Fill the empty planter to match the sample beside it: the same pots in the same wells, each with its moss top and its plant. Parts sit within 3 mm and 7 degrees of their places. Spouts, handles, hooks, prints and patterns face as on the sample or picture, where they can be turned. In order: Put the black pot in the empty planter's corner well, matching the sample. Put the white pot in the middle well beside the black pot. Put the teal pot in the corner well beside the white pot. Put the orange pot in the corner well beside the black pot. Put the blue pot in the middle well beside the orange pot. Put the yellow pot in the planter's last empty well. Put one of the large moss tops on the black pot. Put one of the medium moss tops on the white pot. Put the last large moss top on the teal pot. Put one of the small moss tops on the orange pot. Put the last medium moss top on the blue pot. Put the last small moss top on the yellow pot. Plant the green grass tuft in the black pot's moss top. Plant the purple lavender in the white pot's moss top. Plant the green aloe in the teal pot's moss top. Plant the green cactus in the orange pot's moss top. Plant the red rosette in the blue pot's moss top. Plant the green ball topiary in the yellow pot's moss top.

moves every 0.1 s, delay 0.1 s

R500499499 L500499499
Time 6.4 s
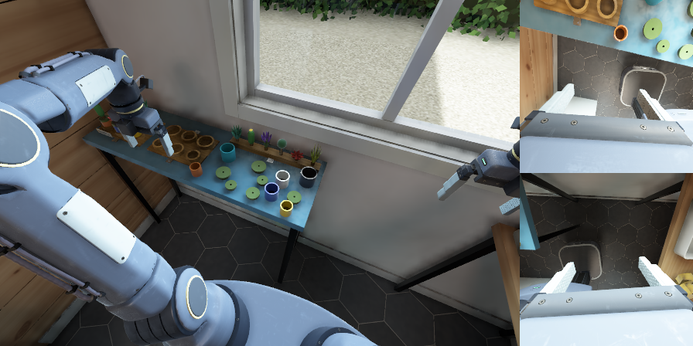C551 R616602314500600500596500471110e585534243 L424611364500600500596500471110e432536287

B500502500
B501508499
B502516497
B503525496
B504533495
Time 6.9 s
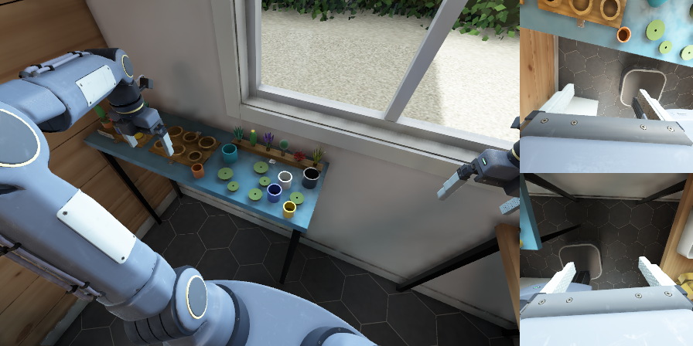C551 R616602315500600500596500471110e586534243 L424610364500600500596500471110e432537287

R498499499 B505540494
B505546493
B506552492
B506557492
B507562491
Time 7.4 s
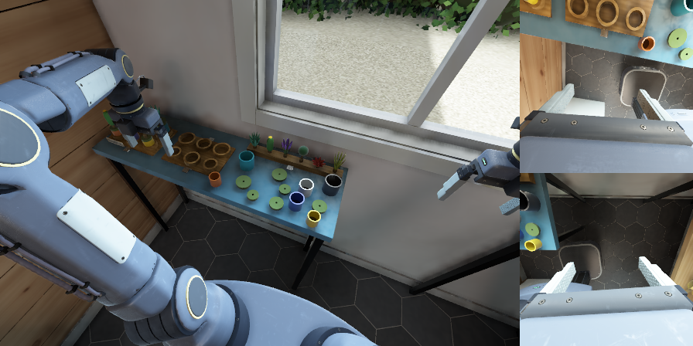C551 R616602314500600500596500471110e588534242 L424610364500600500596500471110e434537286

B508564490
B508567490
B508570490
B508570489
B508571489
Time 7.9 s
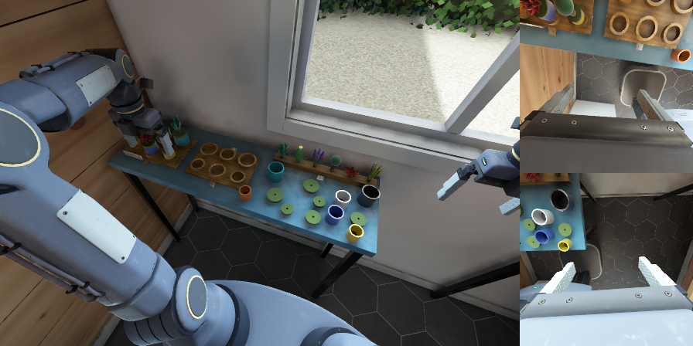C551 R616602314500600500596500471110e589534242 L424610364500600500596500471110e435537286

B508567490
B508565490
B507561491
B507557492
B506553492
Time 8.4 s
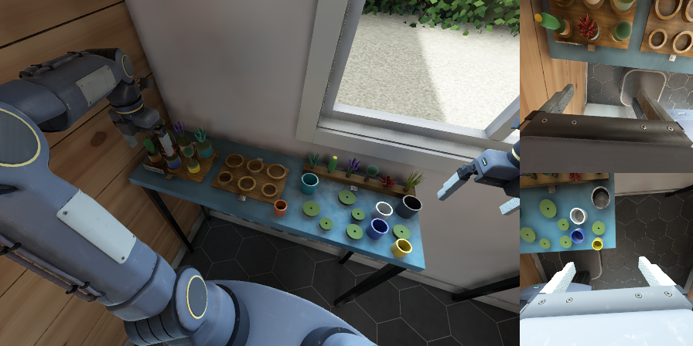C551 R616602314500600500596500471110e589534242 L424611364500600500596500471110e435537286

B506547492
B505541494
B504533495
B503526496
B502518497
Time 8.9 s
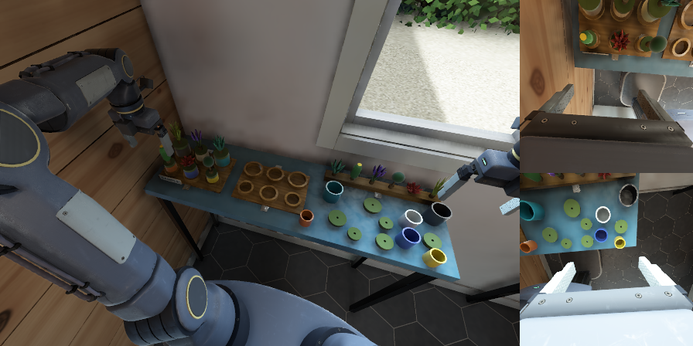C551 R617602314500600500596500471110e587534242 L424611364500600500596500471110e433536286

B501510499
hold
hold
hold
hold
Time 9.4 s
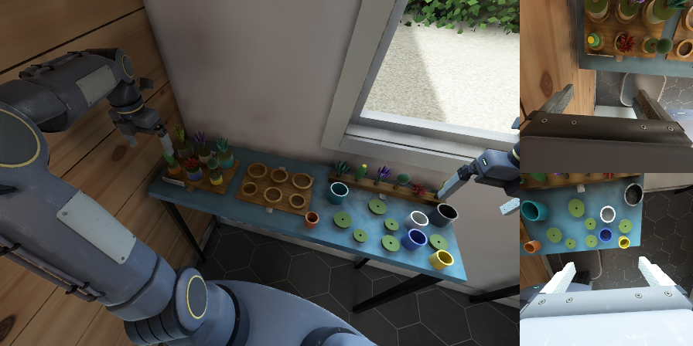C551 R616602314500600500596500471110e585534243 L424610364500600500596500471110e431536287

hold
R503504501
R508510504
R515519510
R522528515500500500466
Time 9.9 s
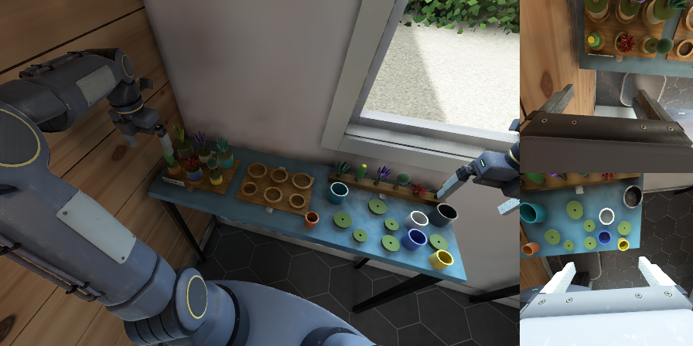C551 R619605316500600500596500471110e586535245 L424610364500600500596500471110e432537287

R526534518
R529538519
R529538519
R529538520
R529539520
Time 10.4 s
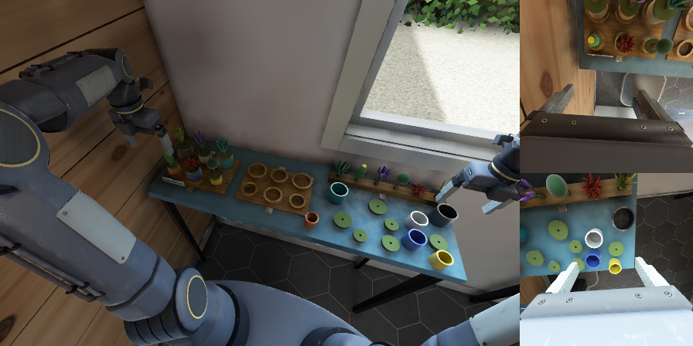C551 R633625327500600499596500471090e592541263 L424610364500600500596500471110e432536287

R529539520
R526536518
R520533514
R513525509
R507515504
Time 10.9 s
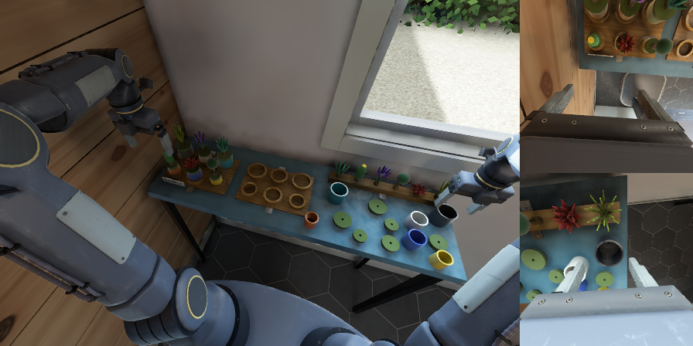C551 R647645336500600499596500471076e601555280 L424610364500600500596500471110e431536287

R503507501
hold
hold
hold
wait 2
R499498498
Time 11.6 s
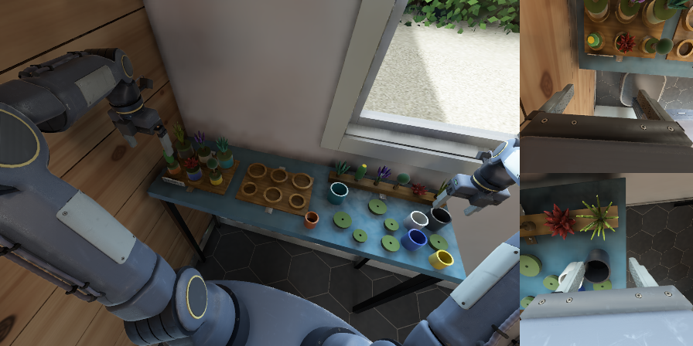C551 R648648337500600500596500471076e603558282 L424610364500600500596500471110e432536287

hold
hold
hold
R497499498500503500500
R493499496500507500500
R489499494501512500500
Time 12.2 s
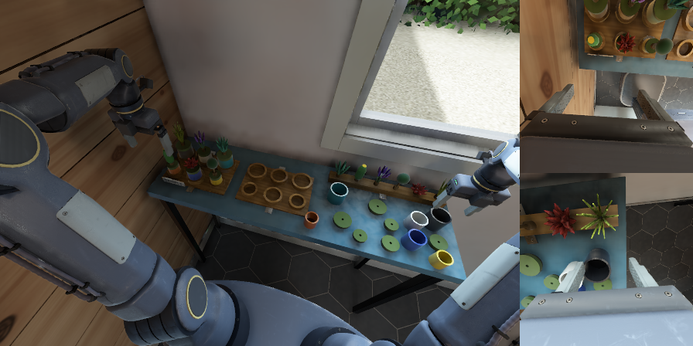C551 R647648337500600500595500469076e602557281 L424610364500600500596500471110e432536287

R487499493500515500500
R488499494500513500500
R491499495500510500500
R495499496
hold
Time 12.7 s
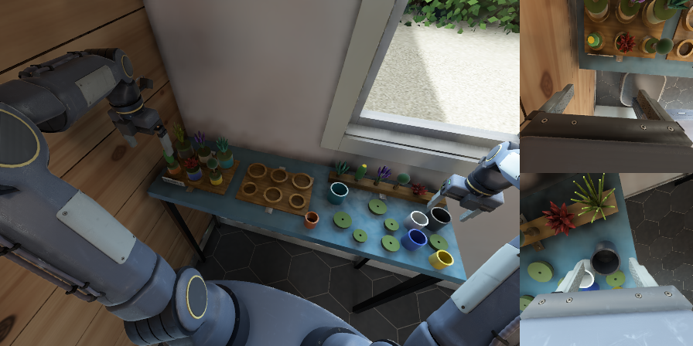C551 R642648334500600500586500448076e598553279 L424610364500600500596500471110e432536287

R499500499500500500500
hold
R500500499
R500504500
R500510500
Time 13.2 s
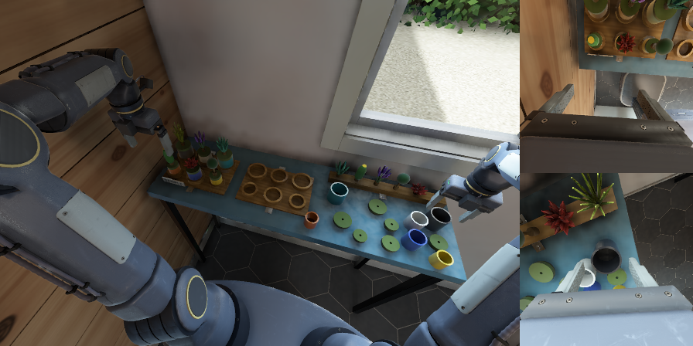C551 R641648334500600500585500447076e598553279 L424610364500600500596500471110e432536287

R500516499
R500518499
R500515499
R500509499
R499504499
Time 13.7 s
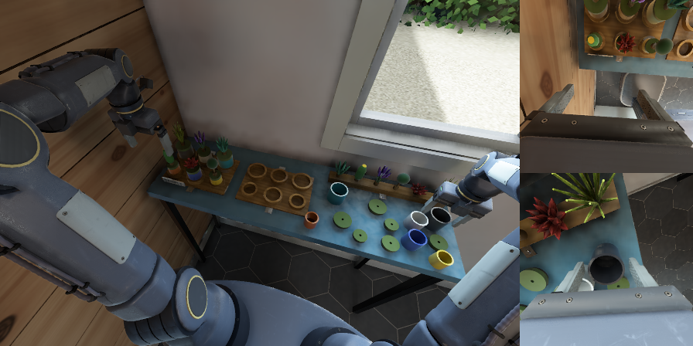C551 R641656334500600500585500448076e600556282 L424610364500600500596500471110e432536287

hold
hold
R500499499500500500477
hold
hold
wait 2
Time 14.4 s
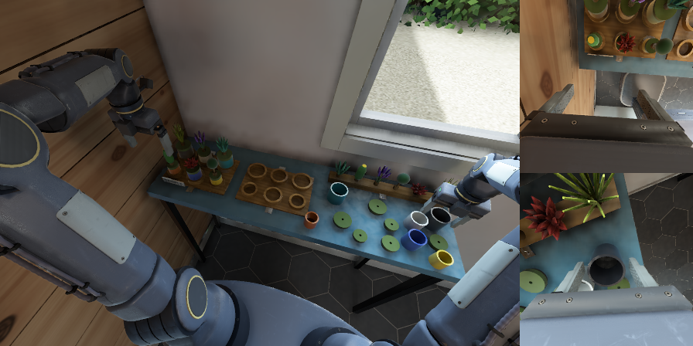C551 R641657334500600500585500448069e600556282 L424610364500600500596500471110e432536287

hold
R500498499
R500493499
R499485500500500500496
R496472501
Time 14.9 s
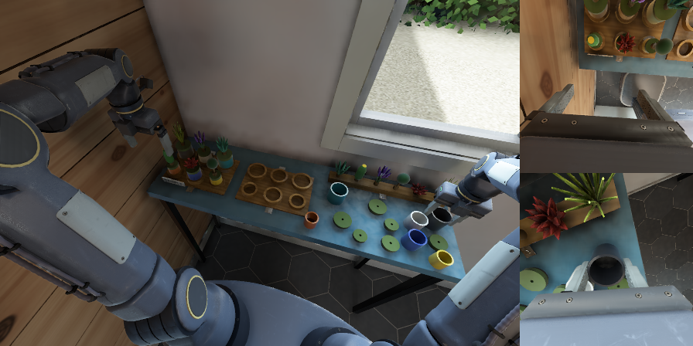C551 R641655334500600500585500448057e600556282 L424610364500600500596500471110e432536287

R491461502
R481459506
R469466510
R459480514
R452493516
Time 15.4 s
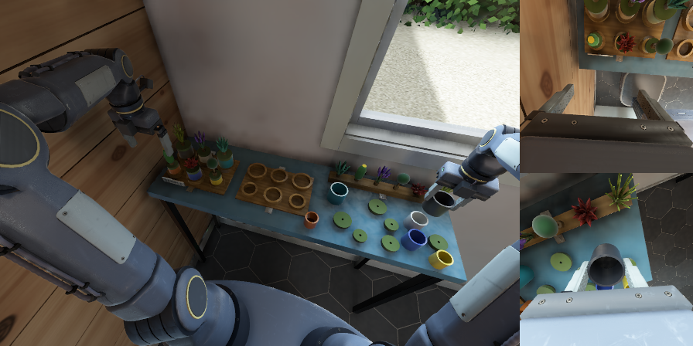C551 R631637338500600500585500448057e593548277 L424610364500600500596500471110e432536287

R449500518
R448501518
R450501518
R449501518
R448501518
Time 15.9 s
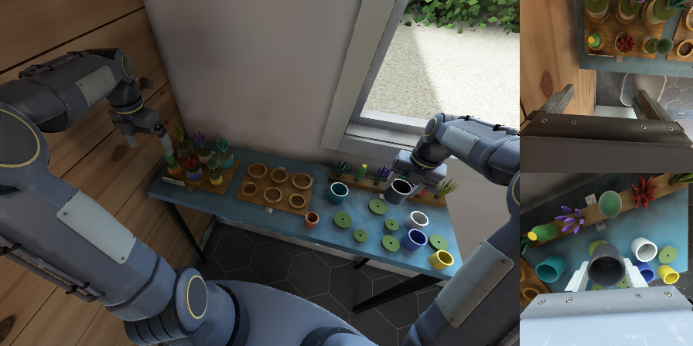C551 R603637348500600500585500448057e583545280 L424610364500600500596500471110e432536287

R449501517
R450501517
R449501518
R449501518
R450502517
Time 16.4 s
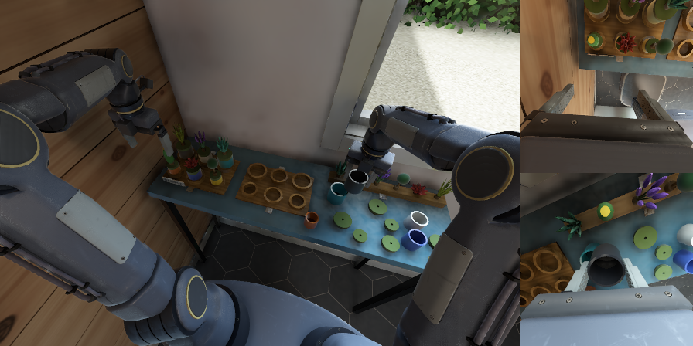C551 R575638358500600499585500447057e572546286 L424610364500600500596500471110e432536287

R449501518
R449501518e471510516
R450501517
R451501517501500500500
R450501517
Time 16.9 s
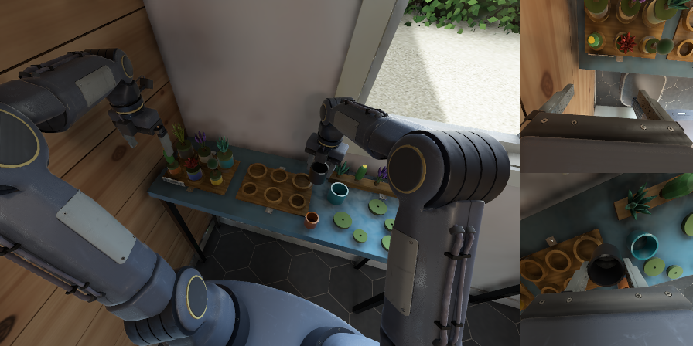C551 R547639368500600500585500447057e557551295 L424611364500600500596500471110e432536287

R449501518
R449501518
R450501517
R450503517
R452505517
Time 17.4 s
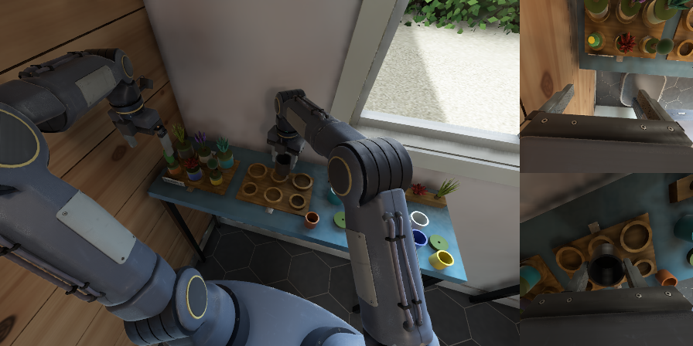C551 R519641378500600500585499448057e542562304 L424611364500600500596500471110e432536287

R454508516
R461512513
R475513508
R489511504
R498505501
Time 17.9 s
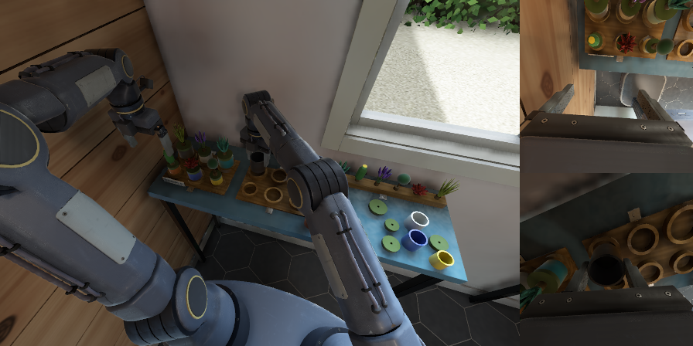C551 R499647385500600500585500448057e529583312 L424611363500600500596500471110e432536287

R501501499
hold
hold
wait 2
R502499498
hold
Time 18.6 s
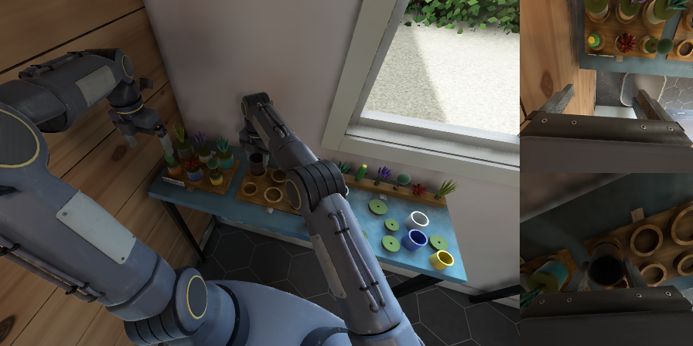C551 R499648385500600500585500448057e528585312 L424611364500600500596500471110e432536287

hold
hold
R501502498
R501505498
R501510498
R501514499
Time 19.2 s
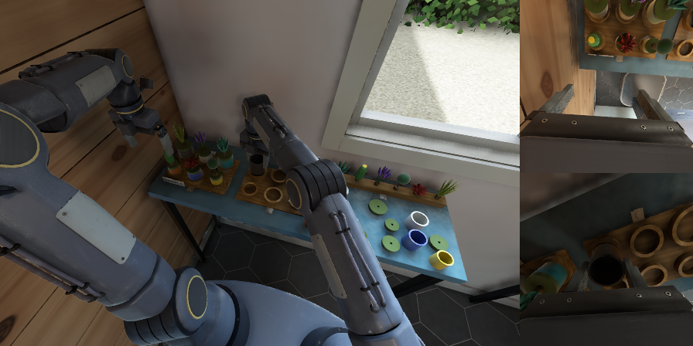C551 R499650385500600500585500448057e528585312 L424611364500600500596500471110e432536287

R501512499
R501509498500500500513
hold
hold
hold
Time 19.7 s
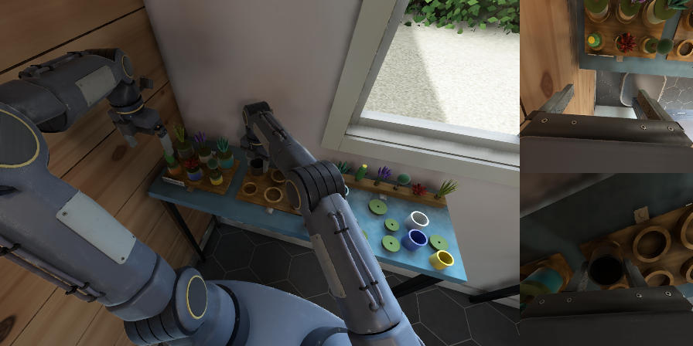C551 R499655385500600500585500448059e528586313 L424611364500600500596500471110e432536287

hold
hold
hold
R501493498
R502484498
R507471496
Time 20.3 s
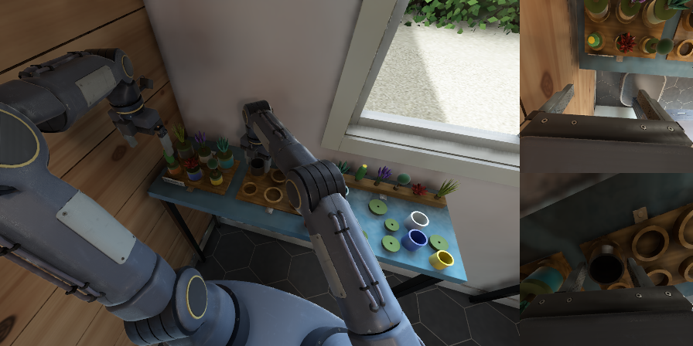C551 R500653385500600500585500448070e528585312 L424611364500600500596500471110e432536287

R515465492
R528468487
R540479482500499500500
R548491478500498500500
R550499477500497500500
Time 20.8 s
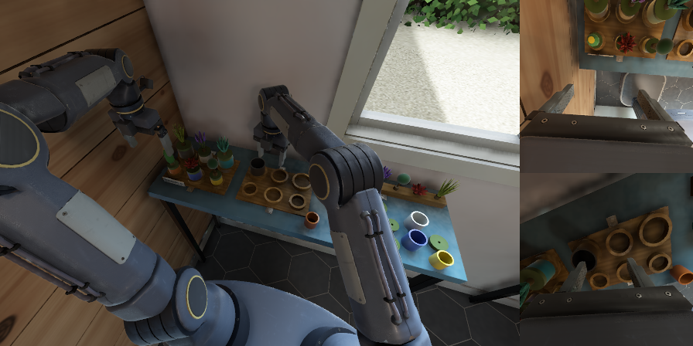C551 R514639379500600501586500448070e536569307 L424611364500600500596500471110e432536287

R551502477500497500500
R553503476499497500500
R552503477499496500500
R553503477500496500500
R552503476500496500500
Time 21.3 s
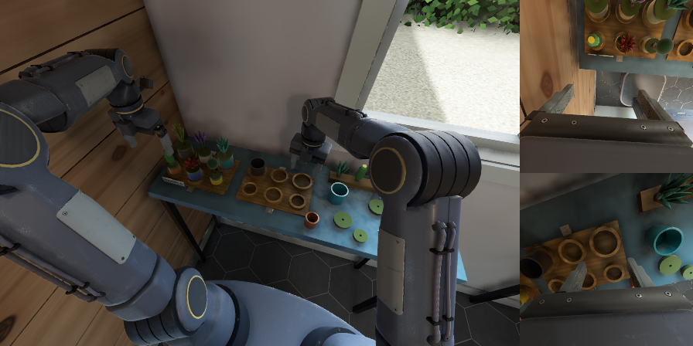C551 R541641368500600500589500454070e553553297 L424611364500600500596500471110e432536287

R552502476500496499500
R552502477500496499500
R552502477500496500500
R552503478500496500500
R552503477499496500500
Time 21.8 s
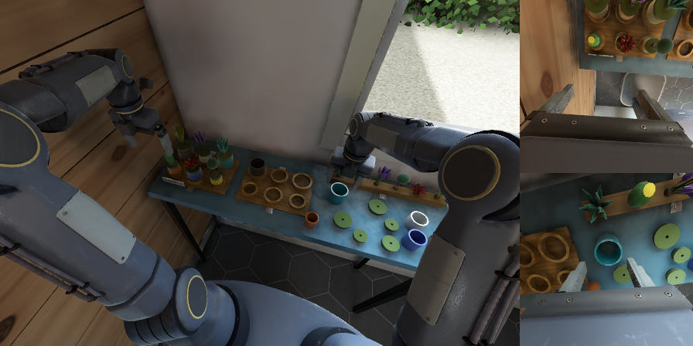C551 R570642356500600501592500461070e568546287 L424611364500600500596500471110e432536287

R550502477499496500500
R553502477500496500500
R552503477500496500500
R552503477500497500500
R551503477500497499500
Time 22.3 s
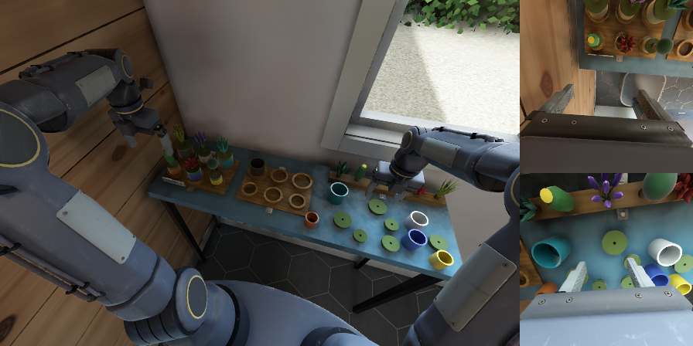C551 R598644344499600500595500468070e582544279 L424611364500600500596500471110e432536287

R551504478500498499500
R547506480500499500500
R541507482500499500500
R528509487
R516509492
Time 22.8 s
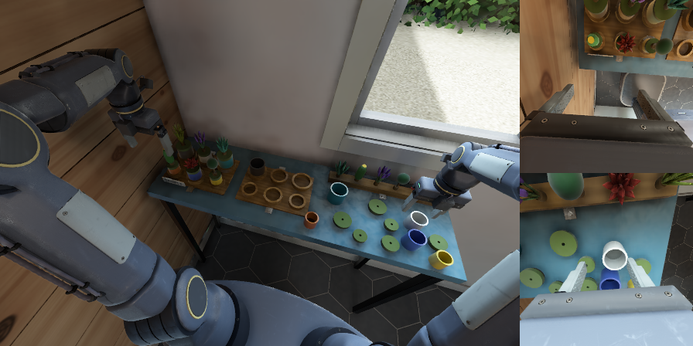C551 R623648333500600500596500471070e592546275 L424611364500600500596500471110e432536287

R506505496
hold
hold
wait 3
R499500500
hold
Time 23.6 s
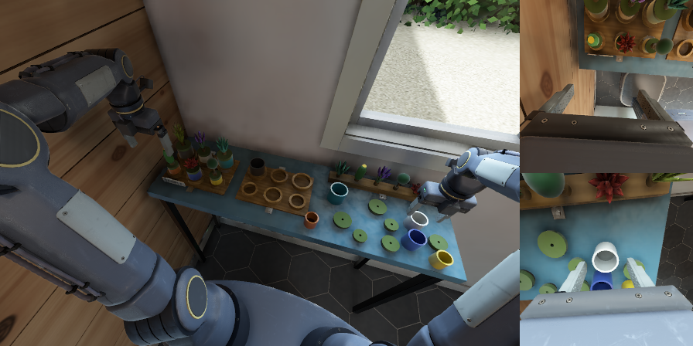C551 R625650332500600500596500471070e594547275 L424611364500600500596500471110e432536287

hold
hold
R499505499
R499511499
R500516499
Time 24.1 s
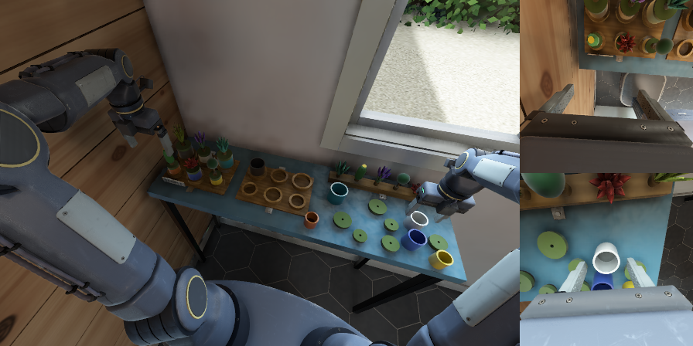C551 R625652332500600500596500471070e594548275 L424611364500600500596500471110e432536287

R501517499e500507510
R500514499
R499509500
R500504499
hold
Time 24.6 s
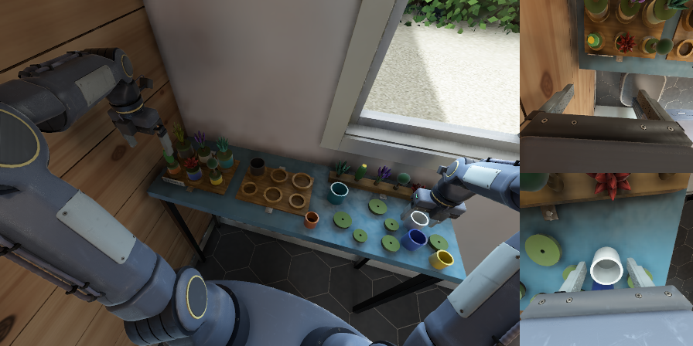C551 R625659332500600500596500471070e595550279 L424610364500600500596500471110e432536287

hold
R500499499500500500476
hold
hold
hold
hold
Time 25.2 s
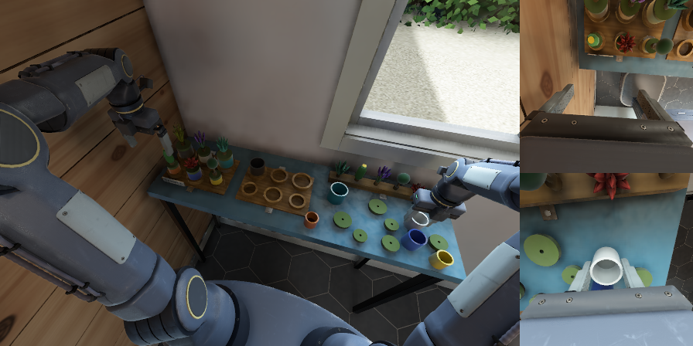C551 R625659332500600500596500471049e595551279 L424610364500600500596500471110e432536287

hold
R499498499501500500495
R499493500
R497486501500500500500
R491476503
R482469507
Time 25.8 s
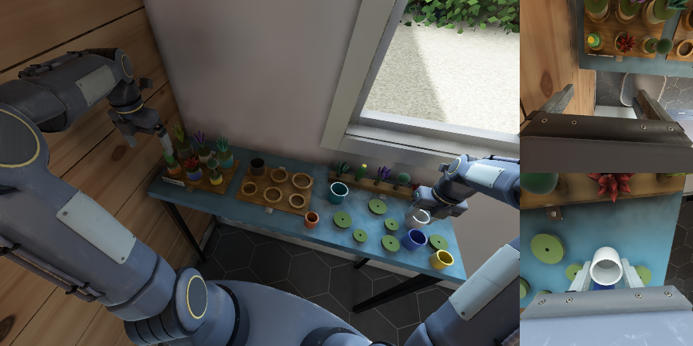C551 R624655333500600500596500471049e594549278 L424610364500600500596500471110e432536287

R469471513
R459478517
R454486520
R453492521
R451496521
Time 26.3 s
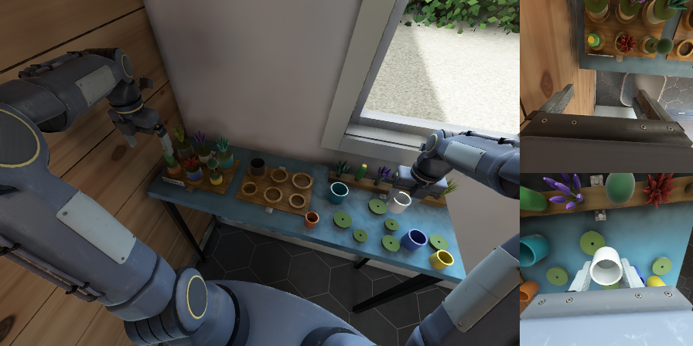C551 R605643342500600500596500471049e586544277 L424610364500600500596500471110e432536287

R452497520
R452496520
R451496521
R452497521
R453497520
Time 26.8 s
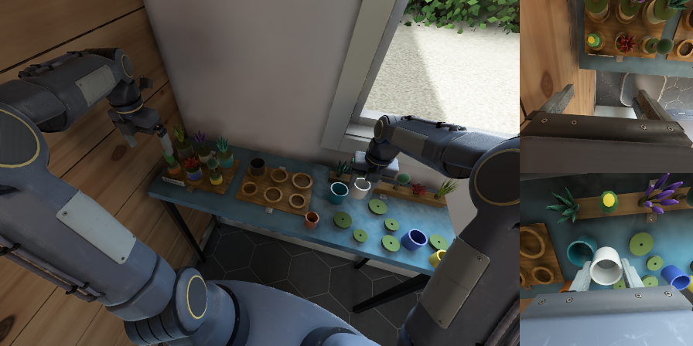C551 R578641353500600500596500471049e575545284 L424610364500600500596500471110e432536287

R453496520
R452496520
R452496521
R453497521
R452497521
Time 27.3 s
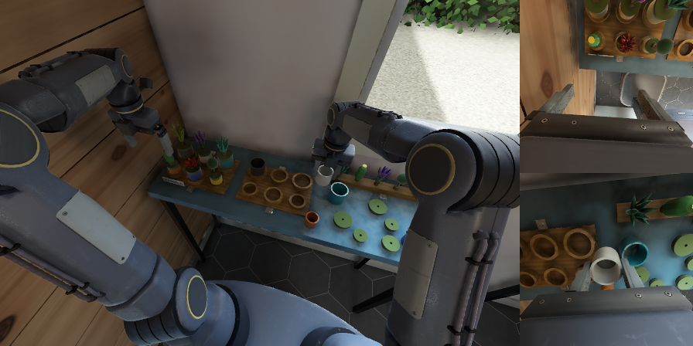C551 R551640365500600500596500471049e562549293 L424610364500600500596500471110e432536287

R453497520
R452500520
R454506520
R461515517
R471522512
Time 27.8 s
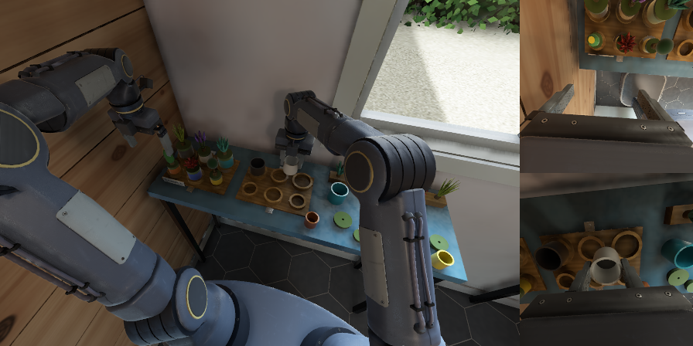C551 R526641377500600500596500471049e547560303 L424610364500600500596500471110e432536287

R485521506
R495515502
R500507500
hold
hold
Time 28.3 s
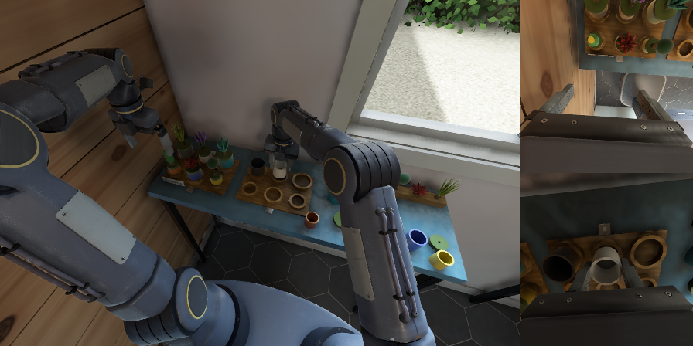C551 R519650379500600500596500471049e542568307 L424610364500600500596500471110e432536287

hold
hold
R501499498
R502498498
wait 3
R500503499
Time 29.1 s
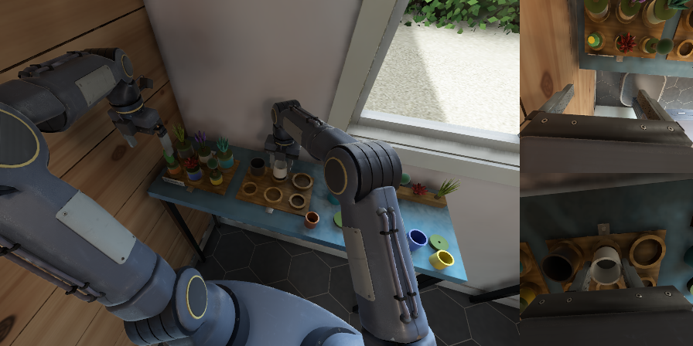C551 R520649379500600500596500471049e542567307 L424610364500600500596500471110e432536287

R500507499
R501511498
R501514498
R501513499
R500511499500500500513
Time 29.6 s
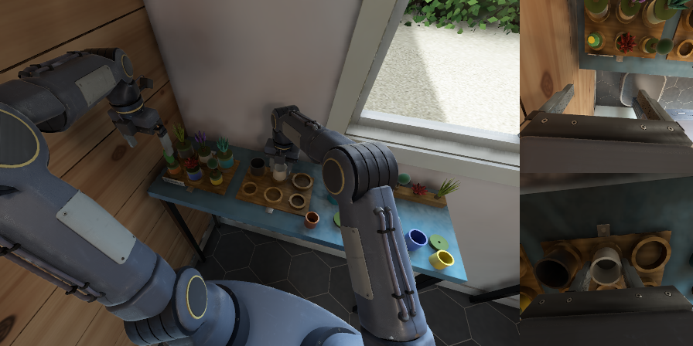C551 R520654379500600500596500471049e542569308 L424610364500600500596500471110e432536287

R500512498
R501504498
hold
hold
R500499499
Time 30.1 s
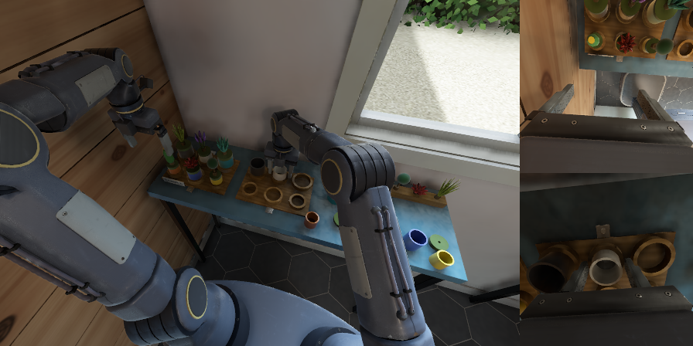C551 R520657379500600500596500471062e542570309 L424610364500600500596500471110e432536287

R500498499
R501493499
R502486498
R505476497
R510468494500500500514
R520469490
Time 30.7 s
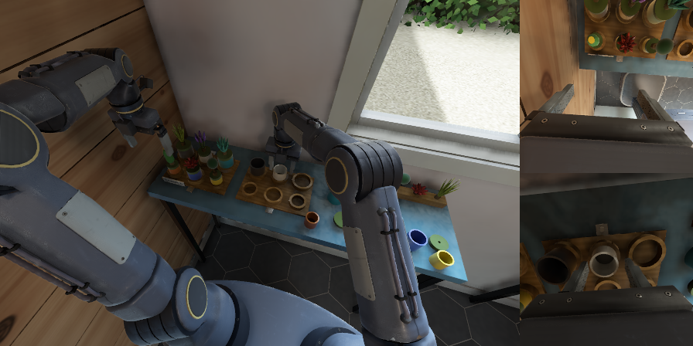C551 R521649379500600500596500471062e543567307 L424610364500600500596500471110e432536287

R530475486
R539487482
R544497480
R548502478
R546503479
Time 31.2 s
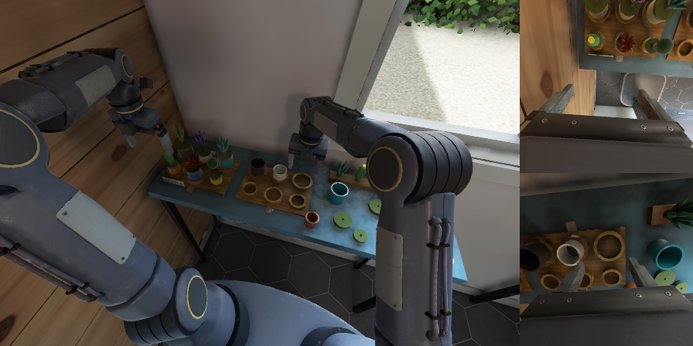C551 R540641370500600500596500471076e553555299 L424610364500600500596500471110e432536287

R545504479
R545505479
R541507481
R535508484
R523509489
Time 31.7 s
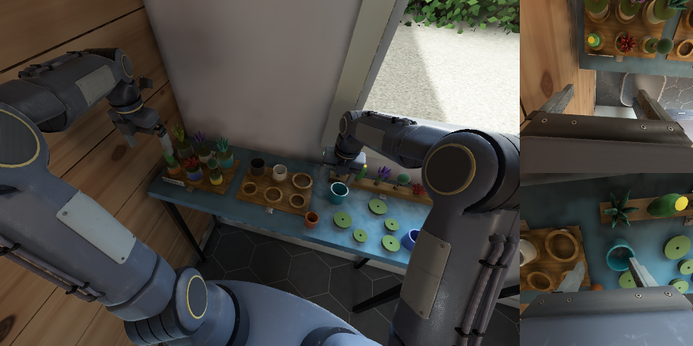C551 R564645360500600500596500471076e567549291 L424610364500600500596500471110e432536287

R513508493
R505504497
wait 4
R500500499
hold
R500500499
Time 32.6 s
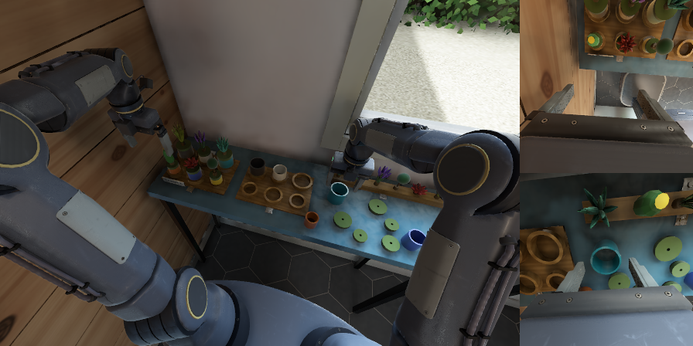C551 R569648358500600500596500471076e570549291 L424610364500600500596500471110e432536287

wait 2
R500504499
R500510499
R500516499
R500518499
R501515499
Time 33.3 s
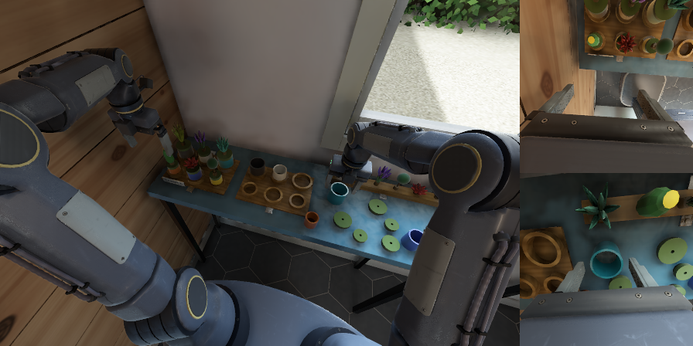C551 R568652358500600500596500471076e570550292 L424610364500600500596500471110e432536287

R501509499
R500504499
R500501499
hold
R501499499500500500477
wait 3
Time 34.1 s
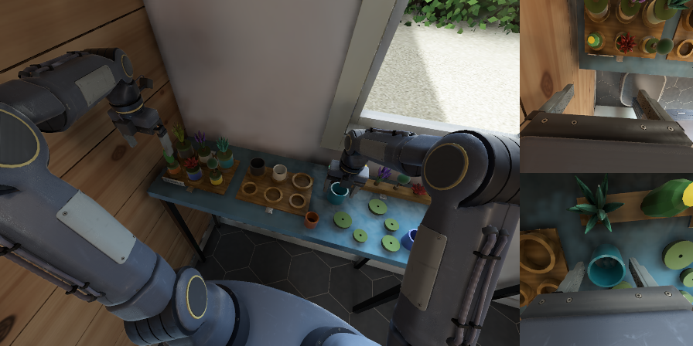C551 R569657358500600500596500471076e570552295 L424610364500600500596500471110e432536287

hold
hold
hold
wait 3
R500499499500500500495
R498494499
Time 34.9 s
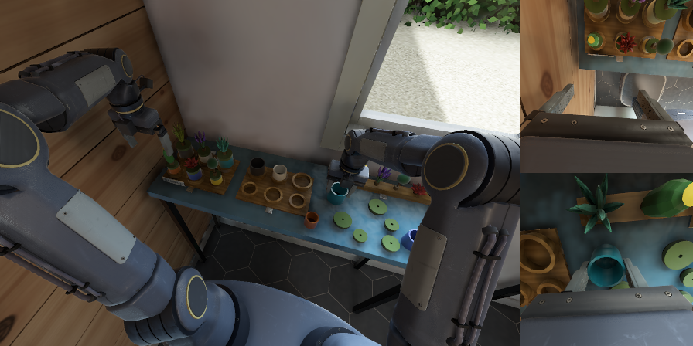C551 R569657358500600500596500471057e570552295 L424610364500600500596500471110e432536287

R495487501
R485481508
R473479514
R462482520
R457487522
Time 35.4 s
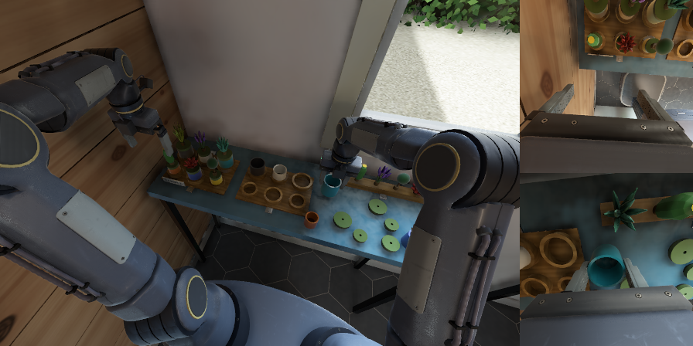C551 R560649363500600500596500471057e566551294 L424610364500600500596500471110e432536287

R458492521
R463496519
R474501513
R486505506
R495504501
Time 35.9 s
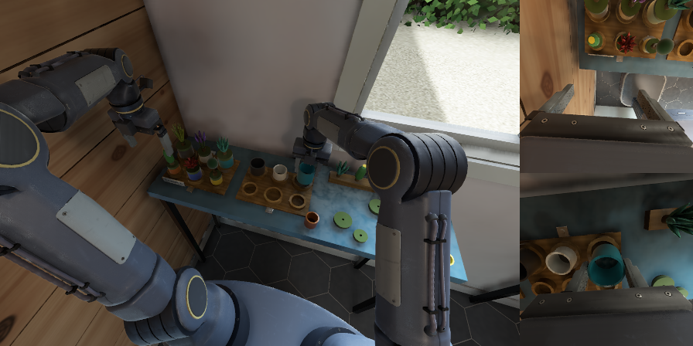C551 R541647373501600499596499471057e555557301 L424610364500600500596500471110e432536287

hold
R501499499
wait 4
R502499499
hold
hold
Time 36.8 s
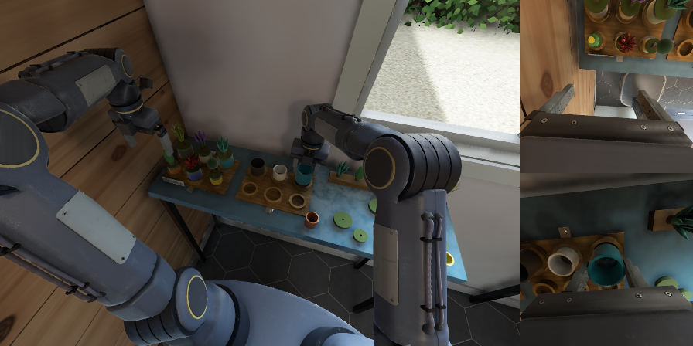C551 R540648373500600500596500471057e554558302 L424610364500600500596500471110e432536287

hold
R500502499
R500505499
R501511499
R501514498e496505504
R500513498
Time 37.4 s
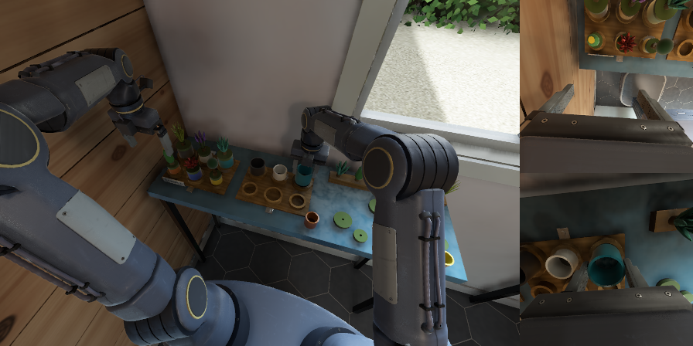C551 R540651373500600500596500471057e554559303 L424610364500600500596500471110e432536287

R500508499501500500513
hold
hold
hold
hold
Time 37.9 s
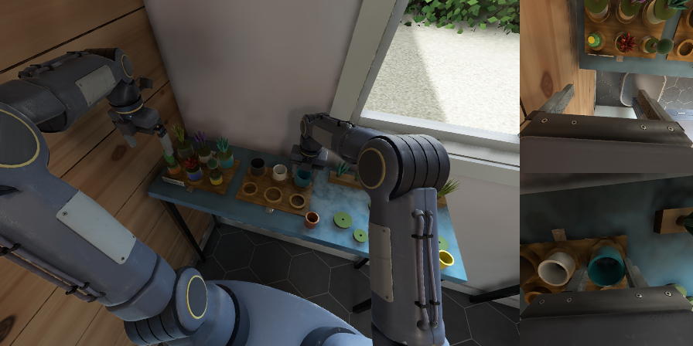C551 R540655373500600500596500471063e553561304 L424610364500600500596500471110e432536287

hold
hold
R501493498
R501486496
R501477489
R502472479500500500490
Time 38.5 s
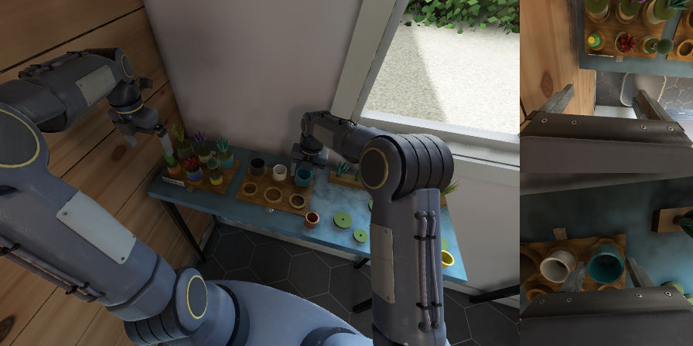C551 R540652373500600500596500471070e553559303 L424610364500600500596500471110e432536287

R502481465
R503492453
R504502447
R504507447
R503511449
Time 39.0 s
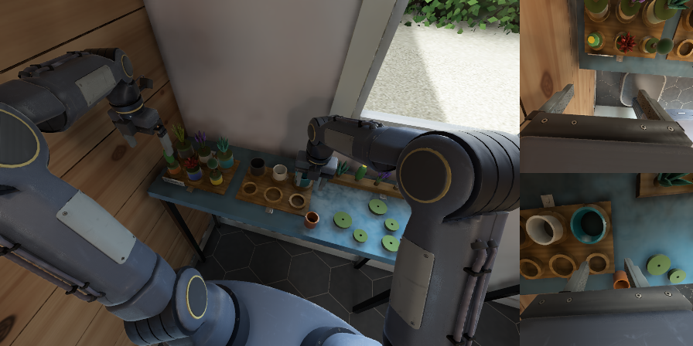C551 R542645353500600501596500471060e557545288 L424610364500600500596500471110e432536287

R503512457
R502512470
R501510484
R501506493
R501502497
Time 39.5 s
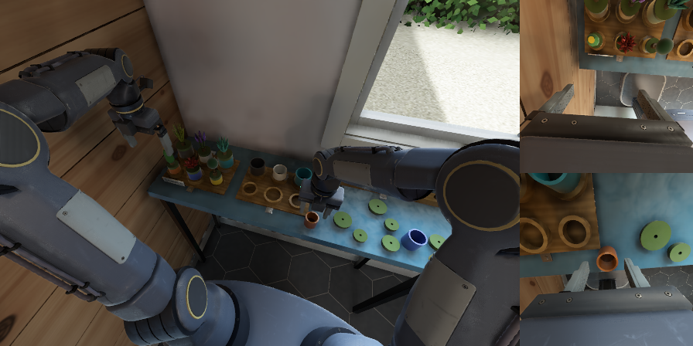C551 R543651334500600501596500471060e559539279 L424610364500600500596500471110e432536287

hold
hold
R500504499
R500509498
R501513498
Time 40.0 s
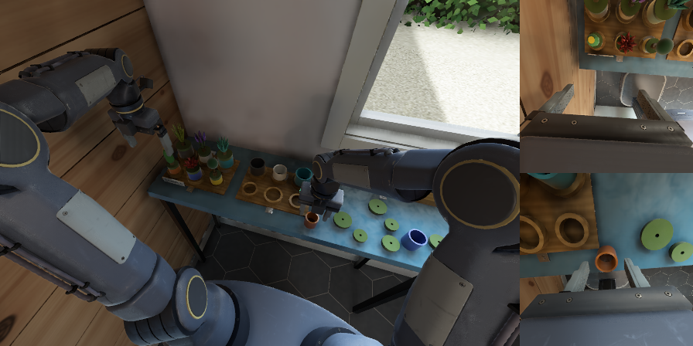C551 R543653334500600500596500471060e559540279 L424610364500600500596500471110e432536287

R501515499
R501513499
R501508499
R500503499
hold
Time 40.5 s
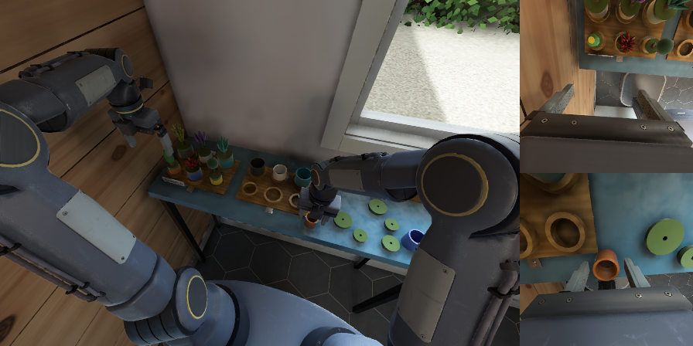C551 R543660334500600500596500471060e558542283 L424610364500600500596500471110e432536287

hold
R501499499500500501477
hold
R501499499500500500500
hold
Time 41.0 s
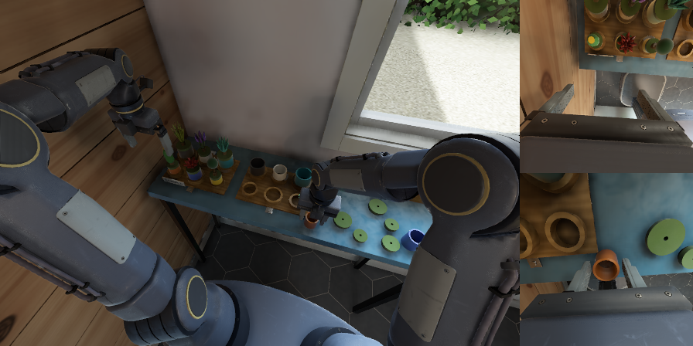C551 R543660334499600500596501471046e558542284 L424610364500600500596500471110e432536287

hold
hold
R500499499500500500495
R500494499
R498488501
R491481505
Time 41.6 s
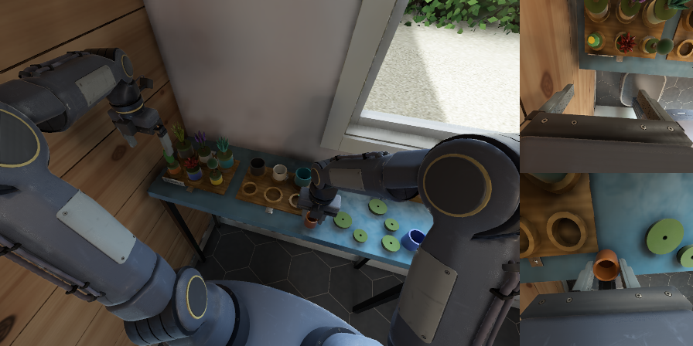C551 R543658334500600500596500471041e558542283 L424610364500600500596500471110e432536287

R482477510
R471479517
R463485522
R459490524
R459495524
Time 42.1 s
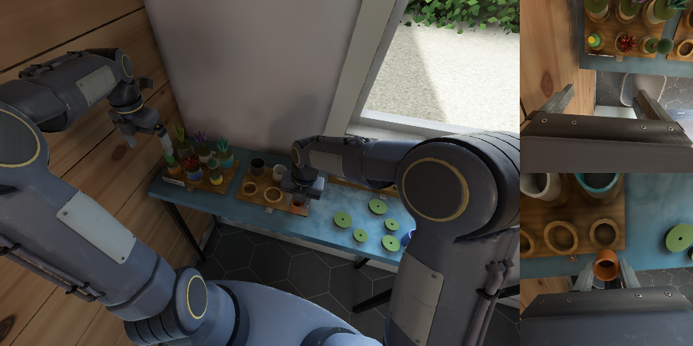C551 R528648343500600500596500471041e552542283 L424610364500600500596500471110e432536287

R459497524
R459498524
R458499525
R459500524
R463502522
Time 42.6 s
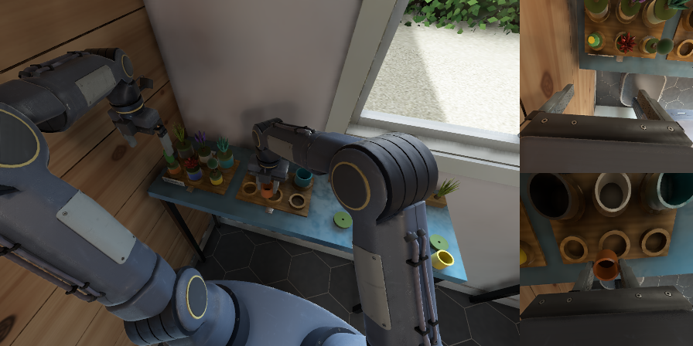C551 R505647357500600499596500471041e538552293 L424610364500600500596500471110e432536287

R469504518
R480506512
R490506505
R496503502
hold
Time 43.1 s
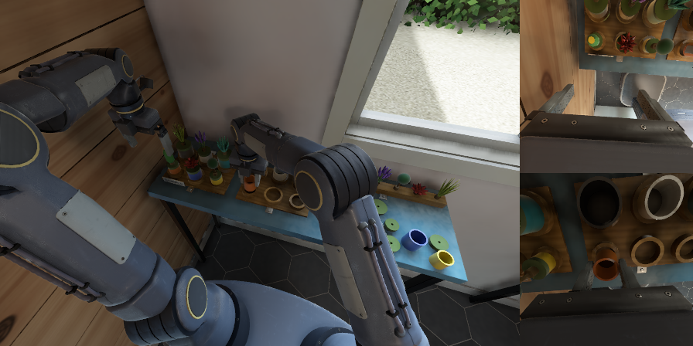C551 R493650364500600500596500471041e529563300 L424610364500600500596500471110e432536287

hold
hold
R501502498
R501506498
R501511498
R501515499
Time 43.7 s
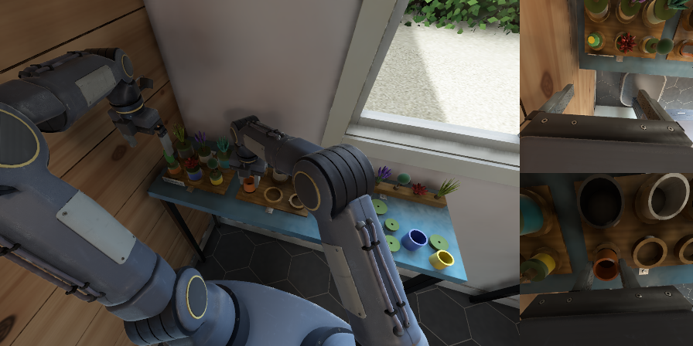C551 R493652364500600500596500471041e528564300 L424610364500600500596500471110e432536287

R501513499
R501509499500500500513
hold
R501500499
hold
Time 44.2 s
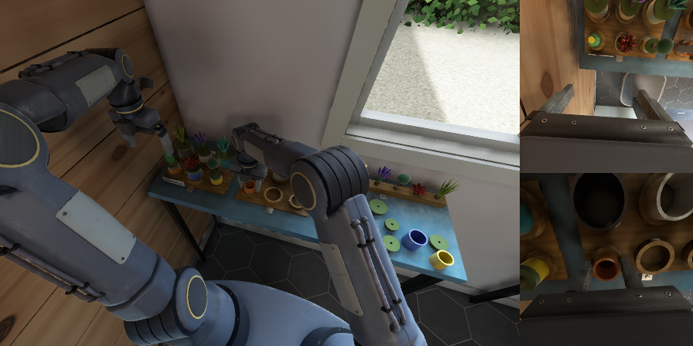C551 R493658364500600500596500471054e528566302 L424610364500600500596500471110e432536287

R501498499
R501493499
R503486498
R510476495
R520469491
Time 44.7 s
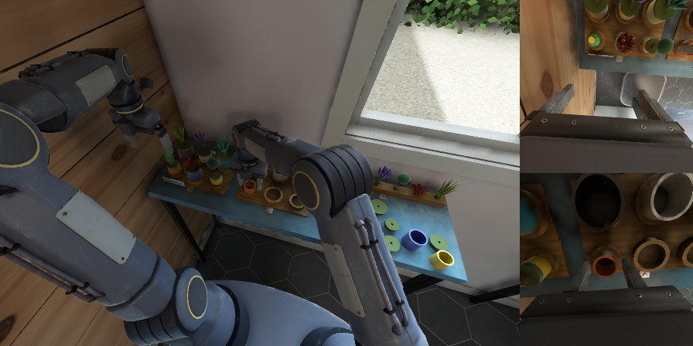C551 R494654363500600500596500471054e528565301 L424610364500600500596500471110e432536287

R533473486
R544481482
R548490481
R549496480500500500514
R551500480
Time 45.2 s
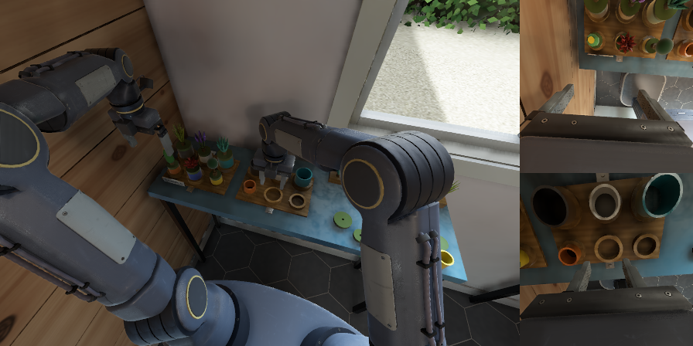C551 R514643356500600500596500471054e541551292 L424610364500600500596500471110e432536287

R550501480
R550501480
R550501479
R551500479
R551500480
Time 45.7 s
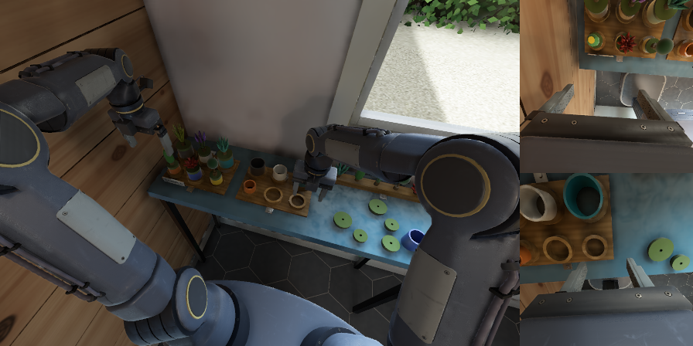C551 R542644345500600500596500471068e558542283 L424610364500600500596500471110e432536287

R550501480
R551501480
R551501480
R550501480
R550501480
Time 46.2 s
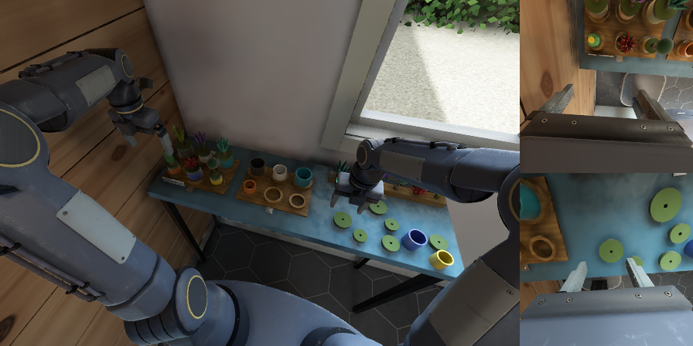C551 R569645335500600500596500471068e572538274 L424610364500600500596500471110e432536287

R550501480
R549501480
R549501480
R549501480e513501491
R550502480e512502493
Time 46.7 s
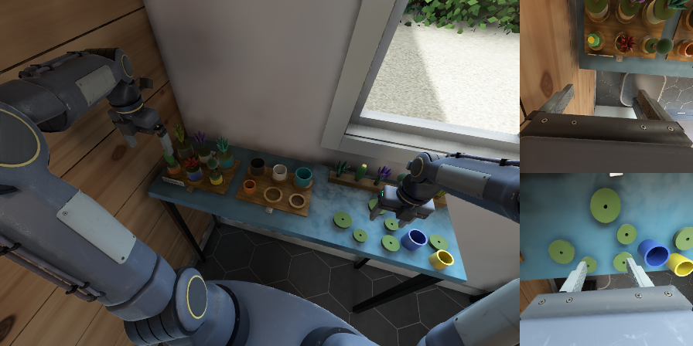C551 R596646325500600500596500471068e582538266 L424610364500600500596500471110e432536287

R545504482
R540506484
R527508489
R515508494
R506505497
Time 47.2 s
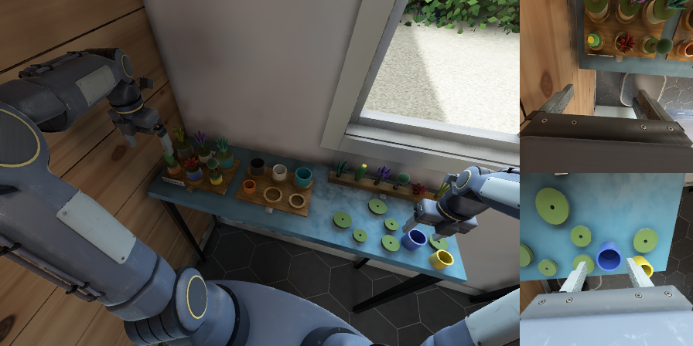C551 R616649317500600500596500471068e589540264 L424610364500600500596500471110e432536287

hold
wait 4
R499500499
hold
R499499500
hold
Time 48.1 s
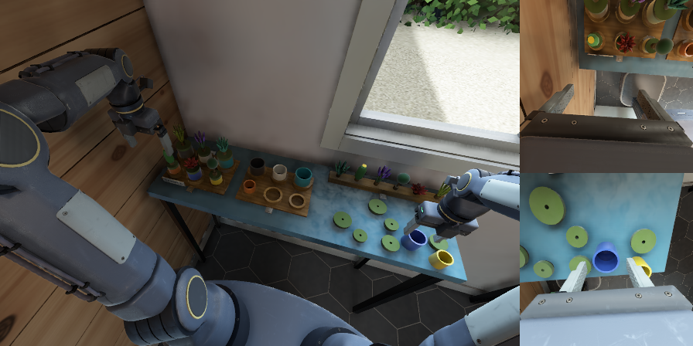C551 R617650317500600500596500471068e589540264 L424610364500600500596500471110e432536287

hold
R500505499
R500511499
R500515499
R500517499
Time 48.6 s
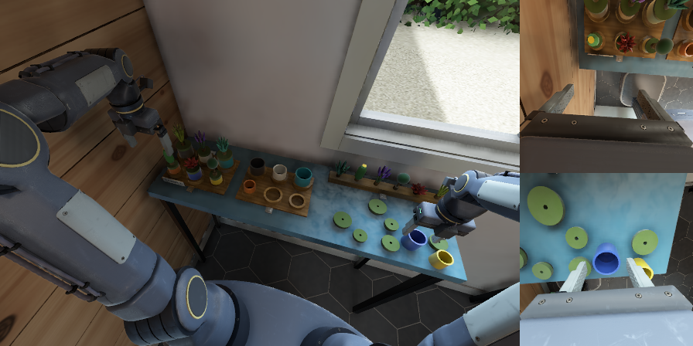C551 R617653317500600500596500471068e590541266 L424610364500600500596500471110e432536287

R500515499
R500509499
R500504499
hold
hold
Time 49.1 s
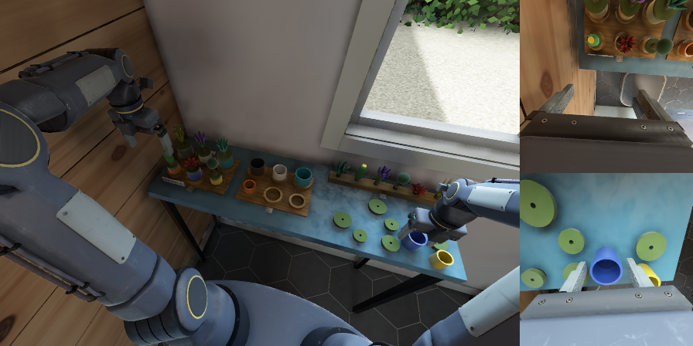C551 R617659317500600500596500471068e591543270 L424610364500600500596500471110e432536287

R500499499500500500477
hold
hold
hold
hold
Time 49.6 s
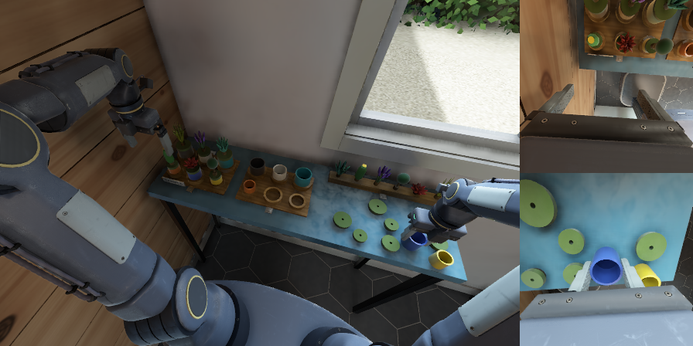C551 R617659317500600500596500471049e591543270 L424610364500600500596500471110e432536287

hold
R499498499500500500496
R499493500
R497487501
R488479504
R476472508
R464477513
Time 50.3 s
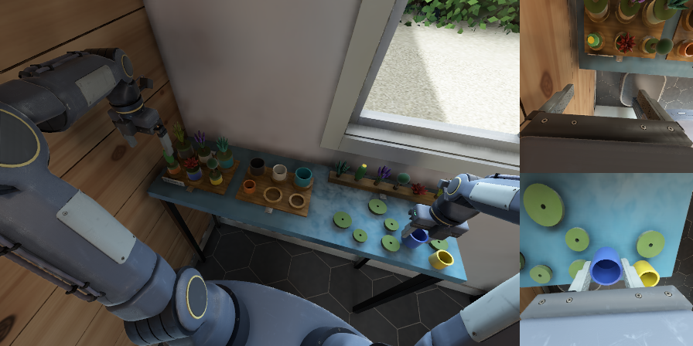C551 R614654318500600500596500471049e589541267 L424610364500600500596500471110e432536287

R456485516
R451492519
R450497519
R451499519
R450499519
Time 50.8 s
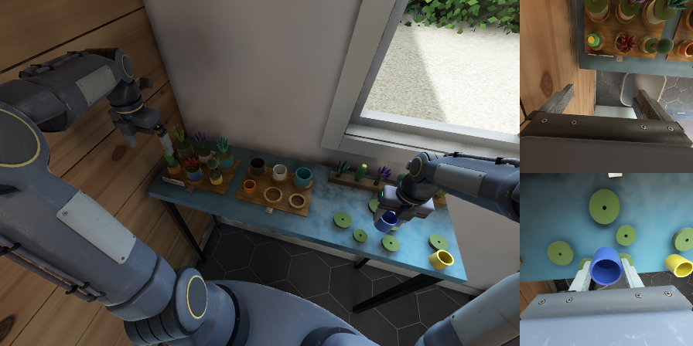C551 R591646327500600499596500471049e581538268 L424610364500600500596500471110e432536287

R451499519
R450499518
R450499519
R451499519
R450499519
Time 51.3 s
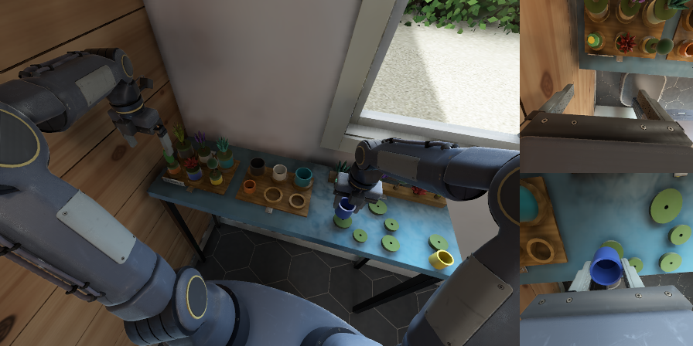C551 R564646338500600500596500471049e570539276 L424610364500600500596500471110e432536287

R451499518
R451499518
R451499519
R452500518
R452501518
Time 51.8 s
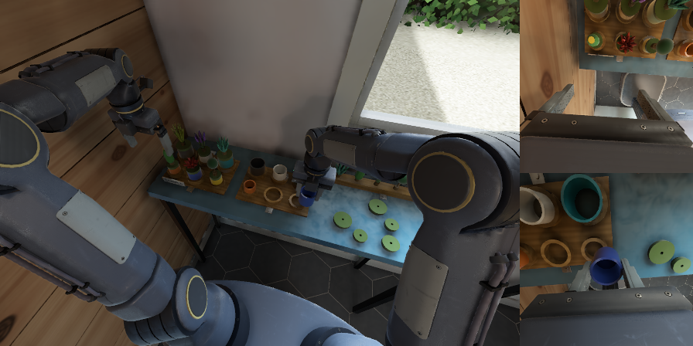C551 R536646349500600499596500471049e555544286 L424610364500600500596500471110e432536287

R455503517
R462504514
R475506509
R487507505
R495505502
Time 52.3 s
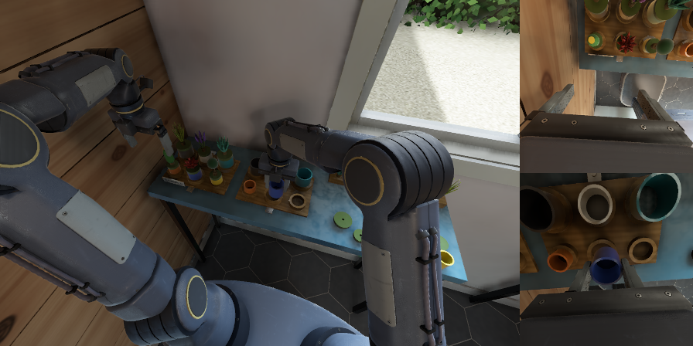C551 R514648357500600499596500471049e542552294 L424610364500600500596500471110e432536287

hold
hold
hold
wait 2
R502498498
hold
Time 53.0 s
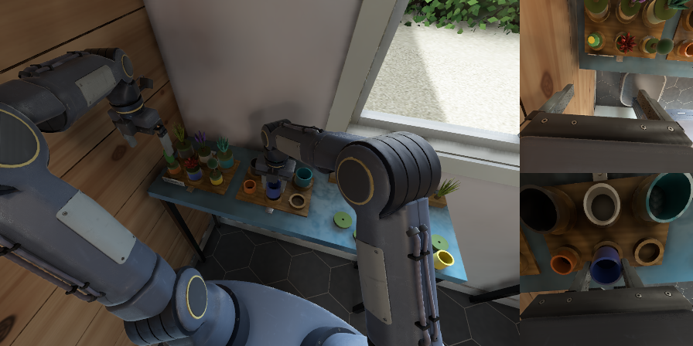C551 R513650358500600500596500471049e541553295 L424610364500600500596500471110e432536287

hold
hold
R501503499
R501507498
R501512498
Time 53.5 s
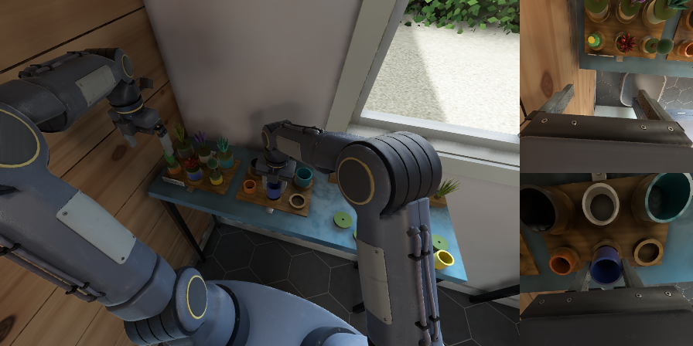C551 R513651358500600500596500471049e541553295 L424610364500600500596500471110e432536287

R501514499
R501513499e494505504
R500509499501500500513
hold
R501500499500500500500
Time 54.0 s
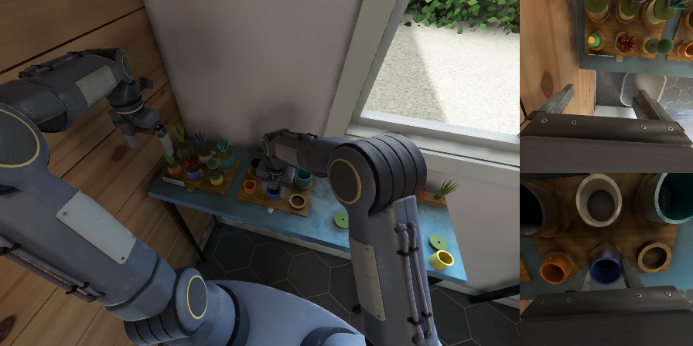C551 R513657358500600500596500471049e539555297 L424611364500600500596500471110e432536287

hold
hold
hold
R500498499
R500493499
R501485498
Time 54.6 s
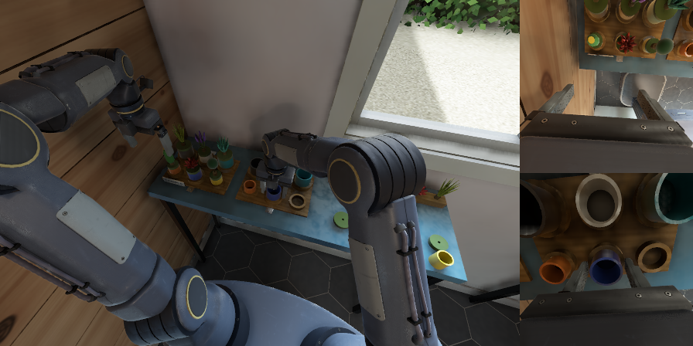C551 R513657358500600500596500471062e539556297 L424611364500600500596500471110e432536287

R505472496
R511464494
R521470490
R530481485
R540492480
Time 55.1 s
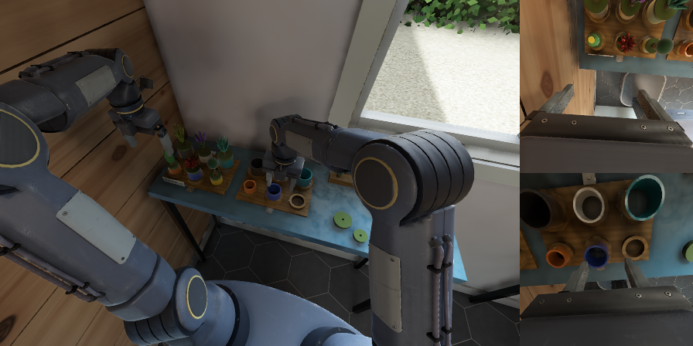C551 R520643355500600500596500471062e544549291 L424611364500600500596500471110e432536287

R547499477
R550502476
R551503475
R550503475
R550502476
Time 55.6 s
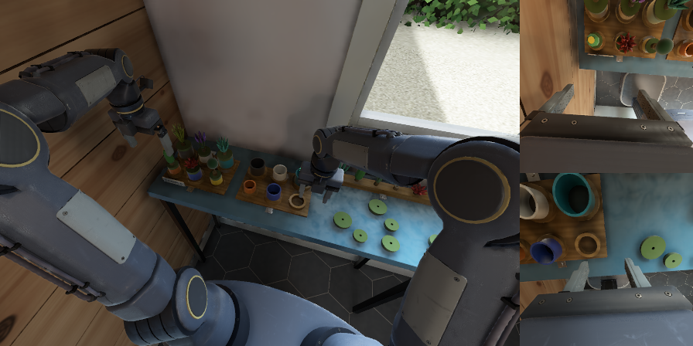C551 R545643343500600500596500471062e559541281 L424611364500600500596500471110e432536287

R550502476
R549503476
R548503476
R549502476
R550502476
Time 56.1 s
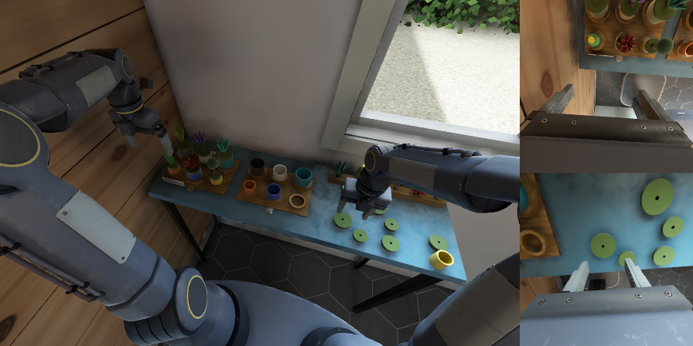C551 R572645330500600500596500471062e573537270 L424611364500600500596500471110e432537287

R550502476
R549503476
R549503476
R550503475
R549502476
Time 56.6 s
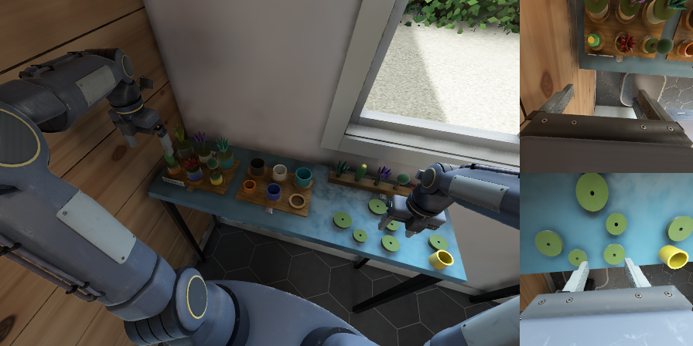C551 R599647318500600500596500471062e583537261 L424611364500600500596500471110e432537287

R550503476
R548504477
R546506478
R539507481
R527509486
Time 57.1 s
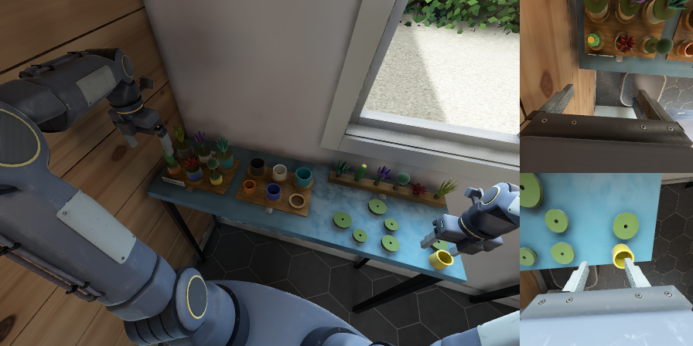C551 R625649306499600500596501471062e590539257 L424610364500600500596500471110e432537287

R515508492
R506505496
hold
hold
hold
hold
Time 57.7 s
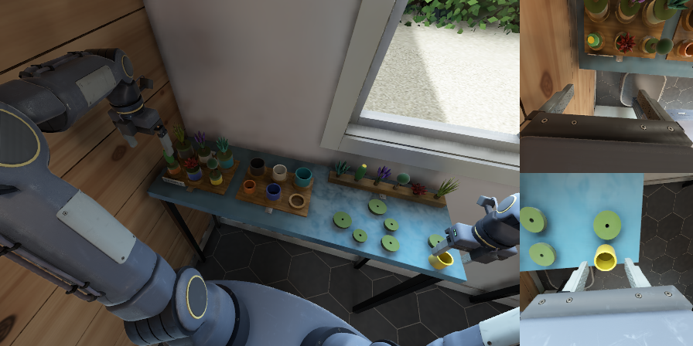C551 R631652303500600500596500471062e594541259 L424610364500600500596500471110e432537287

hold
R498500500
hold
hold
hold
R500504499
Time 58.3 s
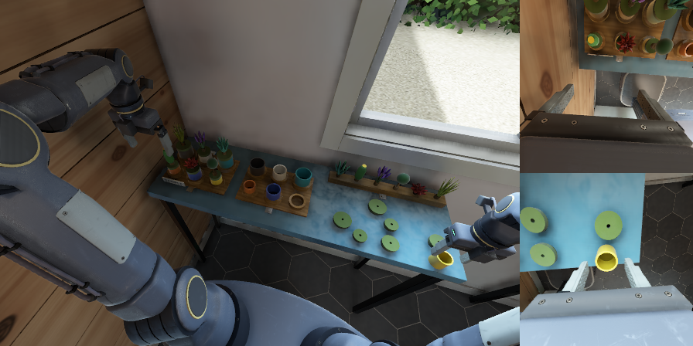C551 R631652303500600500596500471062e594541259 L424610364500600500596500471110e432537287

R500509499
R500513499
R500515500
R500512499
R500507499
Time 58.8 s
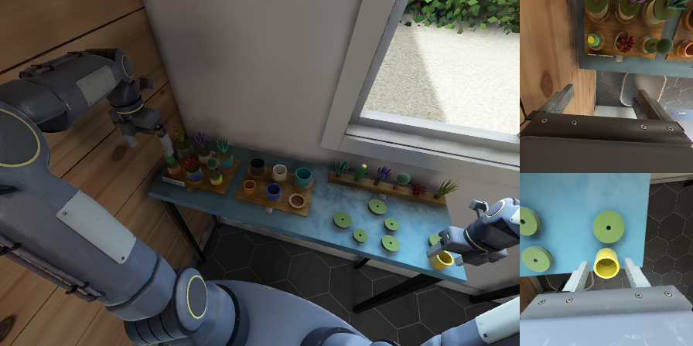C551 R631659303500600500596500471062e595542262 L424610364500600500596500471110e432537287

R499503499
hold
hold
R500500499500500500475
hold
hold
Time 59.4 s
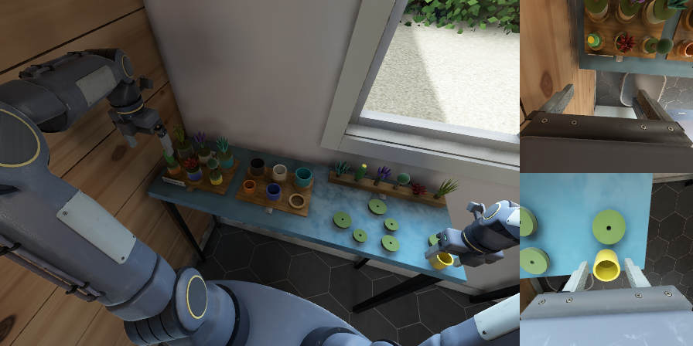C551 R631660303500600500596500471062e596543264 L424610364500600500596500471110e432536287

R500499500
hold
hold
R499498499
R497493500501500500495
R493488502
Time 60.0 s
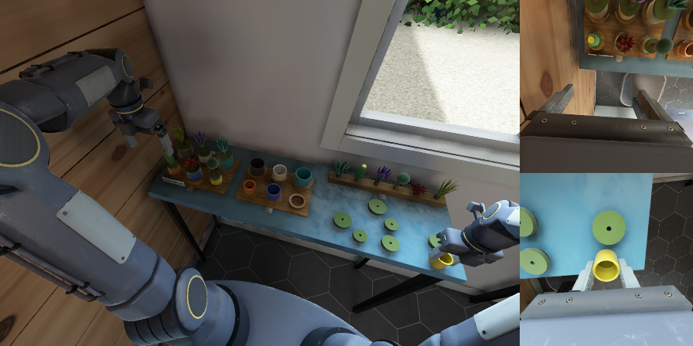C551 R630660303500600500596500471041e596543264 L424610364500600500596500471110e432537287

R480485509500500500500
R467484516
R458487520
R452491523
R450495524e481496511
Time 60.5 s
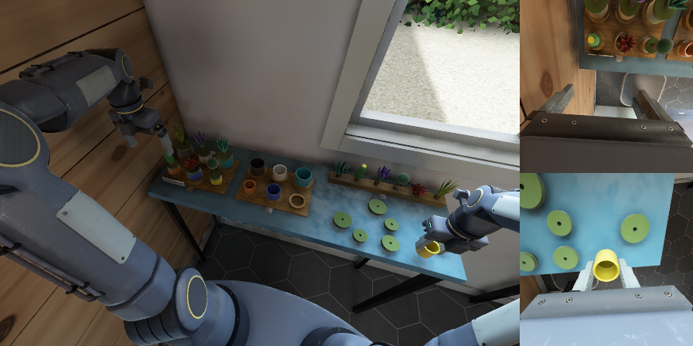C551 R617653310500600500596500471041e590539261 L424610364500600500596500471110e432536287

R450496525
R450496524
R451496523
R451496523
R452496524
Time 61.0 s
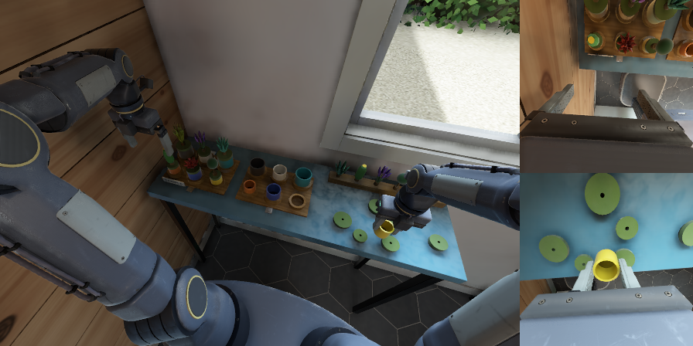C551 R590651323500600500596500471041e580538268 L424610364500600500596500471110e432536287

R451496525
R451496524
R451496524
R451496524
R452497523
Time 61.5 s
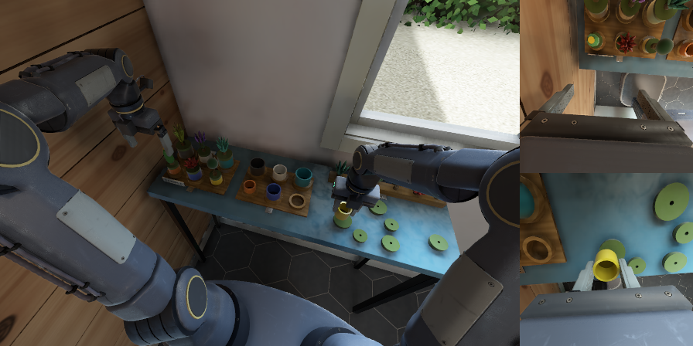C551 R563649337500600500596500471041e567539277 L424610364500600500596500471110e432536287

R452498523
R455499522
R460502519
R472505513
R486507507
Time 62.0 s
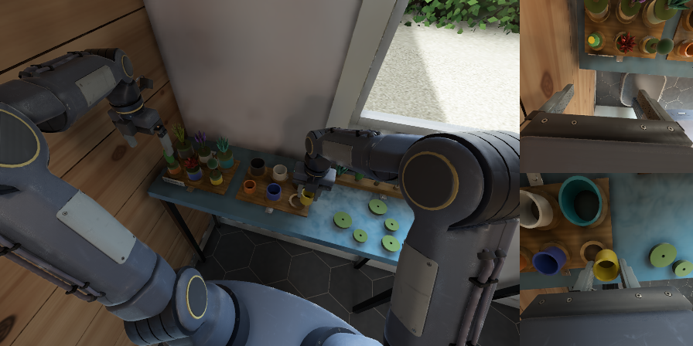C551 R538649349500600500596500471041e554545287 L424611364500600500596500471110e432536287

R495504502
R499501500
hold
hold
hold
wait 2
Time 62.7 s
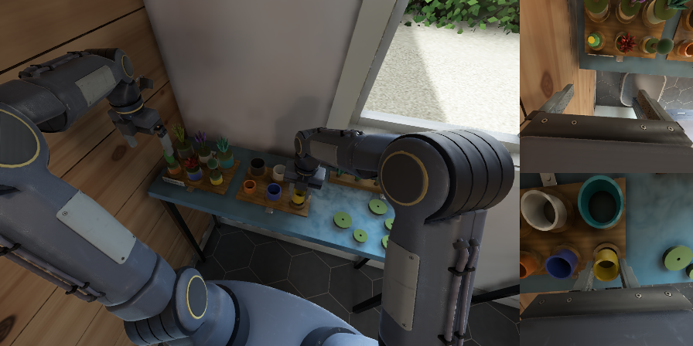C551 R534651352500600500596500471041e551547290 L424611364500600500596500471110e432536287

R502499498
hold
hold
hold
R500502498
R500506498
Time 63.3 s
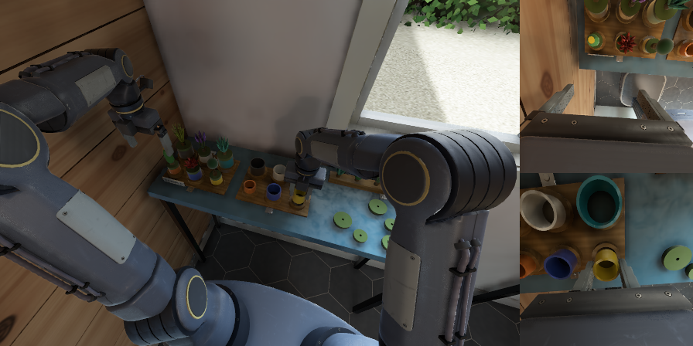C551 R534651351500600500596500471041e551547290 L424611364500600500596500471110e432536287

R500512498
R501516498
R501514499
R501508499500500500513
R500504499
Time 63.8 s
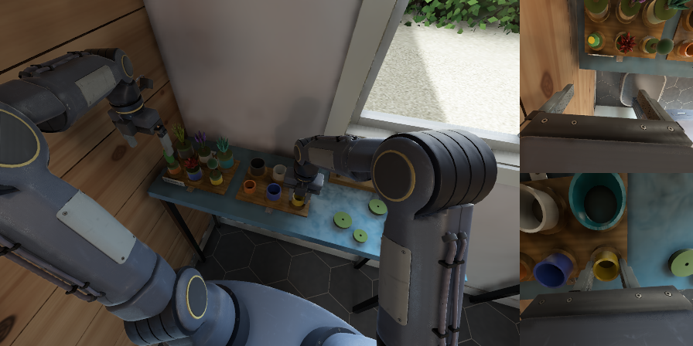C551 R534658351500600500596500471041e551549292 L424611364500600500596500471110e432536287

hold
hold
R501498499
R502492498
R503485498
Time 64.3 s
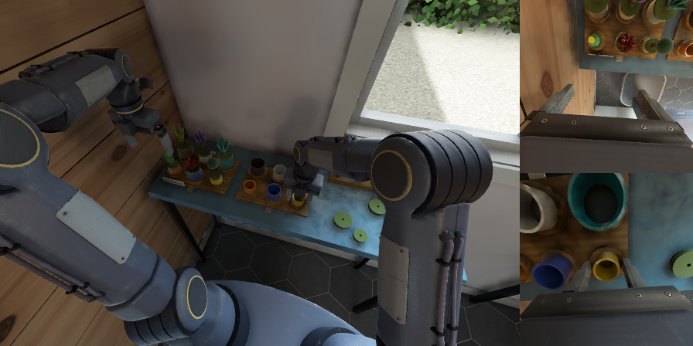C551 R534658351500600500596500471054e550549293 L424611364500600500596500471110e432536287

R509476495
R517471491500500500522
R529481485
R541495480
R547507478
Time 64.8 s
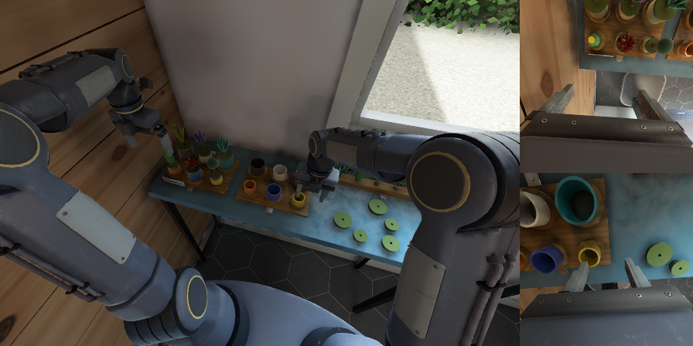C551 R544648347500600500596500471069e556543285 L424611364500600500596500471110e432536287

R548513478
R545517478
R539517481
R527515487
R515512492
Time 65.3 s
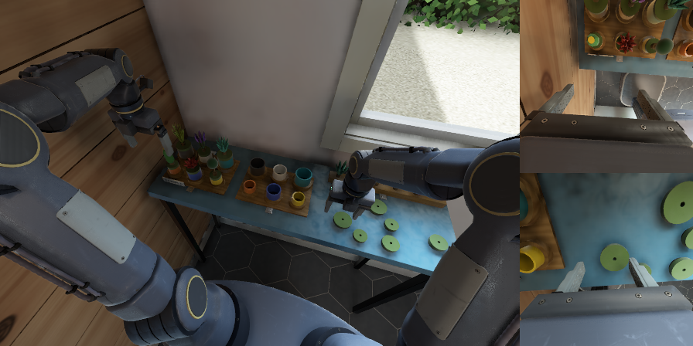C551 R567655336500600500596500471076e569541280 L424610364500600500596500471110e432536287

R506507496
hold
hold
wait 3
R499500499
hold
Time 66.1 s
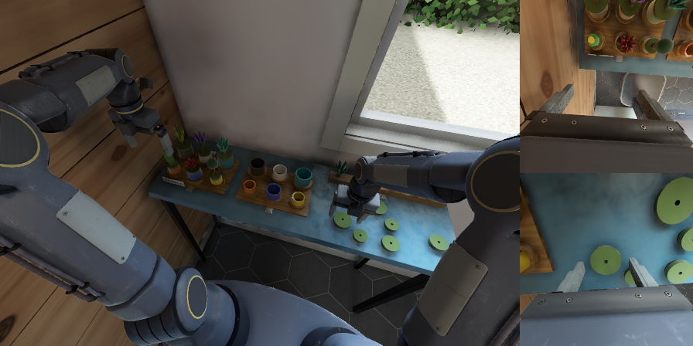C551 R569658335500600500596500471076e571542281 L424610364500600500596500471110e432536287

hold
hold
R501502499
R501505499
R500508499
R500509499
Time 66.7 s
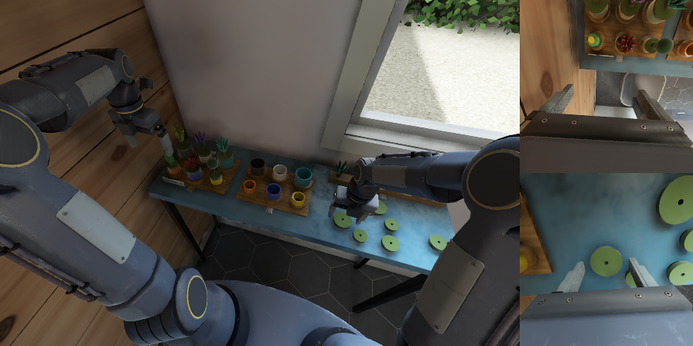C551 R569660335500600500596500471076e570543282 L424610364500600500596500471110e432536287

R500508499
R500505499
R501502499
R501500499
hold
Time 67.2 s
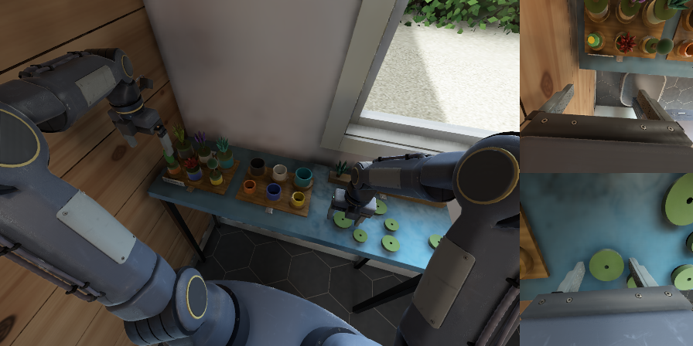C551 R569663335500600500596500471076e570544285 L424610364500600500596500471110e432536287

R500499499500500500475
hold
hold
hold
hold
hold
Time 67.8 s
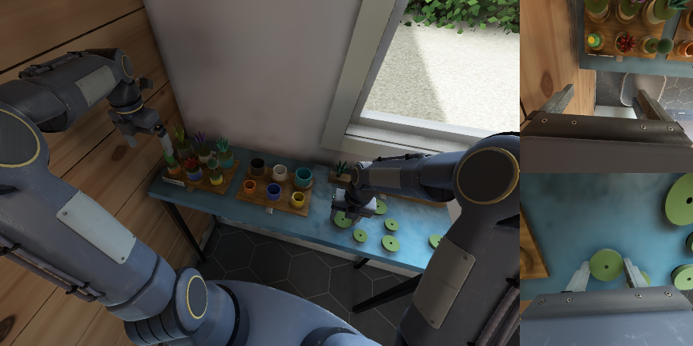C551 R569663335500600500596500471057e570544285 L424610364500600500596500471110e432536287

R500499499500500500493
R500494499500500500504e496497497
R498486501
R490477507
R481471513
R471473520
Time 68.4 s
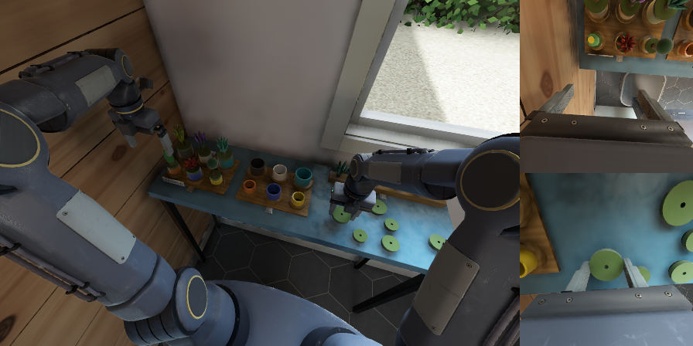C551 R566656338500600500596500471056e568542282 L424610364500600500596500471110e432536287

R463477526
R459484529
R458489530
R458491530
R458491530
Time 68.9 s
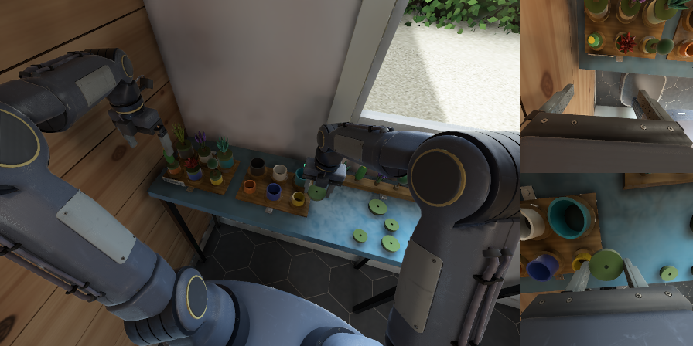C551 R545646353500600499596499471056e558544287 L424611364500600500596500471110e432536287

R457490530
R457490530
R458491529
R457491530
R458492530
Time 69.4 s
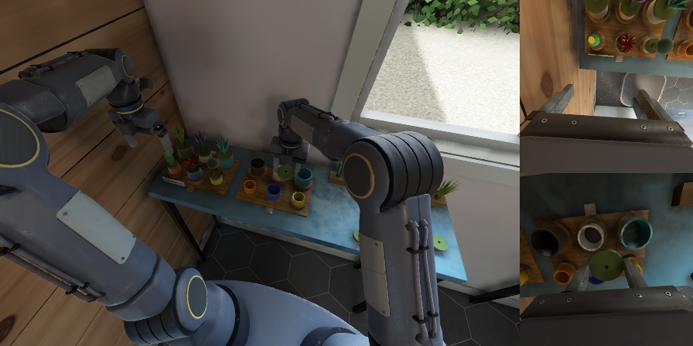C551 R521641369500600499596499471056e544555298 L424611364500600500596500471110e432536287

R459494530
R464499526
R470504523
R478507516
R488510508
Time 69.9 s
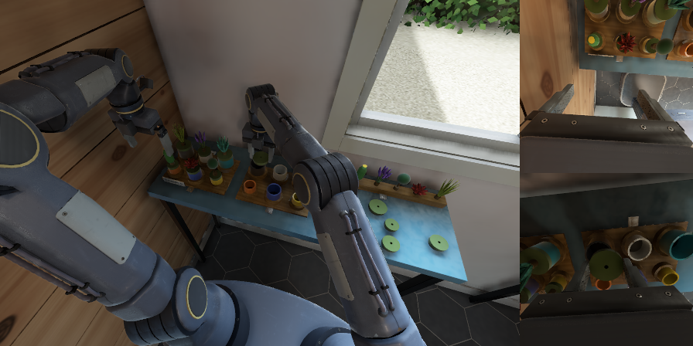C551 R501641384500600499596499471056e531578310 L424611364500600500596500471110e432536287

R496507503
R500503500
hold
hold
hold
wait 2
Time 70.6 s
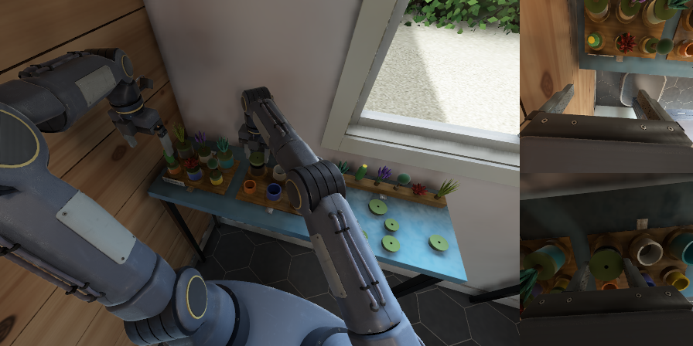C551 R499644385500600500596500471056e528586313 L424611364500600500596500471110e432536287

R502499498
hold
R501499498
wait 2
R500502498
R500505498
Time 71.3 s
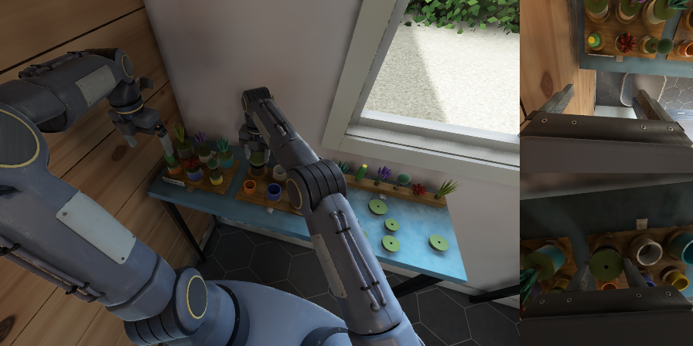C551 R499644385500600500596500471056e528585312 L424611364500600500596500471110e432536287

R501507498
R501508498
R501506498
R501504498501500500514
hold
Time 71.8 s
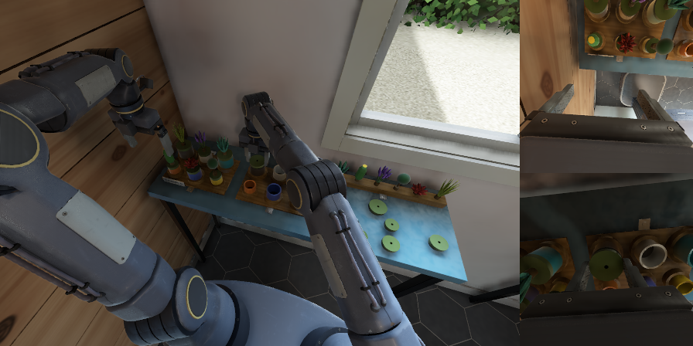C551 R499648385500600500596500471056e528585312 L424611364500600500596500471110e432536287

hold
hold
hold
hold
hold
R502494497
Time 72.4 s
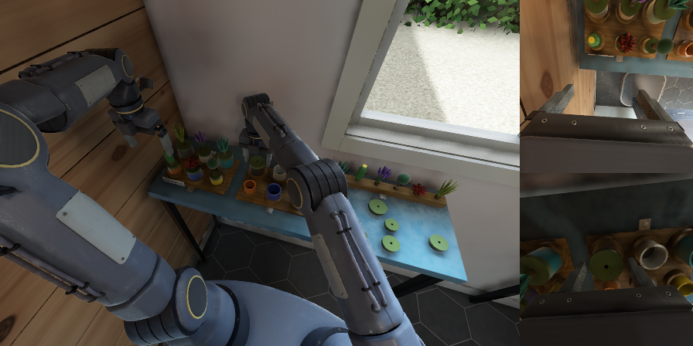C551 R499648385500600500596500471070e528584312 L424611364500600500596500471110e432536287

R506488495
R517485488
R528487480
R537492473
R541498470
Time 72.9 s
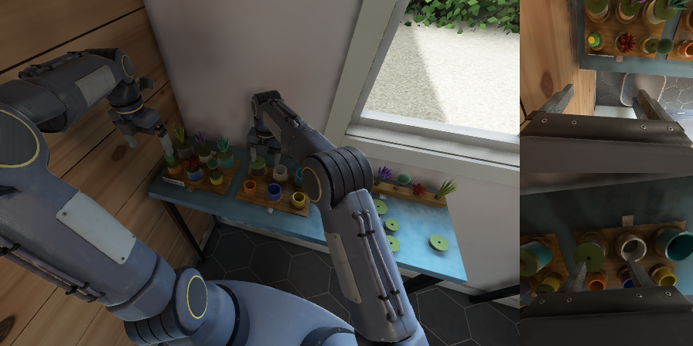C551 R508643379500600501596500471070e533571308 L424610364500600500596500471110e432536287

R544502468
R544505469
R544505469
R544505468
R543505469
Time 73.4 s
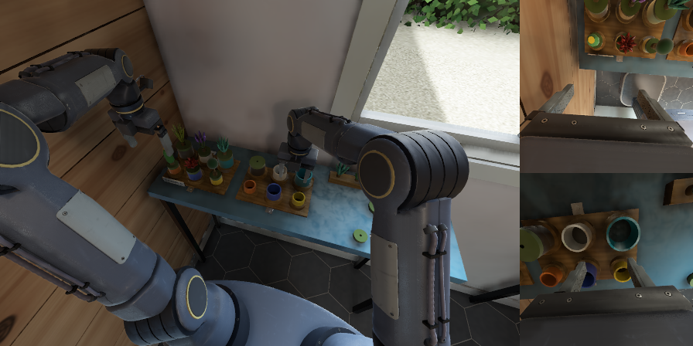C551 R531645363500600501596500471070e548552296 L424611364500600500596500471110e432536287

R544506469
R543505469
R542505470
R543505470e520490482
R543505470e519491482
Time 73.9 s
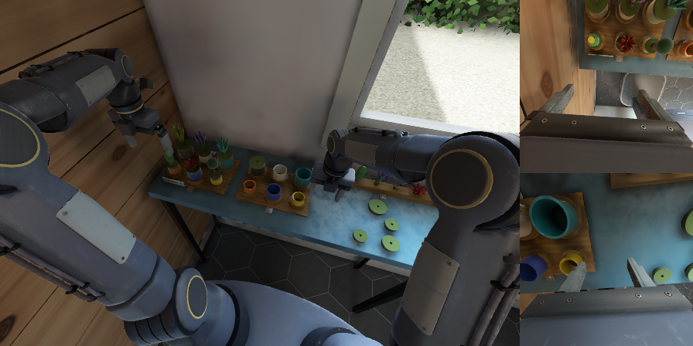C551 R555648347500600501596500471070e562543285 L424610364500600500596500471110e432536287

R543505469
R543505469
R544505469
R543505470
R542506470
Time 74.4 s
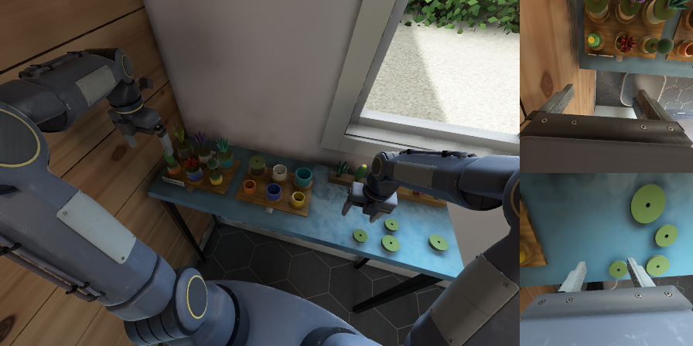C551 R579651331500600501596500471070e574539274 L424610364500600500596500471110e432536287

R542507470
R540508472
R533509477
R522510484
R512509491
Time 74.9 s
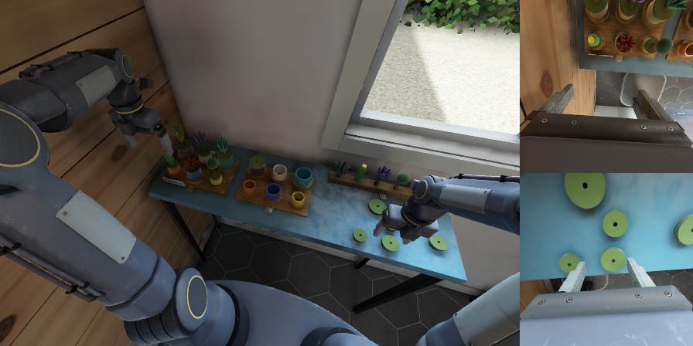C551 R599656317500600501596500471070e583539267 L424610364500600500596500471110e432536287

R504505496
hold
hold
R500499499
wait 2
R500500500
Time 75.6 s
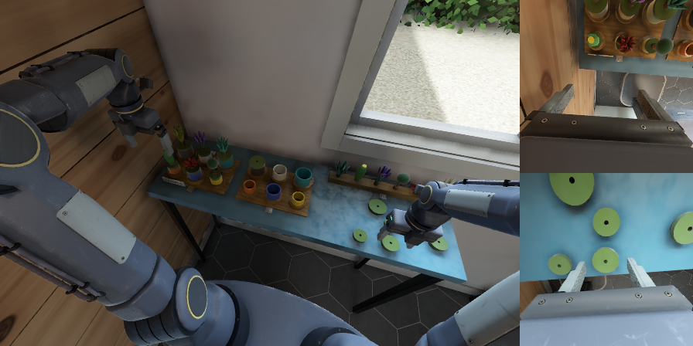C551 R601658316500600500596500471070e585539267 L424610364500600500596500471110e432536287

hold
R499500500
hold
hold
hold
R500502499
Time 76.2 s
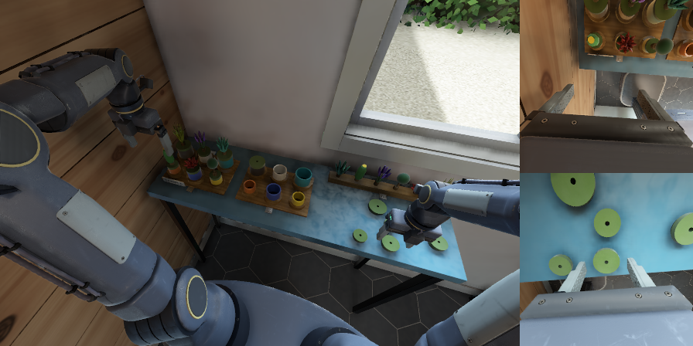C551 R600658316500600500596500471070e585539268 L424610364500600500596500471110e432536287

R500505499
R500509499
R500510499
R500508499
R500505499
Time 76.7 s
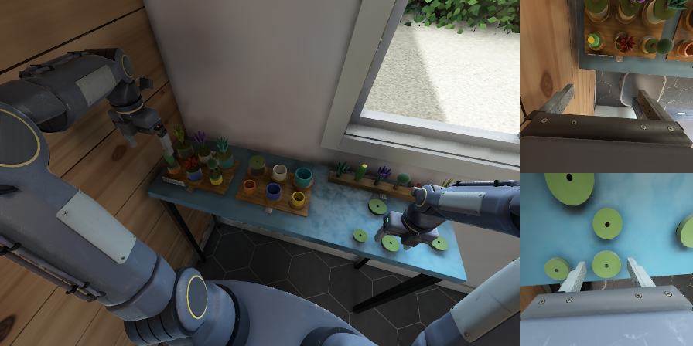C551 R600662316500600500596500471070e585541270 L424610364500600500596500471110e432536287

hold
hold
R501499499500500500473
hold
R500500499
hold
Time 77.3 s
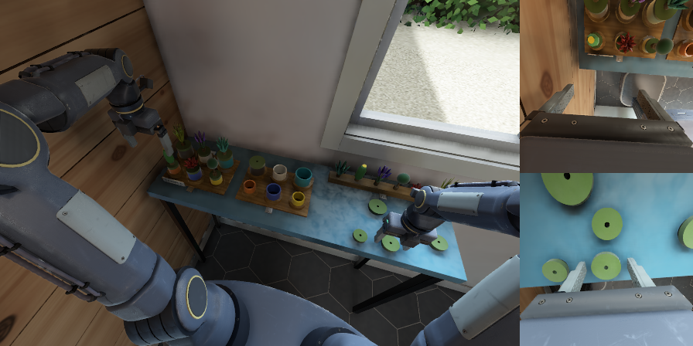C551 R601663316500600500596500471065e586541271 L424610364500600500596500471110e432536287

hold
hold
R500499499
R497494501500500500493
R493489504500500500504
R483484513
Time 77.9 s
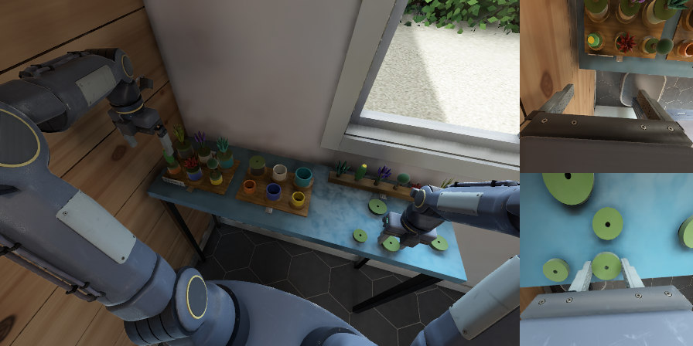C551 R600662316500600500596500471049e585541271 L424610364500600500596500471110e432536287

R472483521
R465484527
R460486531
R458488533
R459489531
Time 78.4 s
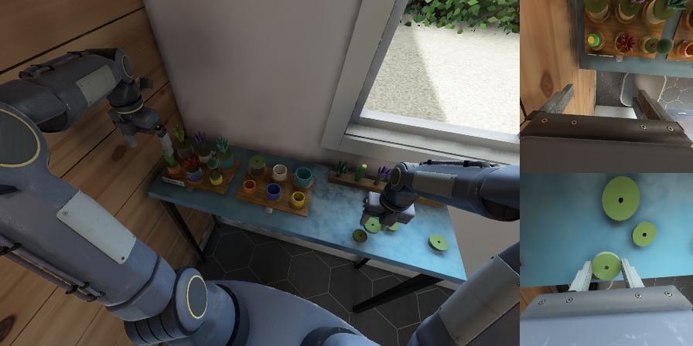C551 R584654329500600500596500471049e577540274 L424610364500600500596500471110e432536287

R459489531
R458489532
R459489532
R459489532
R459489532
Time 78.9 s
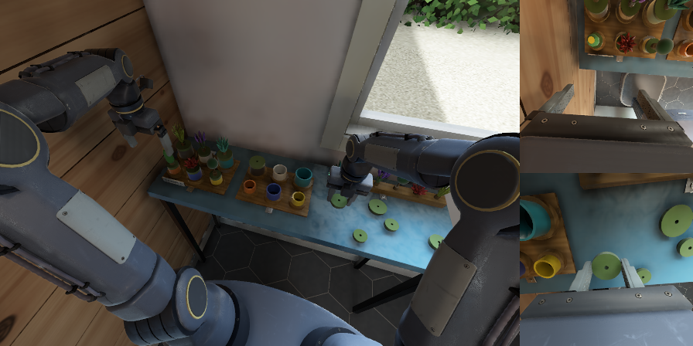C551 R562648346500600500596500471049e566543283 L424610364500600500596500471110e432536287

R459489532
R458489532
R458489533
R458491532
R460494531
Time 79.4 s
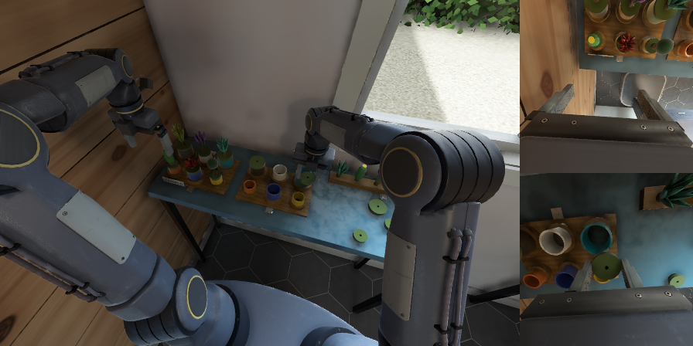C551 R538642365500600500596500471049e553551295 L424610364500600500596500471110e432536287

R463500529
R469506524
R480511516
R491512507
R498507501
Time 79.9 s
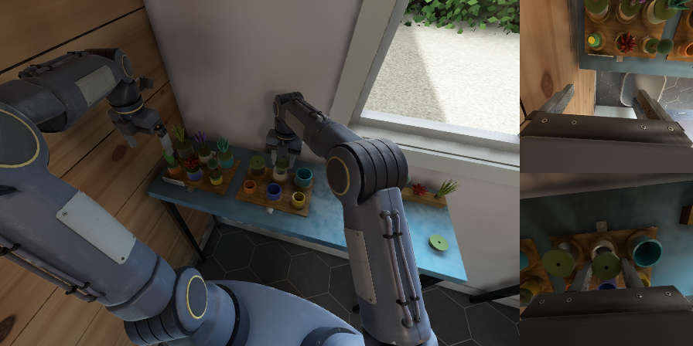C551 R520644379500600500596499471049e542565306 L424611364500600500596500471110e432536287

hold
hold
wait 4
R501499498
hold
hold
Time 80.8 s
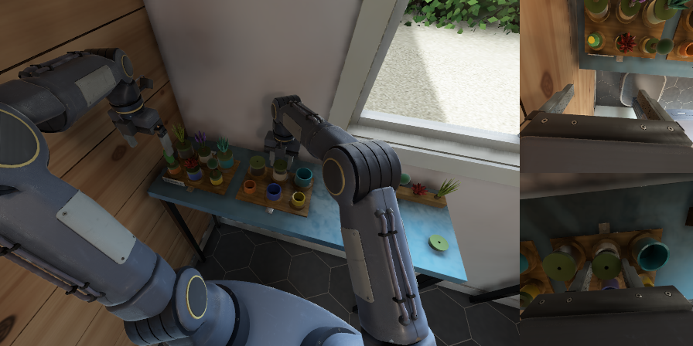C551 R520646379500600500596500471049e541566306 L424610364500600500596500471110e432536287

R501499499
R501500499
R501502499
R501505499
R501508499
R501509499
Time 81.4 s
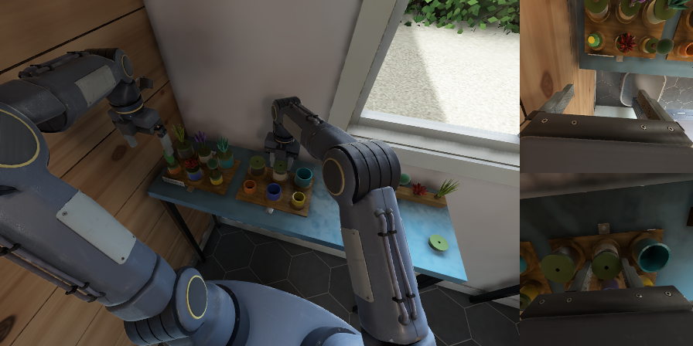C551 R520648379500600500596500471049e541567307 L424610364500600500596500471110e432536287

R501507499
R500504499500500500513
hold
hold
hold
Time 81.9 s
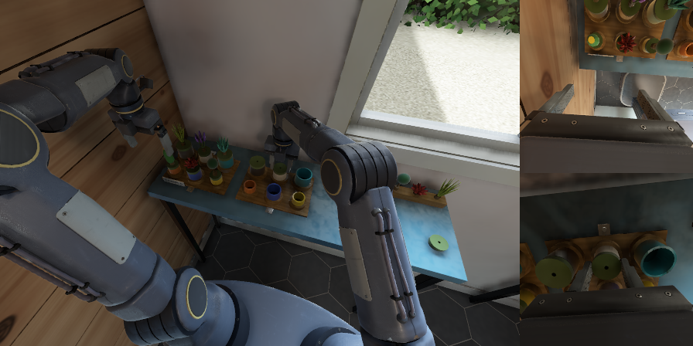C551 R520651379500600500596500471049e541568307 L424610364500600500596500471110e432536287

hold
hold
R501498499
R502493498
R506488497
R516483493
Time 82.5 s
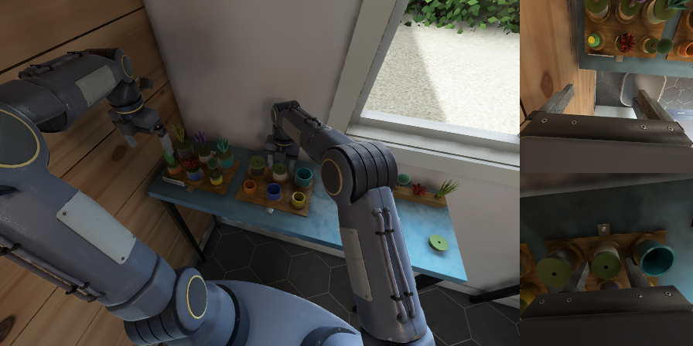C551 R520649379500600500596500471062e541567307 L424610364500600500596500471110e432536287

R529482487e514479487
R540488483e520477485
R547496481500500500514e525479486
R551502480e527482487
R550505479e527485487
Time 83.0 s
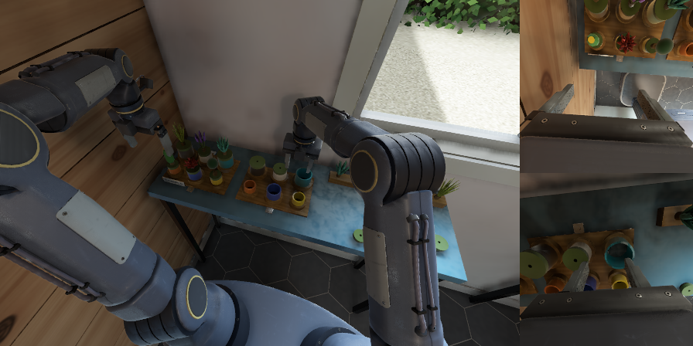C551 R537643373500600500596500471062e550557301 L424611364500600500596500471110e432536287

R549507479e526489488
R550507479e526491488
R549506480e525493489
R550506480e525494490
R549507480e524495490
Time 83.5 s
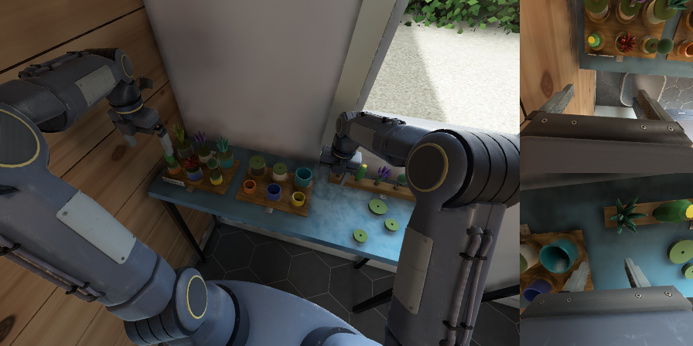C551 R564647362500600500596500471063e565550293 L424610364500600500596500471110e432536287

R550507479e524497490
R549508479e523499491
R547509480e522501493
R543511483e521503496
R537514485e518505498
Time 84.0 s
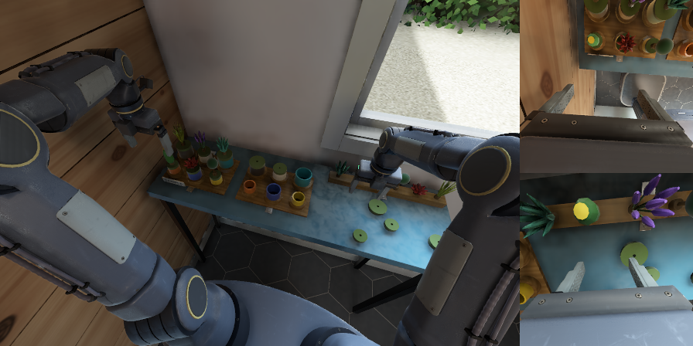C551 R590652352500600500596500471076e578549288 L424610364500600500596500471110e432536287

R524513490e512506501
R512511494e506505503
R504506498e502503503
Re500502502
hold
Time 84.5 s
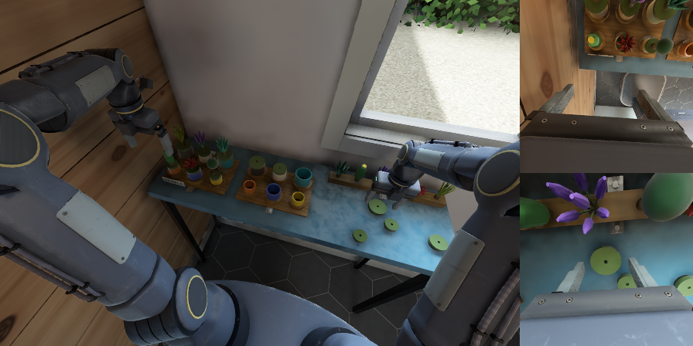C551 R602658348500600500596500471076e584551288 L424611364500600500596500471110e432536287

hold
hold
hold
R499500499
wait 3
R500502499
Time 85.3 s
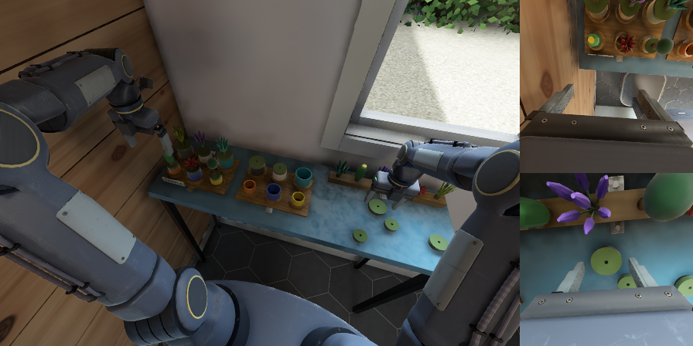C551 R601658348500600500596500471076e583551288 L424610364500600500596500471110e432536287

R500505499
R500508499
R500510499
R500508499
R500505499
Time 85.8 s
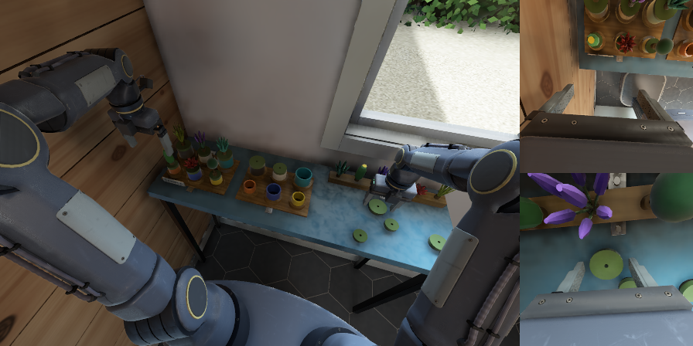C551 R601662348500600500596500471076e584553290 L424610364500600500596500471110e432536287

hold
hold
R500499499500499501476
hold
R501499499501500500500
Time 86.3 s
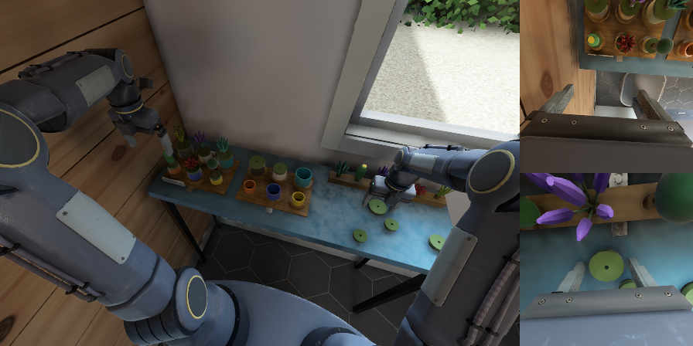C551 R601663348499600500596500472076e584553291 L424610364500600500596500471110e432536287

hold
hold
hold
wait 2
R499499499500500500493
R497494500500500500504
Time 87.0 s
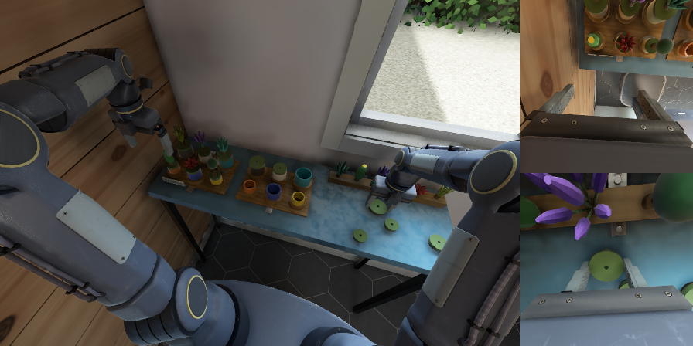C551 R602663348500600500596500472057e584553290 L424610364500600500596500471110e432536287

R493489502
R482483507
R470480512
R461480516
R455481518
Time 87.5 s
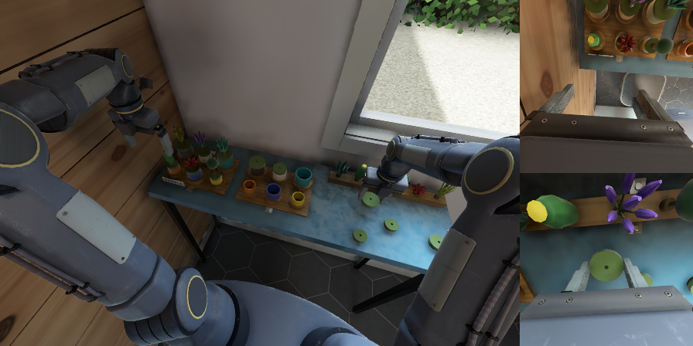C551 R591655352500600500596500472057e580550289 L424610364500600500596500471110e432536287

R453483518
R452484519
R453485519
R454485519
R453485519
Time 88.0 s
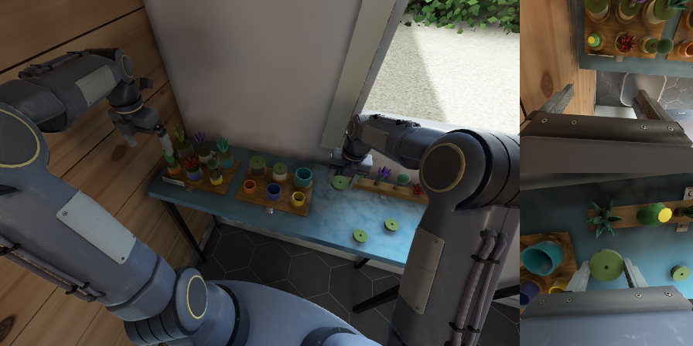C551 R566647362500600500596500472057e567550293 L424610364500600500596500471110e432536287

R452487519
R457491517
R462495515
R475502510
R486506505
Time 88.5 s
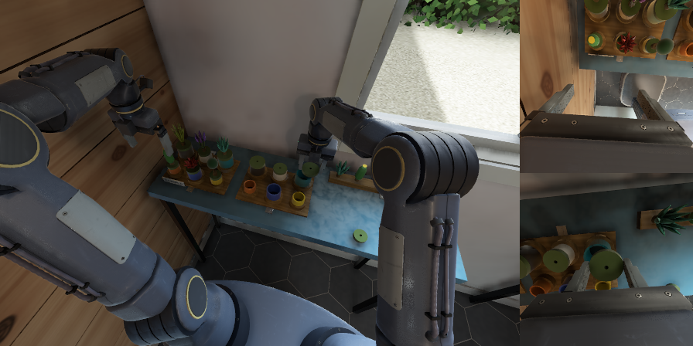C551 R542642372500600500596500472057e555555299 L424610364500600500596500471110e432536287

R496505501
hold
hold
hold
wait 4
R501502499
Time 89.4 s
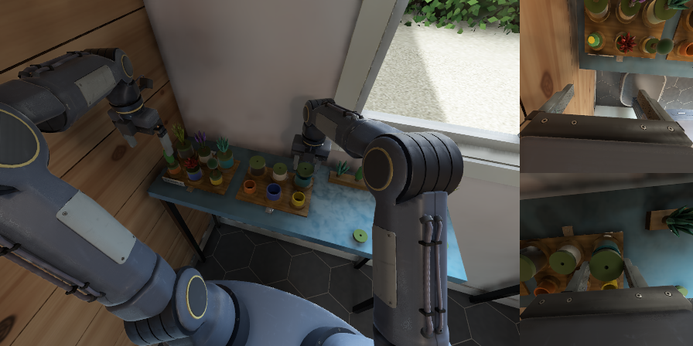C551 R540644373500600500596500472057e553557300 L424610364500600500596500471110e432536287

R501505499
R501508499
R501508499
R501506499
R501504498500500500513
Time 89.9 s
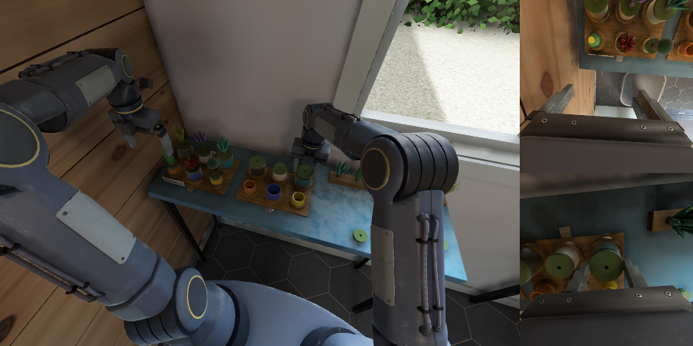C551 R540648373500600500596500472057e552558301 L424610364500600500596500471110e432536287

hold
hold
hold
hold
R500499499
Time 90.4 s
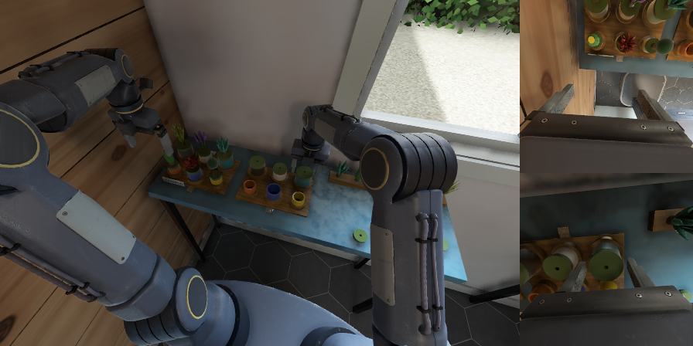C551 R541648373500600500596500472070e552558302 L424610364500600500596500471110e432536287

R500498499
R501494498
R504488495
R512485484
R520486473500500500490
R526494465
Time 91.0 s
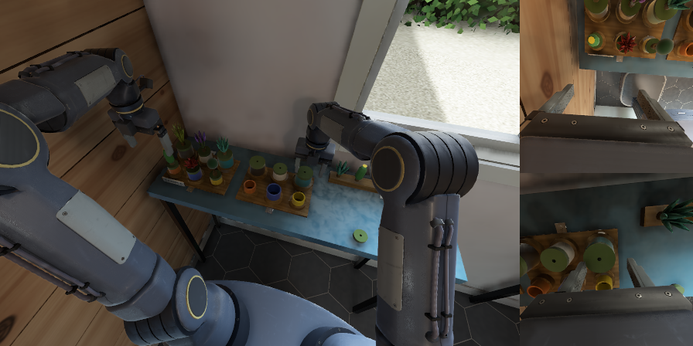C551 R544644369500600500596500472070e554554298 L424610364500600500596500471110e432536287

R530502460
R531508458
R532510458
R531511458e515487478
R531512458
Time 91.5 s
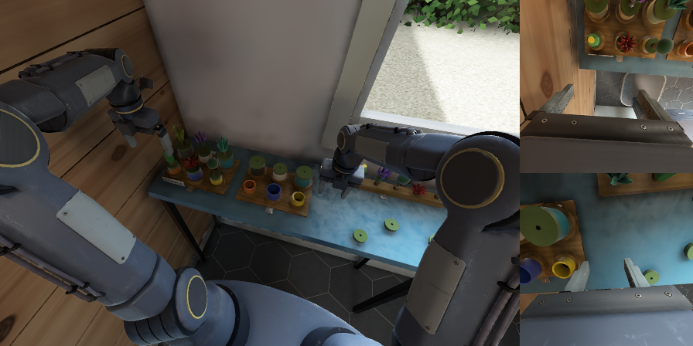C551 R560647347500600500596500472060e564543284 L424610364500600500596500471110e432536287

R532512458
R531512460
R529514462
R524514467
R516513478
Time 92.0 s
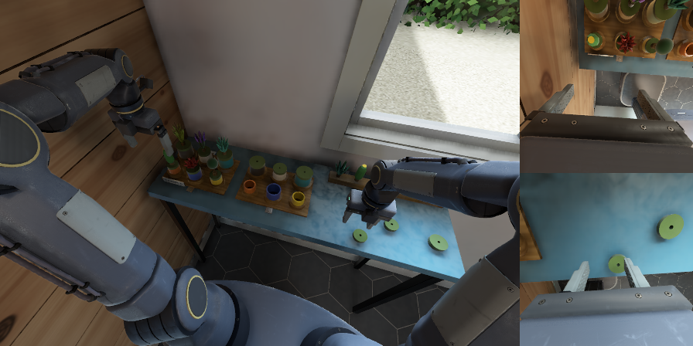C551 R576654326500600500596500472060e573538273 L424610364500600500596500471110e432536287

R508510488
R503506495
hold
hold
R500499499
hold
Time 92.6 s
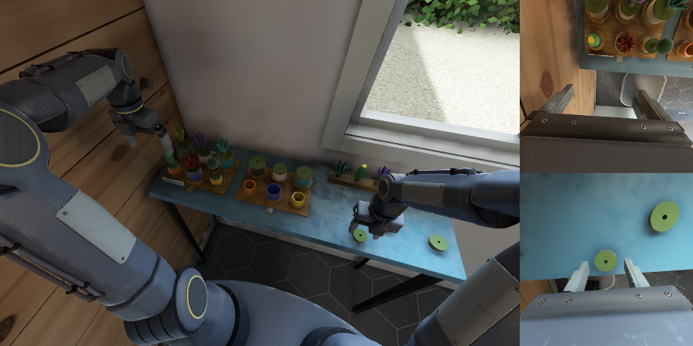C551 R580658322500600500596500472060e576539272 L424610364500600500596500471110e432536287

hold
hold
R500500499
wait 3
R500502499
R500506500
R500509500
R500509499
R500508498
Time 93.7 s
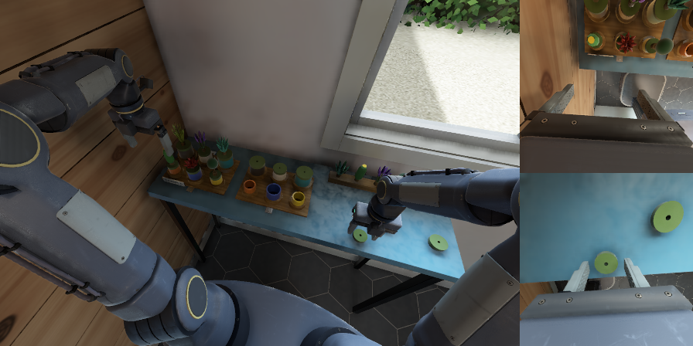C551 R579660322500600500596500472060e576540274 L424610364500600500596500471110e432536287

R500505499
R500502499
hold
hold
R500499499500500500476
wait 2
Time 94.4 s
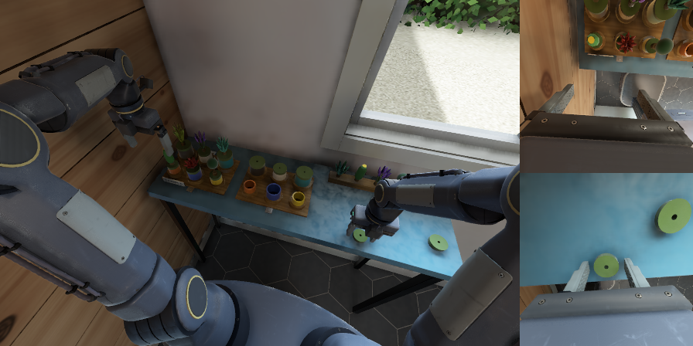C551 R579663322500600500596500472060e576541276 L424610364500600500596500471110e432536287

hold
R501500499
hold
R500499499
R499494500500500500496
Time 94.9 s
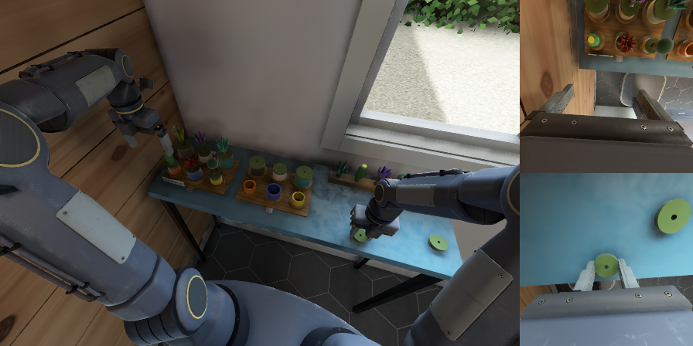C551 R579663322500600500596500472039e576541276 L424610364500600500596500471110e432536287

R496488501
R486482506
R474479512
R464480517
R458485520
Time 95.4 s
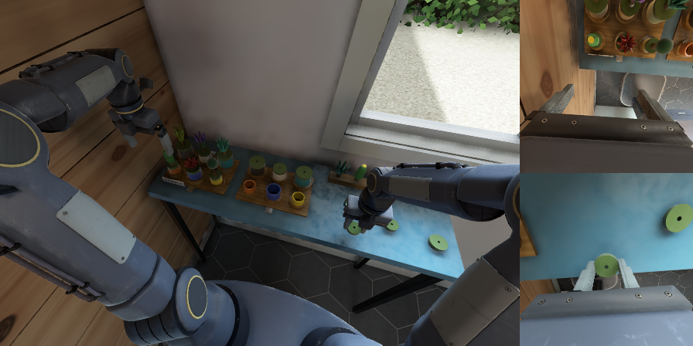C551 R571655326500600500596500472038e573538273 L424610364500600500596500471110e432536287

R455489521
R454491522
R454492522
R454492522
R455492521
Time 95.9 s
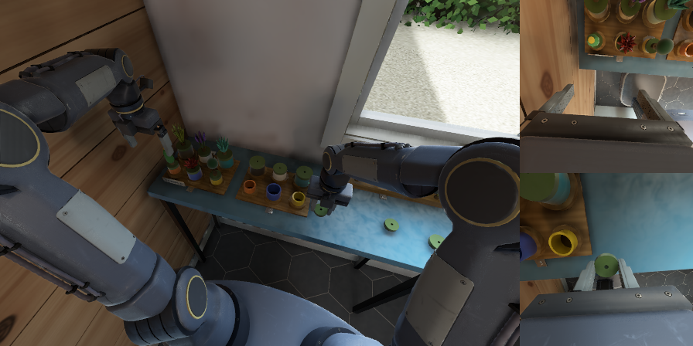C551 R546650338500600499596500472038e560540279 L424611364500600500596500471110e432536287

R454492522
R455492521
R454492522
R455492521
R455493521
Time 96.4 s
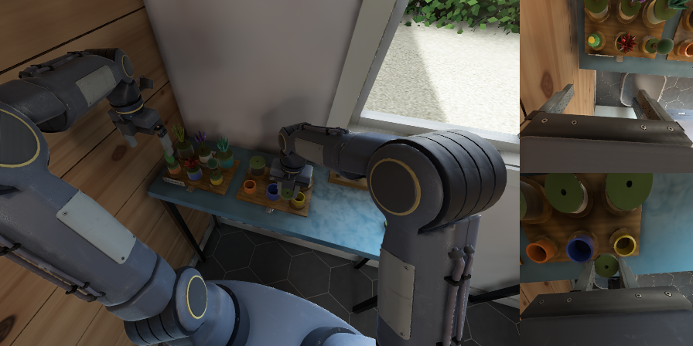C551 R521645350500600499596500472038e546545287 L424611364500600500596500471110e432536287

R454494522
R456496521
R459501520
R465507517
R479510509
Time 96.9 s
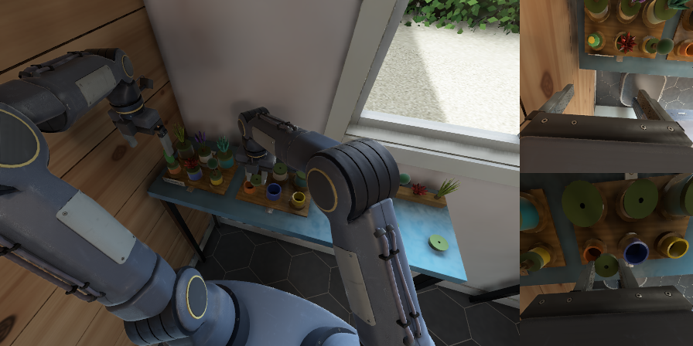C551 R497644362500600499596499472038e532557296 L424611364500600500596500471110e432536287

R491510503
R498506501
hold
R501499499
hold
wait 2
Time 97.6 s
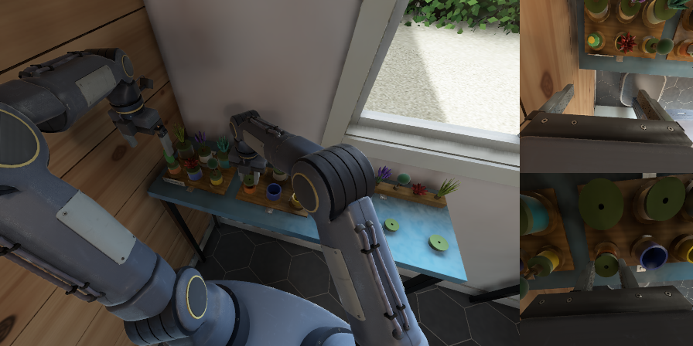C551 R493648364500600500596500472038e528563299 L424611364500600500596500471110e432536287

hold
R501499498
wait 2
R501499499
hold
R501501499
R501504498
R501507498
R500508499
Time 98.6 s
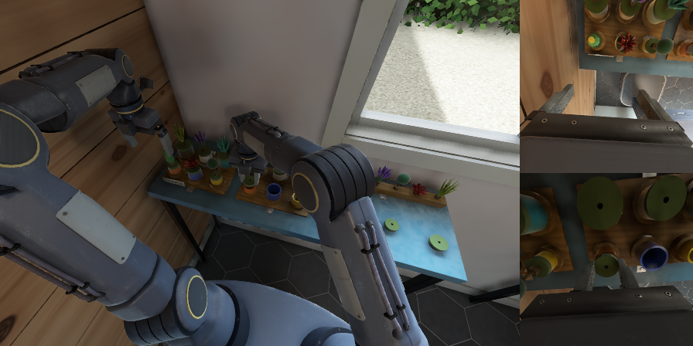C551 R493649364500600500596500472038e528563299 L424611364500600500596500471110e432536287

R500508499
R501505499
R501502498500500500516
hold
hold
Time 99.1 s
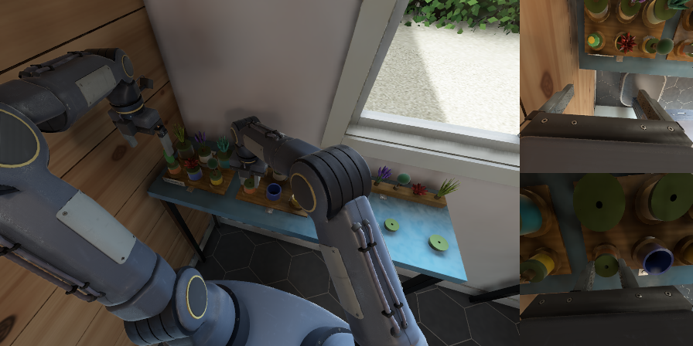C551 R493652364500600500596500472038e527564300 L424611364500600500596500471110e432536287

hold
hold
hold
R502496499
R504491498
R513487495
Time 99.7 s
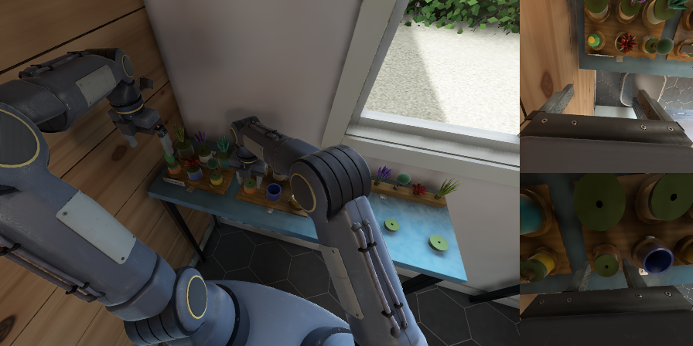C551 R493652364500600500596500472054e527564300 L424611364500600500596500471110e432536287

R528486490e514480488
R541490486
R548496483
R551501482
R552502481
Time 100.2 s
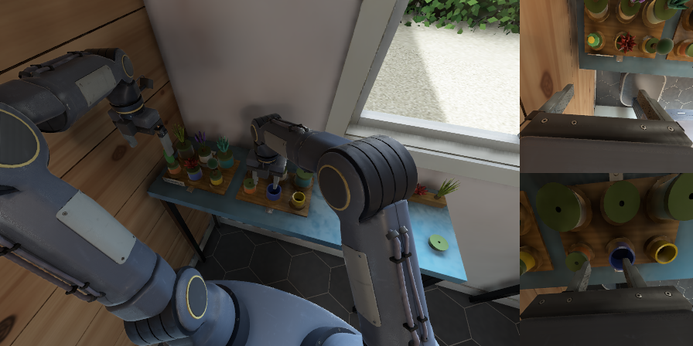C551 R509647359500600500596500472054e536553294 L424610364500600500596500471110e432536287

R552502481500500500514
R552502482
R551502483
R553502482
R552502481
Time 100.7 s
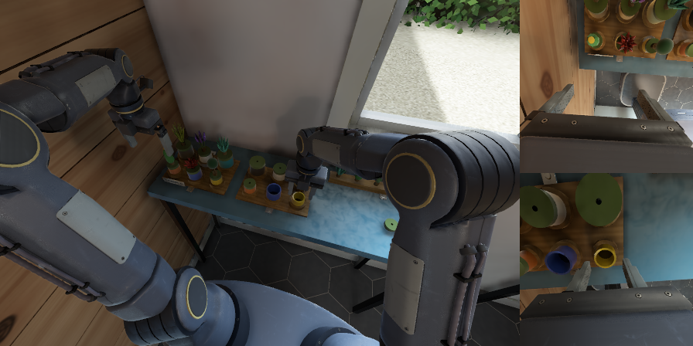C551 R537649349500600500596500472055e553545287 L424610364500600500596500471110e432536287

R550502482
R551502482
R553502482
R552502482
R552502482
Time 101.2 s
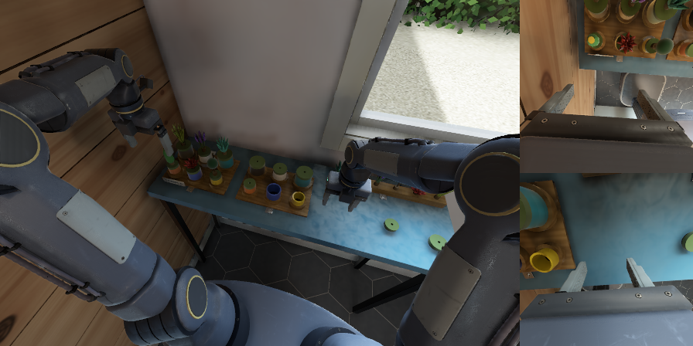C551 R565650340500600500596500472068e568541280 L424610364500600500596500471110e432536287

R551502482
R552502482
R552503481
R551503482
R552502482
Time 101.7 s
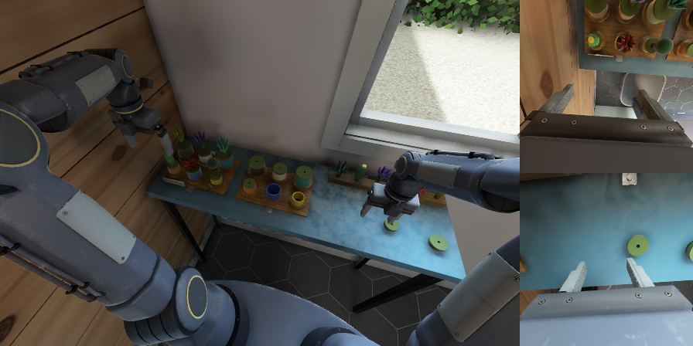C551 R593652331499600500596500472068e581541274 L424610364500600500596500471110e432536287

R551502482
R552502482
R551503482
R549505483
R544507485
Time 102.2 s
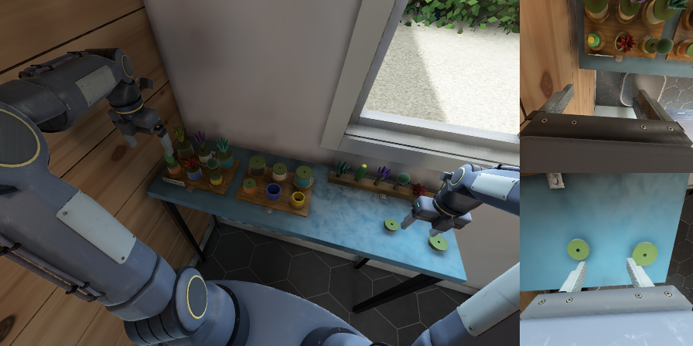C551 R621653322499600500596500472068e592544270 L424610364500600500596500471110e432536287

R535508488
R521509492
R509507496
R503503498
hold
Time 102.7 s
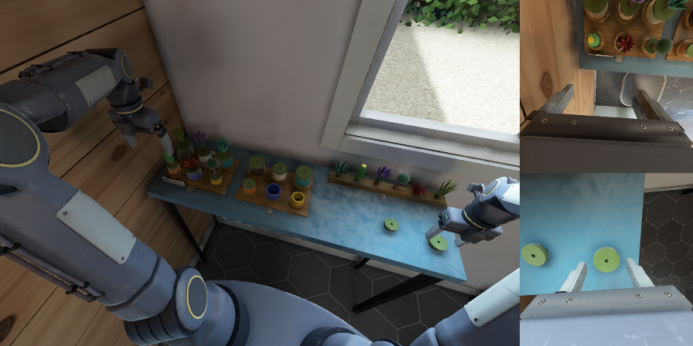C551 R637658316500600500596500472068e599548271 L424610364500600500596500471110e432536287

hold
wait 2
R499499499
R498499500
hold
hold
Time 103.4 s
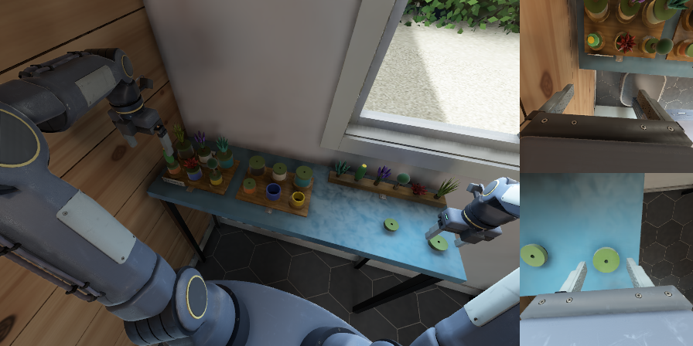C551 R637658317500600500596500472068e599548271 L424610364500600500596500471110e432536287

R500500499
hold
R500501499
R500504499
R500507499
R500509499
R500509499
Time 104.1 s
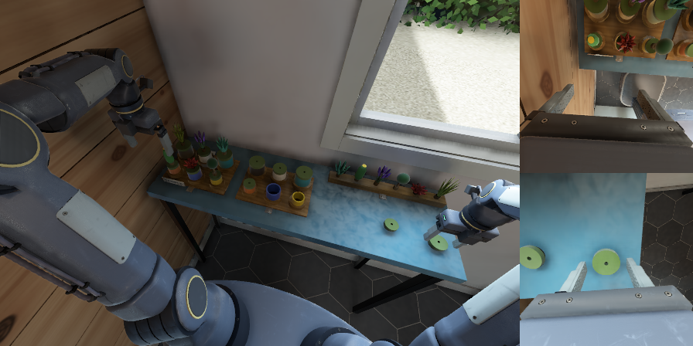C551 R637661317500600500596500472068e599549272 L424610364500600500596500471110e432536287

R499507499
R499503499
hold
hold
R500500500501501500475
hold
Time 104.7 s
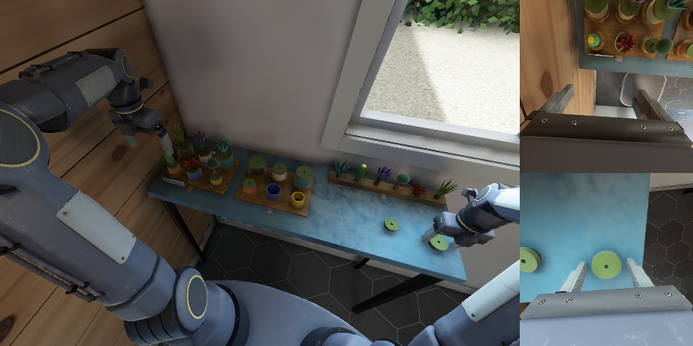C551 R637663316500600500596500472068e600550273 L424610364500600500596500471110e432536287

R500499499500500500500
hold
hold
hold
hold
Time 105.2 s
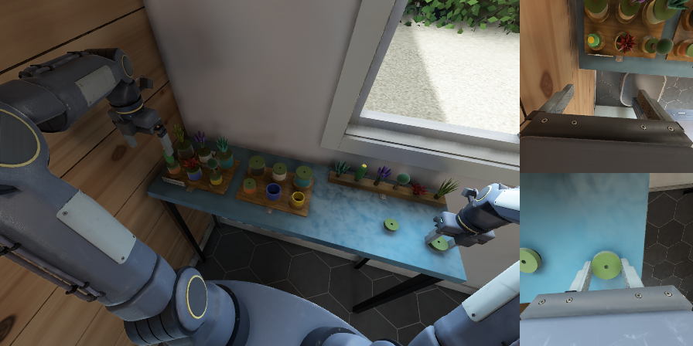C551 R637663317500600500596500471048e600550273 L424610364500600500596500471110e432536287

hold
R498497500500500500494
R495492501
R485487504
R471485508
R459486513
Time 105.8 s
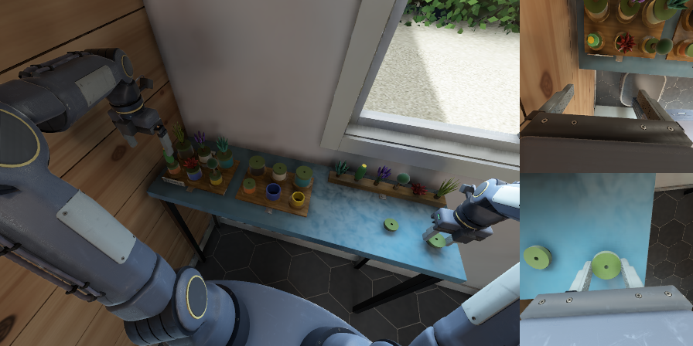C551 R632659318500600500596500471048e598548272 L424610364500600500596500471110e431536287

R453489515e476489503
R450491516
R448492517
R449493517
R448493517
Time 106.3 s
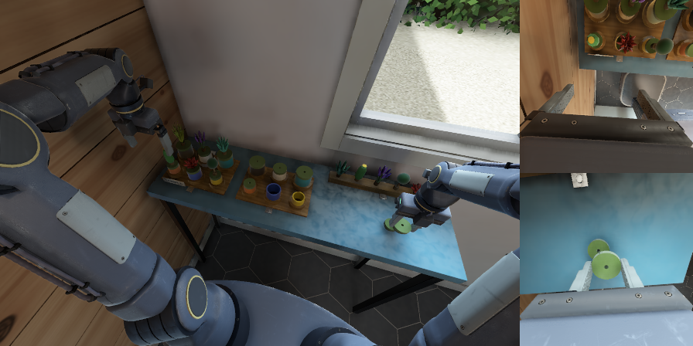C551 R606654327500600500596500471048e586542273 L424610364500600500596500471110e432536287

R449493516
R448493516
R448493516
R449493517
R449493517
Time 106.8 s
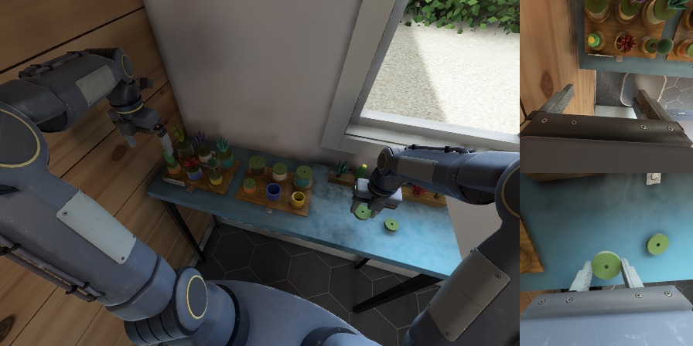C551 R578650336500600500596500471048e574540277 L424610364500600500596500471110e432536287

R448492517
R449493516
R450493516
R449493516
R449493516
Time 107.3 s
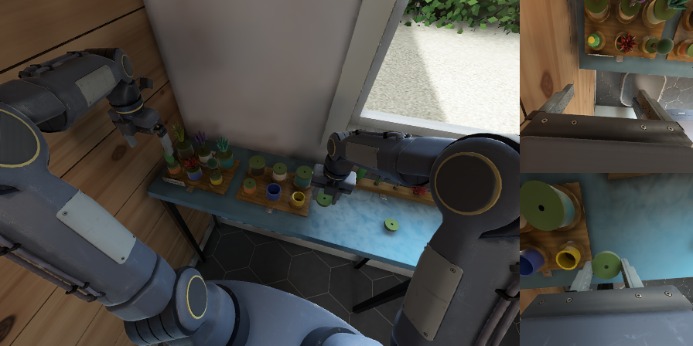C551 R549647346500600500596500471048e561542283 L424610364500600500596500471110e432536287

R449493517
R450493517
R452495515
R456498514
R465502511
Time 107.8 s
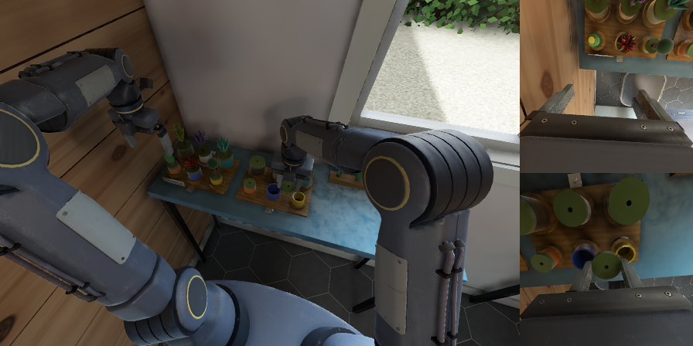C551 R522644355500600500596500471048e546547289 L424610364500600500596500471110e432536287

R478505507
R490505503
hold
hold
hold
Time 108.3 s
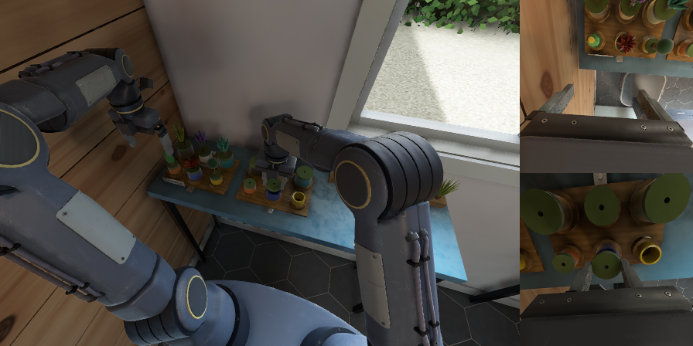C551 R513646358500600500596500471048e539552293 L424610364500600500596500471110e432536287

hold
hold
R502499498
hold
hold
R501499499
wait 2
R500502498
R500506498
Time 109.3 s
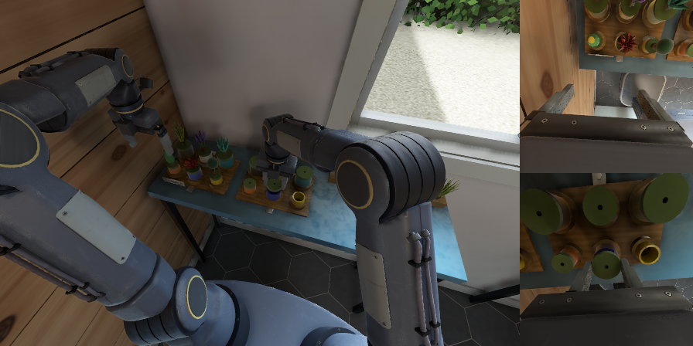C551 R513646358500600500596500471048e540551293 L424610364500600500596500471110e432536287

R500508498
R501509499
R501507499
R501504499500500500515
hold
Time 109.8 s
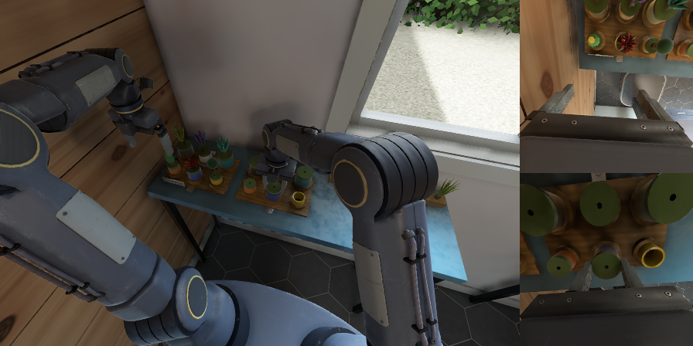C551 R513650358500600500596500471048e539553294 L424610364500600500596500471110e432536287

R500500499
hold
hold
hold
R501498498
R503494498
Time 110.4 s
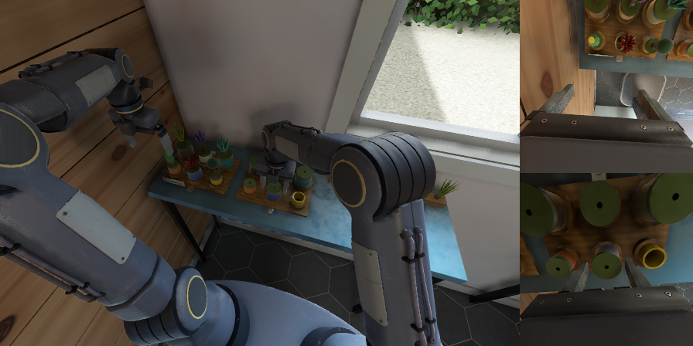C551 R513651358500600500596500471063e539553294 L424610364500600500596500471110e432536287

R507489497
R518486494
R531487490
R542492487
R548498485e523487488
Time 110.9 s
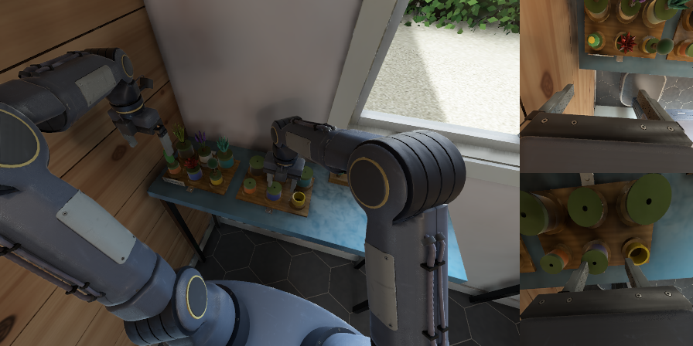C551 R521646356500600500596500471063e544549291 L424610364500600500596500471110e432536287

R550503485
R548504485
R549505485
R549505485
R550505484
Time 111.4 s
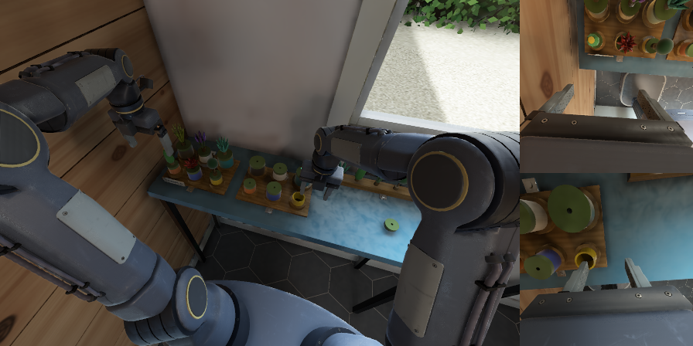C551 R547647348500600500596500471063e558543285 L424611364500600500596500471110e432536287

R551505484
R550506485
R548506485
R549505485
R549505485
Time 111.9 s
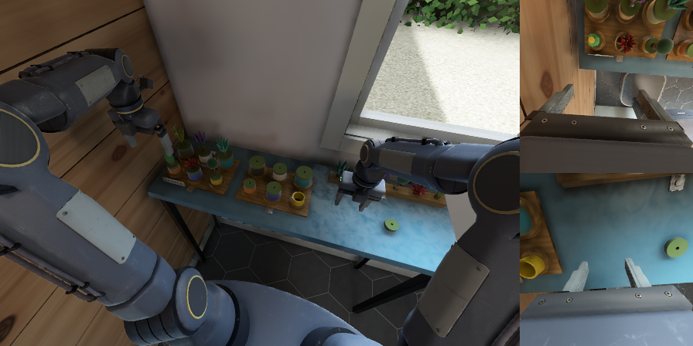C551 R574650340500600500596500471063e572542280 L424610364500600500596500471110e432536287

R550506485
R548507485
R545508486
R537509489
R525510492
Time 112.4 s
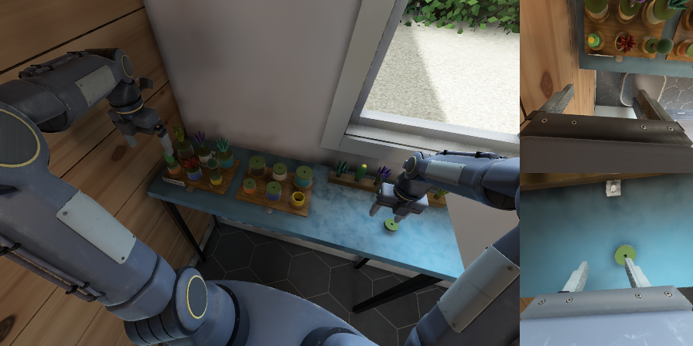C551 R600654333499600500596501471063e583543277 L424610364500600500596500471110e432536287

R513509495
R505505498
hold
hold
hold
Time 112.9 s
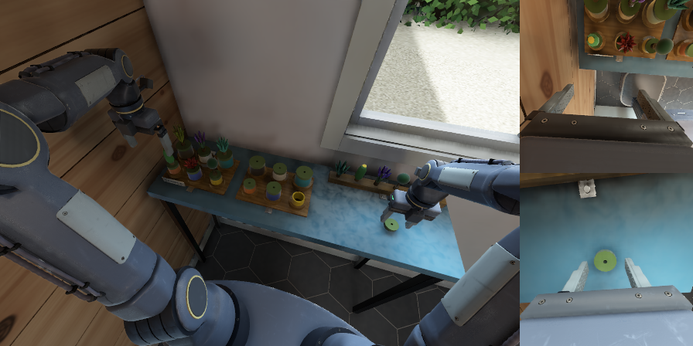C551 R607658331500600500596500471063e587545278 L424610364500600500596500471110e432536287

hold
hold
R499499500
hold
R499499499
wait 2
R500503499
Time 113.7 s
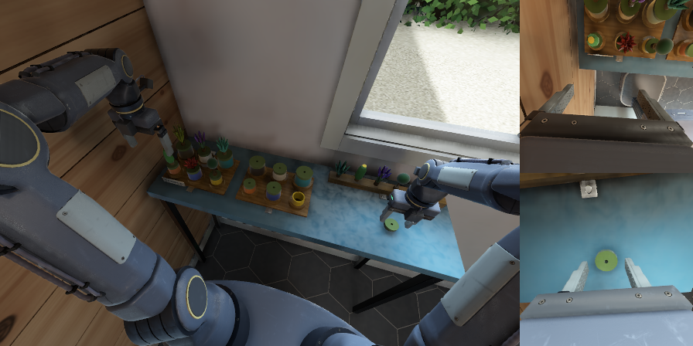C551 R607658331500600500596500471063e587545278 L424610364500600500596500471110e432536287

R500506499
R500509499
R500510499
R500508499
R500505499
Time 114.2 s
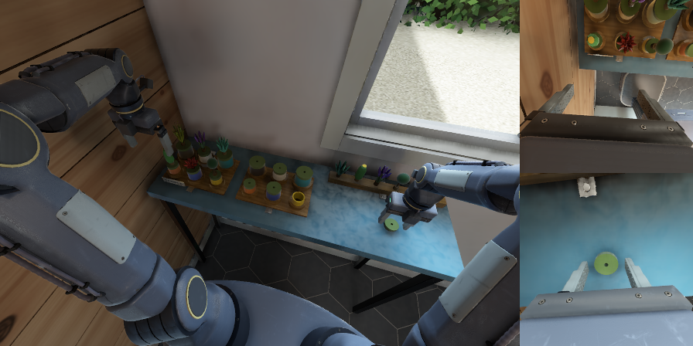C551 R607662331500600500596500471063e587547280 L424610364500600500596500471110e432536287

hold
R500500499
R500500499500500500473
hold
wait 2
R500499499
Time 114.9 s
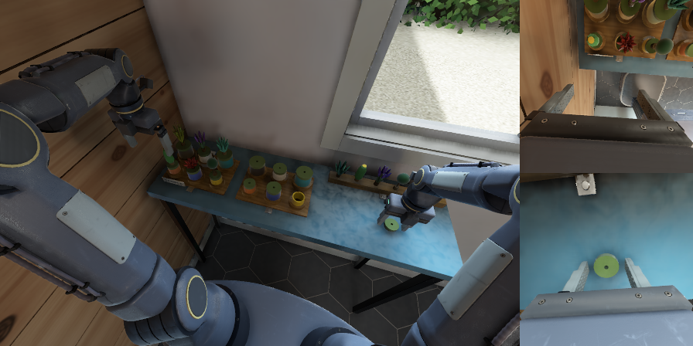C551 R607663331500600500596500471056e587547281 L424610364500600500596500471110e432536287

hold
R500498499
R497494500
R493490501501500500494
R481486504
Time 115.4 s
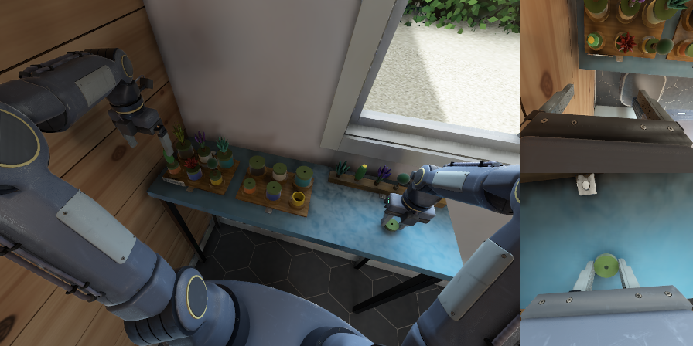C551 R606662331500600500596500471040e587547280 L424610364500600500596500471110e432536287

R469484508500500500500
R459485511
R455487513
R451489513
R452490513
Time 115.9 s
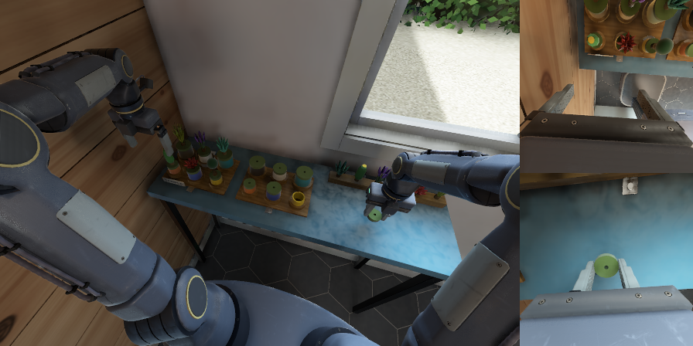C551 R589655336500600500596500471040e578543279 L424610364500600500596500471110e432536287

R452490513
R451490513e474499507
R450490513
R453491513
R452491513
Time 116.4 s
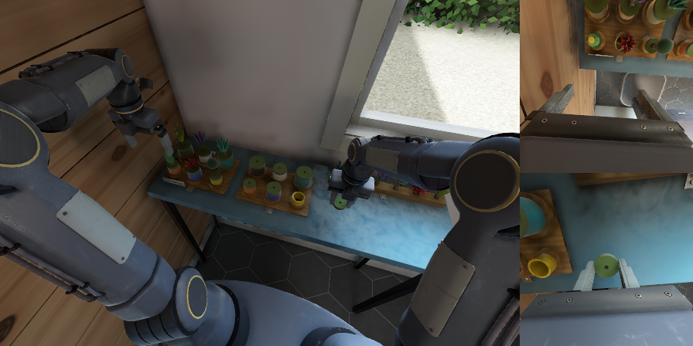C551 R562650344500600500596500471040e565542282 L424611364500600500596500471110e432536287

R453492512
R455494512
R461498510
R475502506
R487505503
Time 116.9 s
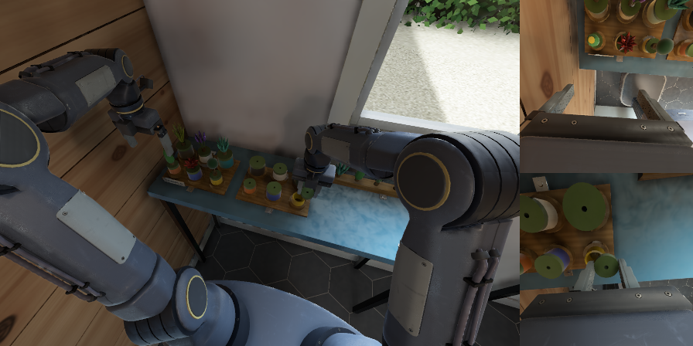C551 R538646351500600500596500471040e553545287 L424611364500600500596500471110e432536287

R495504501
hold
hold
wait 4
R502499499
hold
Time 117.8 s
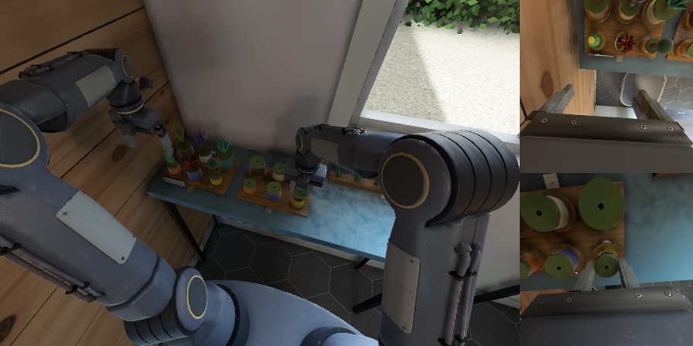C551 R534648352500600500596500471040e550546288 L424611364500600500596500471110e432536287

hold
hold
hold
Re510502503
Re522503506
Re527505507
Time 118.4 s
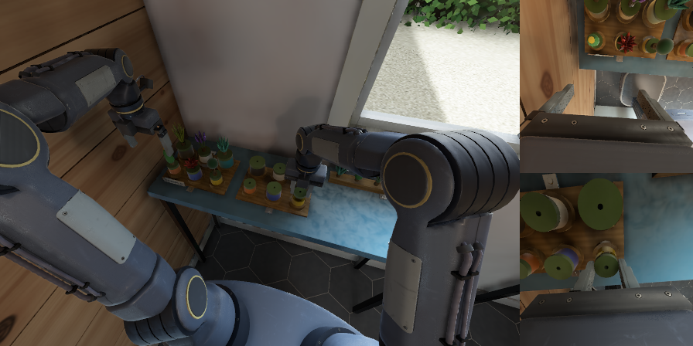C551 R534648352500600500596500471040e552546289 L424611364500600500596500471110e432536287

Re527506507
R500499498e527508507
Re526509508
Re525511508
Re526513509
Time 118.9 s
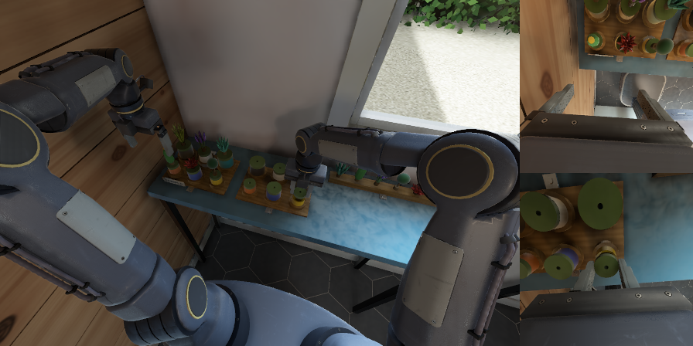C551 R534648352500600500596500471040e567549292 L424611364500600500596500471110e432536287

Re526515509
Re524517509
Re524519510
Re523521510
Re522523510
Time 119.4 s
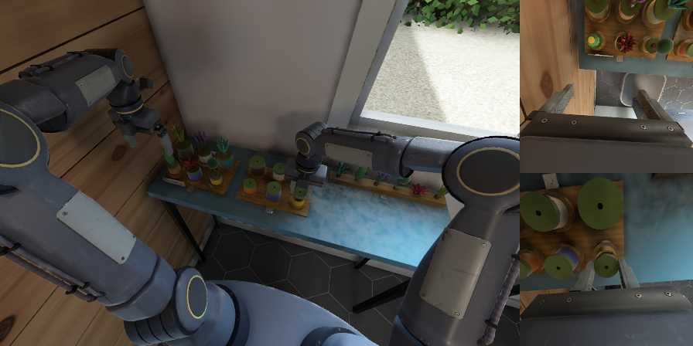C551 R534648352500600500596500471040e581558297 L424611364500600500596500471110e432536287

Re522525510
Re521528511
Re519530511
Re517532512
Re514530510
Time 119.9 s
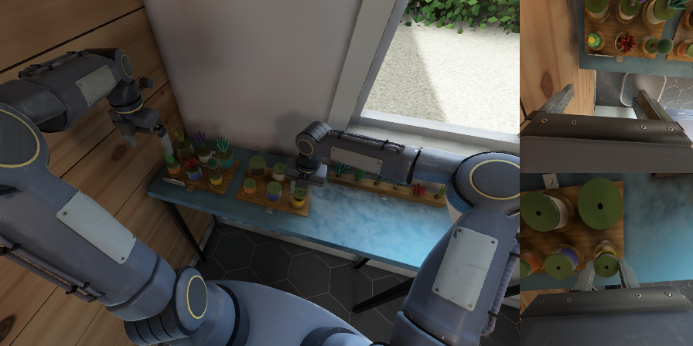C551 R534648352500600500596500471040e592571302 L424610364500600500596500471110e432536287

hold
hold
R500499499
hold
hold
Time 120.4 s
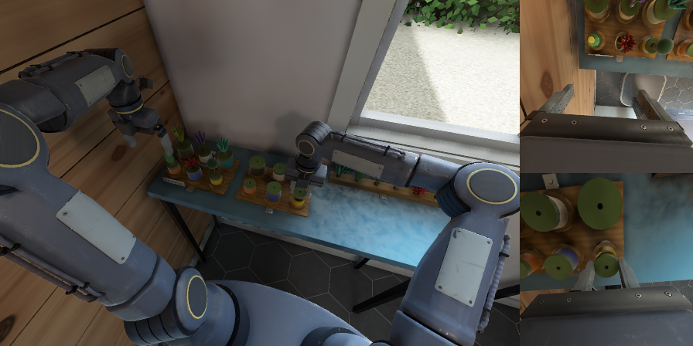C551 R534648352500600500596500471040e596579305 L424610364500600500596500471110e432536287

R500502499
R500506498
R500509498
R500509499e502508503
R500507499
R501504499500500500514
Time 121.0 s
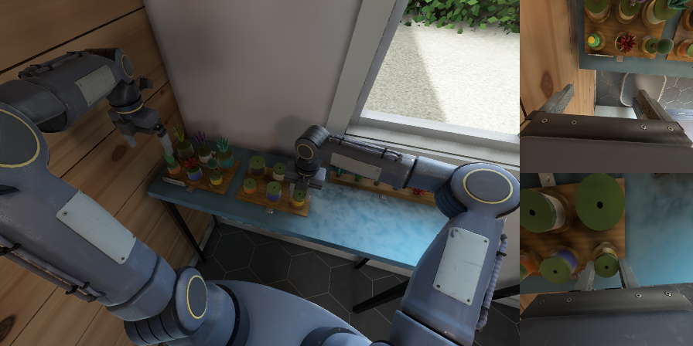C551 R534652352500600500596500471040e596581305 L424610364500600500596500471110e432536287

R501501499
hold
hold
hold
hold
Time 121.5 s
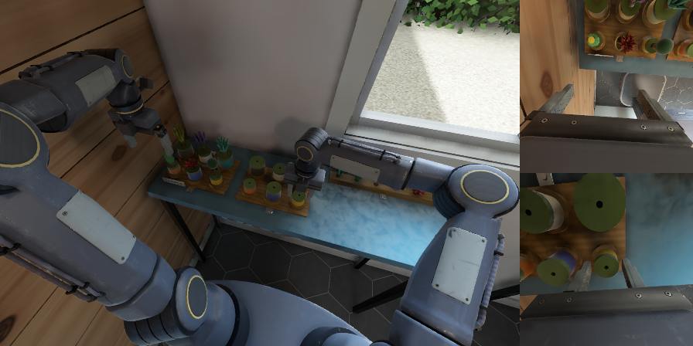C551 R534653352500600500596500471054e596582306 L424611364500600500596500471110e432536287

hold
R503494498
R507488498
R520485496
R534486494e523494481
R546491493503500499500e530494474
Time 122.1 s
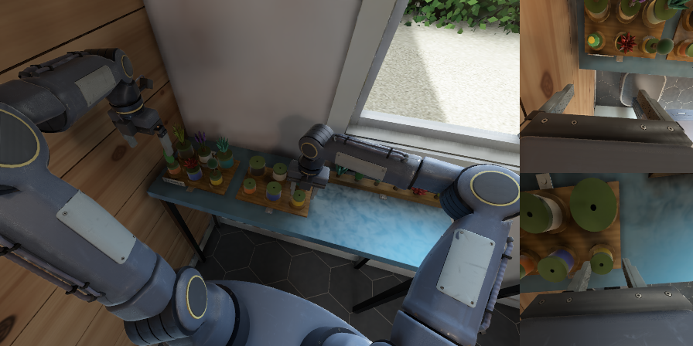C551 R538649351500600500596500471054e599579303 L424611364500600500596500471110e432536287

R552497494505500498476e532493468
R555500494509500497500e531491463
R555502495512500497500e530490459
R554502495513500496500e527491457
R555503495514500495500e524492455
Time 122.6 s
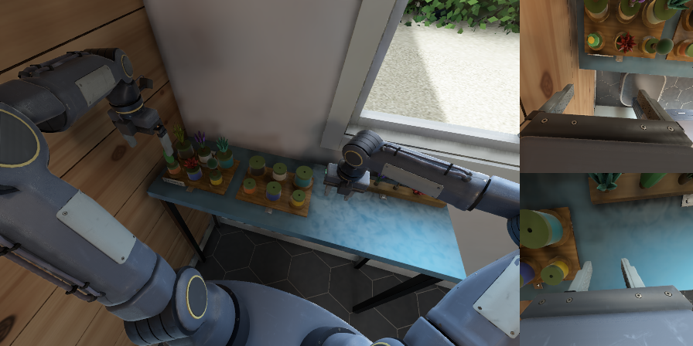C551 R565647349503599513596500471043e616575285 L424610364500600500596500471110e432536287

R554503495514500495500e520493455
R553502496514500496500e517495456
R554502496514500496500e515497456
R553501495514500496500e512499457
R554501495514500495500e509499458
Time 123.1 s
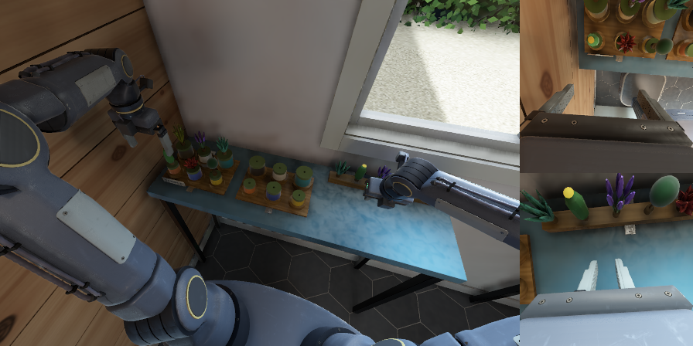C551 R595649347511592538596500471030e626571260 L424610364500600500596500471110e432536287

R554501495514500495500e508503462
R555501495514500496500e508507462
R553501495514500496500e507510466
R554502495513501496500e506512470
R553502496511501497500e506514476
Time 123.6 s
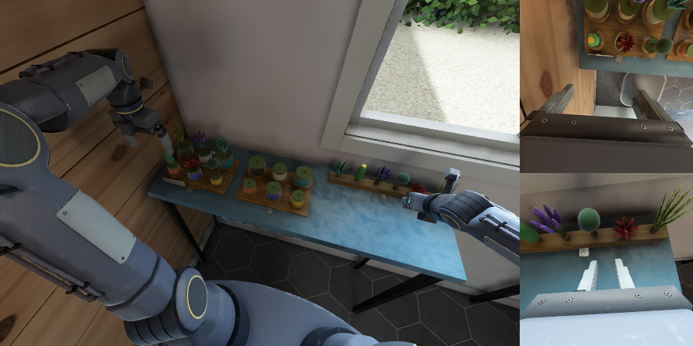C551 R624650345518577561596500472030e631574239 L424610364500600500596500471110e432536287

R548503498506500498500e506514485
R543504499503500498500
R529503502
R517503504
R507501503
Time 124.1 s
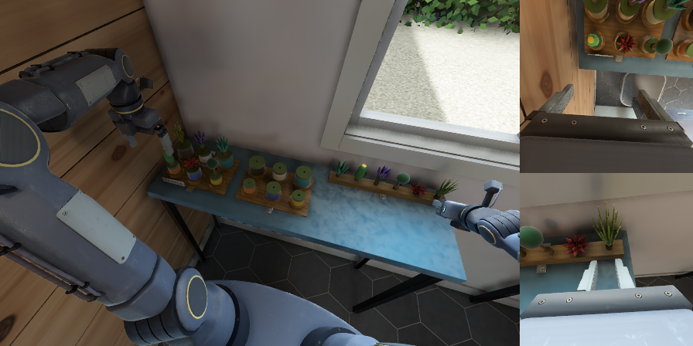C551 R648652344521570569596500471030e634580232 L424610364500600500596500471110e431537287

hold
hold
hold
hold
R498499500
R498498500
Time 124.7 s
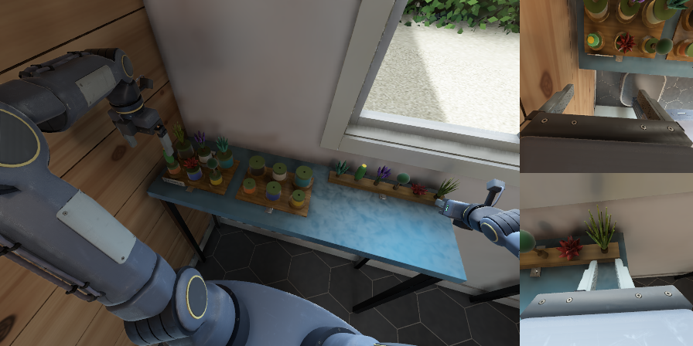C551 R650653345521570569596500471030e634581233 L424610364500600500596500471110e431536287

hold
R499499500
hold
hold
R501502504
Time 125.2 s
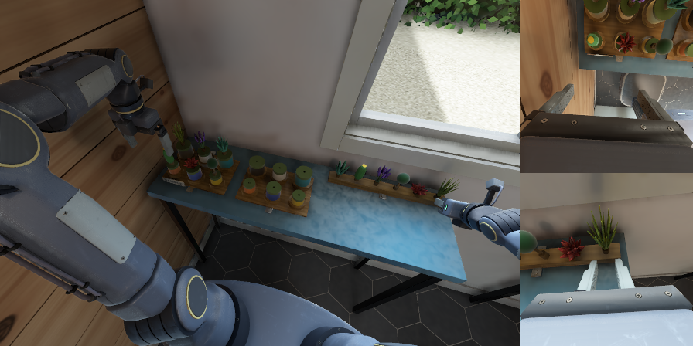C551 R650652346521570569596500471030e634581233 L424610364500600500596500471110e431536287

R503504511
R504507517
R505508519
R505507516
R503504510
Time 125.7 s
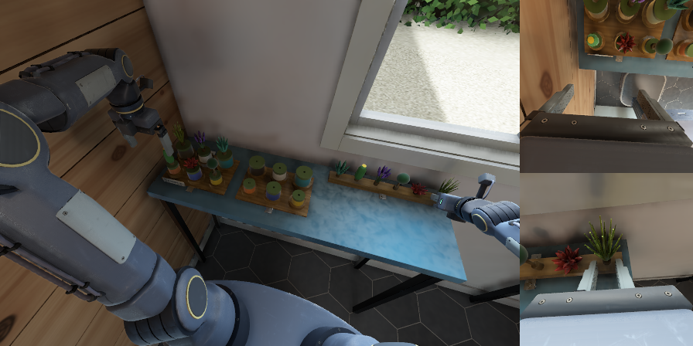C551 R652656353521570569596500471030e636586239 L424610364500600500596500471110e431537287

R501501504
R500499501
hold
R500499499500500500481
R499499499
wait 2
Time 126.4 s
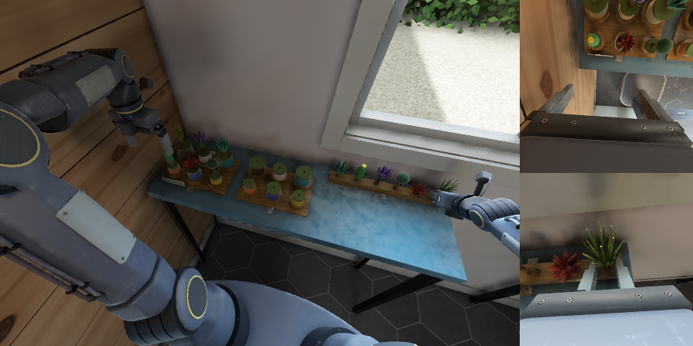C551 R653657355521570569596500471030e637588242 L424610364500600500596500471110e431536287

hold
hold
R500498499
R500495499500500500495
R500491499
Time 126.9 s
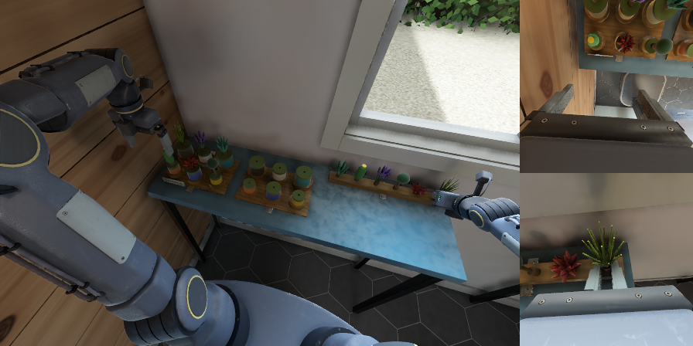C551 R653656355521570568596500471015e637587242 L424610364500600500596500471110e431536287

R499485500
R498480498e498493495
R490479490
R480481482
R466482485
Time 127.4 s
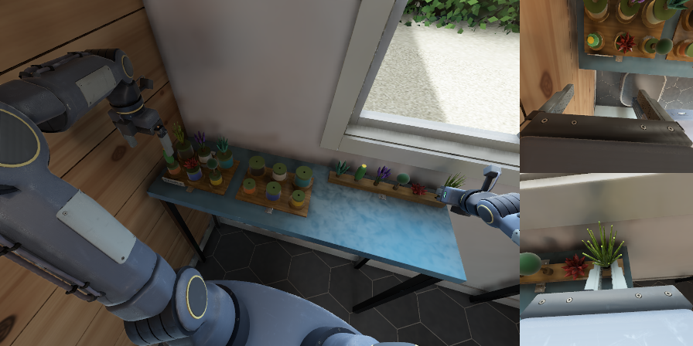C551 R650648353521570568596500471015e635583239 L424611364500600500596500471110e431536287

R454486494e488477500
R447490503e492485509
R447493509e496492517
R446494513e498497524
R446495513
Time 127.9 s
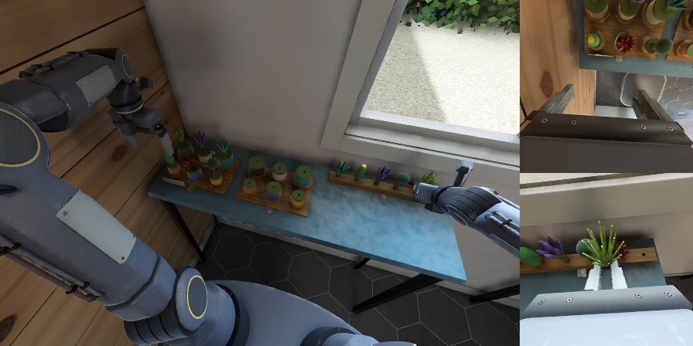C551 R625642353521570568596500471015e630572241 L424610364500600500596500471110e432537287

R447496513
R446496514
R448496513e495506537
R448495513
R447495513
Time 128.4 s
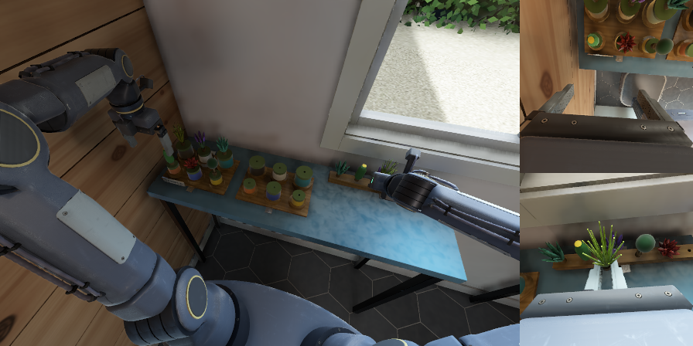C551 R596640360521570568596500471015e628573258 L424610364500600500596500471110e432536287

R447496513
R447496513e481506545
R448496513e478507544
R448495514e473506543
R447495513e468505541
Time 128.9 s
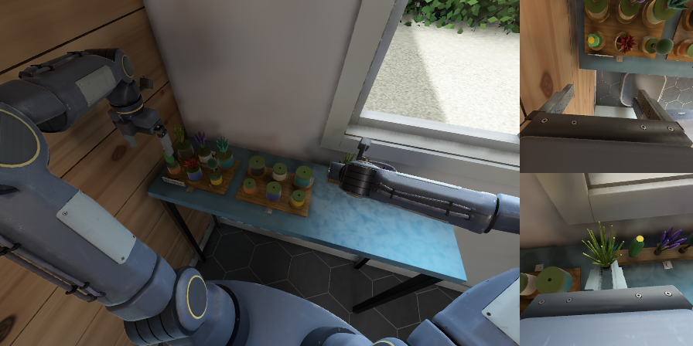C551 R567638368521570568596500471015e618575282 L424610364500600500596500471110e432536287

R448496513e466505538
R447496513e463506537
R447495513e460506534
R449495513e459505529
R449495513e457506526
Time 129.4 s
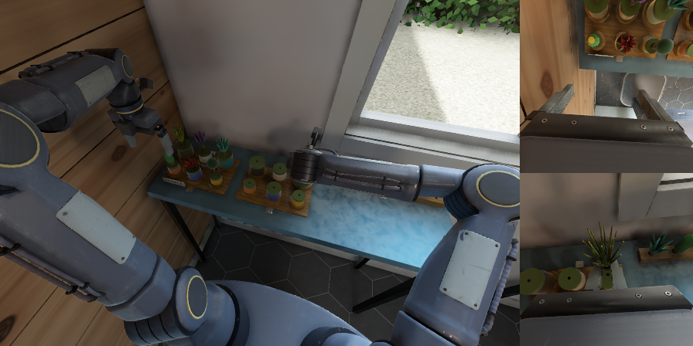C551 R538636376521570568596500471015e598578303 L424610364500600500596500471110e432536287

R449496513e455507523
R449497512e454507520
R449497512e453508517
R451499512e454509513
R459503510e460510509
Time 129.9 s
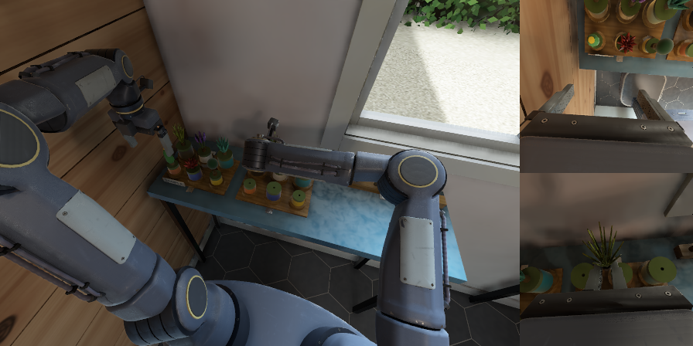C551 R510635383521570568596499471015e573582315 L424611364500600500596500471110e432536287

R473506506e473509506
R486507503
R495504501501499501500
hold
R501499499
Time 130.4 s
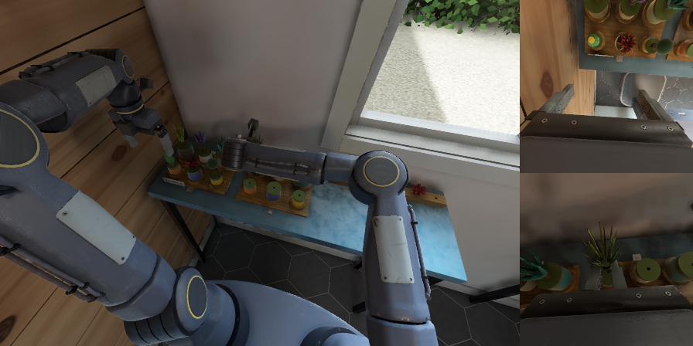C551 R499638386520570569596500472015e559586318 L424611364500600500596500471110e432536287

hold
hold
hold
R502499498
hold
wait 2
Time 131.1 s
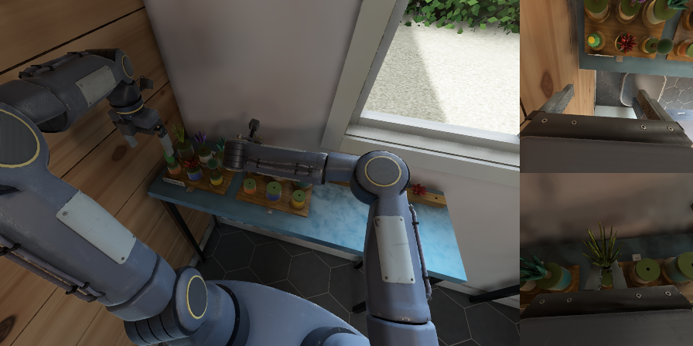C551 R499638386520570569596500472015e560586318 L424611364500600500596500471110e432536287

R501503498
R501506498
R501508498
R501509499
R501510499
R501511499500501500500
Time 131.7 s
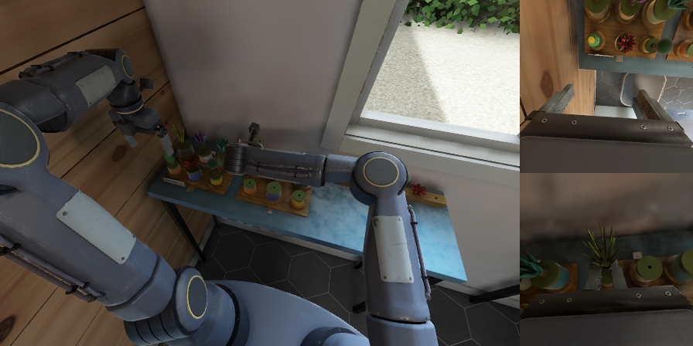C551 R499641386520570569596500472015e560587318 L424611364500600500596500471110e432536287

R501512499
R501511499
hold
hold
R501503499
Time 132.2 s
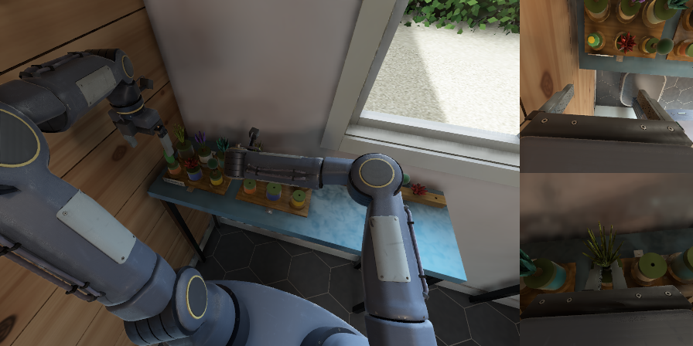C551 R499644386521569569596500471015e559588319 L424611364500600500596500471110e432536287

R501501499499500500516
R501500499
hold
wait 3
R501498498
R500495494
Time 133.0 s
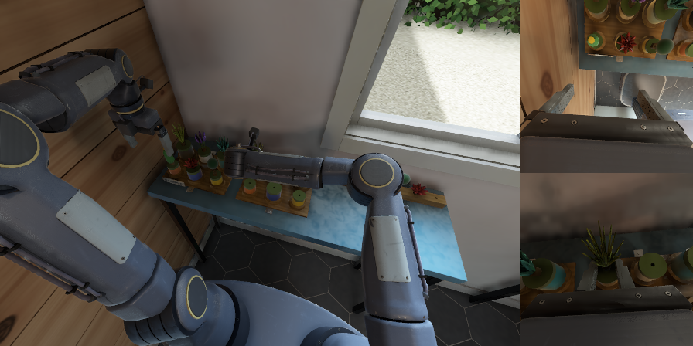C551 R499645386521569569596500471031e559588319 L424611364500600500596500471110e432536287

R498491488e502498499
R497484478
R500479470
R508478466
R519482468
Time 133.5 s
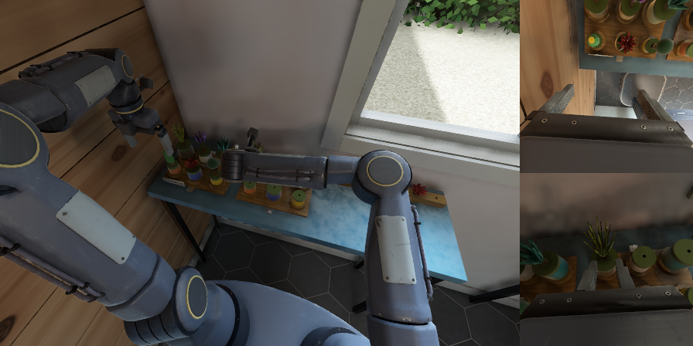C551 R499638377521569569596500471031e561584317 L424610364500600500596500471110e432536287

R534492477e534490491
R545501485e543496490
R550507491e545498487
R550508492e545498484
R552508492e546498480
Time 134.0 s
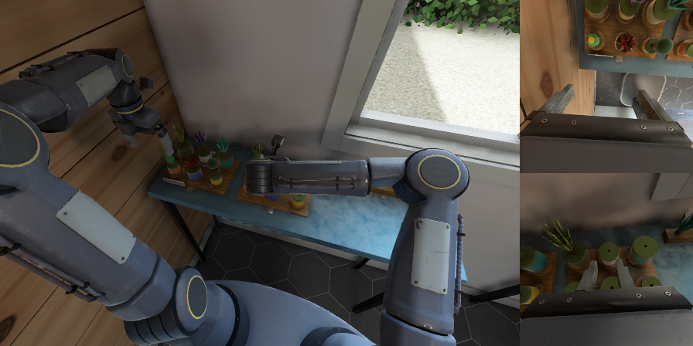C551 R517635367520569569596500471031e580578311 L424610364500600500596500471110e432536287

R552508492e545498477
R551509493e542499475
R552509493e541500472
R551509492e538500469
R551509492e536500466
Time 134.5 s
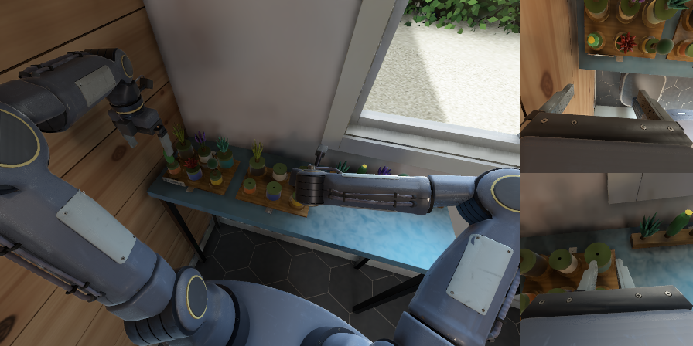C551 R545641363521569569596500471031e604577298 L424611364500600500596500471110e432536287

R552509493e535500463
R550508493e530500463
R552508492e527500461
R552509492
R551509494
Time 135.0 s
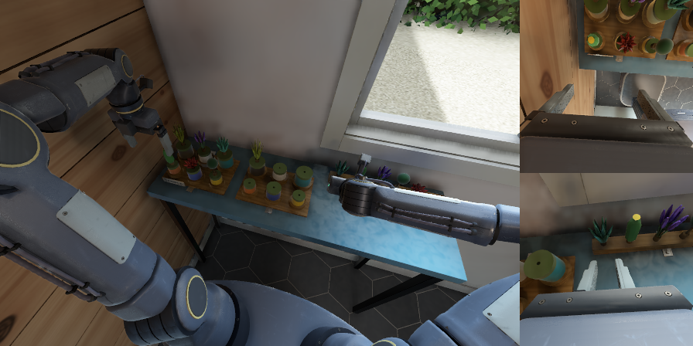C551 R573646360521570569596500471031e622577278 L424610364500600500596500471110e432536287

R551509495
R546509497
R541509499
R528507502
R516504504
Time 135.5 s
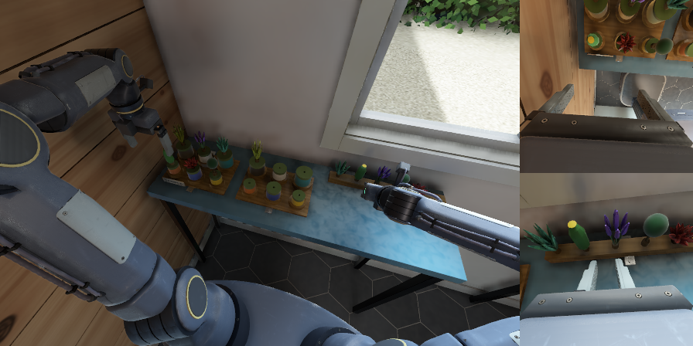C551 R599651358520570569596500471031e629577261 L424610364500600500596500471110e432536287

R506502503
hold
hold
hold
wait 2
R499499500
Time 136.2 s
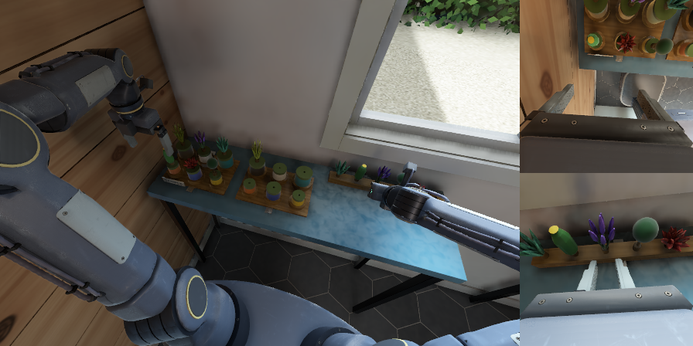C551 R603652360521569569596500471031e630579260 L424610364500600500596500471110e432536287

hold
R499499499
hold
hold
R502502505
R504505511e502510509
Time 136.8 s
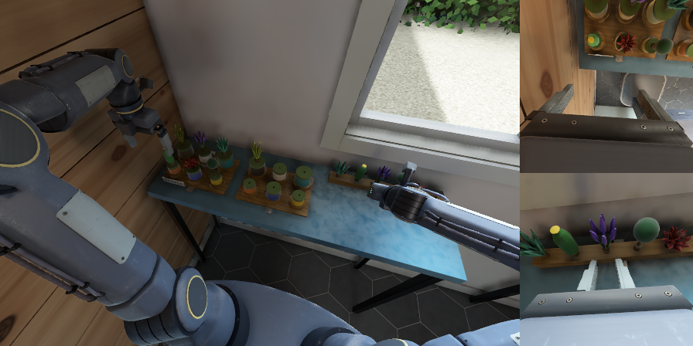C551 R603652360521569569596500471031e630579260 L424610364500600500596500471110e432536287

R506507517e502514513
R507508519
R505507516
R503504510
R501501504
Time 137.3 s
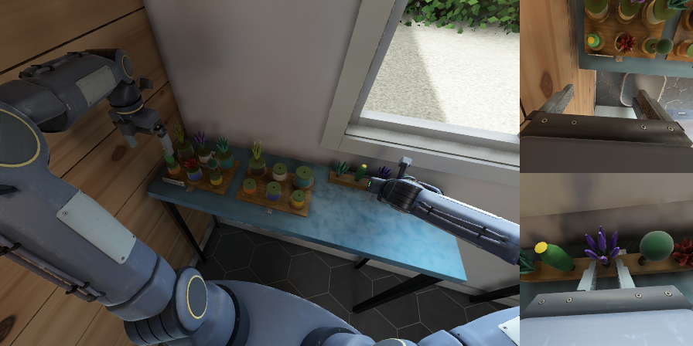C551 R605657369521570569596500471031e631584266 L424611364500600500596500471110e432536287

hold
R500499499
R500499499500500500480
hold
hold
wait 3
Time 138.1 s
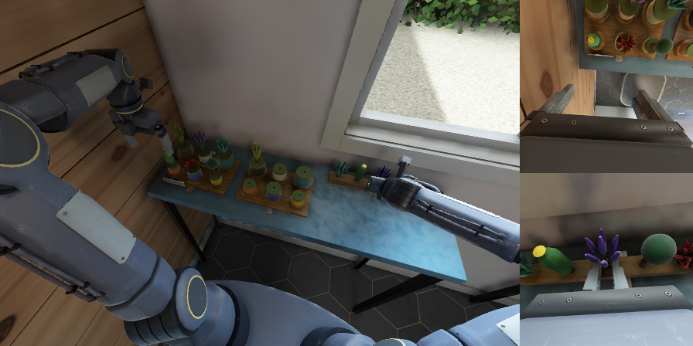C551 R606657370521570569596500471015e631585267 L424611364500600500596500471110e432536287

R500498499
R500495499
R500491499500500500496
R499485499500500500505
R498480498
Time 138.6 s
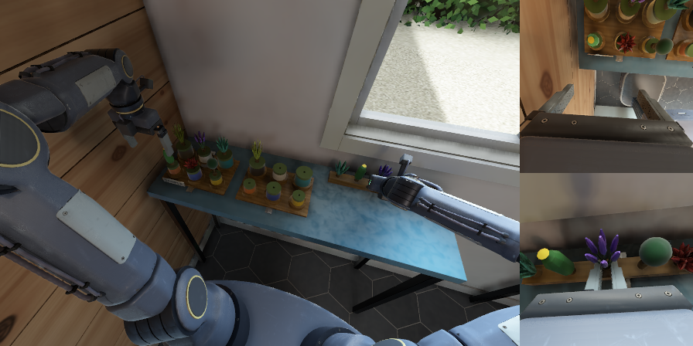C551 R606654369521570569596500471014e630584267 L424611364500600500596500471110e432536287

R490479490
R480480483
R466482486500498500500
R453484494500495500500e490491512
R447488502500492500500e490498521
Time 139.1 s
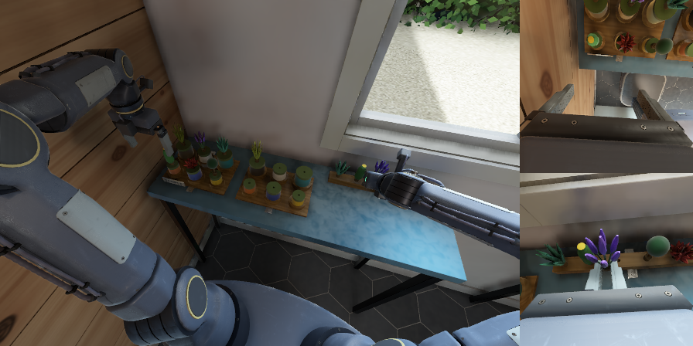C551 R594644365519570569596500473014e627574265 L424610364500600500596500471110e432536287

R446490507500489500500e488500525
R445491509500488500500e488502527
R444491510500487500500
R445492510500487500500
R445492510500487500500
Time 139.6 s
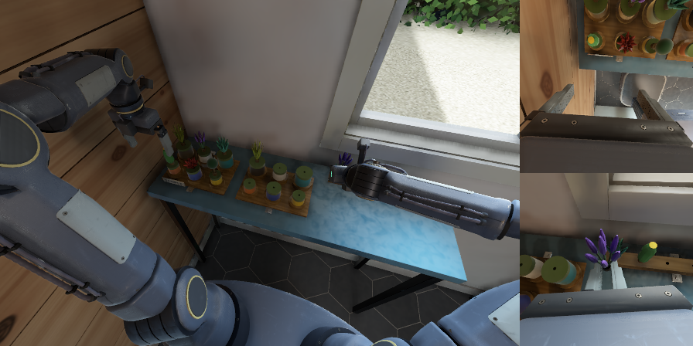C551 R564639369504570572600500494014e620574278 L424610364500600500596500471110e432536287

R446492510500488501500e482506528
R445492510500487501500e480508529
R446493510500488500500e478507529
R447495510501489500500
R452501511501492500500
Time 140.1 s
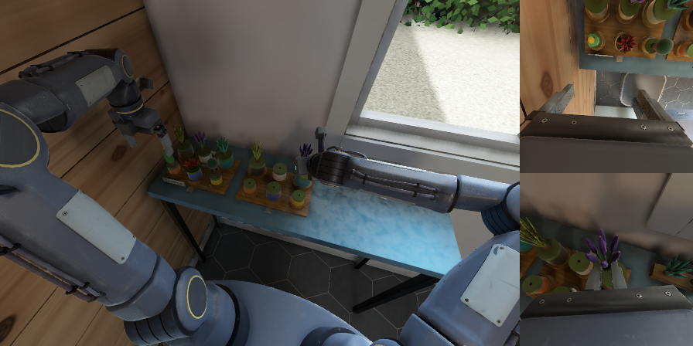C551 R534635375488570570599500517014e609577294 L424611364500600500596500471110e432537287

R460506512500496500500
R476509509
R490510505
R498506502
hold
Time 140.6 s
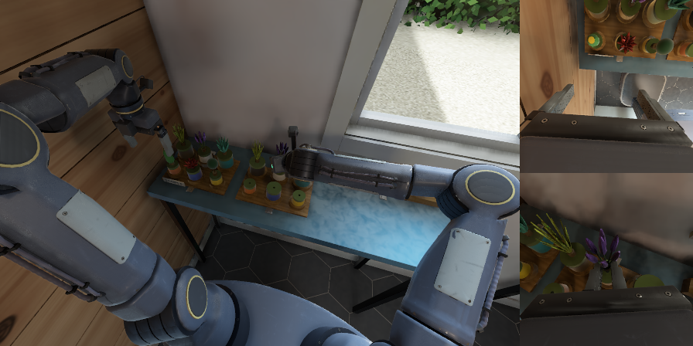C551 R519640380484570569597500522014e597581305 L424611364500600500596500471110e432536287

hold
hold
hold
R502500498
hold
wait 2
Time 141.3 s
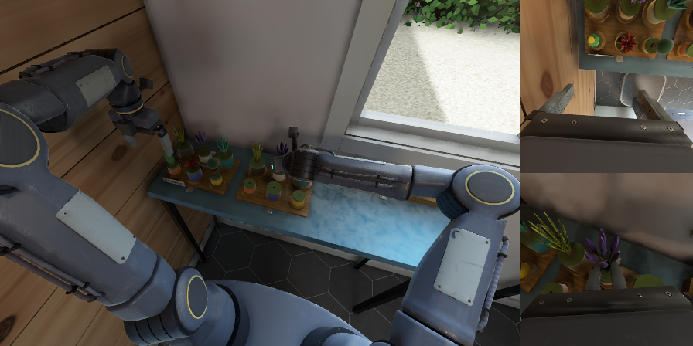C551 R520640380484570570597500522014e597581305 L424611364500600500596500471110e432536287

R501501499
R500504498
R500507498e503508502
R500508499
R501510499
R501511499
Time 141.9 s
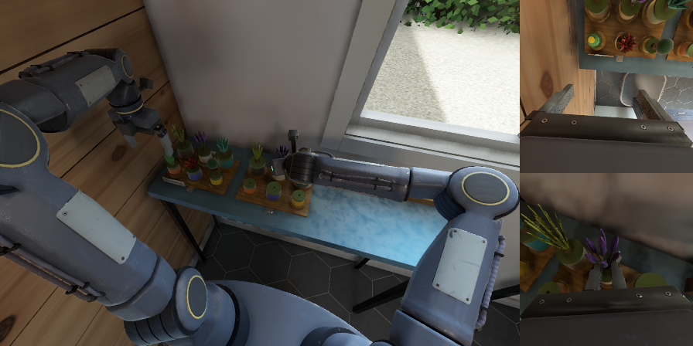C551 R519643380484570570597500523014e598583306 L424611364500600500596500471110e432536287

R501512499500500500500
R501511499
hold
hold
R501502498
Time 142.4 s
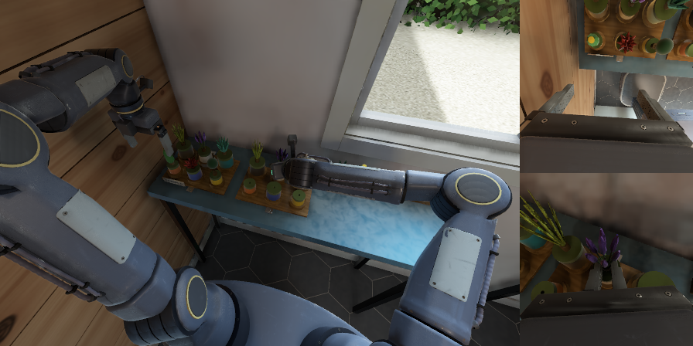C551 R519646380484569571597500523014e598585307 L424611364500600500596500471110e432536287

R501501498499500500516
R501500498
hold
hold
R501500499
hold
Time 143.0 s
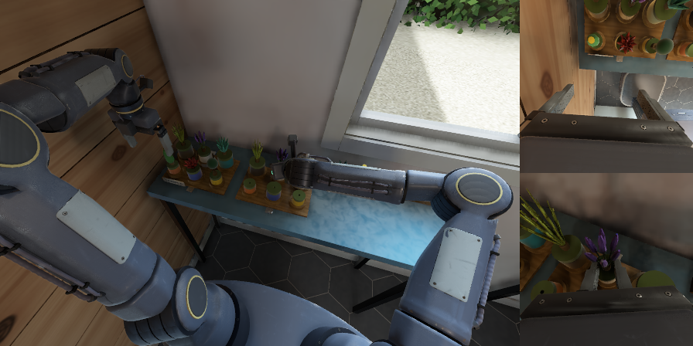C551 R520647380484570570597500523030e598585307 L424610364500600500596500471110e432536287

R501499498
R502496494
R505492488
R512487479500502500500
R522484472500505500527
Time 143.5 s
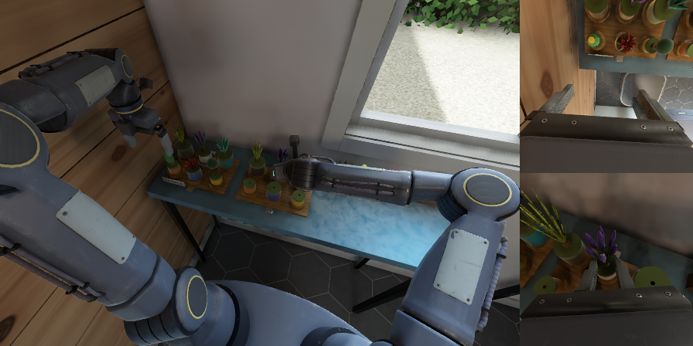C551 R521644376484570570597500522030e599584305 L424610364500600500596500471110e432536287

R535485475500511500500e519484477
R545489482500516500500e519487477
R551494490500518500500e517490478
R554498496500519500500e515492480
R555500499500519500500e514495482
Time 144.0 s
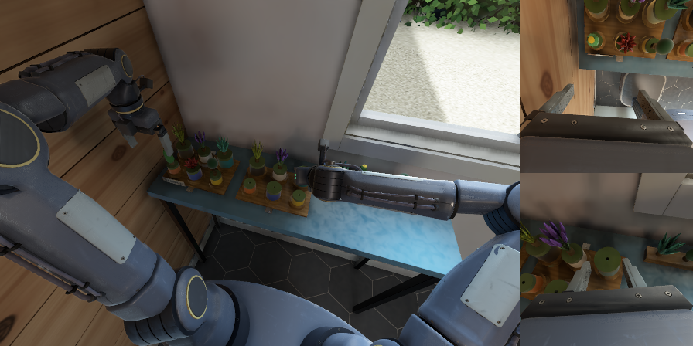C551 R543639367502570572600500498057e608575293 L424610364500600500596500471110e432536287

R553500499500518500500e513496483
R550501501500514500500e512498484
R544502503500510500500e512500485
R530502505
R516502506
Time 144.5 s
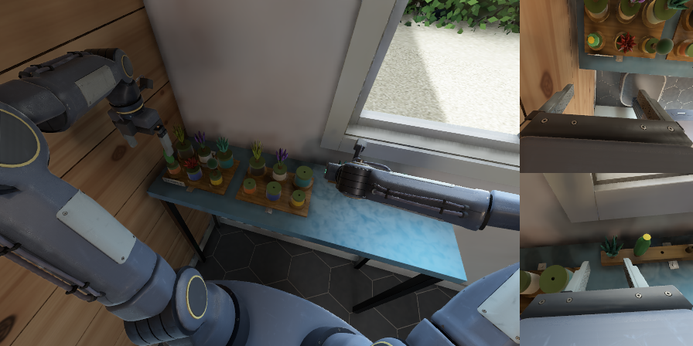C551 R569640368520570569596501472057e616574283 L424610364500600500596500471110e432536287

R507501504
hold
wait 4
R499500499
hold
hold
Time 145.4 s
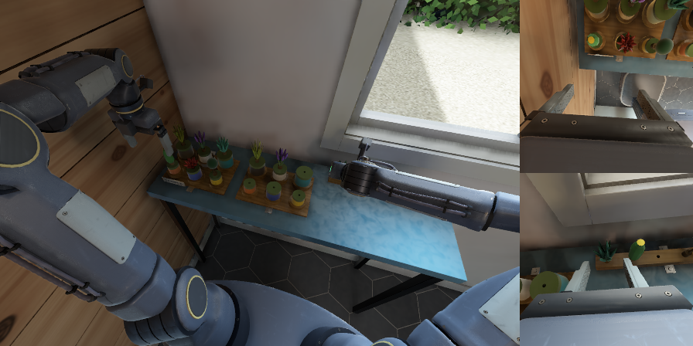C551 R572640370520570569596500472057e617574282 L424610364500600500596500471110e432536287

hold
R501501505
R503504512
R505507517
R506508518
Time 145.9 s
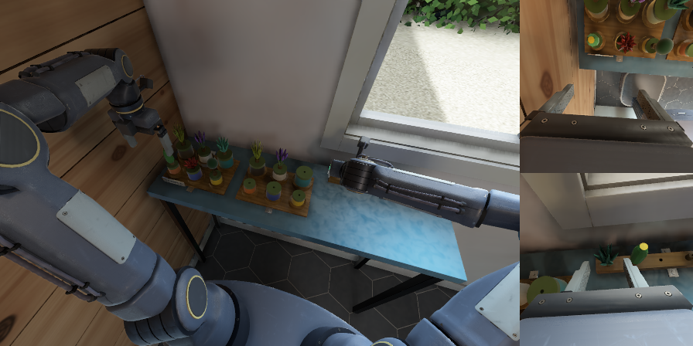C551 R572642374520570569596500472057e617576284 L424610364500600500596500471110e432536287

R506507515
R504504510
hold
hold
hold
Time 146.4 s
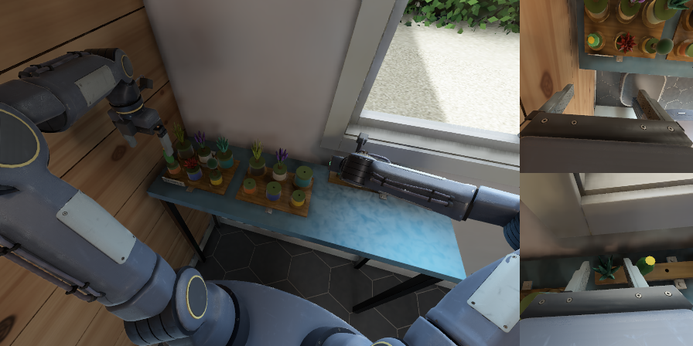C551 R574645380520570569596500472057e616579288 L424610364500600500596500471110e432536287

R500500499500501500486
hold
hold
R500499499
hold
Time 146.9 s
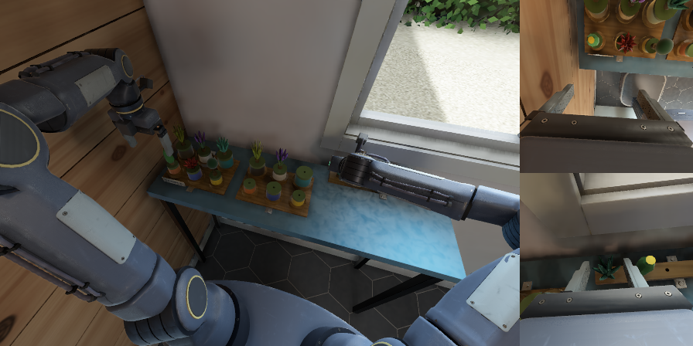C551 R574645380521570569596500471050e616579288 L424610364500600500596500471110e432536287

hold
R500497499
R500493499500500500495
R500488499
R501482499e500494495
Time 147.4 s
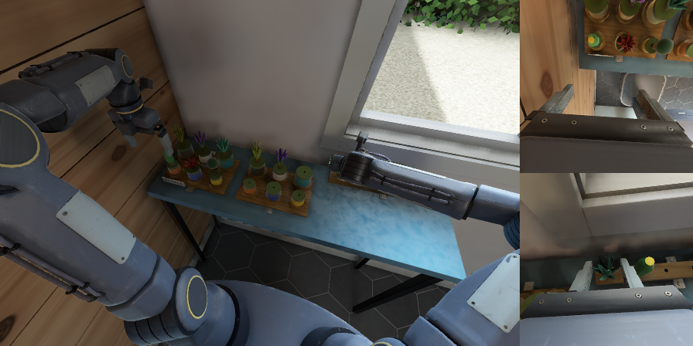C551 R574643380521570568596500471047e616579288 L424610364500600500596500471110e432536287

R495478497
R486479493
R474479491
R464479491
R457479493e479491516
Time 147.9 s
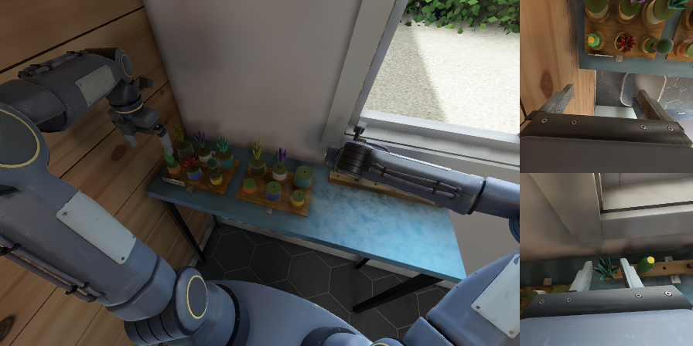C551 R566632377521570569596500471047e613573287 L424610364500600500596500471110e432536287

R455480494e476494519
R457485495e475495519
R461490495e475496517
R470496496e481499514
R483502497
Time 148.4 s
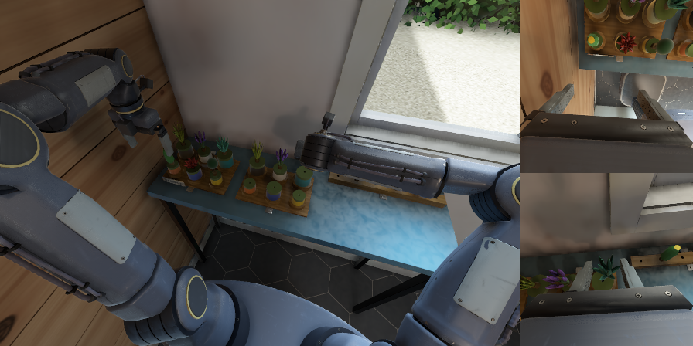C551 R544624375521570569596500471047e600569296 L424610364500600500596500471110e432536287

R492504498
R498502499500499500500
R501500499
hold
hold
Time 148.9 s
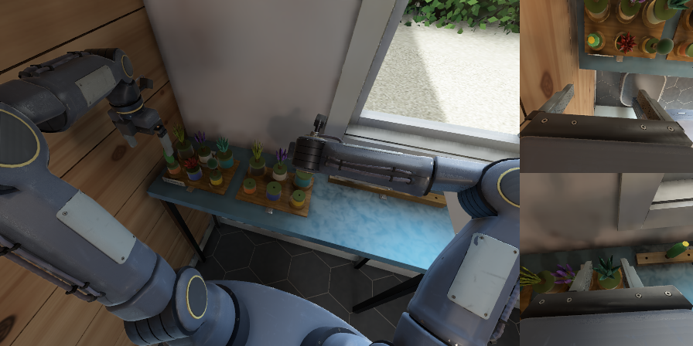C551 R540626375520570569596500471047e596570299 L424610364500600500596500471110e432536287

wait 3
R501499498
hold
R501499499
hold
R500500499
R501502498
R501505498
R501507498
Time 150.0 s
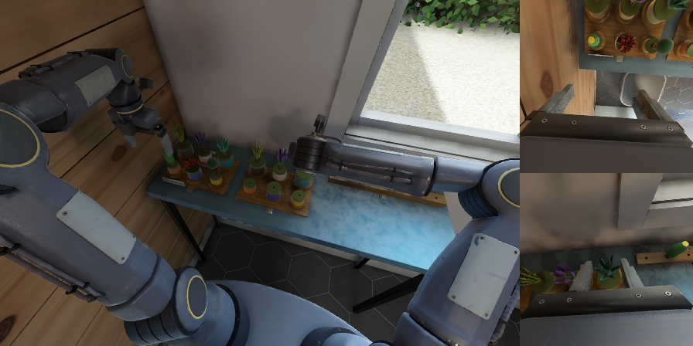C551 R541626374520570569596500471047e597570298 L424610364500600500596500471110e432536287

R500509499
R501510499
R501511499
R501512499
R501510499
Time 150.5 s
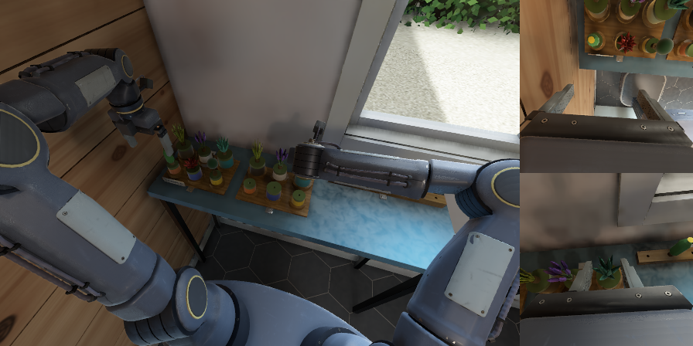C551 R541631375520569569596500472047e597571300 L424610364500600500596500471110e432536287

R501506498
hold
hold
R501502499
R501501499499500500510
hold
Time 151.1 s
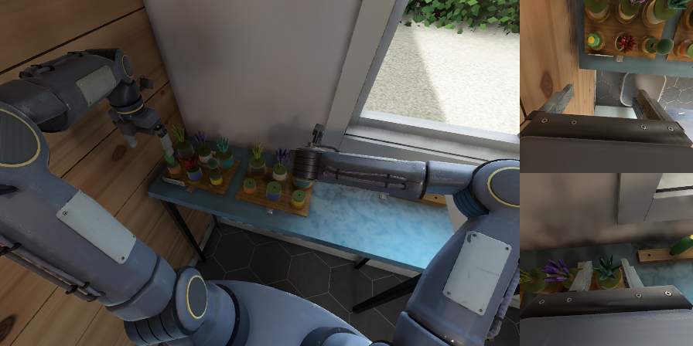C551 R541632375520569569596500471047e597572300 L424611364500600500596500471110e432537287

hold
hold
R500499499
hold
R500498498
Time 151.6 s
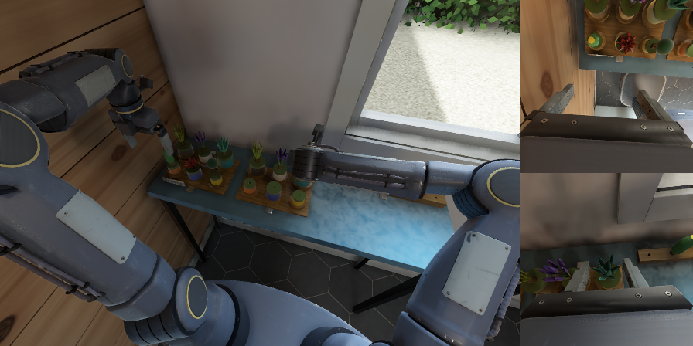C551 R541633374520570569596500471057e597572300 L424610364500600500596500471110e432536287

R500494494
R498488488e502496496
R496478479
R496470472
R500470469
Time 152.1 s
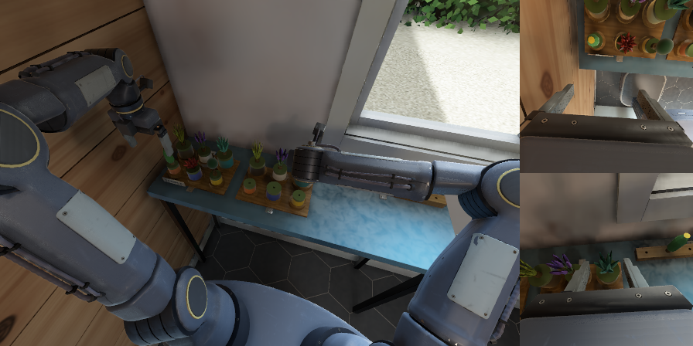C551 R540628369520570569596500472057e597569298 L424611364500600500596500471110e432536287

R506476472500500500484
R516491482
R526507493e519503485
R537519499e525510485
R543526502e528512483
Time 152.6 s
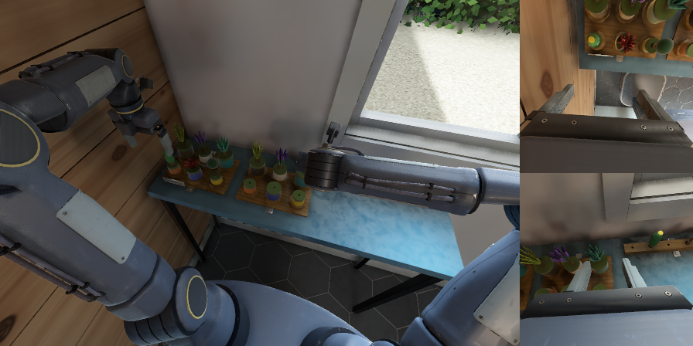C551 R546620359521570569596500472046e603562287 L424610364500600500596500471110e432536287

R547529503e528513481
R548529503e526514481
R548529504e525515481
R546529504e522517483
R543527506e519518486
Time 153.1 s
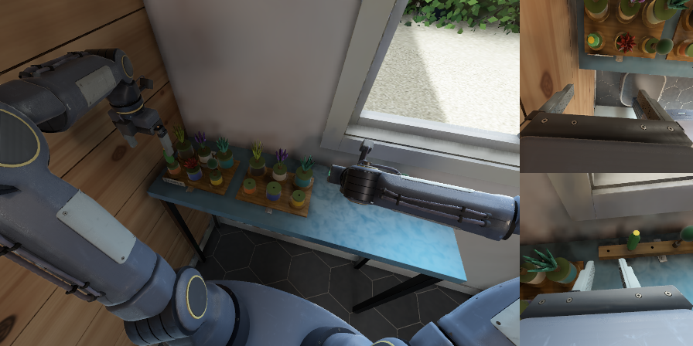C551 R570635361520570569596500472041e618569276 L424611364500600500596500471110e432536287

R538524507
R525517507
R515510507
R506504504
R502500501500501500500
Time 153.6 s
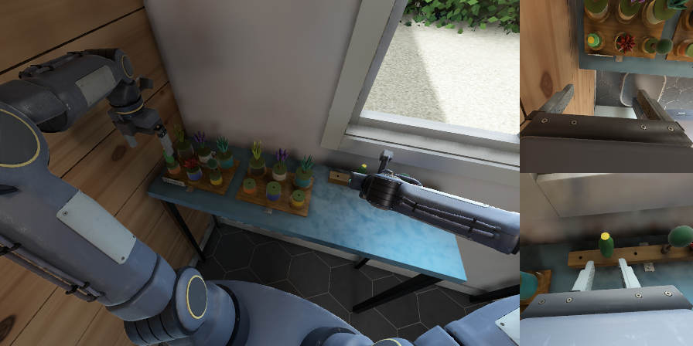C551 R587647365520570569596500472041e625577272 L424610364500600500596500471110e432536287

hold
hold
hold
hold
R502502504
R504505511
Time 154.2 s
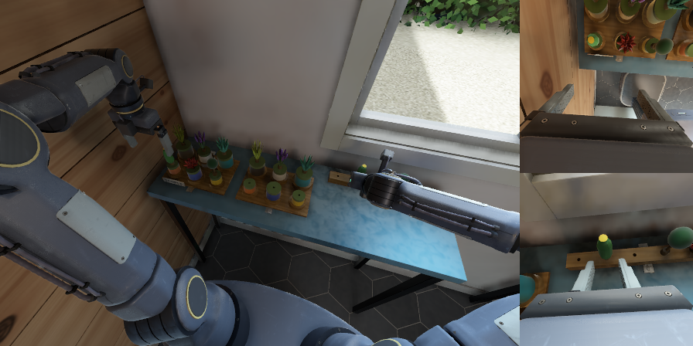C551 R587647366521570569596500471041e625577272 L424611364500600500596500471110e432536287

R505507517
R505508519
R505507516
R504504510
R501501504
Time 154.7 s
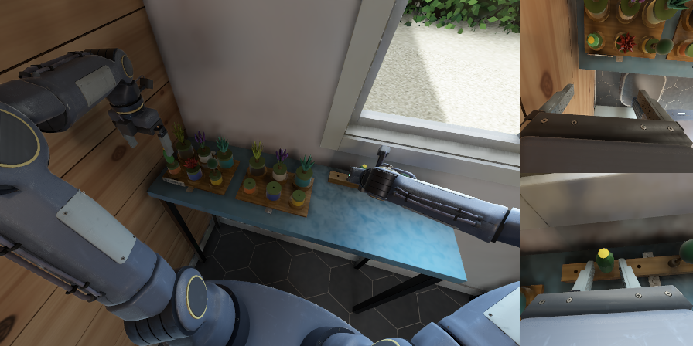C551 R590651374521570569596500471041e624582277 L424611364500600500596500471110e432536287

hold
hold
R501499499500500500482
hold
R500499499
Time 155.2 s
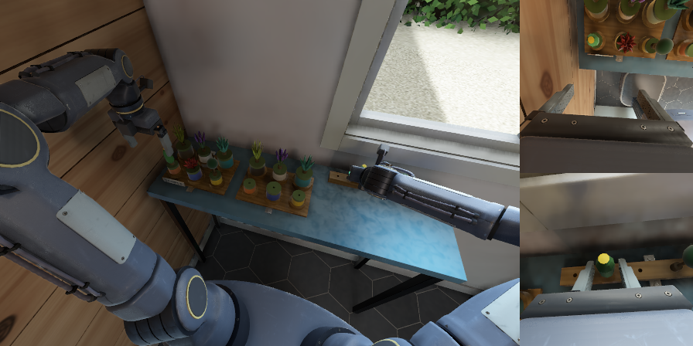C551 R591651376521570569596500471041e624582278 L424611364500600500596500471110e432536287

hold
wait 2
R500499499500500500496
R500495499
R500490499
R500485499
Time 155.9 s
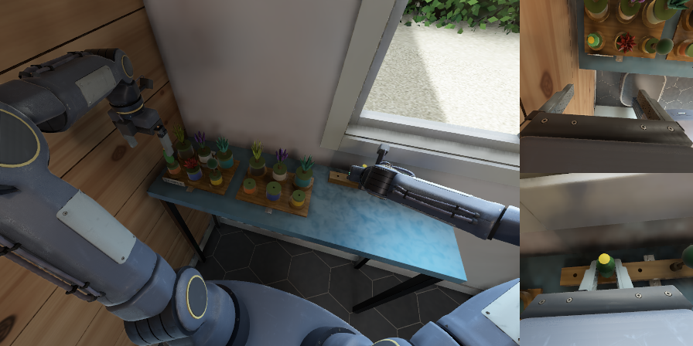C551 R590651376521570568596500471027e624582278 L424611364500600500596500471110e432536287

R499481497
R493480488e499488490
R484482478
R472483474
R461484476
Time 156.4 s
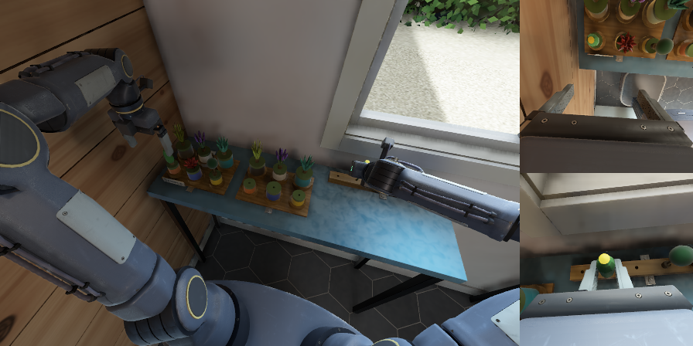C551 R587641371521570569596500471027e623575274 L424610364500600500596500471110e432536287

R454488482
R450492488500500500500e481497526
R448495492e478501532
R448496494e474501535
R447495495e469501535
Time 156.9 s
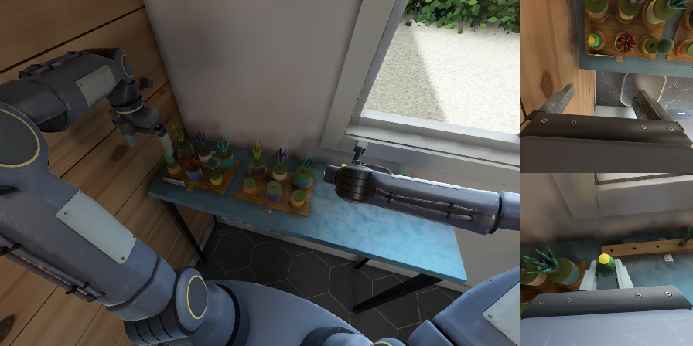C551 R563636362521570569596500471027e613570283 L424610364500600500596500471110e432536287

R448495495e466501533
R448496494e463502531
R449496494e461502529
R448496495e458503527
R449495495e456503524
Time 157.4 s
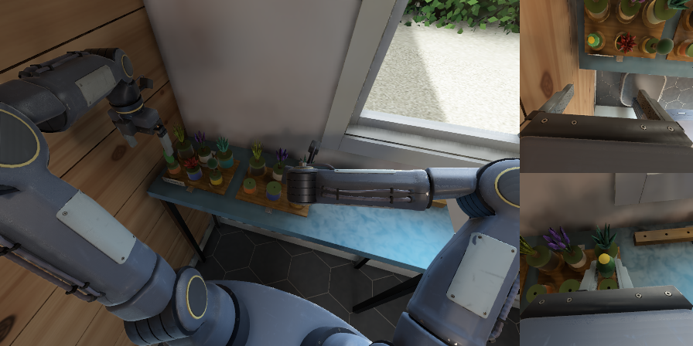C551 R534634360521570569596500471027e594570301 L424610364500600500596500471110e432536287

R448495495e454503521
R449496495e453504517
R449498498e452506514
R451500503e453509512
R461504510e463511510
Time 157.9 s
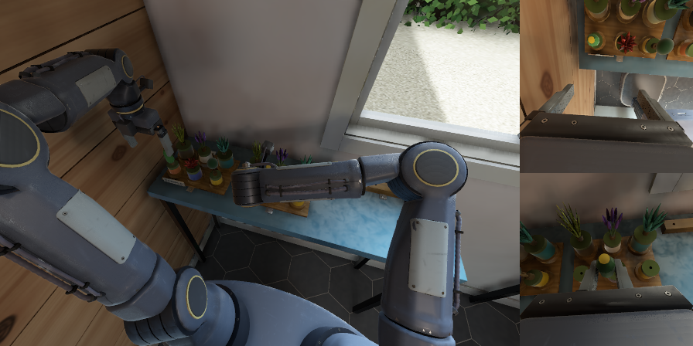C551 R505632358521570568596500471027e569573311 L424611364500600500596500471110e432536287

R476508516e475513508
R489508516
R498506512
R501503506
hold
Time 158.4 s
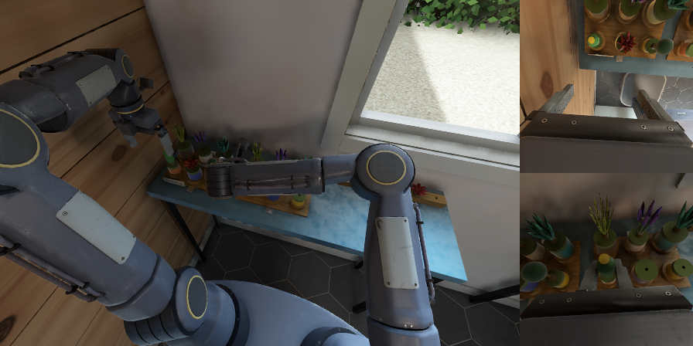C551 R493636365521570568596500471027e557578315 L424611364500600500596500471110e432536287

hold
hold
R501501499
R502504499
R502507498
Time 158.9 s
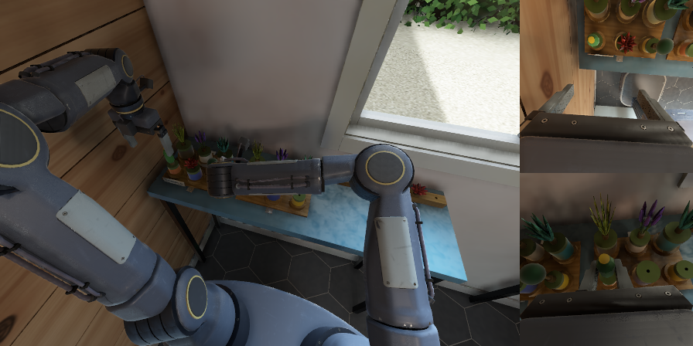C551 R493637366521570569596500471027e557578315 L424611364500600500596500471110e432536287

R501508498
R500510499
R500511499
R501512499
R501510499
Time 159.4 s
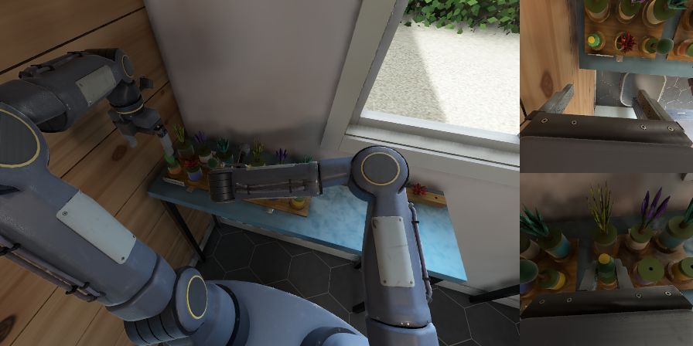C551 R493642366521569569596500471027e556580316 L424611364500600500596500471110e432536287

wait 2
R501502499
R501501499499500500514
R501500499
R501500498500500500500
hold
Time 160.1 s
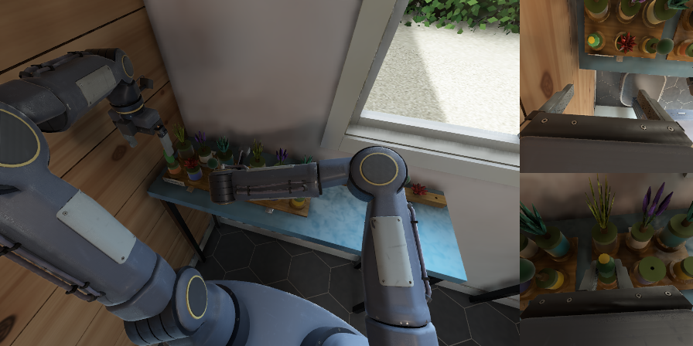C551 R493643366521570569596500471028e556581316 L424611364500600500596500471110e432536287

hold
R500499499
R500499498
R499497493
R497493486e498498499
R494488474e496494497
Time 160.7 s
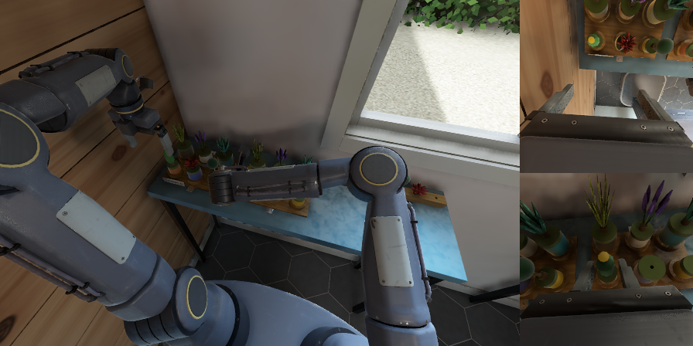C551 R493643364521570569596500471041e556580316 L424611364500600500596500471110e432536287

R492483463e494489495
R493480456
R498481455
R508486464
R518492476
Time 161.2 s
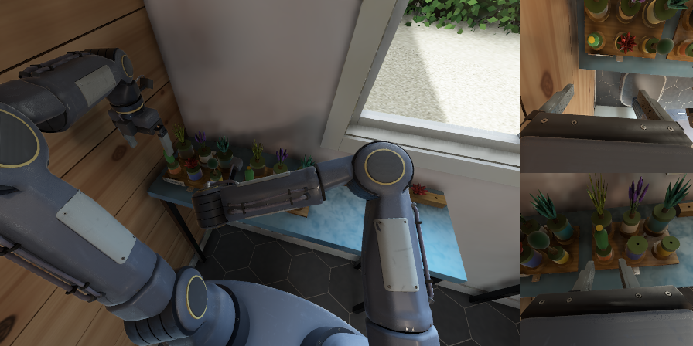C551 R490634345521569569596500471041e553574313 L424611364500600500596500471110e432536287

R532499489e528496497
R543503498500500500522e541499497
R550505502e548497493
R554505502e552496487
R555505502e552497482
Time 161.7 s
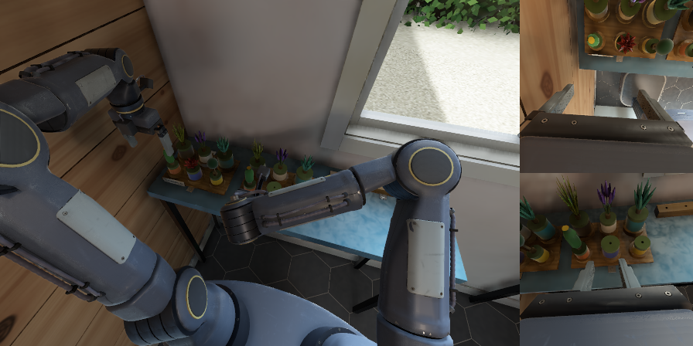C551 R508634340520569569596500472048e570570309 L424611364500600500596500471110e432536287

R555505502e553498478
R555506502e552499474
R554506501e549499469
R554505501e547499464
R555505502e545499459
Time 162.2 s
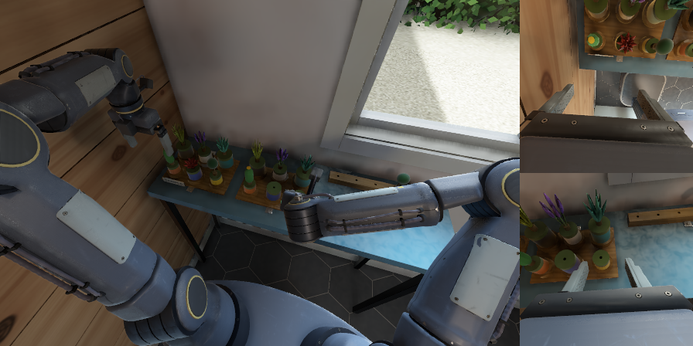C551 R538637342520569569596500472063e599569296 L424610364500600500596500471110e432536287

R554505502e540499456
R554505502e535500453
R555505502e530500451
R554506502e524500453
R555506502e519500453
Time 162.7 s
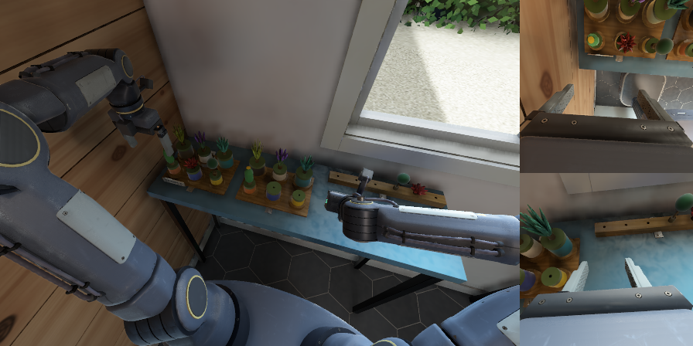C551 R567640344520569569596500472063e620568272 L424611364500600500596500471110e432536287

R555505502e515501456
R554505502e510501460
R555505502e507501465
R555505502e505501470
R553505502e503501477
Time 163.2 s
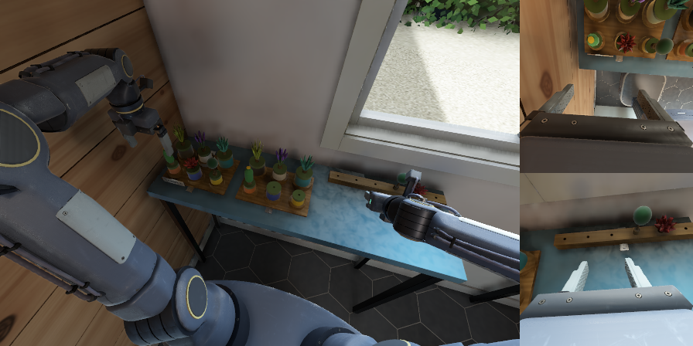C551 R597644346520569569596500472063e627568249 L424610364500600500596500471110e432536287

R554506502e502502482
R554506503e502503487
R549506505e503504493
R543506506e503505500
R529505507e503505504
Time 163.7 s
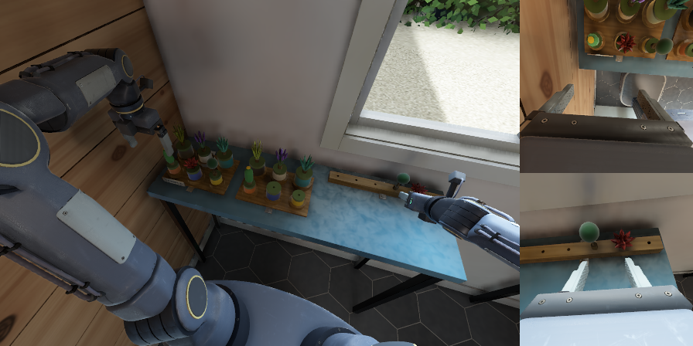C551 R626647348520569569596500472063e629570240 L424610364500600500596500471110e432537287

R516503507e503506506
R506501504e502504504
Re501502502
hold
hold
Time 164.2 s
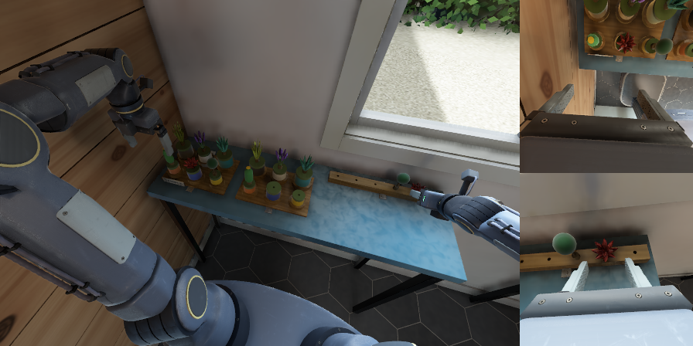C551 R635649351520569569596500471063e630571241 L424610364500600500596500471110e432537287

hold
hold
R498499499
R498499500
hold
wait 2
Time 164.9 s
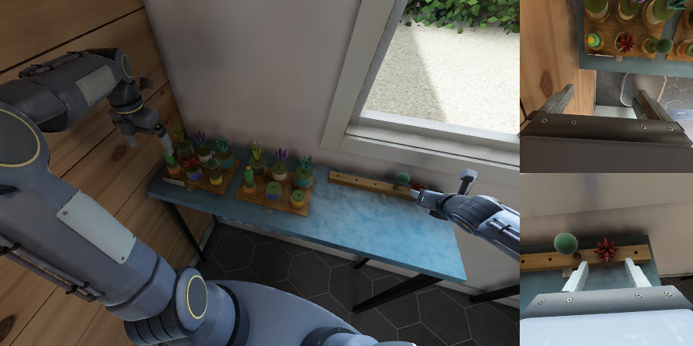C551 R634649351520569569596500471063e630572242 L424610364500600500596500471110e432536287

R501502504
R503505511
R505507517
R506508519
R505507515
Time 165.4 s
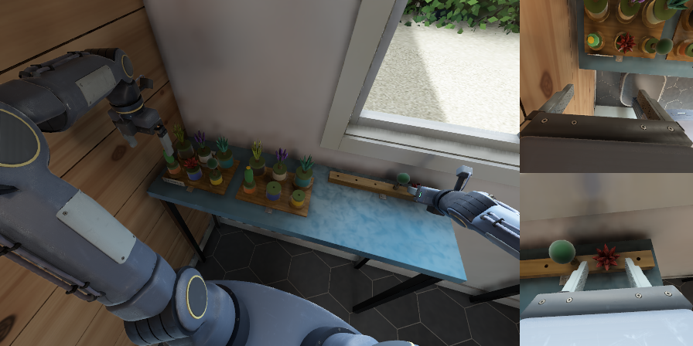C551 R636652357520569569596500471063e631575246 L424610364500600500596500471110e432536287

R503503510
R501501505
hold
R500499499
R500499499500500500487
hold
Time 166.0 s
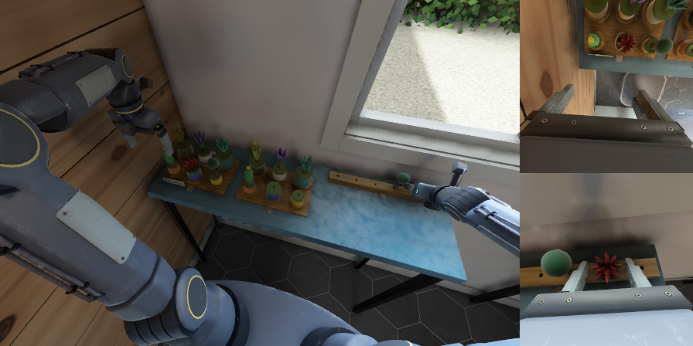C551 R637654361520569569596500471063e632578250 L424610364500600500596500471110e432536287

R499499499
hold
R500498499
R500495499
R499491499500500500496
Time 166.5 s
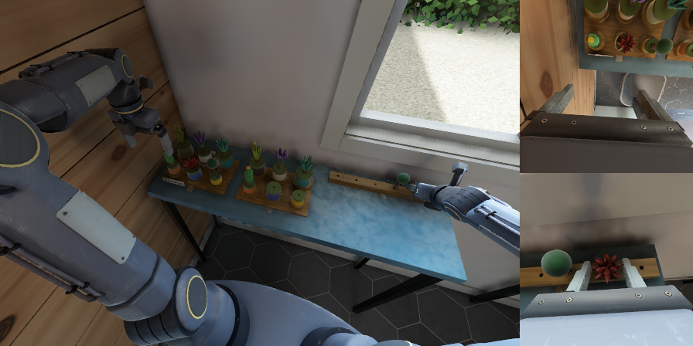C551 R637653361520570569596500471053e632578250 L424610364500600500596500471110e432536287

R499484499
R499480497
R494480488
R488481477e491480480
R478482473e487477479
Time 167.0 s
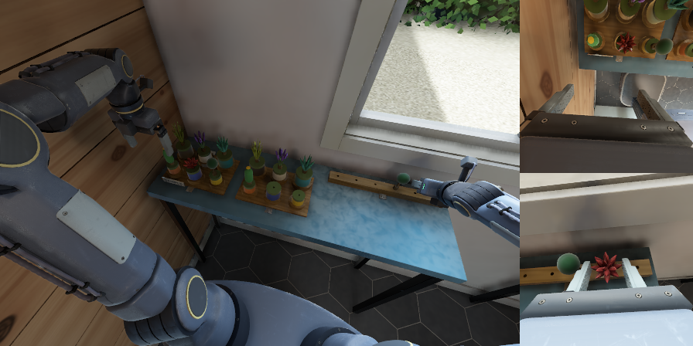C551 R636645357520569569596500471053e629572247 L424610364500600500596500471110e431537287

R469483476e484476484
R459488487e487483497
R453494498e494493509
R448497504e498499518
R447497505e499502523
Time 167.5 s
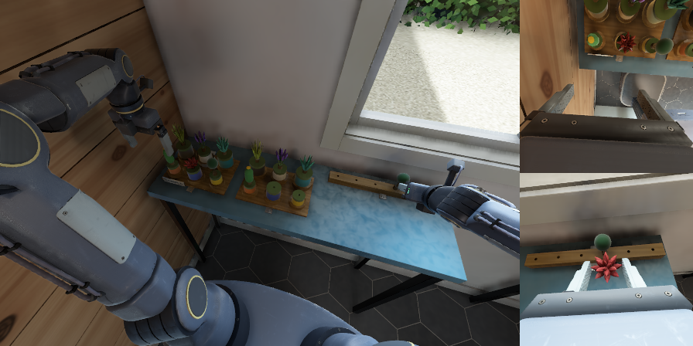C551 R616638350521570569596500471053e623562242 L424610364500600500596500471110e432537287

R448497504500500500500e499503526
R448497503e497503530
R447497504e495504535
R448497504e492505538
R447497504e489505541
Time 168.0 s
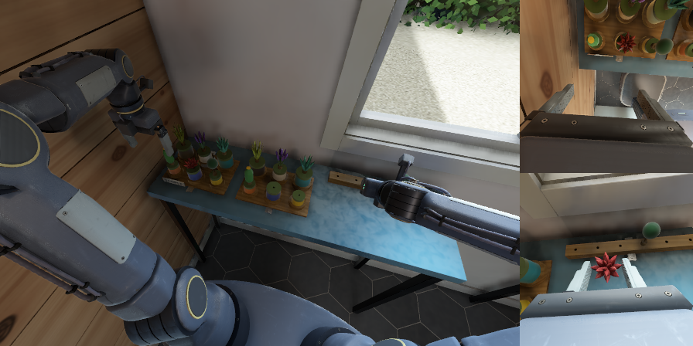C551 R587637353521570569596500471053e622563257 L424611364500600500596500471110e432536287

R448496504e485505542
R447497504e481506544
R449497504e477506543
R448496504e472505543
R449497504e468505541
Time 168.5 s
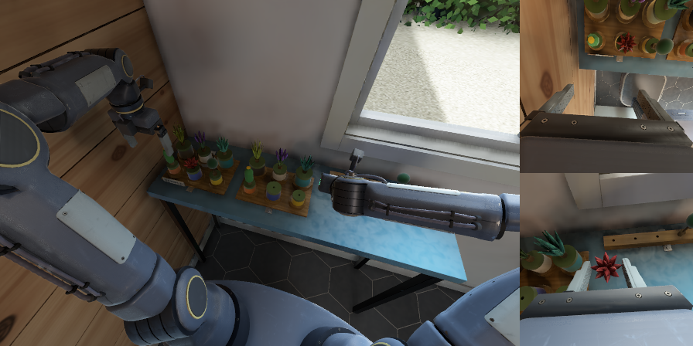C551 R558636355521570569596500471053e612566280 L424610364500600500596500471110e432537287

R449497504e465506539
R448497504e461506536
R448497503e458507533
R449498503e457507529
R454499503e460507524
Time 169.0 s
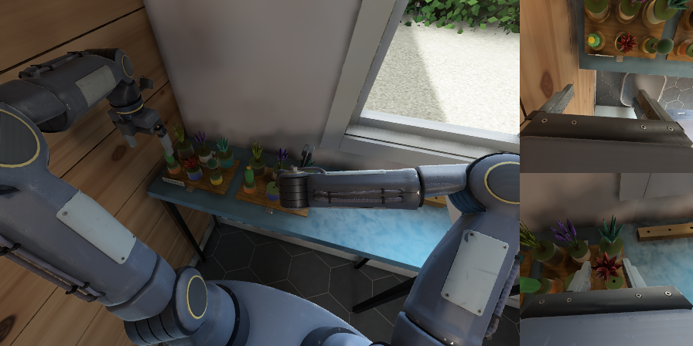C551 R530635358521570569596500471053e592569300 L424611364500600500596500471110e432536287

R459502503e463508519
R472504502e474507513
R485505500
R495503499
hold
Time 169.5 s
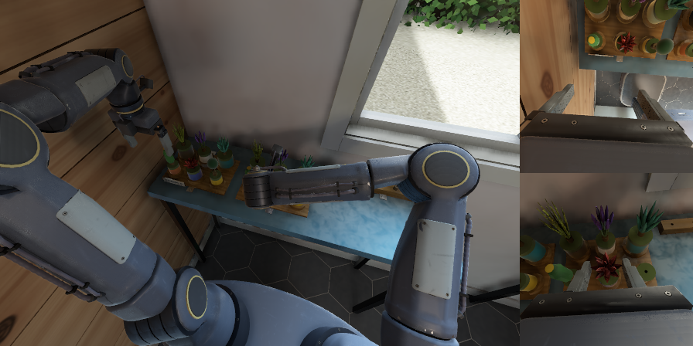C551 R513637359521570569596500471053e576572310 L424611364500600500596500471110e432536287

hold
R500499499
hold
R501501499
R502503498
R501505498
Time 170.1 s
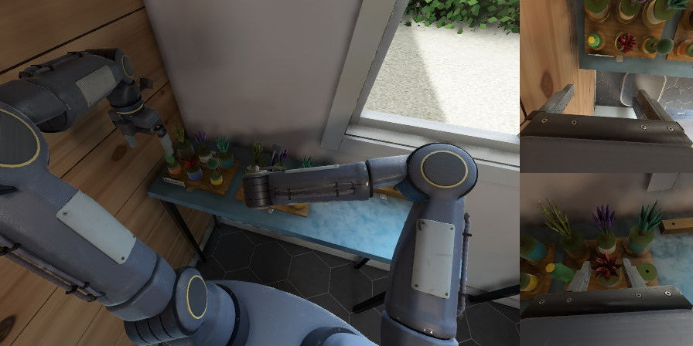C551 R513637359521570569596500471053e575572310 L424611364500600500596500471110e432536287

R501507499
R501510499
R501511499
R500511499
R500511499
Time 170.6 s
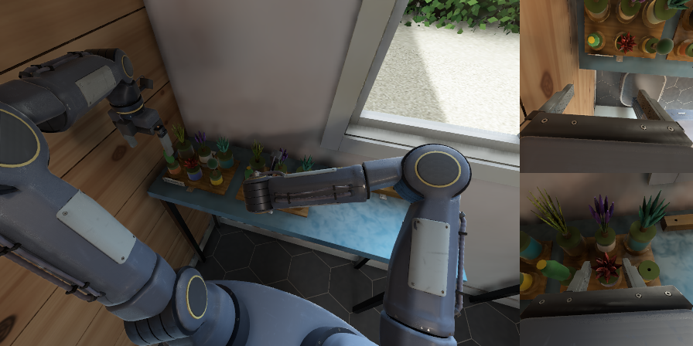C551 R514641359521569569596500471053e575574311 L424611364500600500596500471110e432536287

R500508499
hold
hold
R500502499
R500500499499500500510
hold
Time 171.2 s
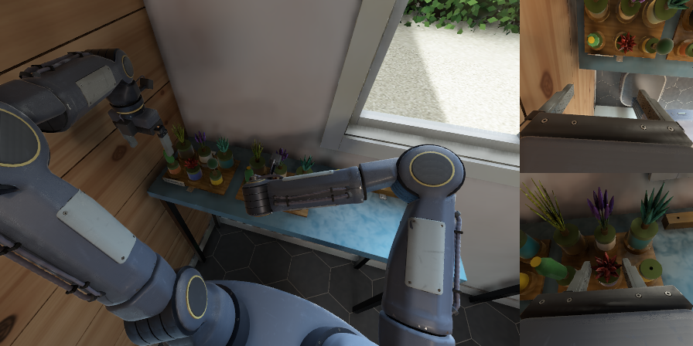C551 R513643359521569569596500471053e574575312 L424611364500600500596500471110e432537287

hold
hold
hold
hold
R501498498
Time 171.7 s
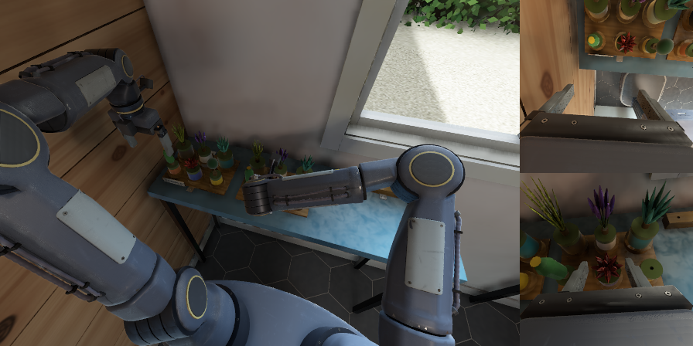C551 R513644359521569569596499471063e574575312 L424611364500600500596500471110e432536287

R500493495
R500487491
R503477485e507489492
R508471480
R522476482
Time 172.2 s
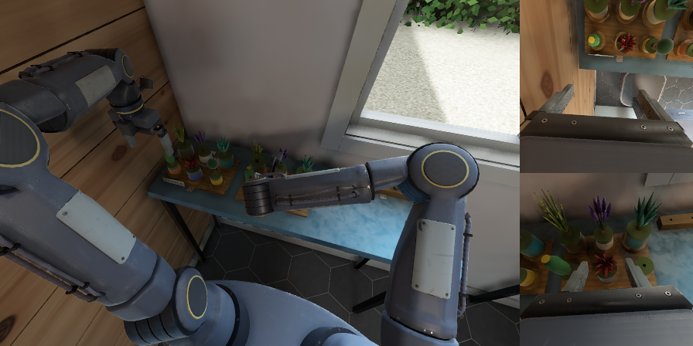C551 R514636355521569569596500471063e575572310 L424611364500600500596500471110e432536287

R535486487
R546499493e542494477
R553507498500500500467e546500475
R555510500e545501472
R554511499e542501469
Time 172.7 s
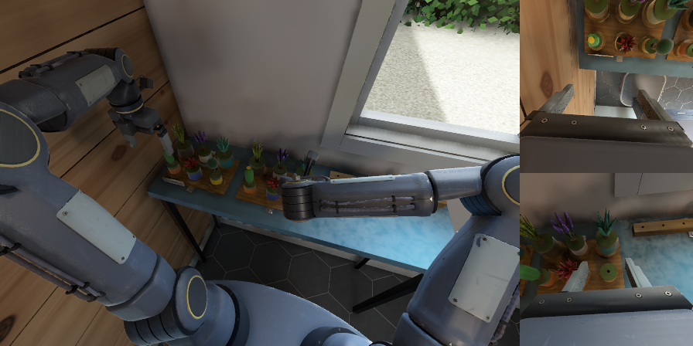C551 R536633351521570569596500471063e594566298 L424610364500600500596500471110e432537287

R554511499e539501466
R555511500e537501462
R554511500e532502462
R555511499e529502460
R555511499e525502460
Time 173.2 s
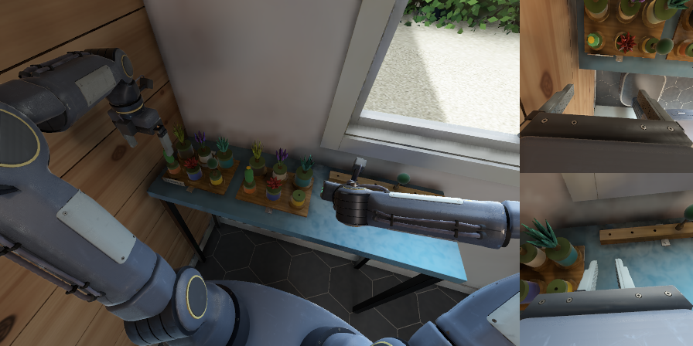C551 R566640351521570569596500471030e614567279 L424610364500600500596500471110e432537287

R554510500e520502462
R554510500e516503465
R554511500
R553511500
R554511501
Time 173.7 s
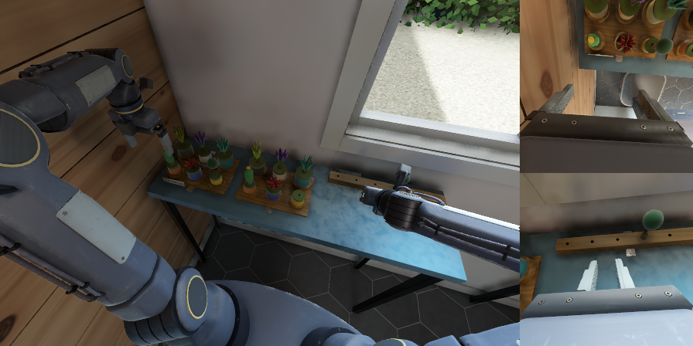C551 R595646352521570569596500471030e625568258 L424610364500600500596500471110e432536287

R551511502
R542510505
R531508506
R516505506
R507502504
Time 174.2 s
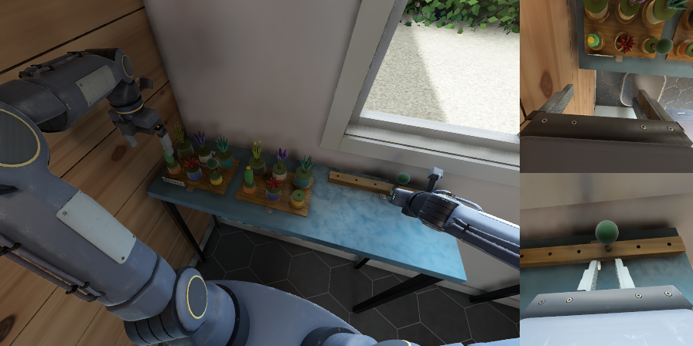C551 R618652354521570569596500471030e628571250 L424610364500600500596500471110e431536287

hold
hold
hold
R501502504
R503505511
R505508517
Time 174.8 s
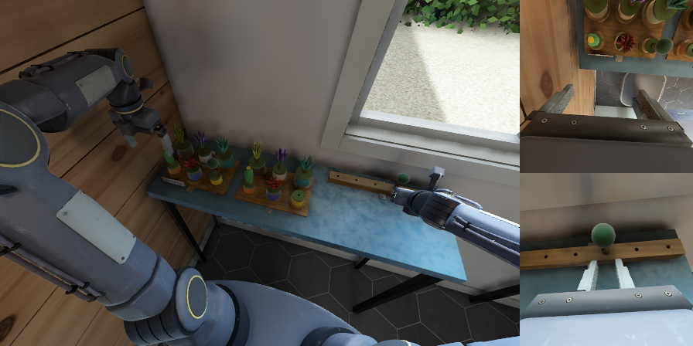C551 R619653356521569569596500471030e629573252 L424610364500600500596500471110e432536287

R505508519
R504506516
R503504510
R502501504
hold
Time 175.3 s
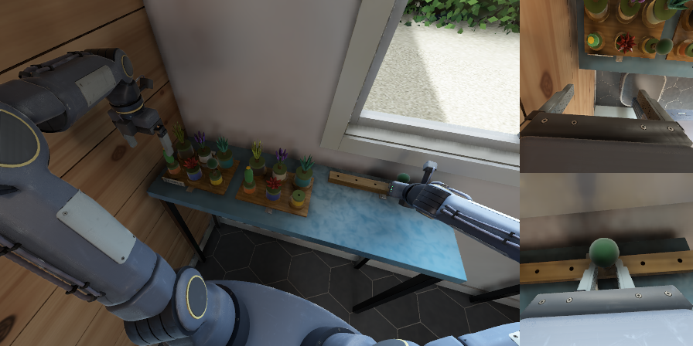C551 R621657365521570569596500471030e630578259 L424610364500600500596500471110e432536287

hold
R499499499500500500481
hold
hold
hold
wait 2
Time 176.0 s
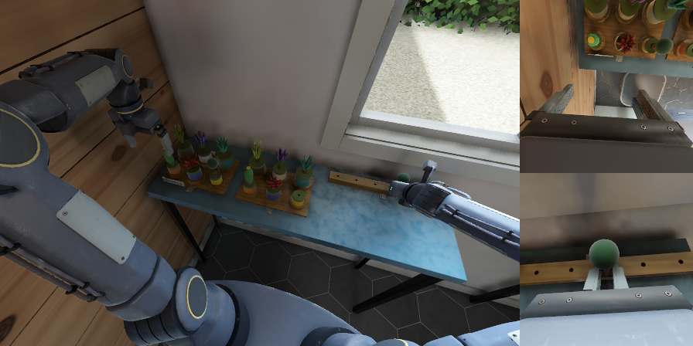C551 R621657365521570569596500471015e630578259 L424610364500600500596500471110e432536287

hold
R500495499500500500496
R500490499
R500484500
R498481499
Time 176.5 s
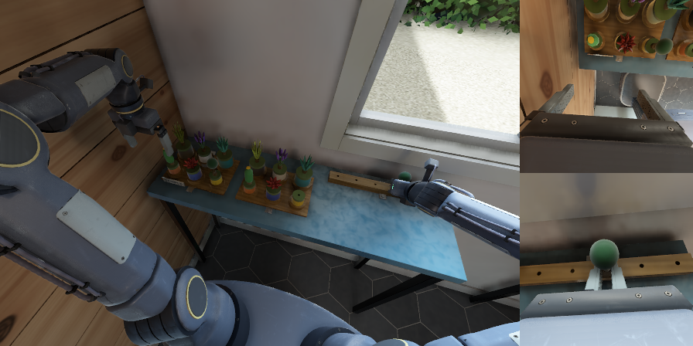C551 R621654365521570569596500471014e630577259 L424610364500600500596500471110e432536287

R488481495
R475485491
R461488490
R452491491e495495509
R448493492e494498515
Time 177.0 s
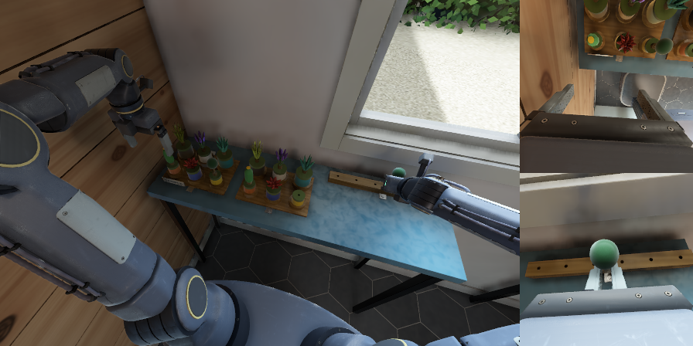C551 R609646362521570569596500471014e626569258 L424610364500600500596500471110e432536287

R446494493e492499520
R447494493e490499524
R447494493
R448495493
R448495493
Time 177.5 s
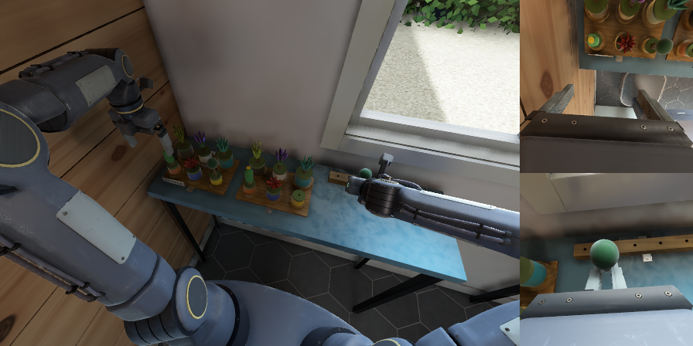C551 R580643358521569569596500471014e621568269 L424610364500600500596500471110e432536287

R447495493
R446494493
R446495493e471504538
R447496493e469506537
R451498494e467505534
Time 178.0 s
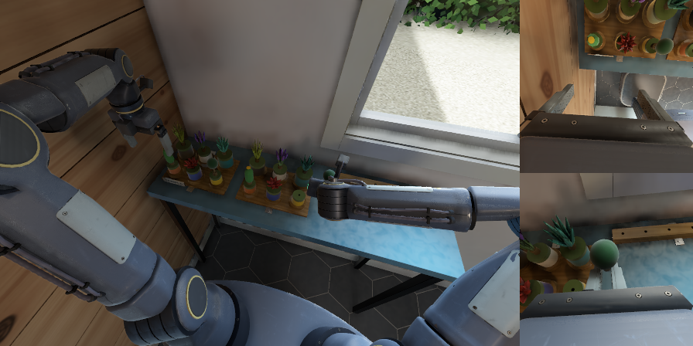C551 R551640354521570569596500471014e608568288 L424610364500600500596500471110e432536287

R457499495e468504529
R471503496
R483505497
R493503498
hold
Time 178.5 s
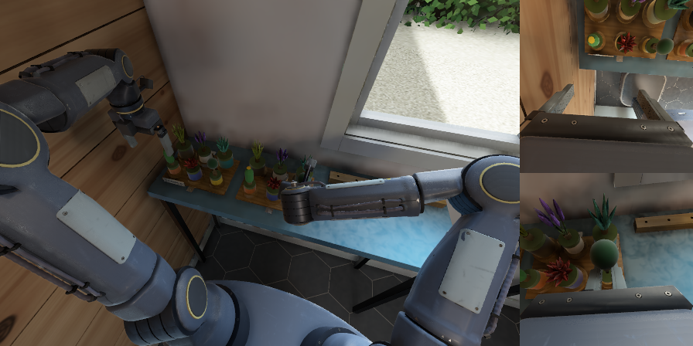C551 R534642353521570569596500471014e593571301 L424611364500600500596500471110e432536287

hold
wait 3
R502499499
hold
hold
hold
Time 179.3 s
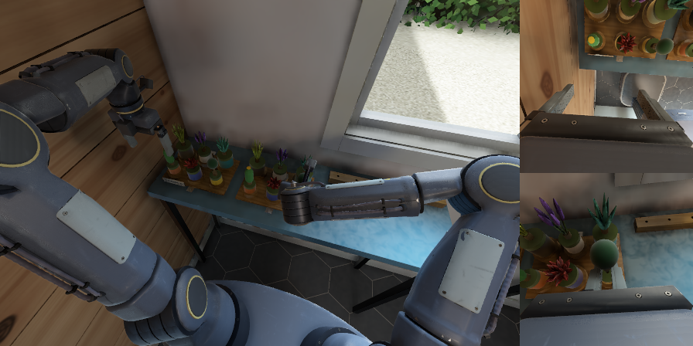C551 R534642353521570569596500471014e593571301 L424611364500600500596500471110e432536287

R500502498
R501506498
R501508498
R501509499
R500510499
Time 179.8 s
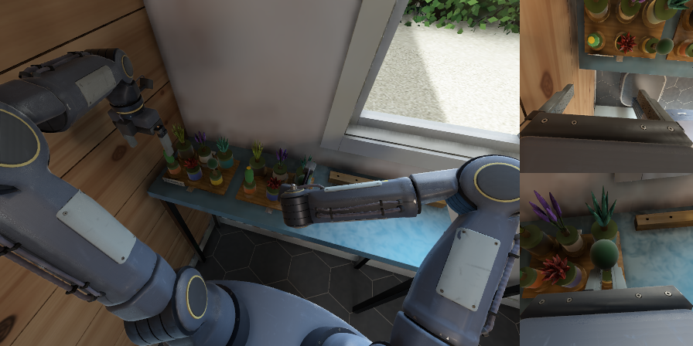C551 R534644352521570569596500471014e593572302 L424611364500600500596500471110e432536287

R500511499
R501512499
R501510499
hold
hold
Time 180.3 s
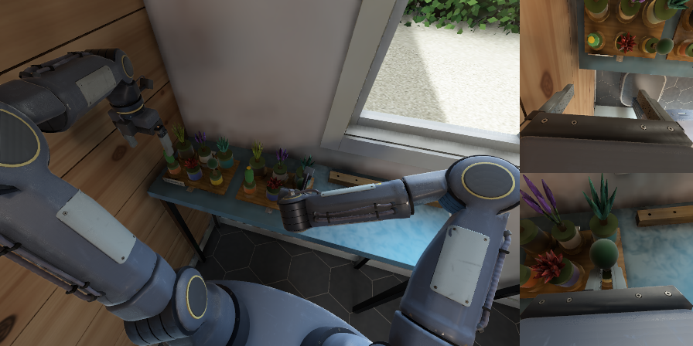C551 R534648353521569569596500471014e592574305 L424611364500600500596500471110e432537287

hold
R501502499
R501501499499500501516
R501500499
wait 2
R500499498
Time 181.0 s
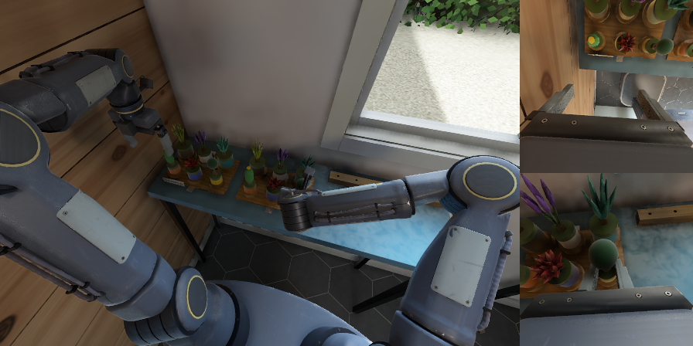C551 R534649352521570569596500471030e592574304 L424611364500600500596500471110e432536287

R499497494
R497493488
R496487478e498491495
R497480470499500500500e500486490
R500475469496495500500e512481479
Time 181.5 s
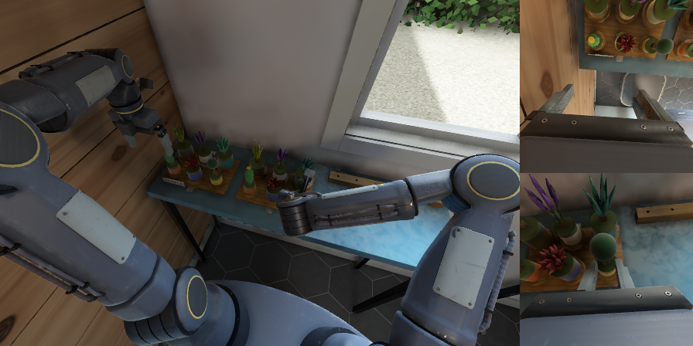C551 R533646347520570569596500471030e592572303 L424611364500600500596500471110e432536287

R504473474492490501540e525479467
R509472480489488502540e533481459
R511471485489487502540e534486457
R510469489489487502540e530492461
R507470492490488501540e523497470
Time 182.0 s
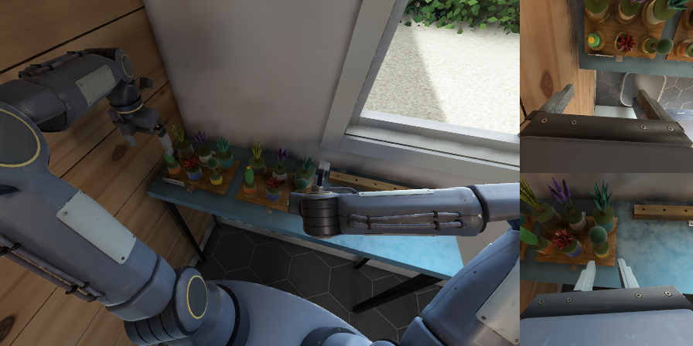C551 R535631335508579560599499488045e604562286 L424610364500600500596500471110e432536287

R504476495494492501540
R501484497497496501536
R500492498499499500500
R501497499
hold
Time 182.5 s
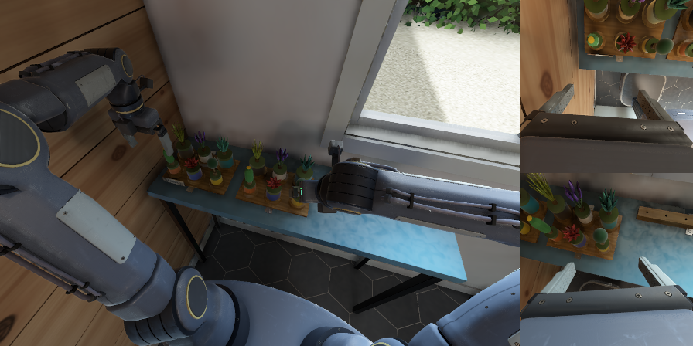C551 R537620333499585552600500501110e611561276 L424610364500600500596500471110e432536287

hold
hold
hold
hold
hold
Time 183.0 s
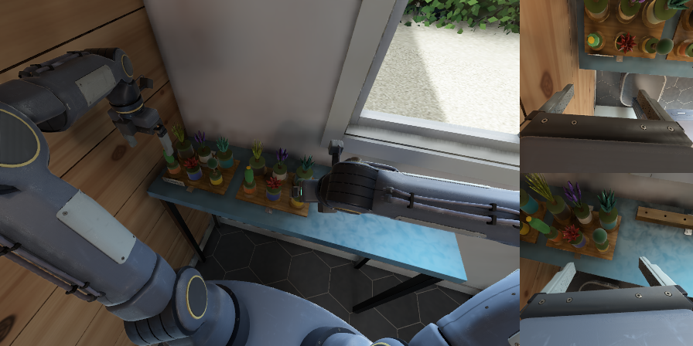C551 R537620333499585552600500501110e611561276 L424610364500600500596500471110e432536287

hold
hold
hold
hold
hold
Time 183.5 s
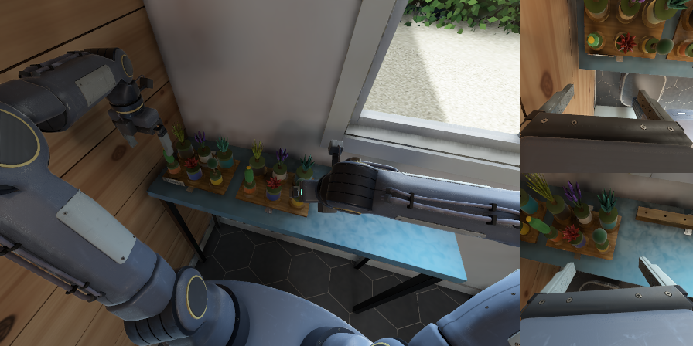C551 R537620333499585552600500501110e611561276 L424610364500600500596500471110e432536287

done
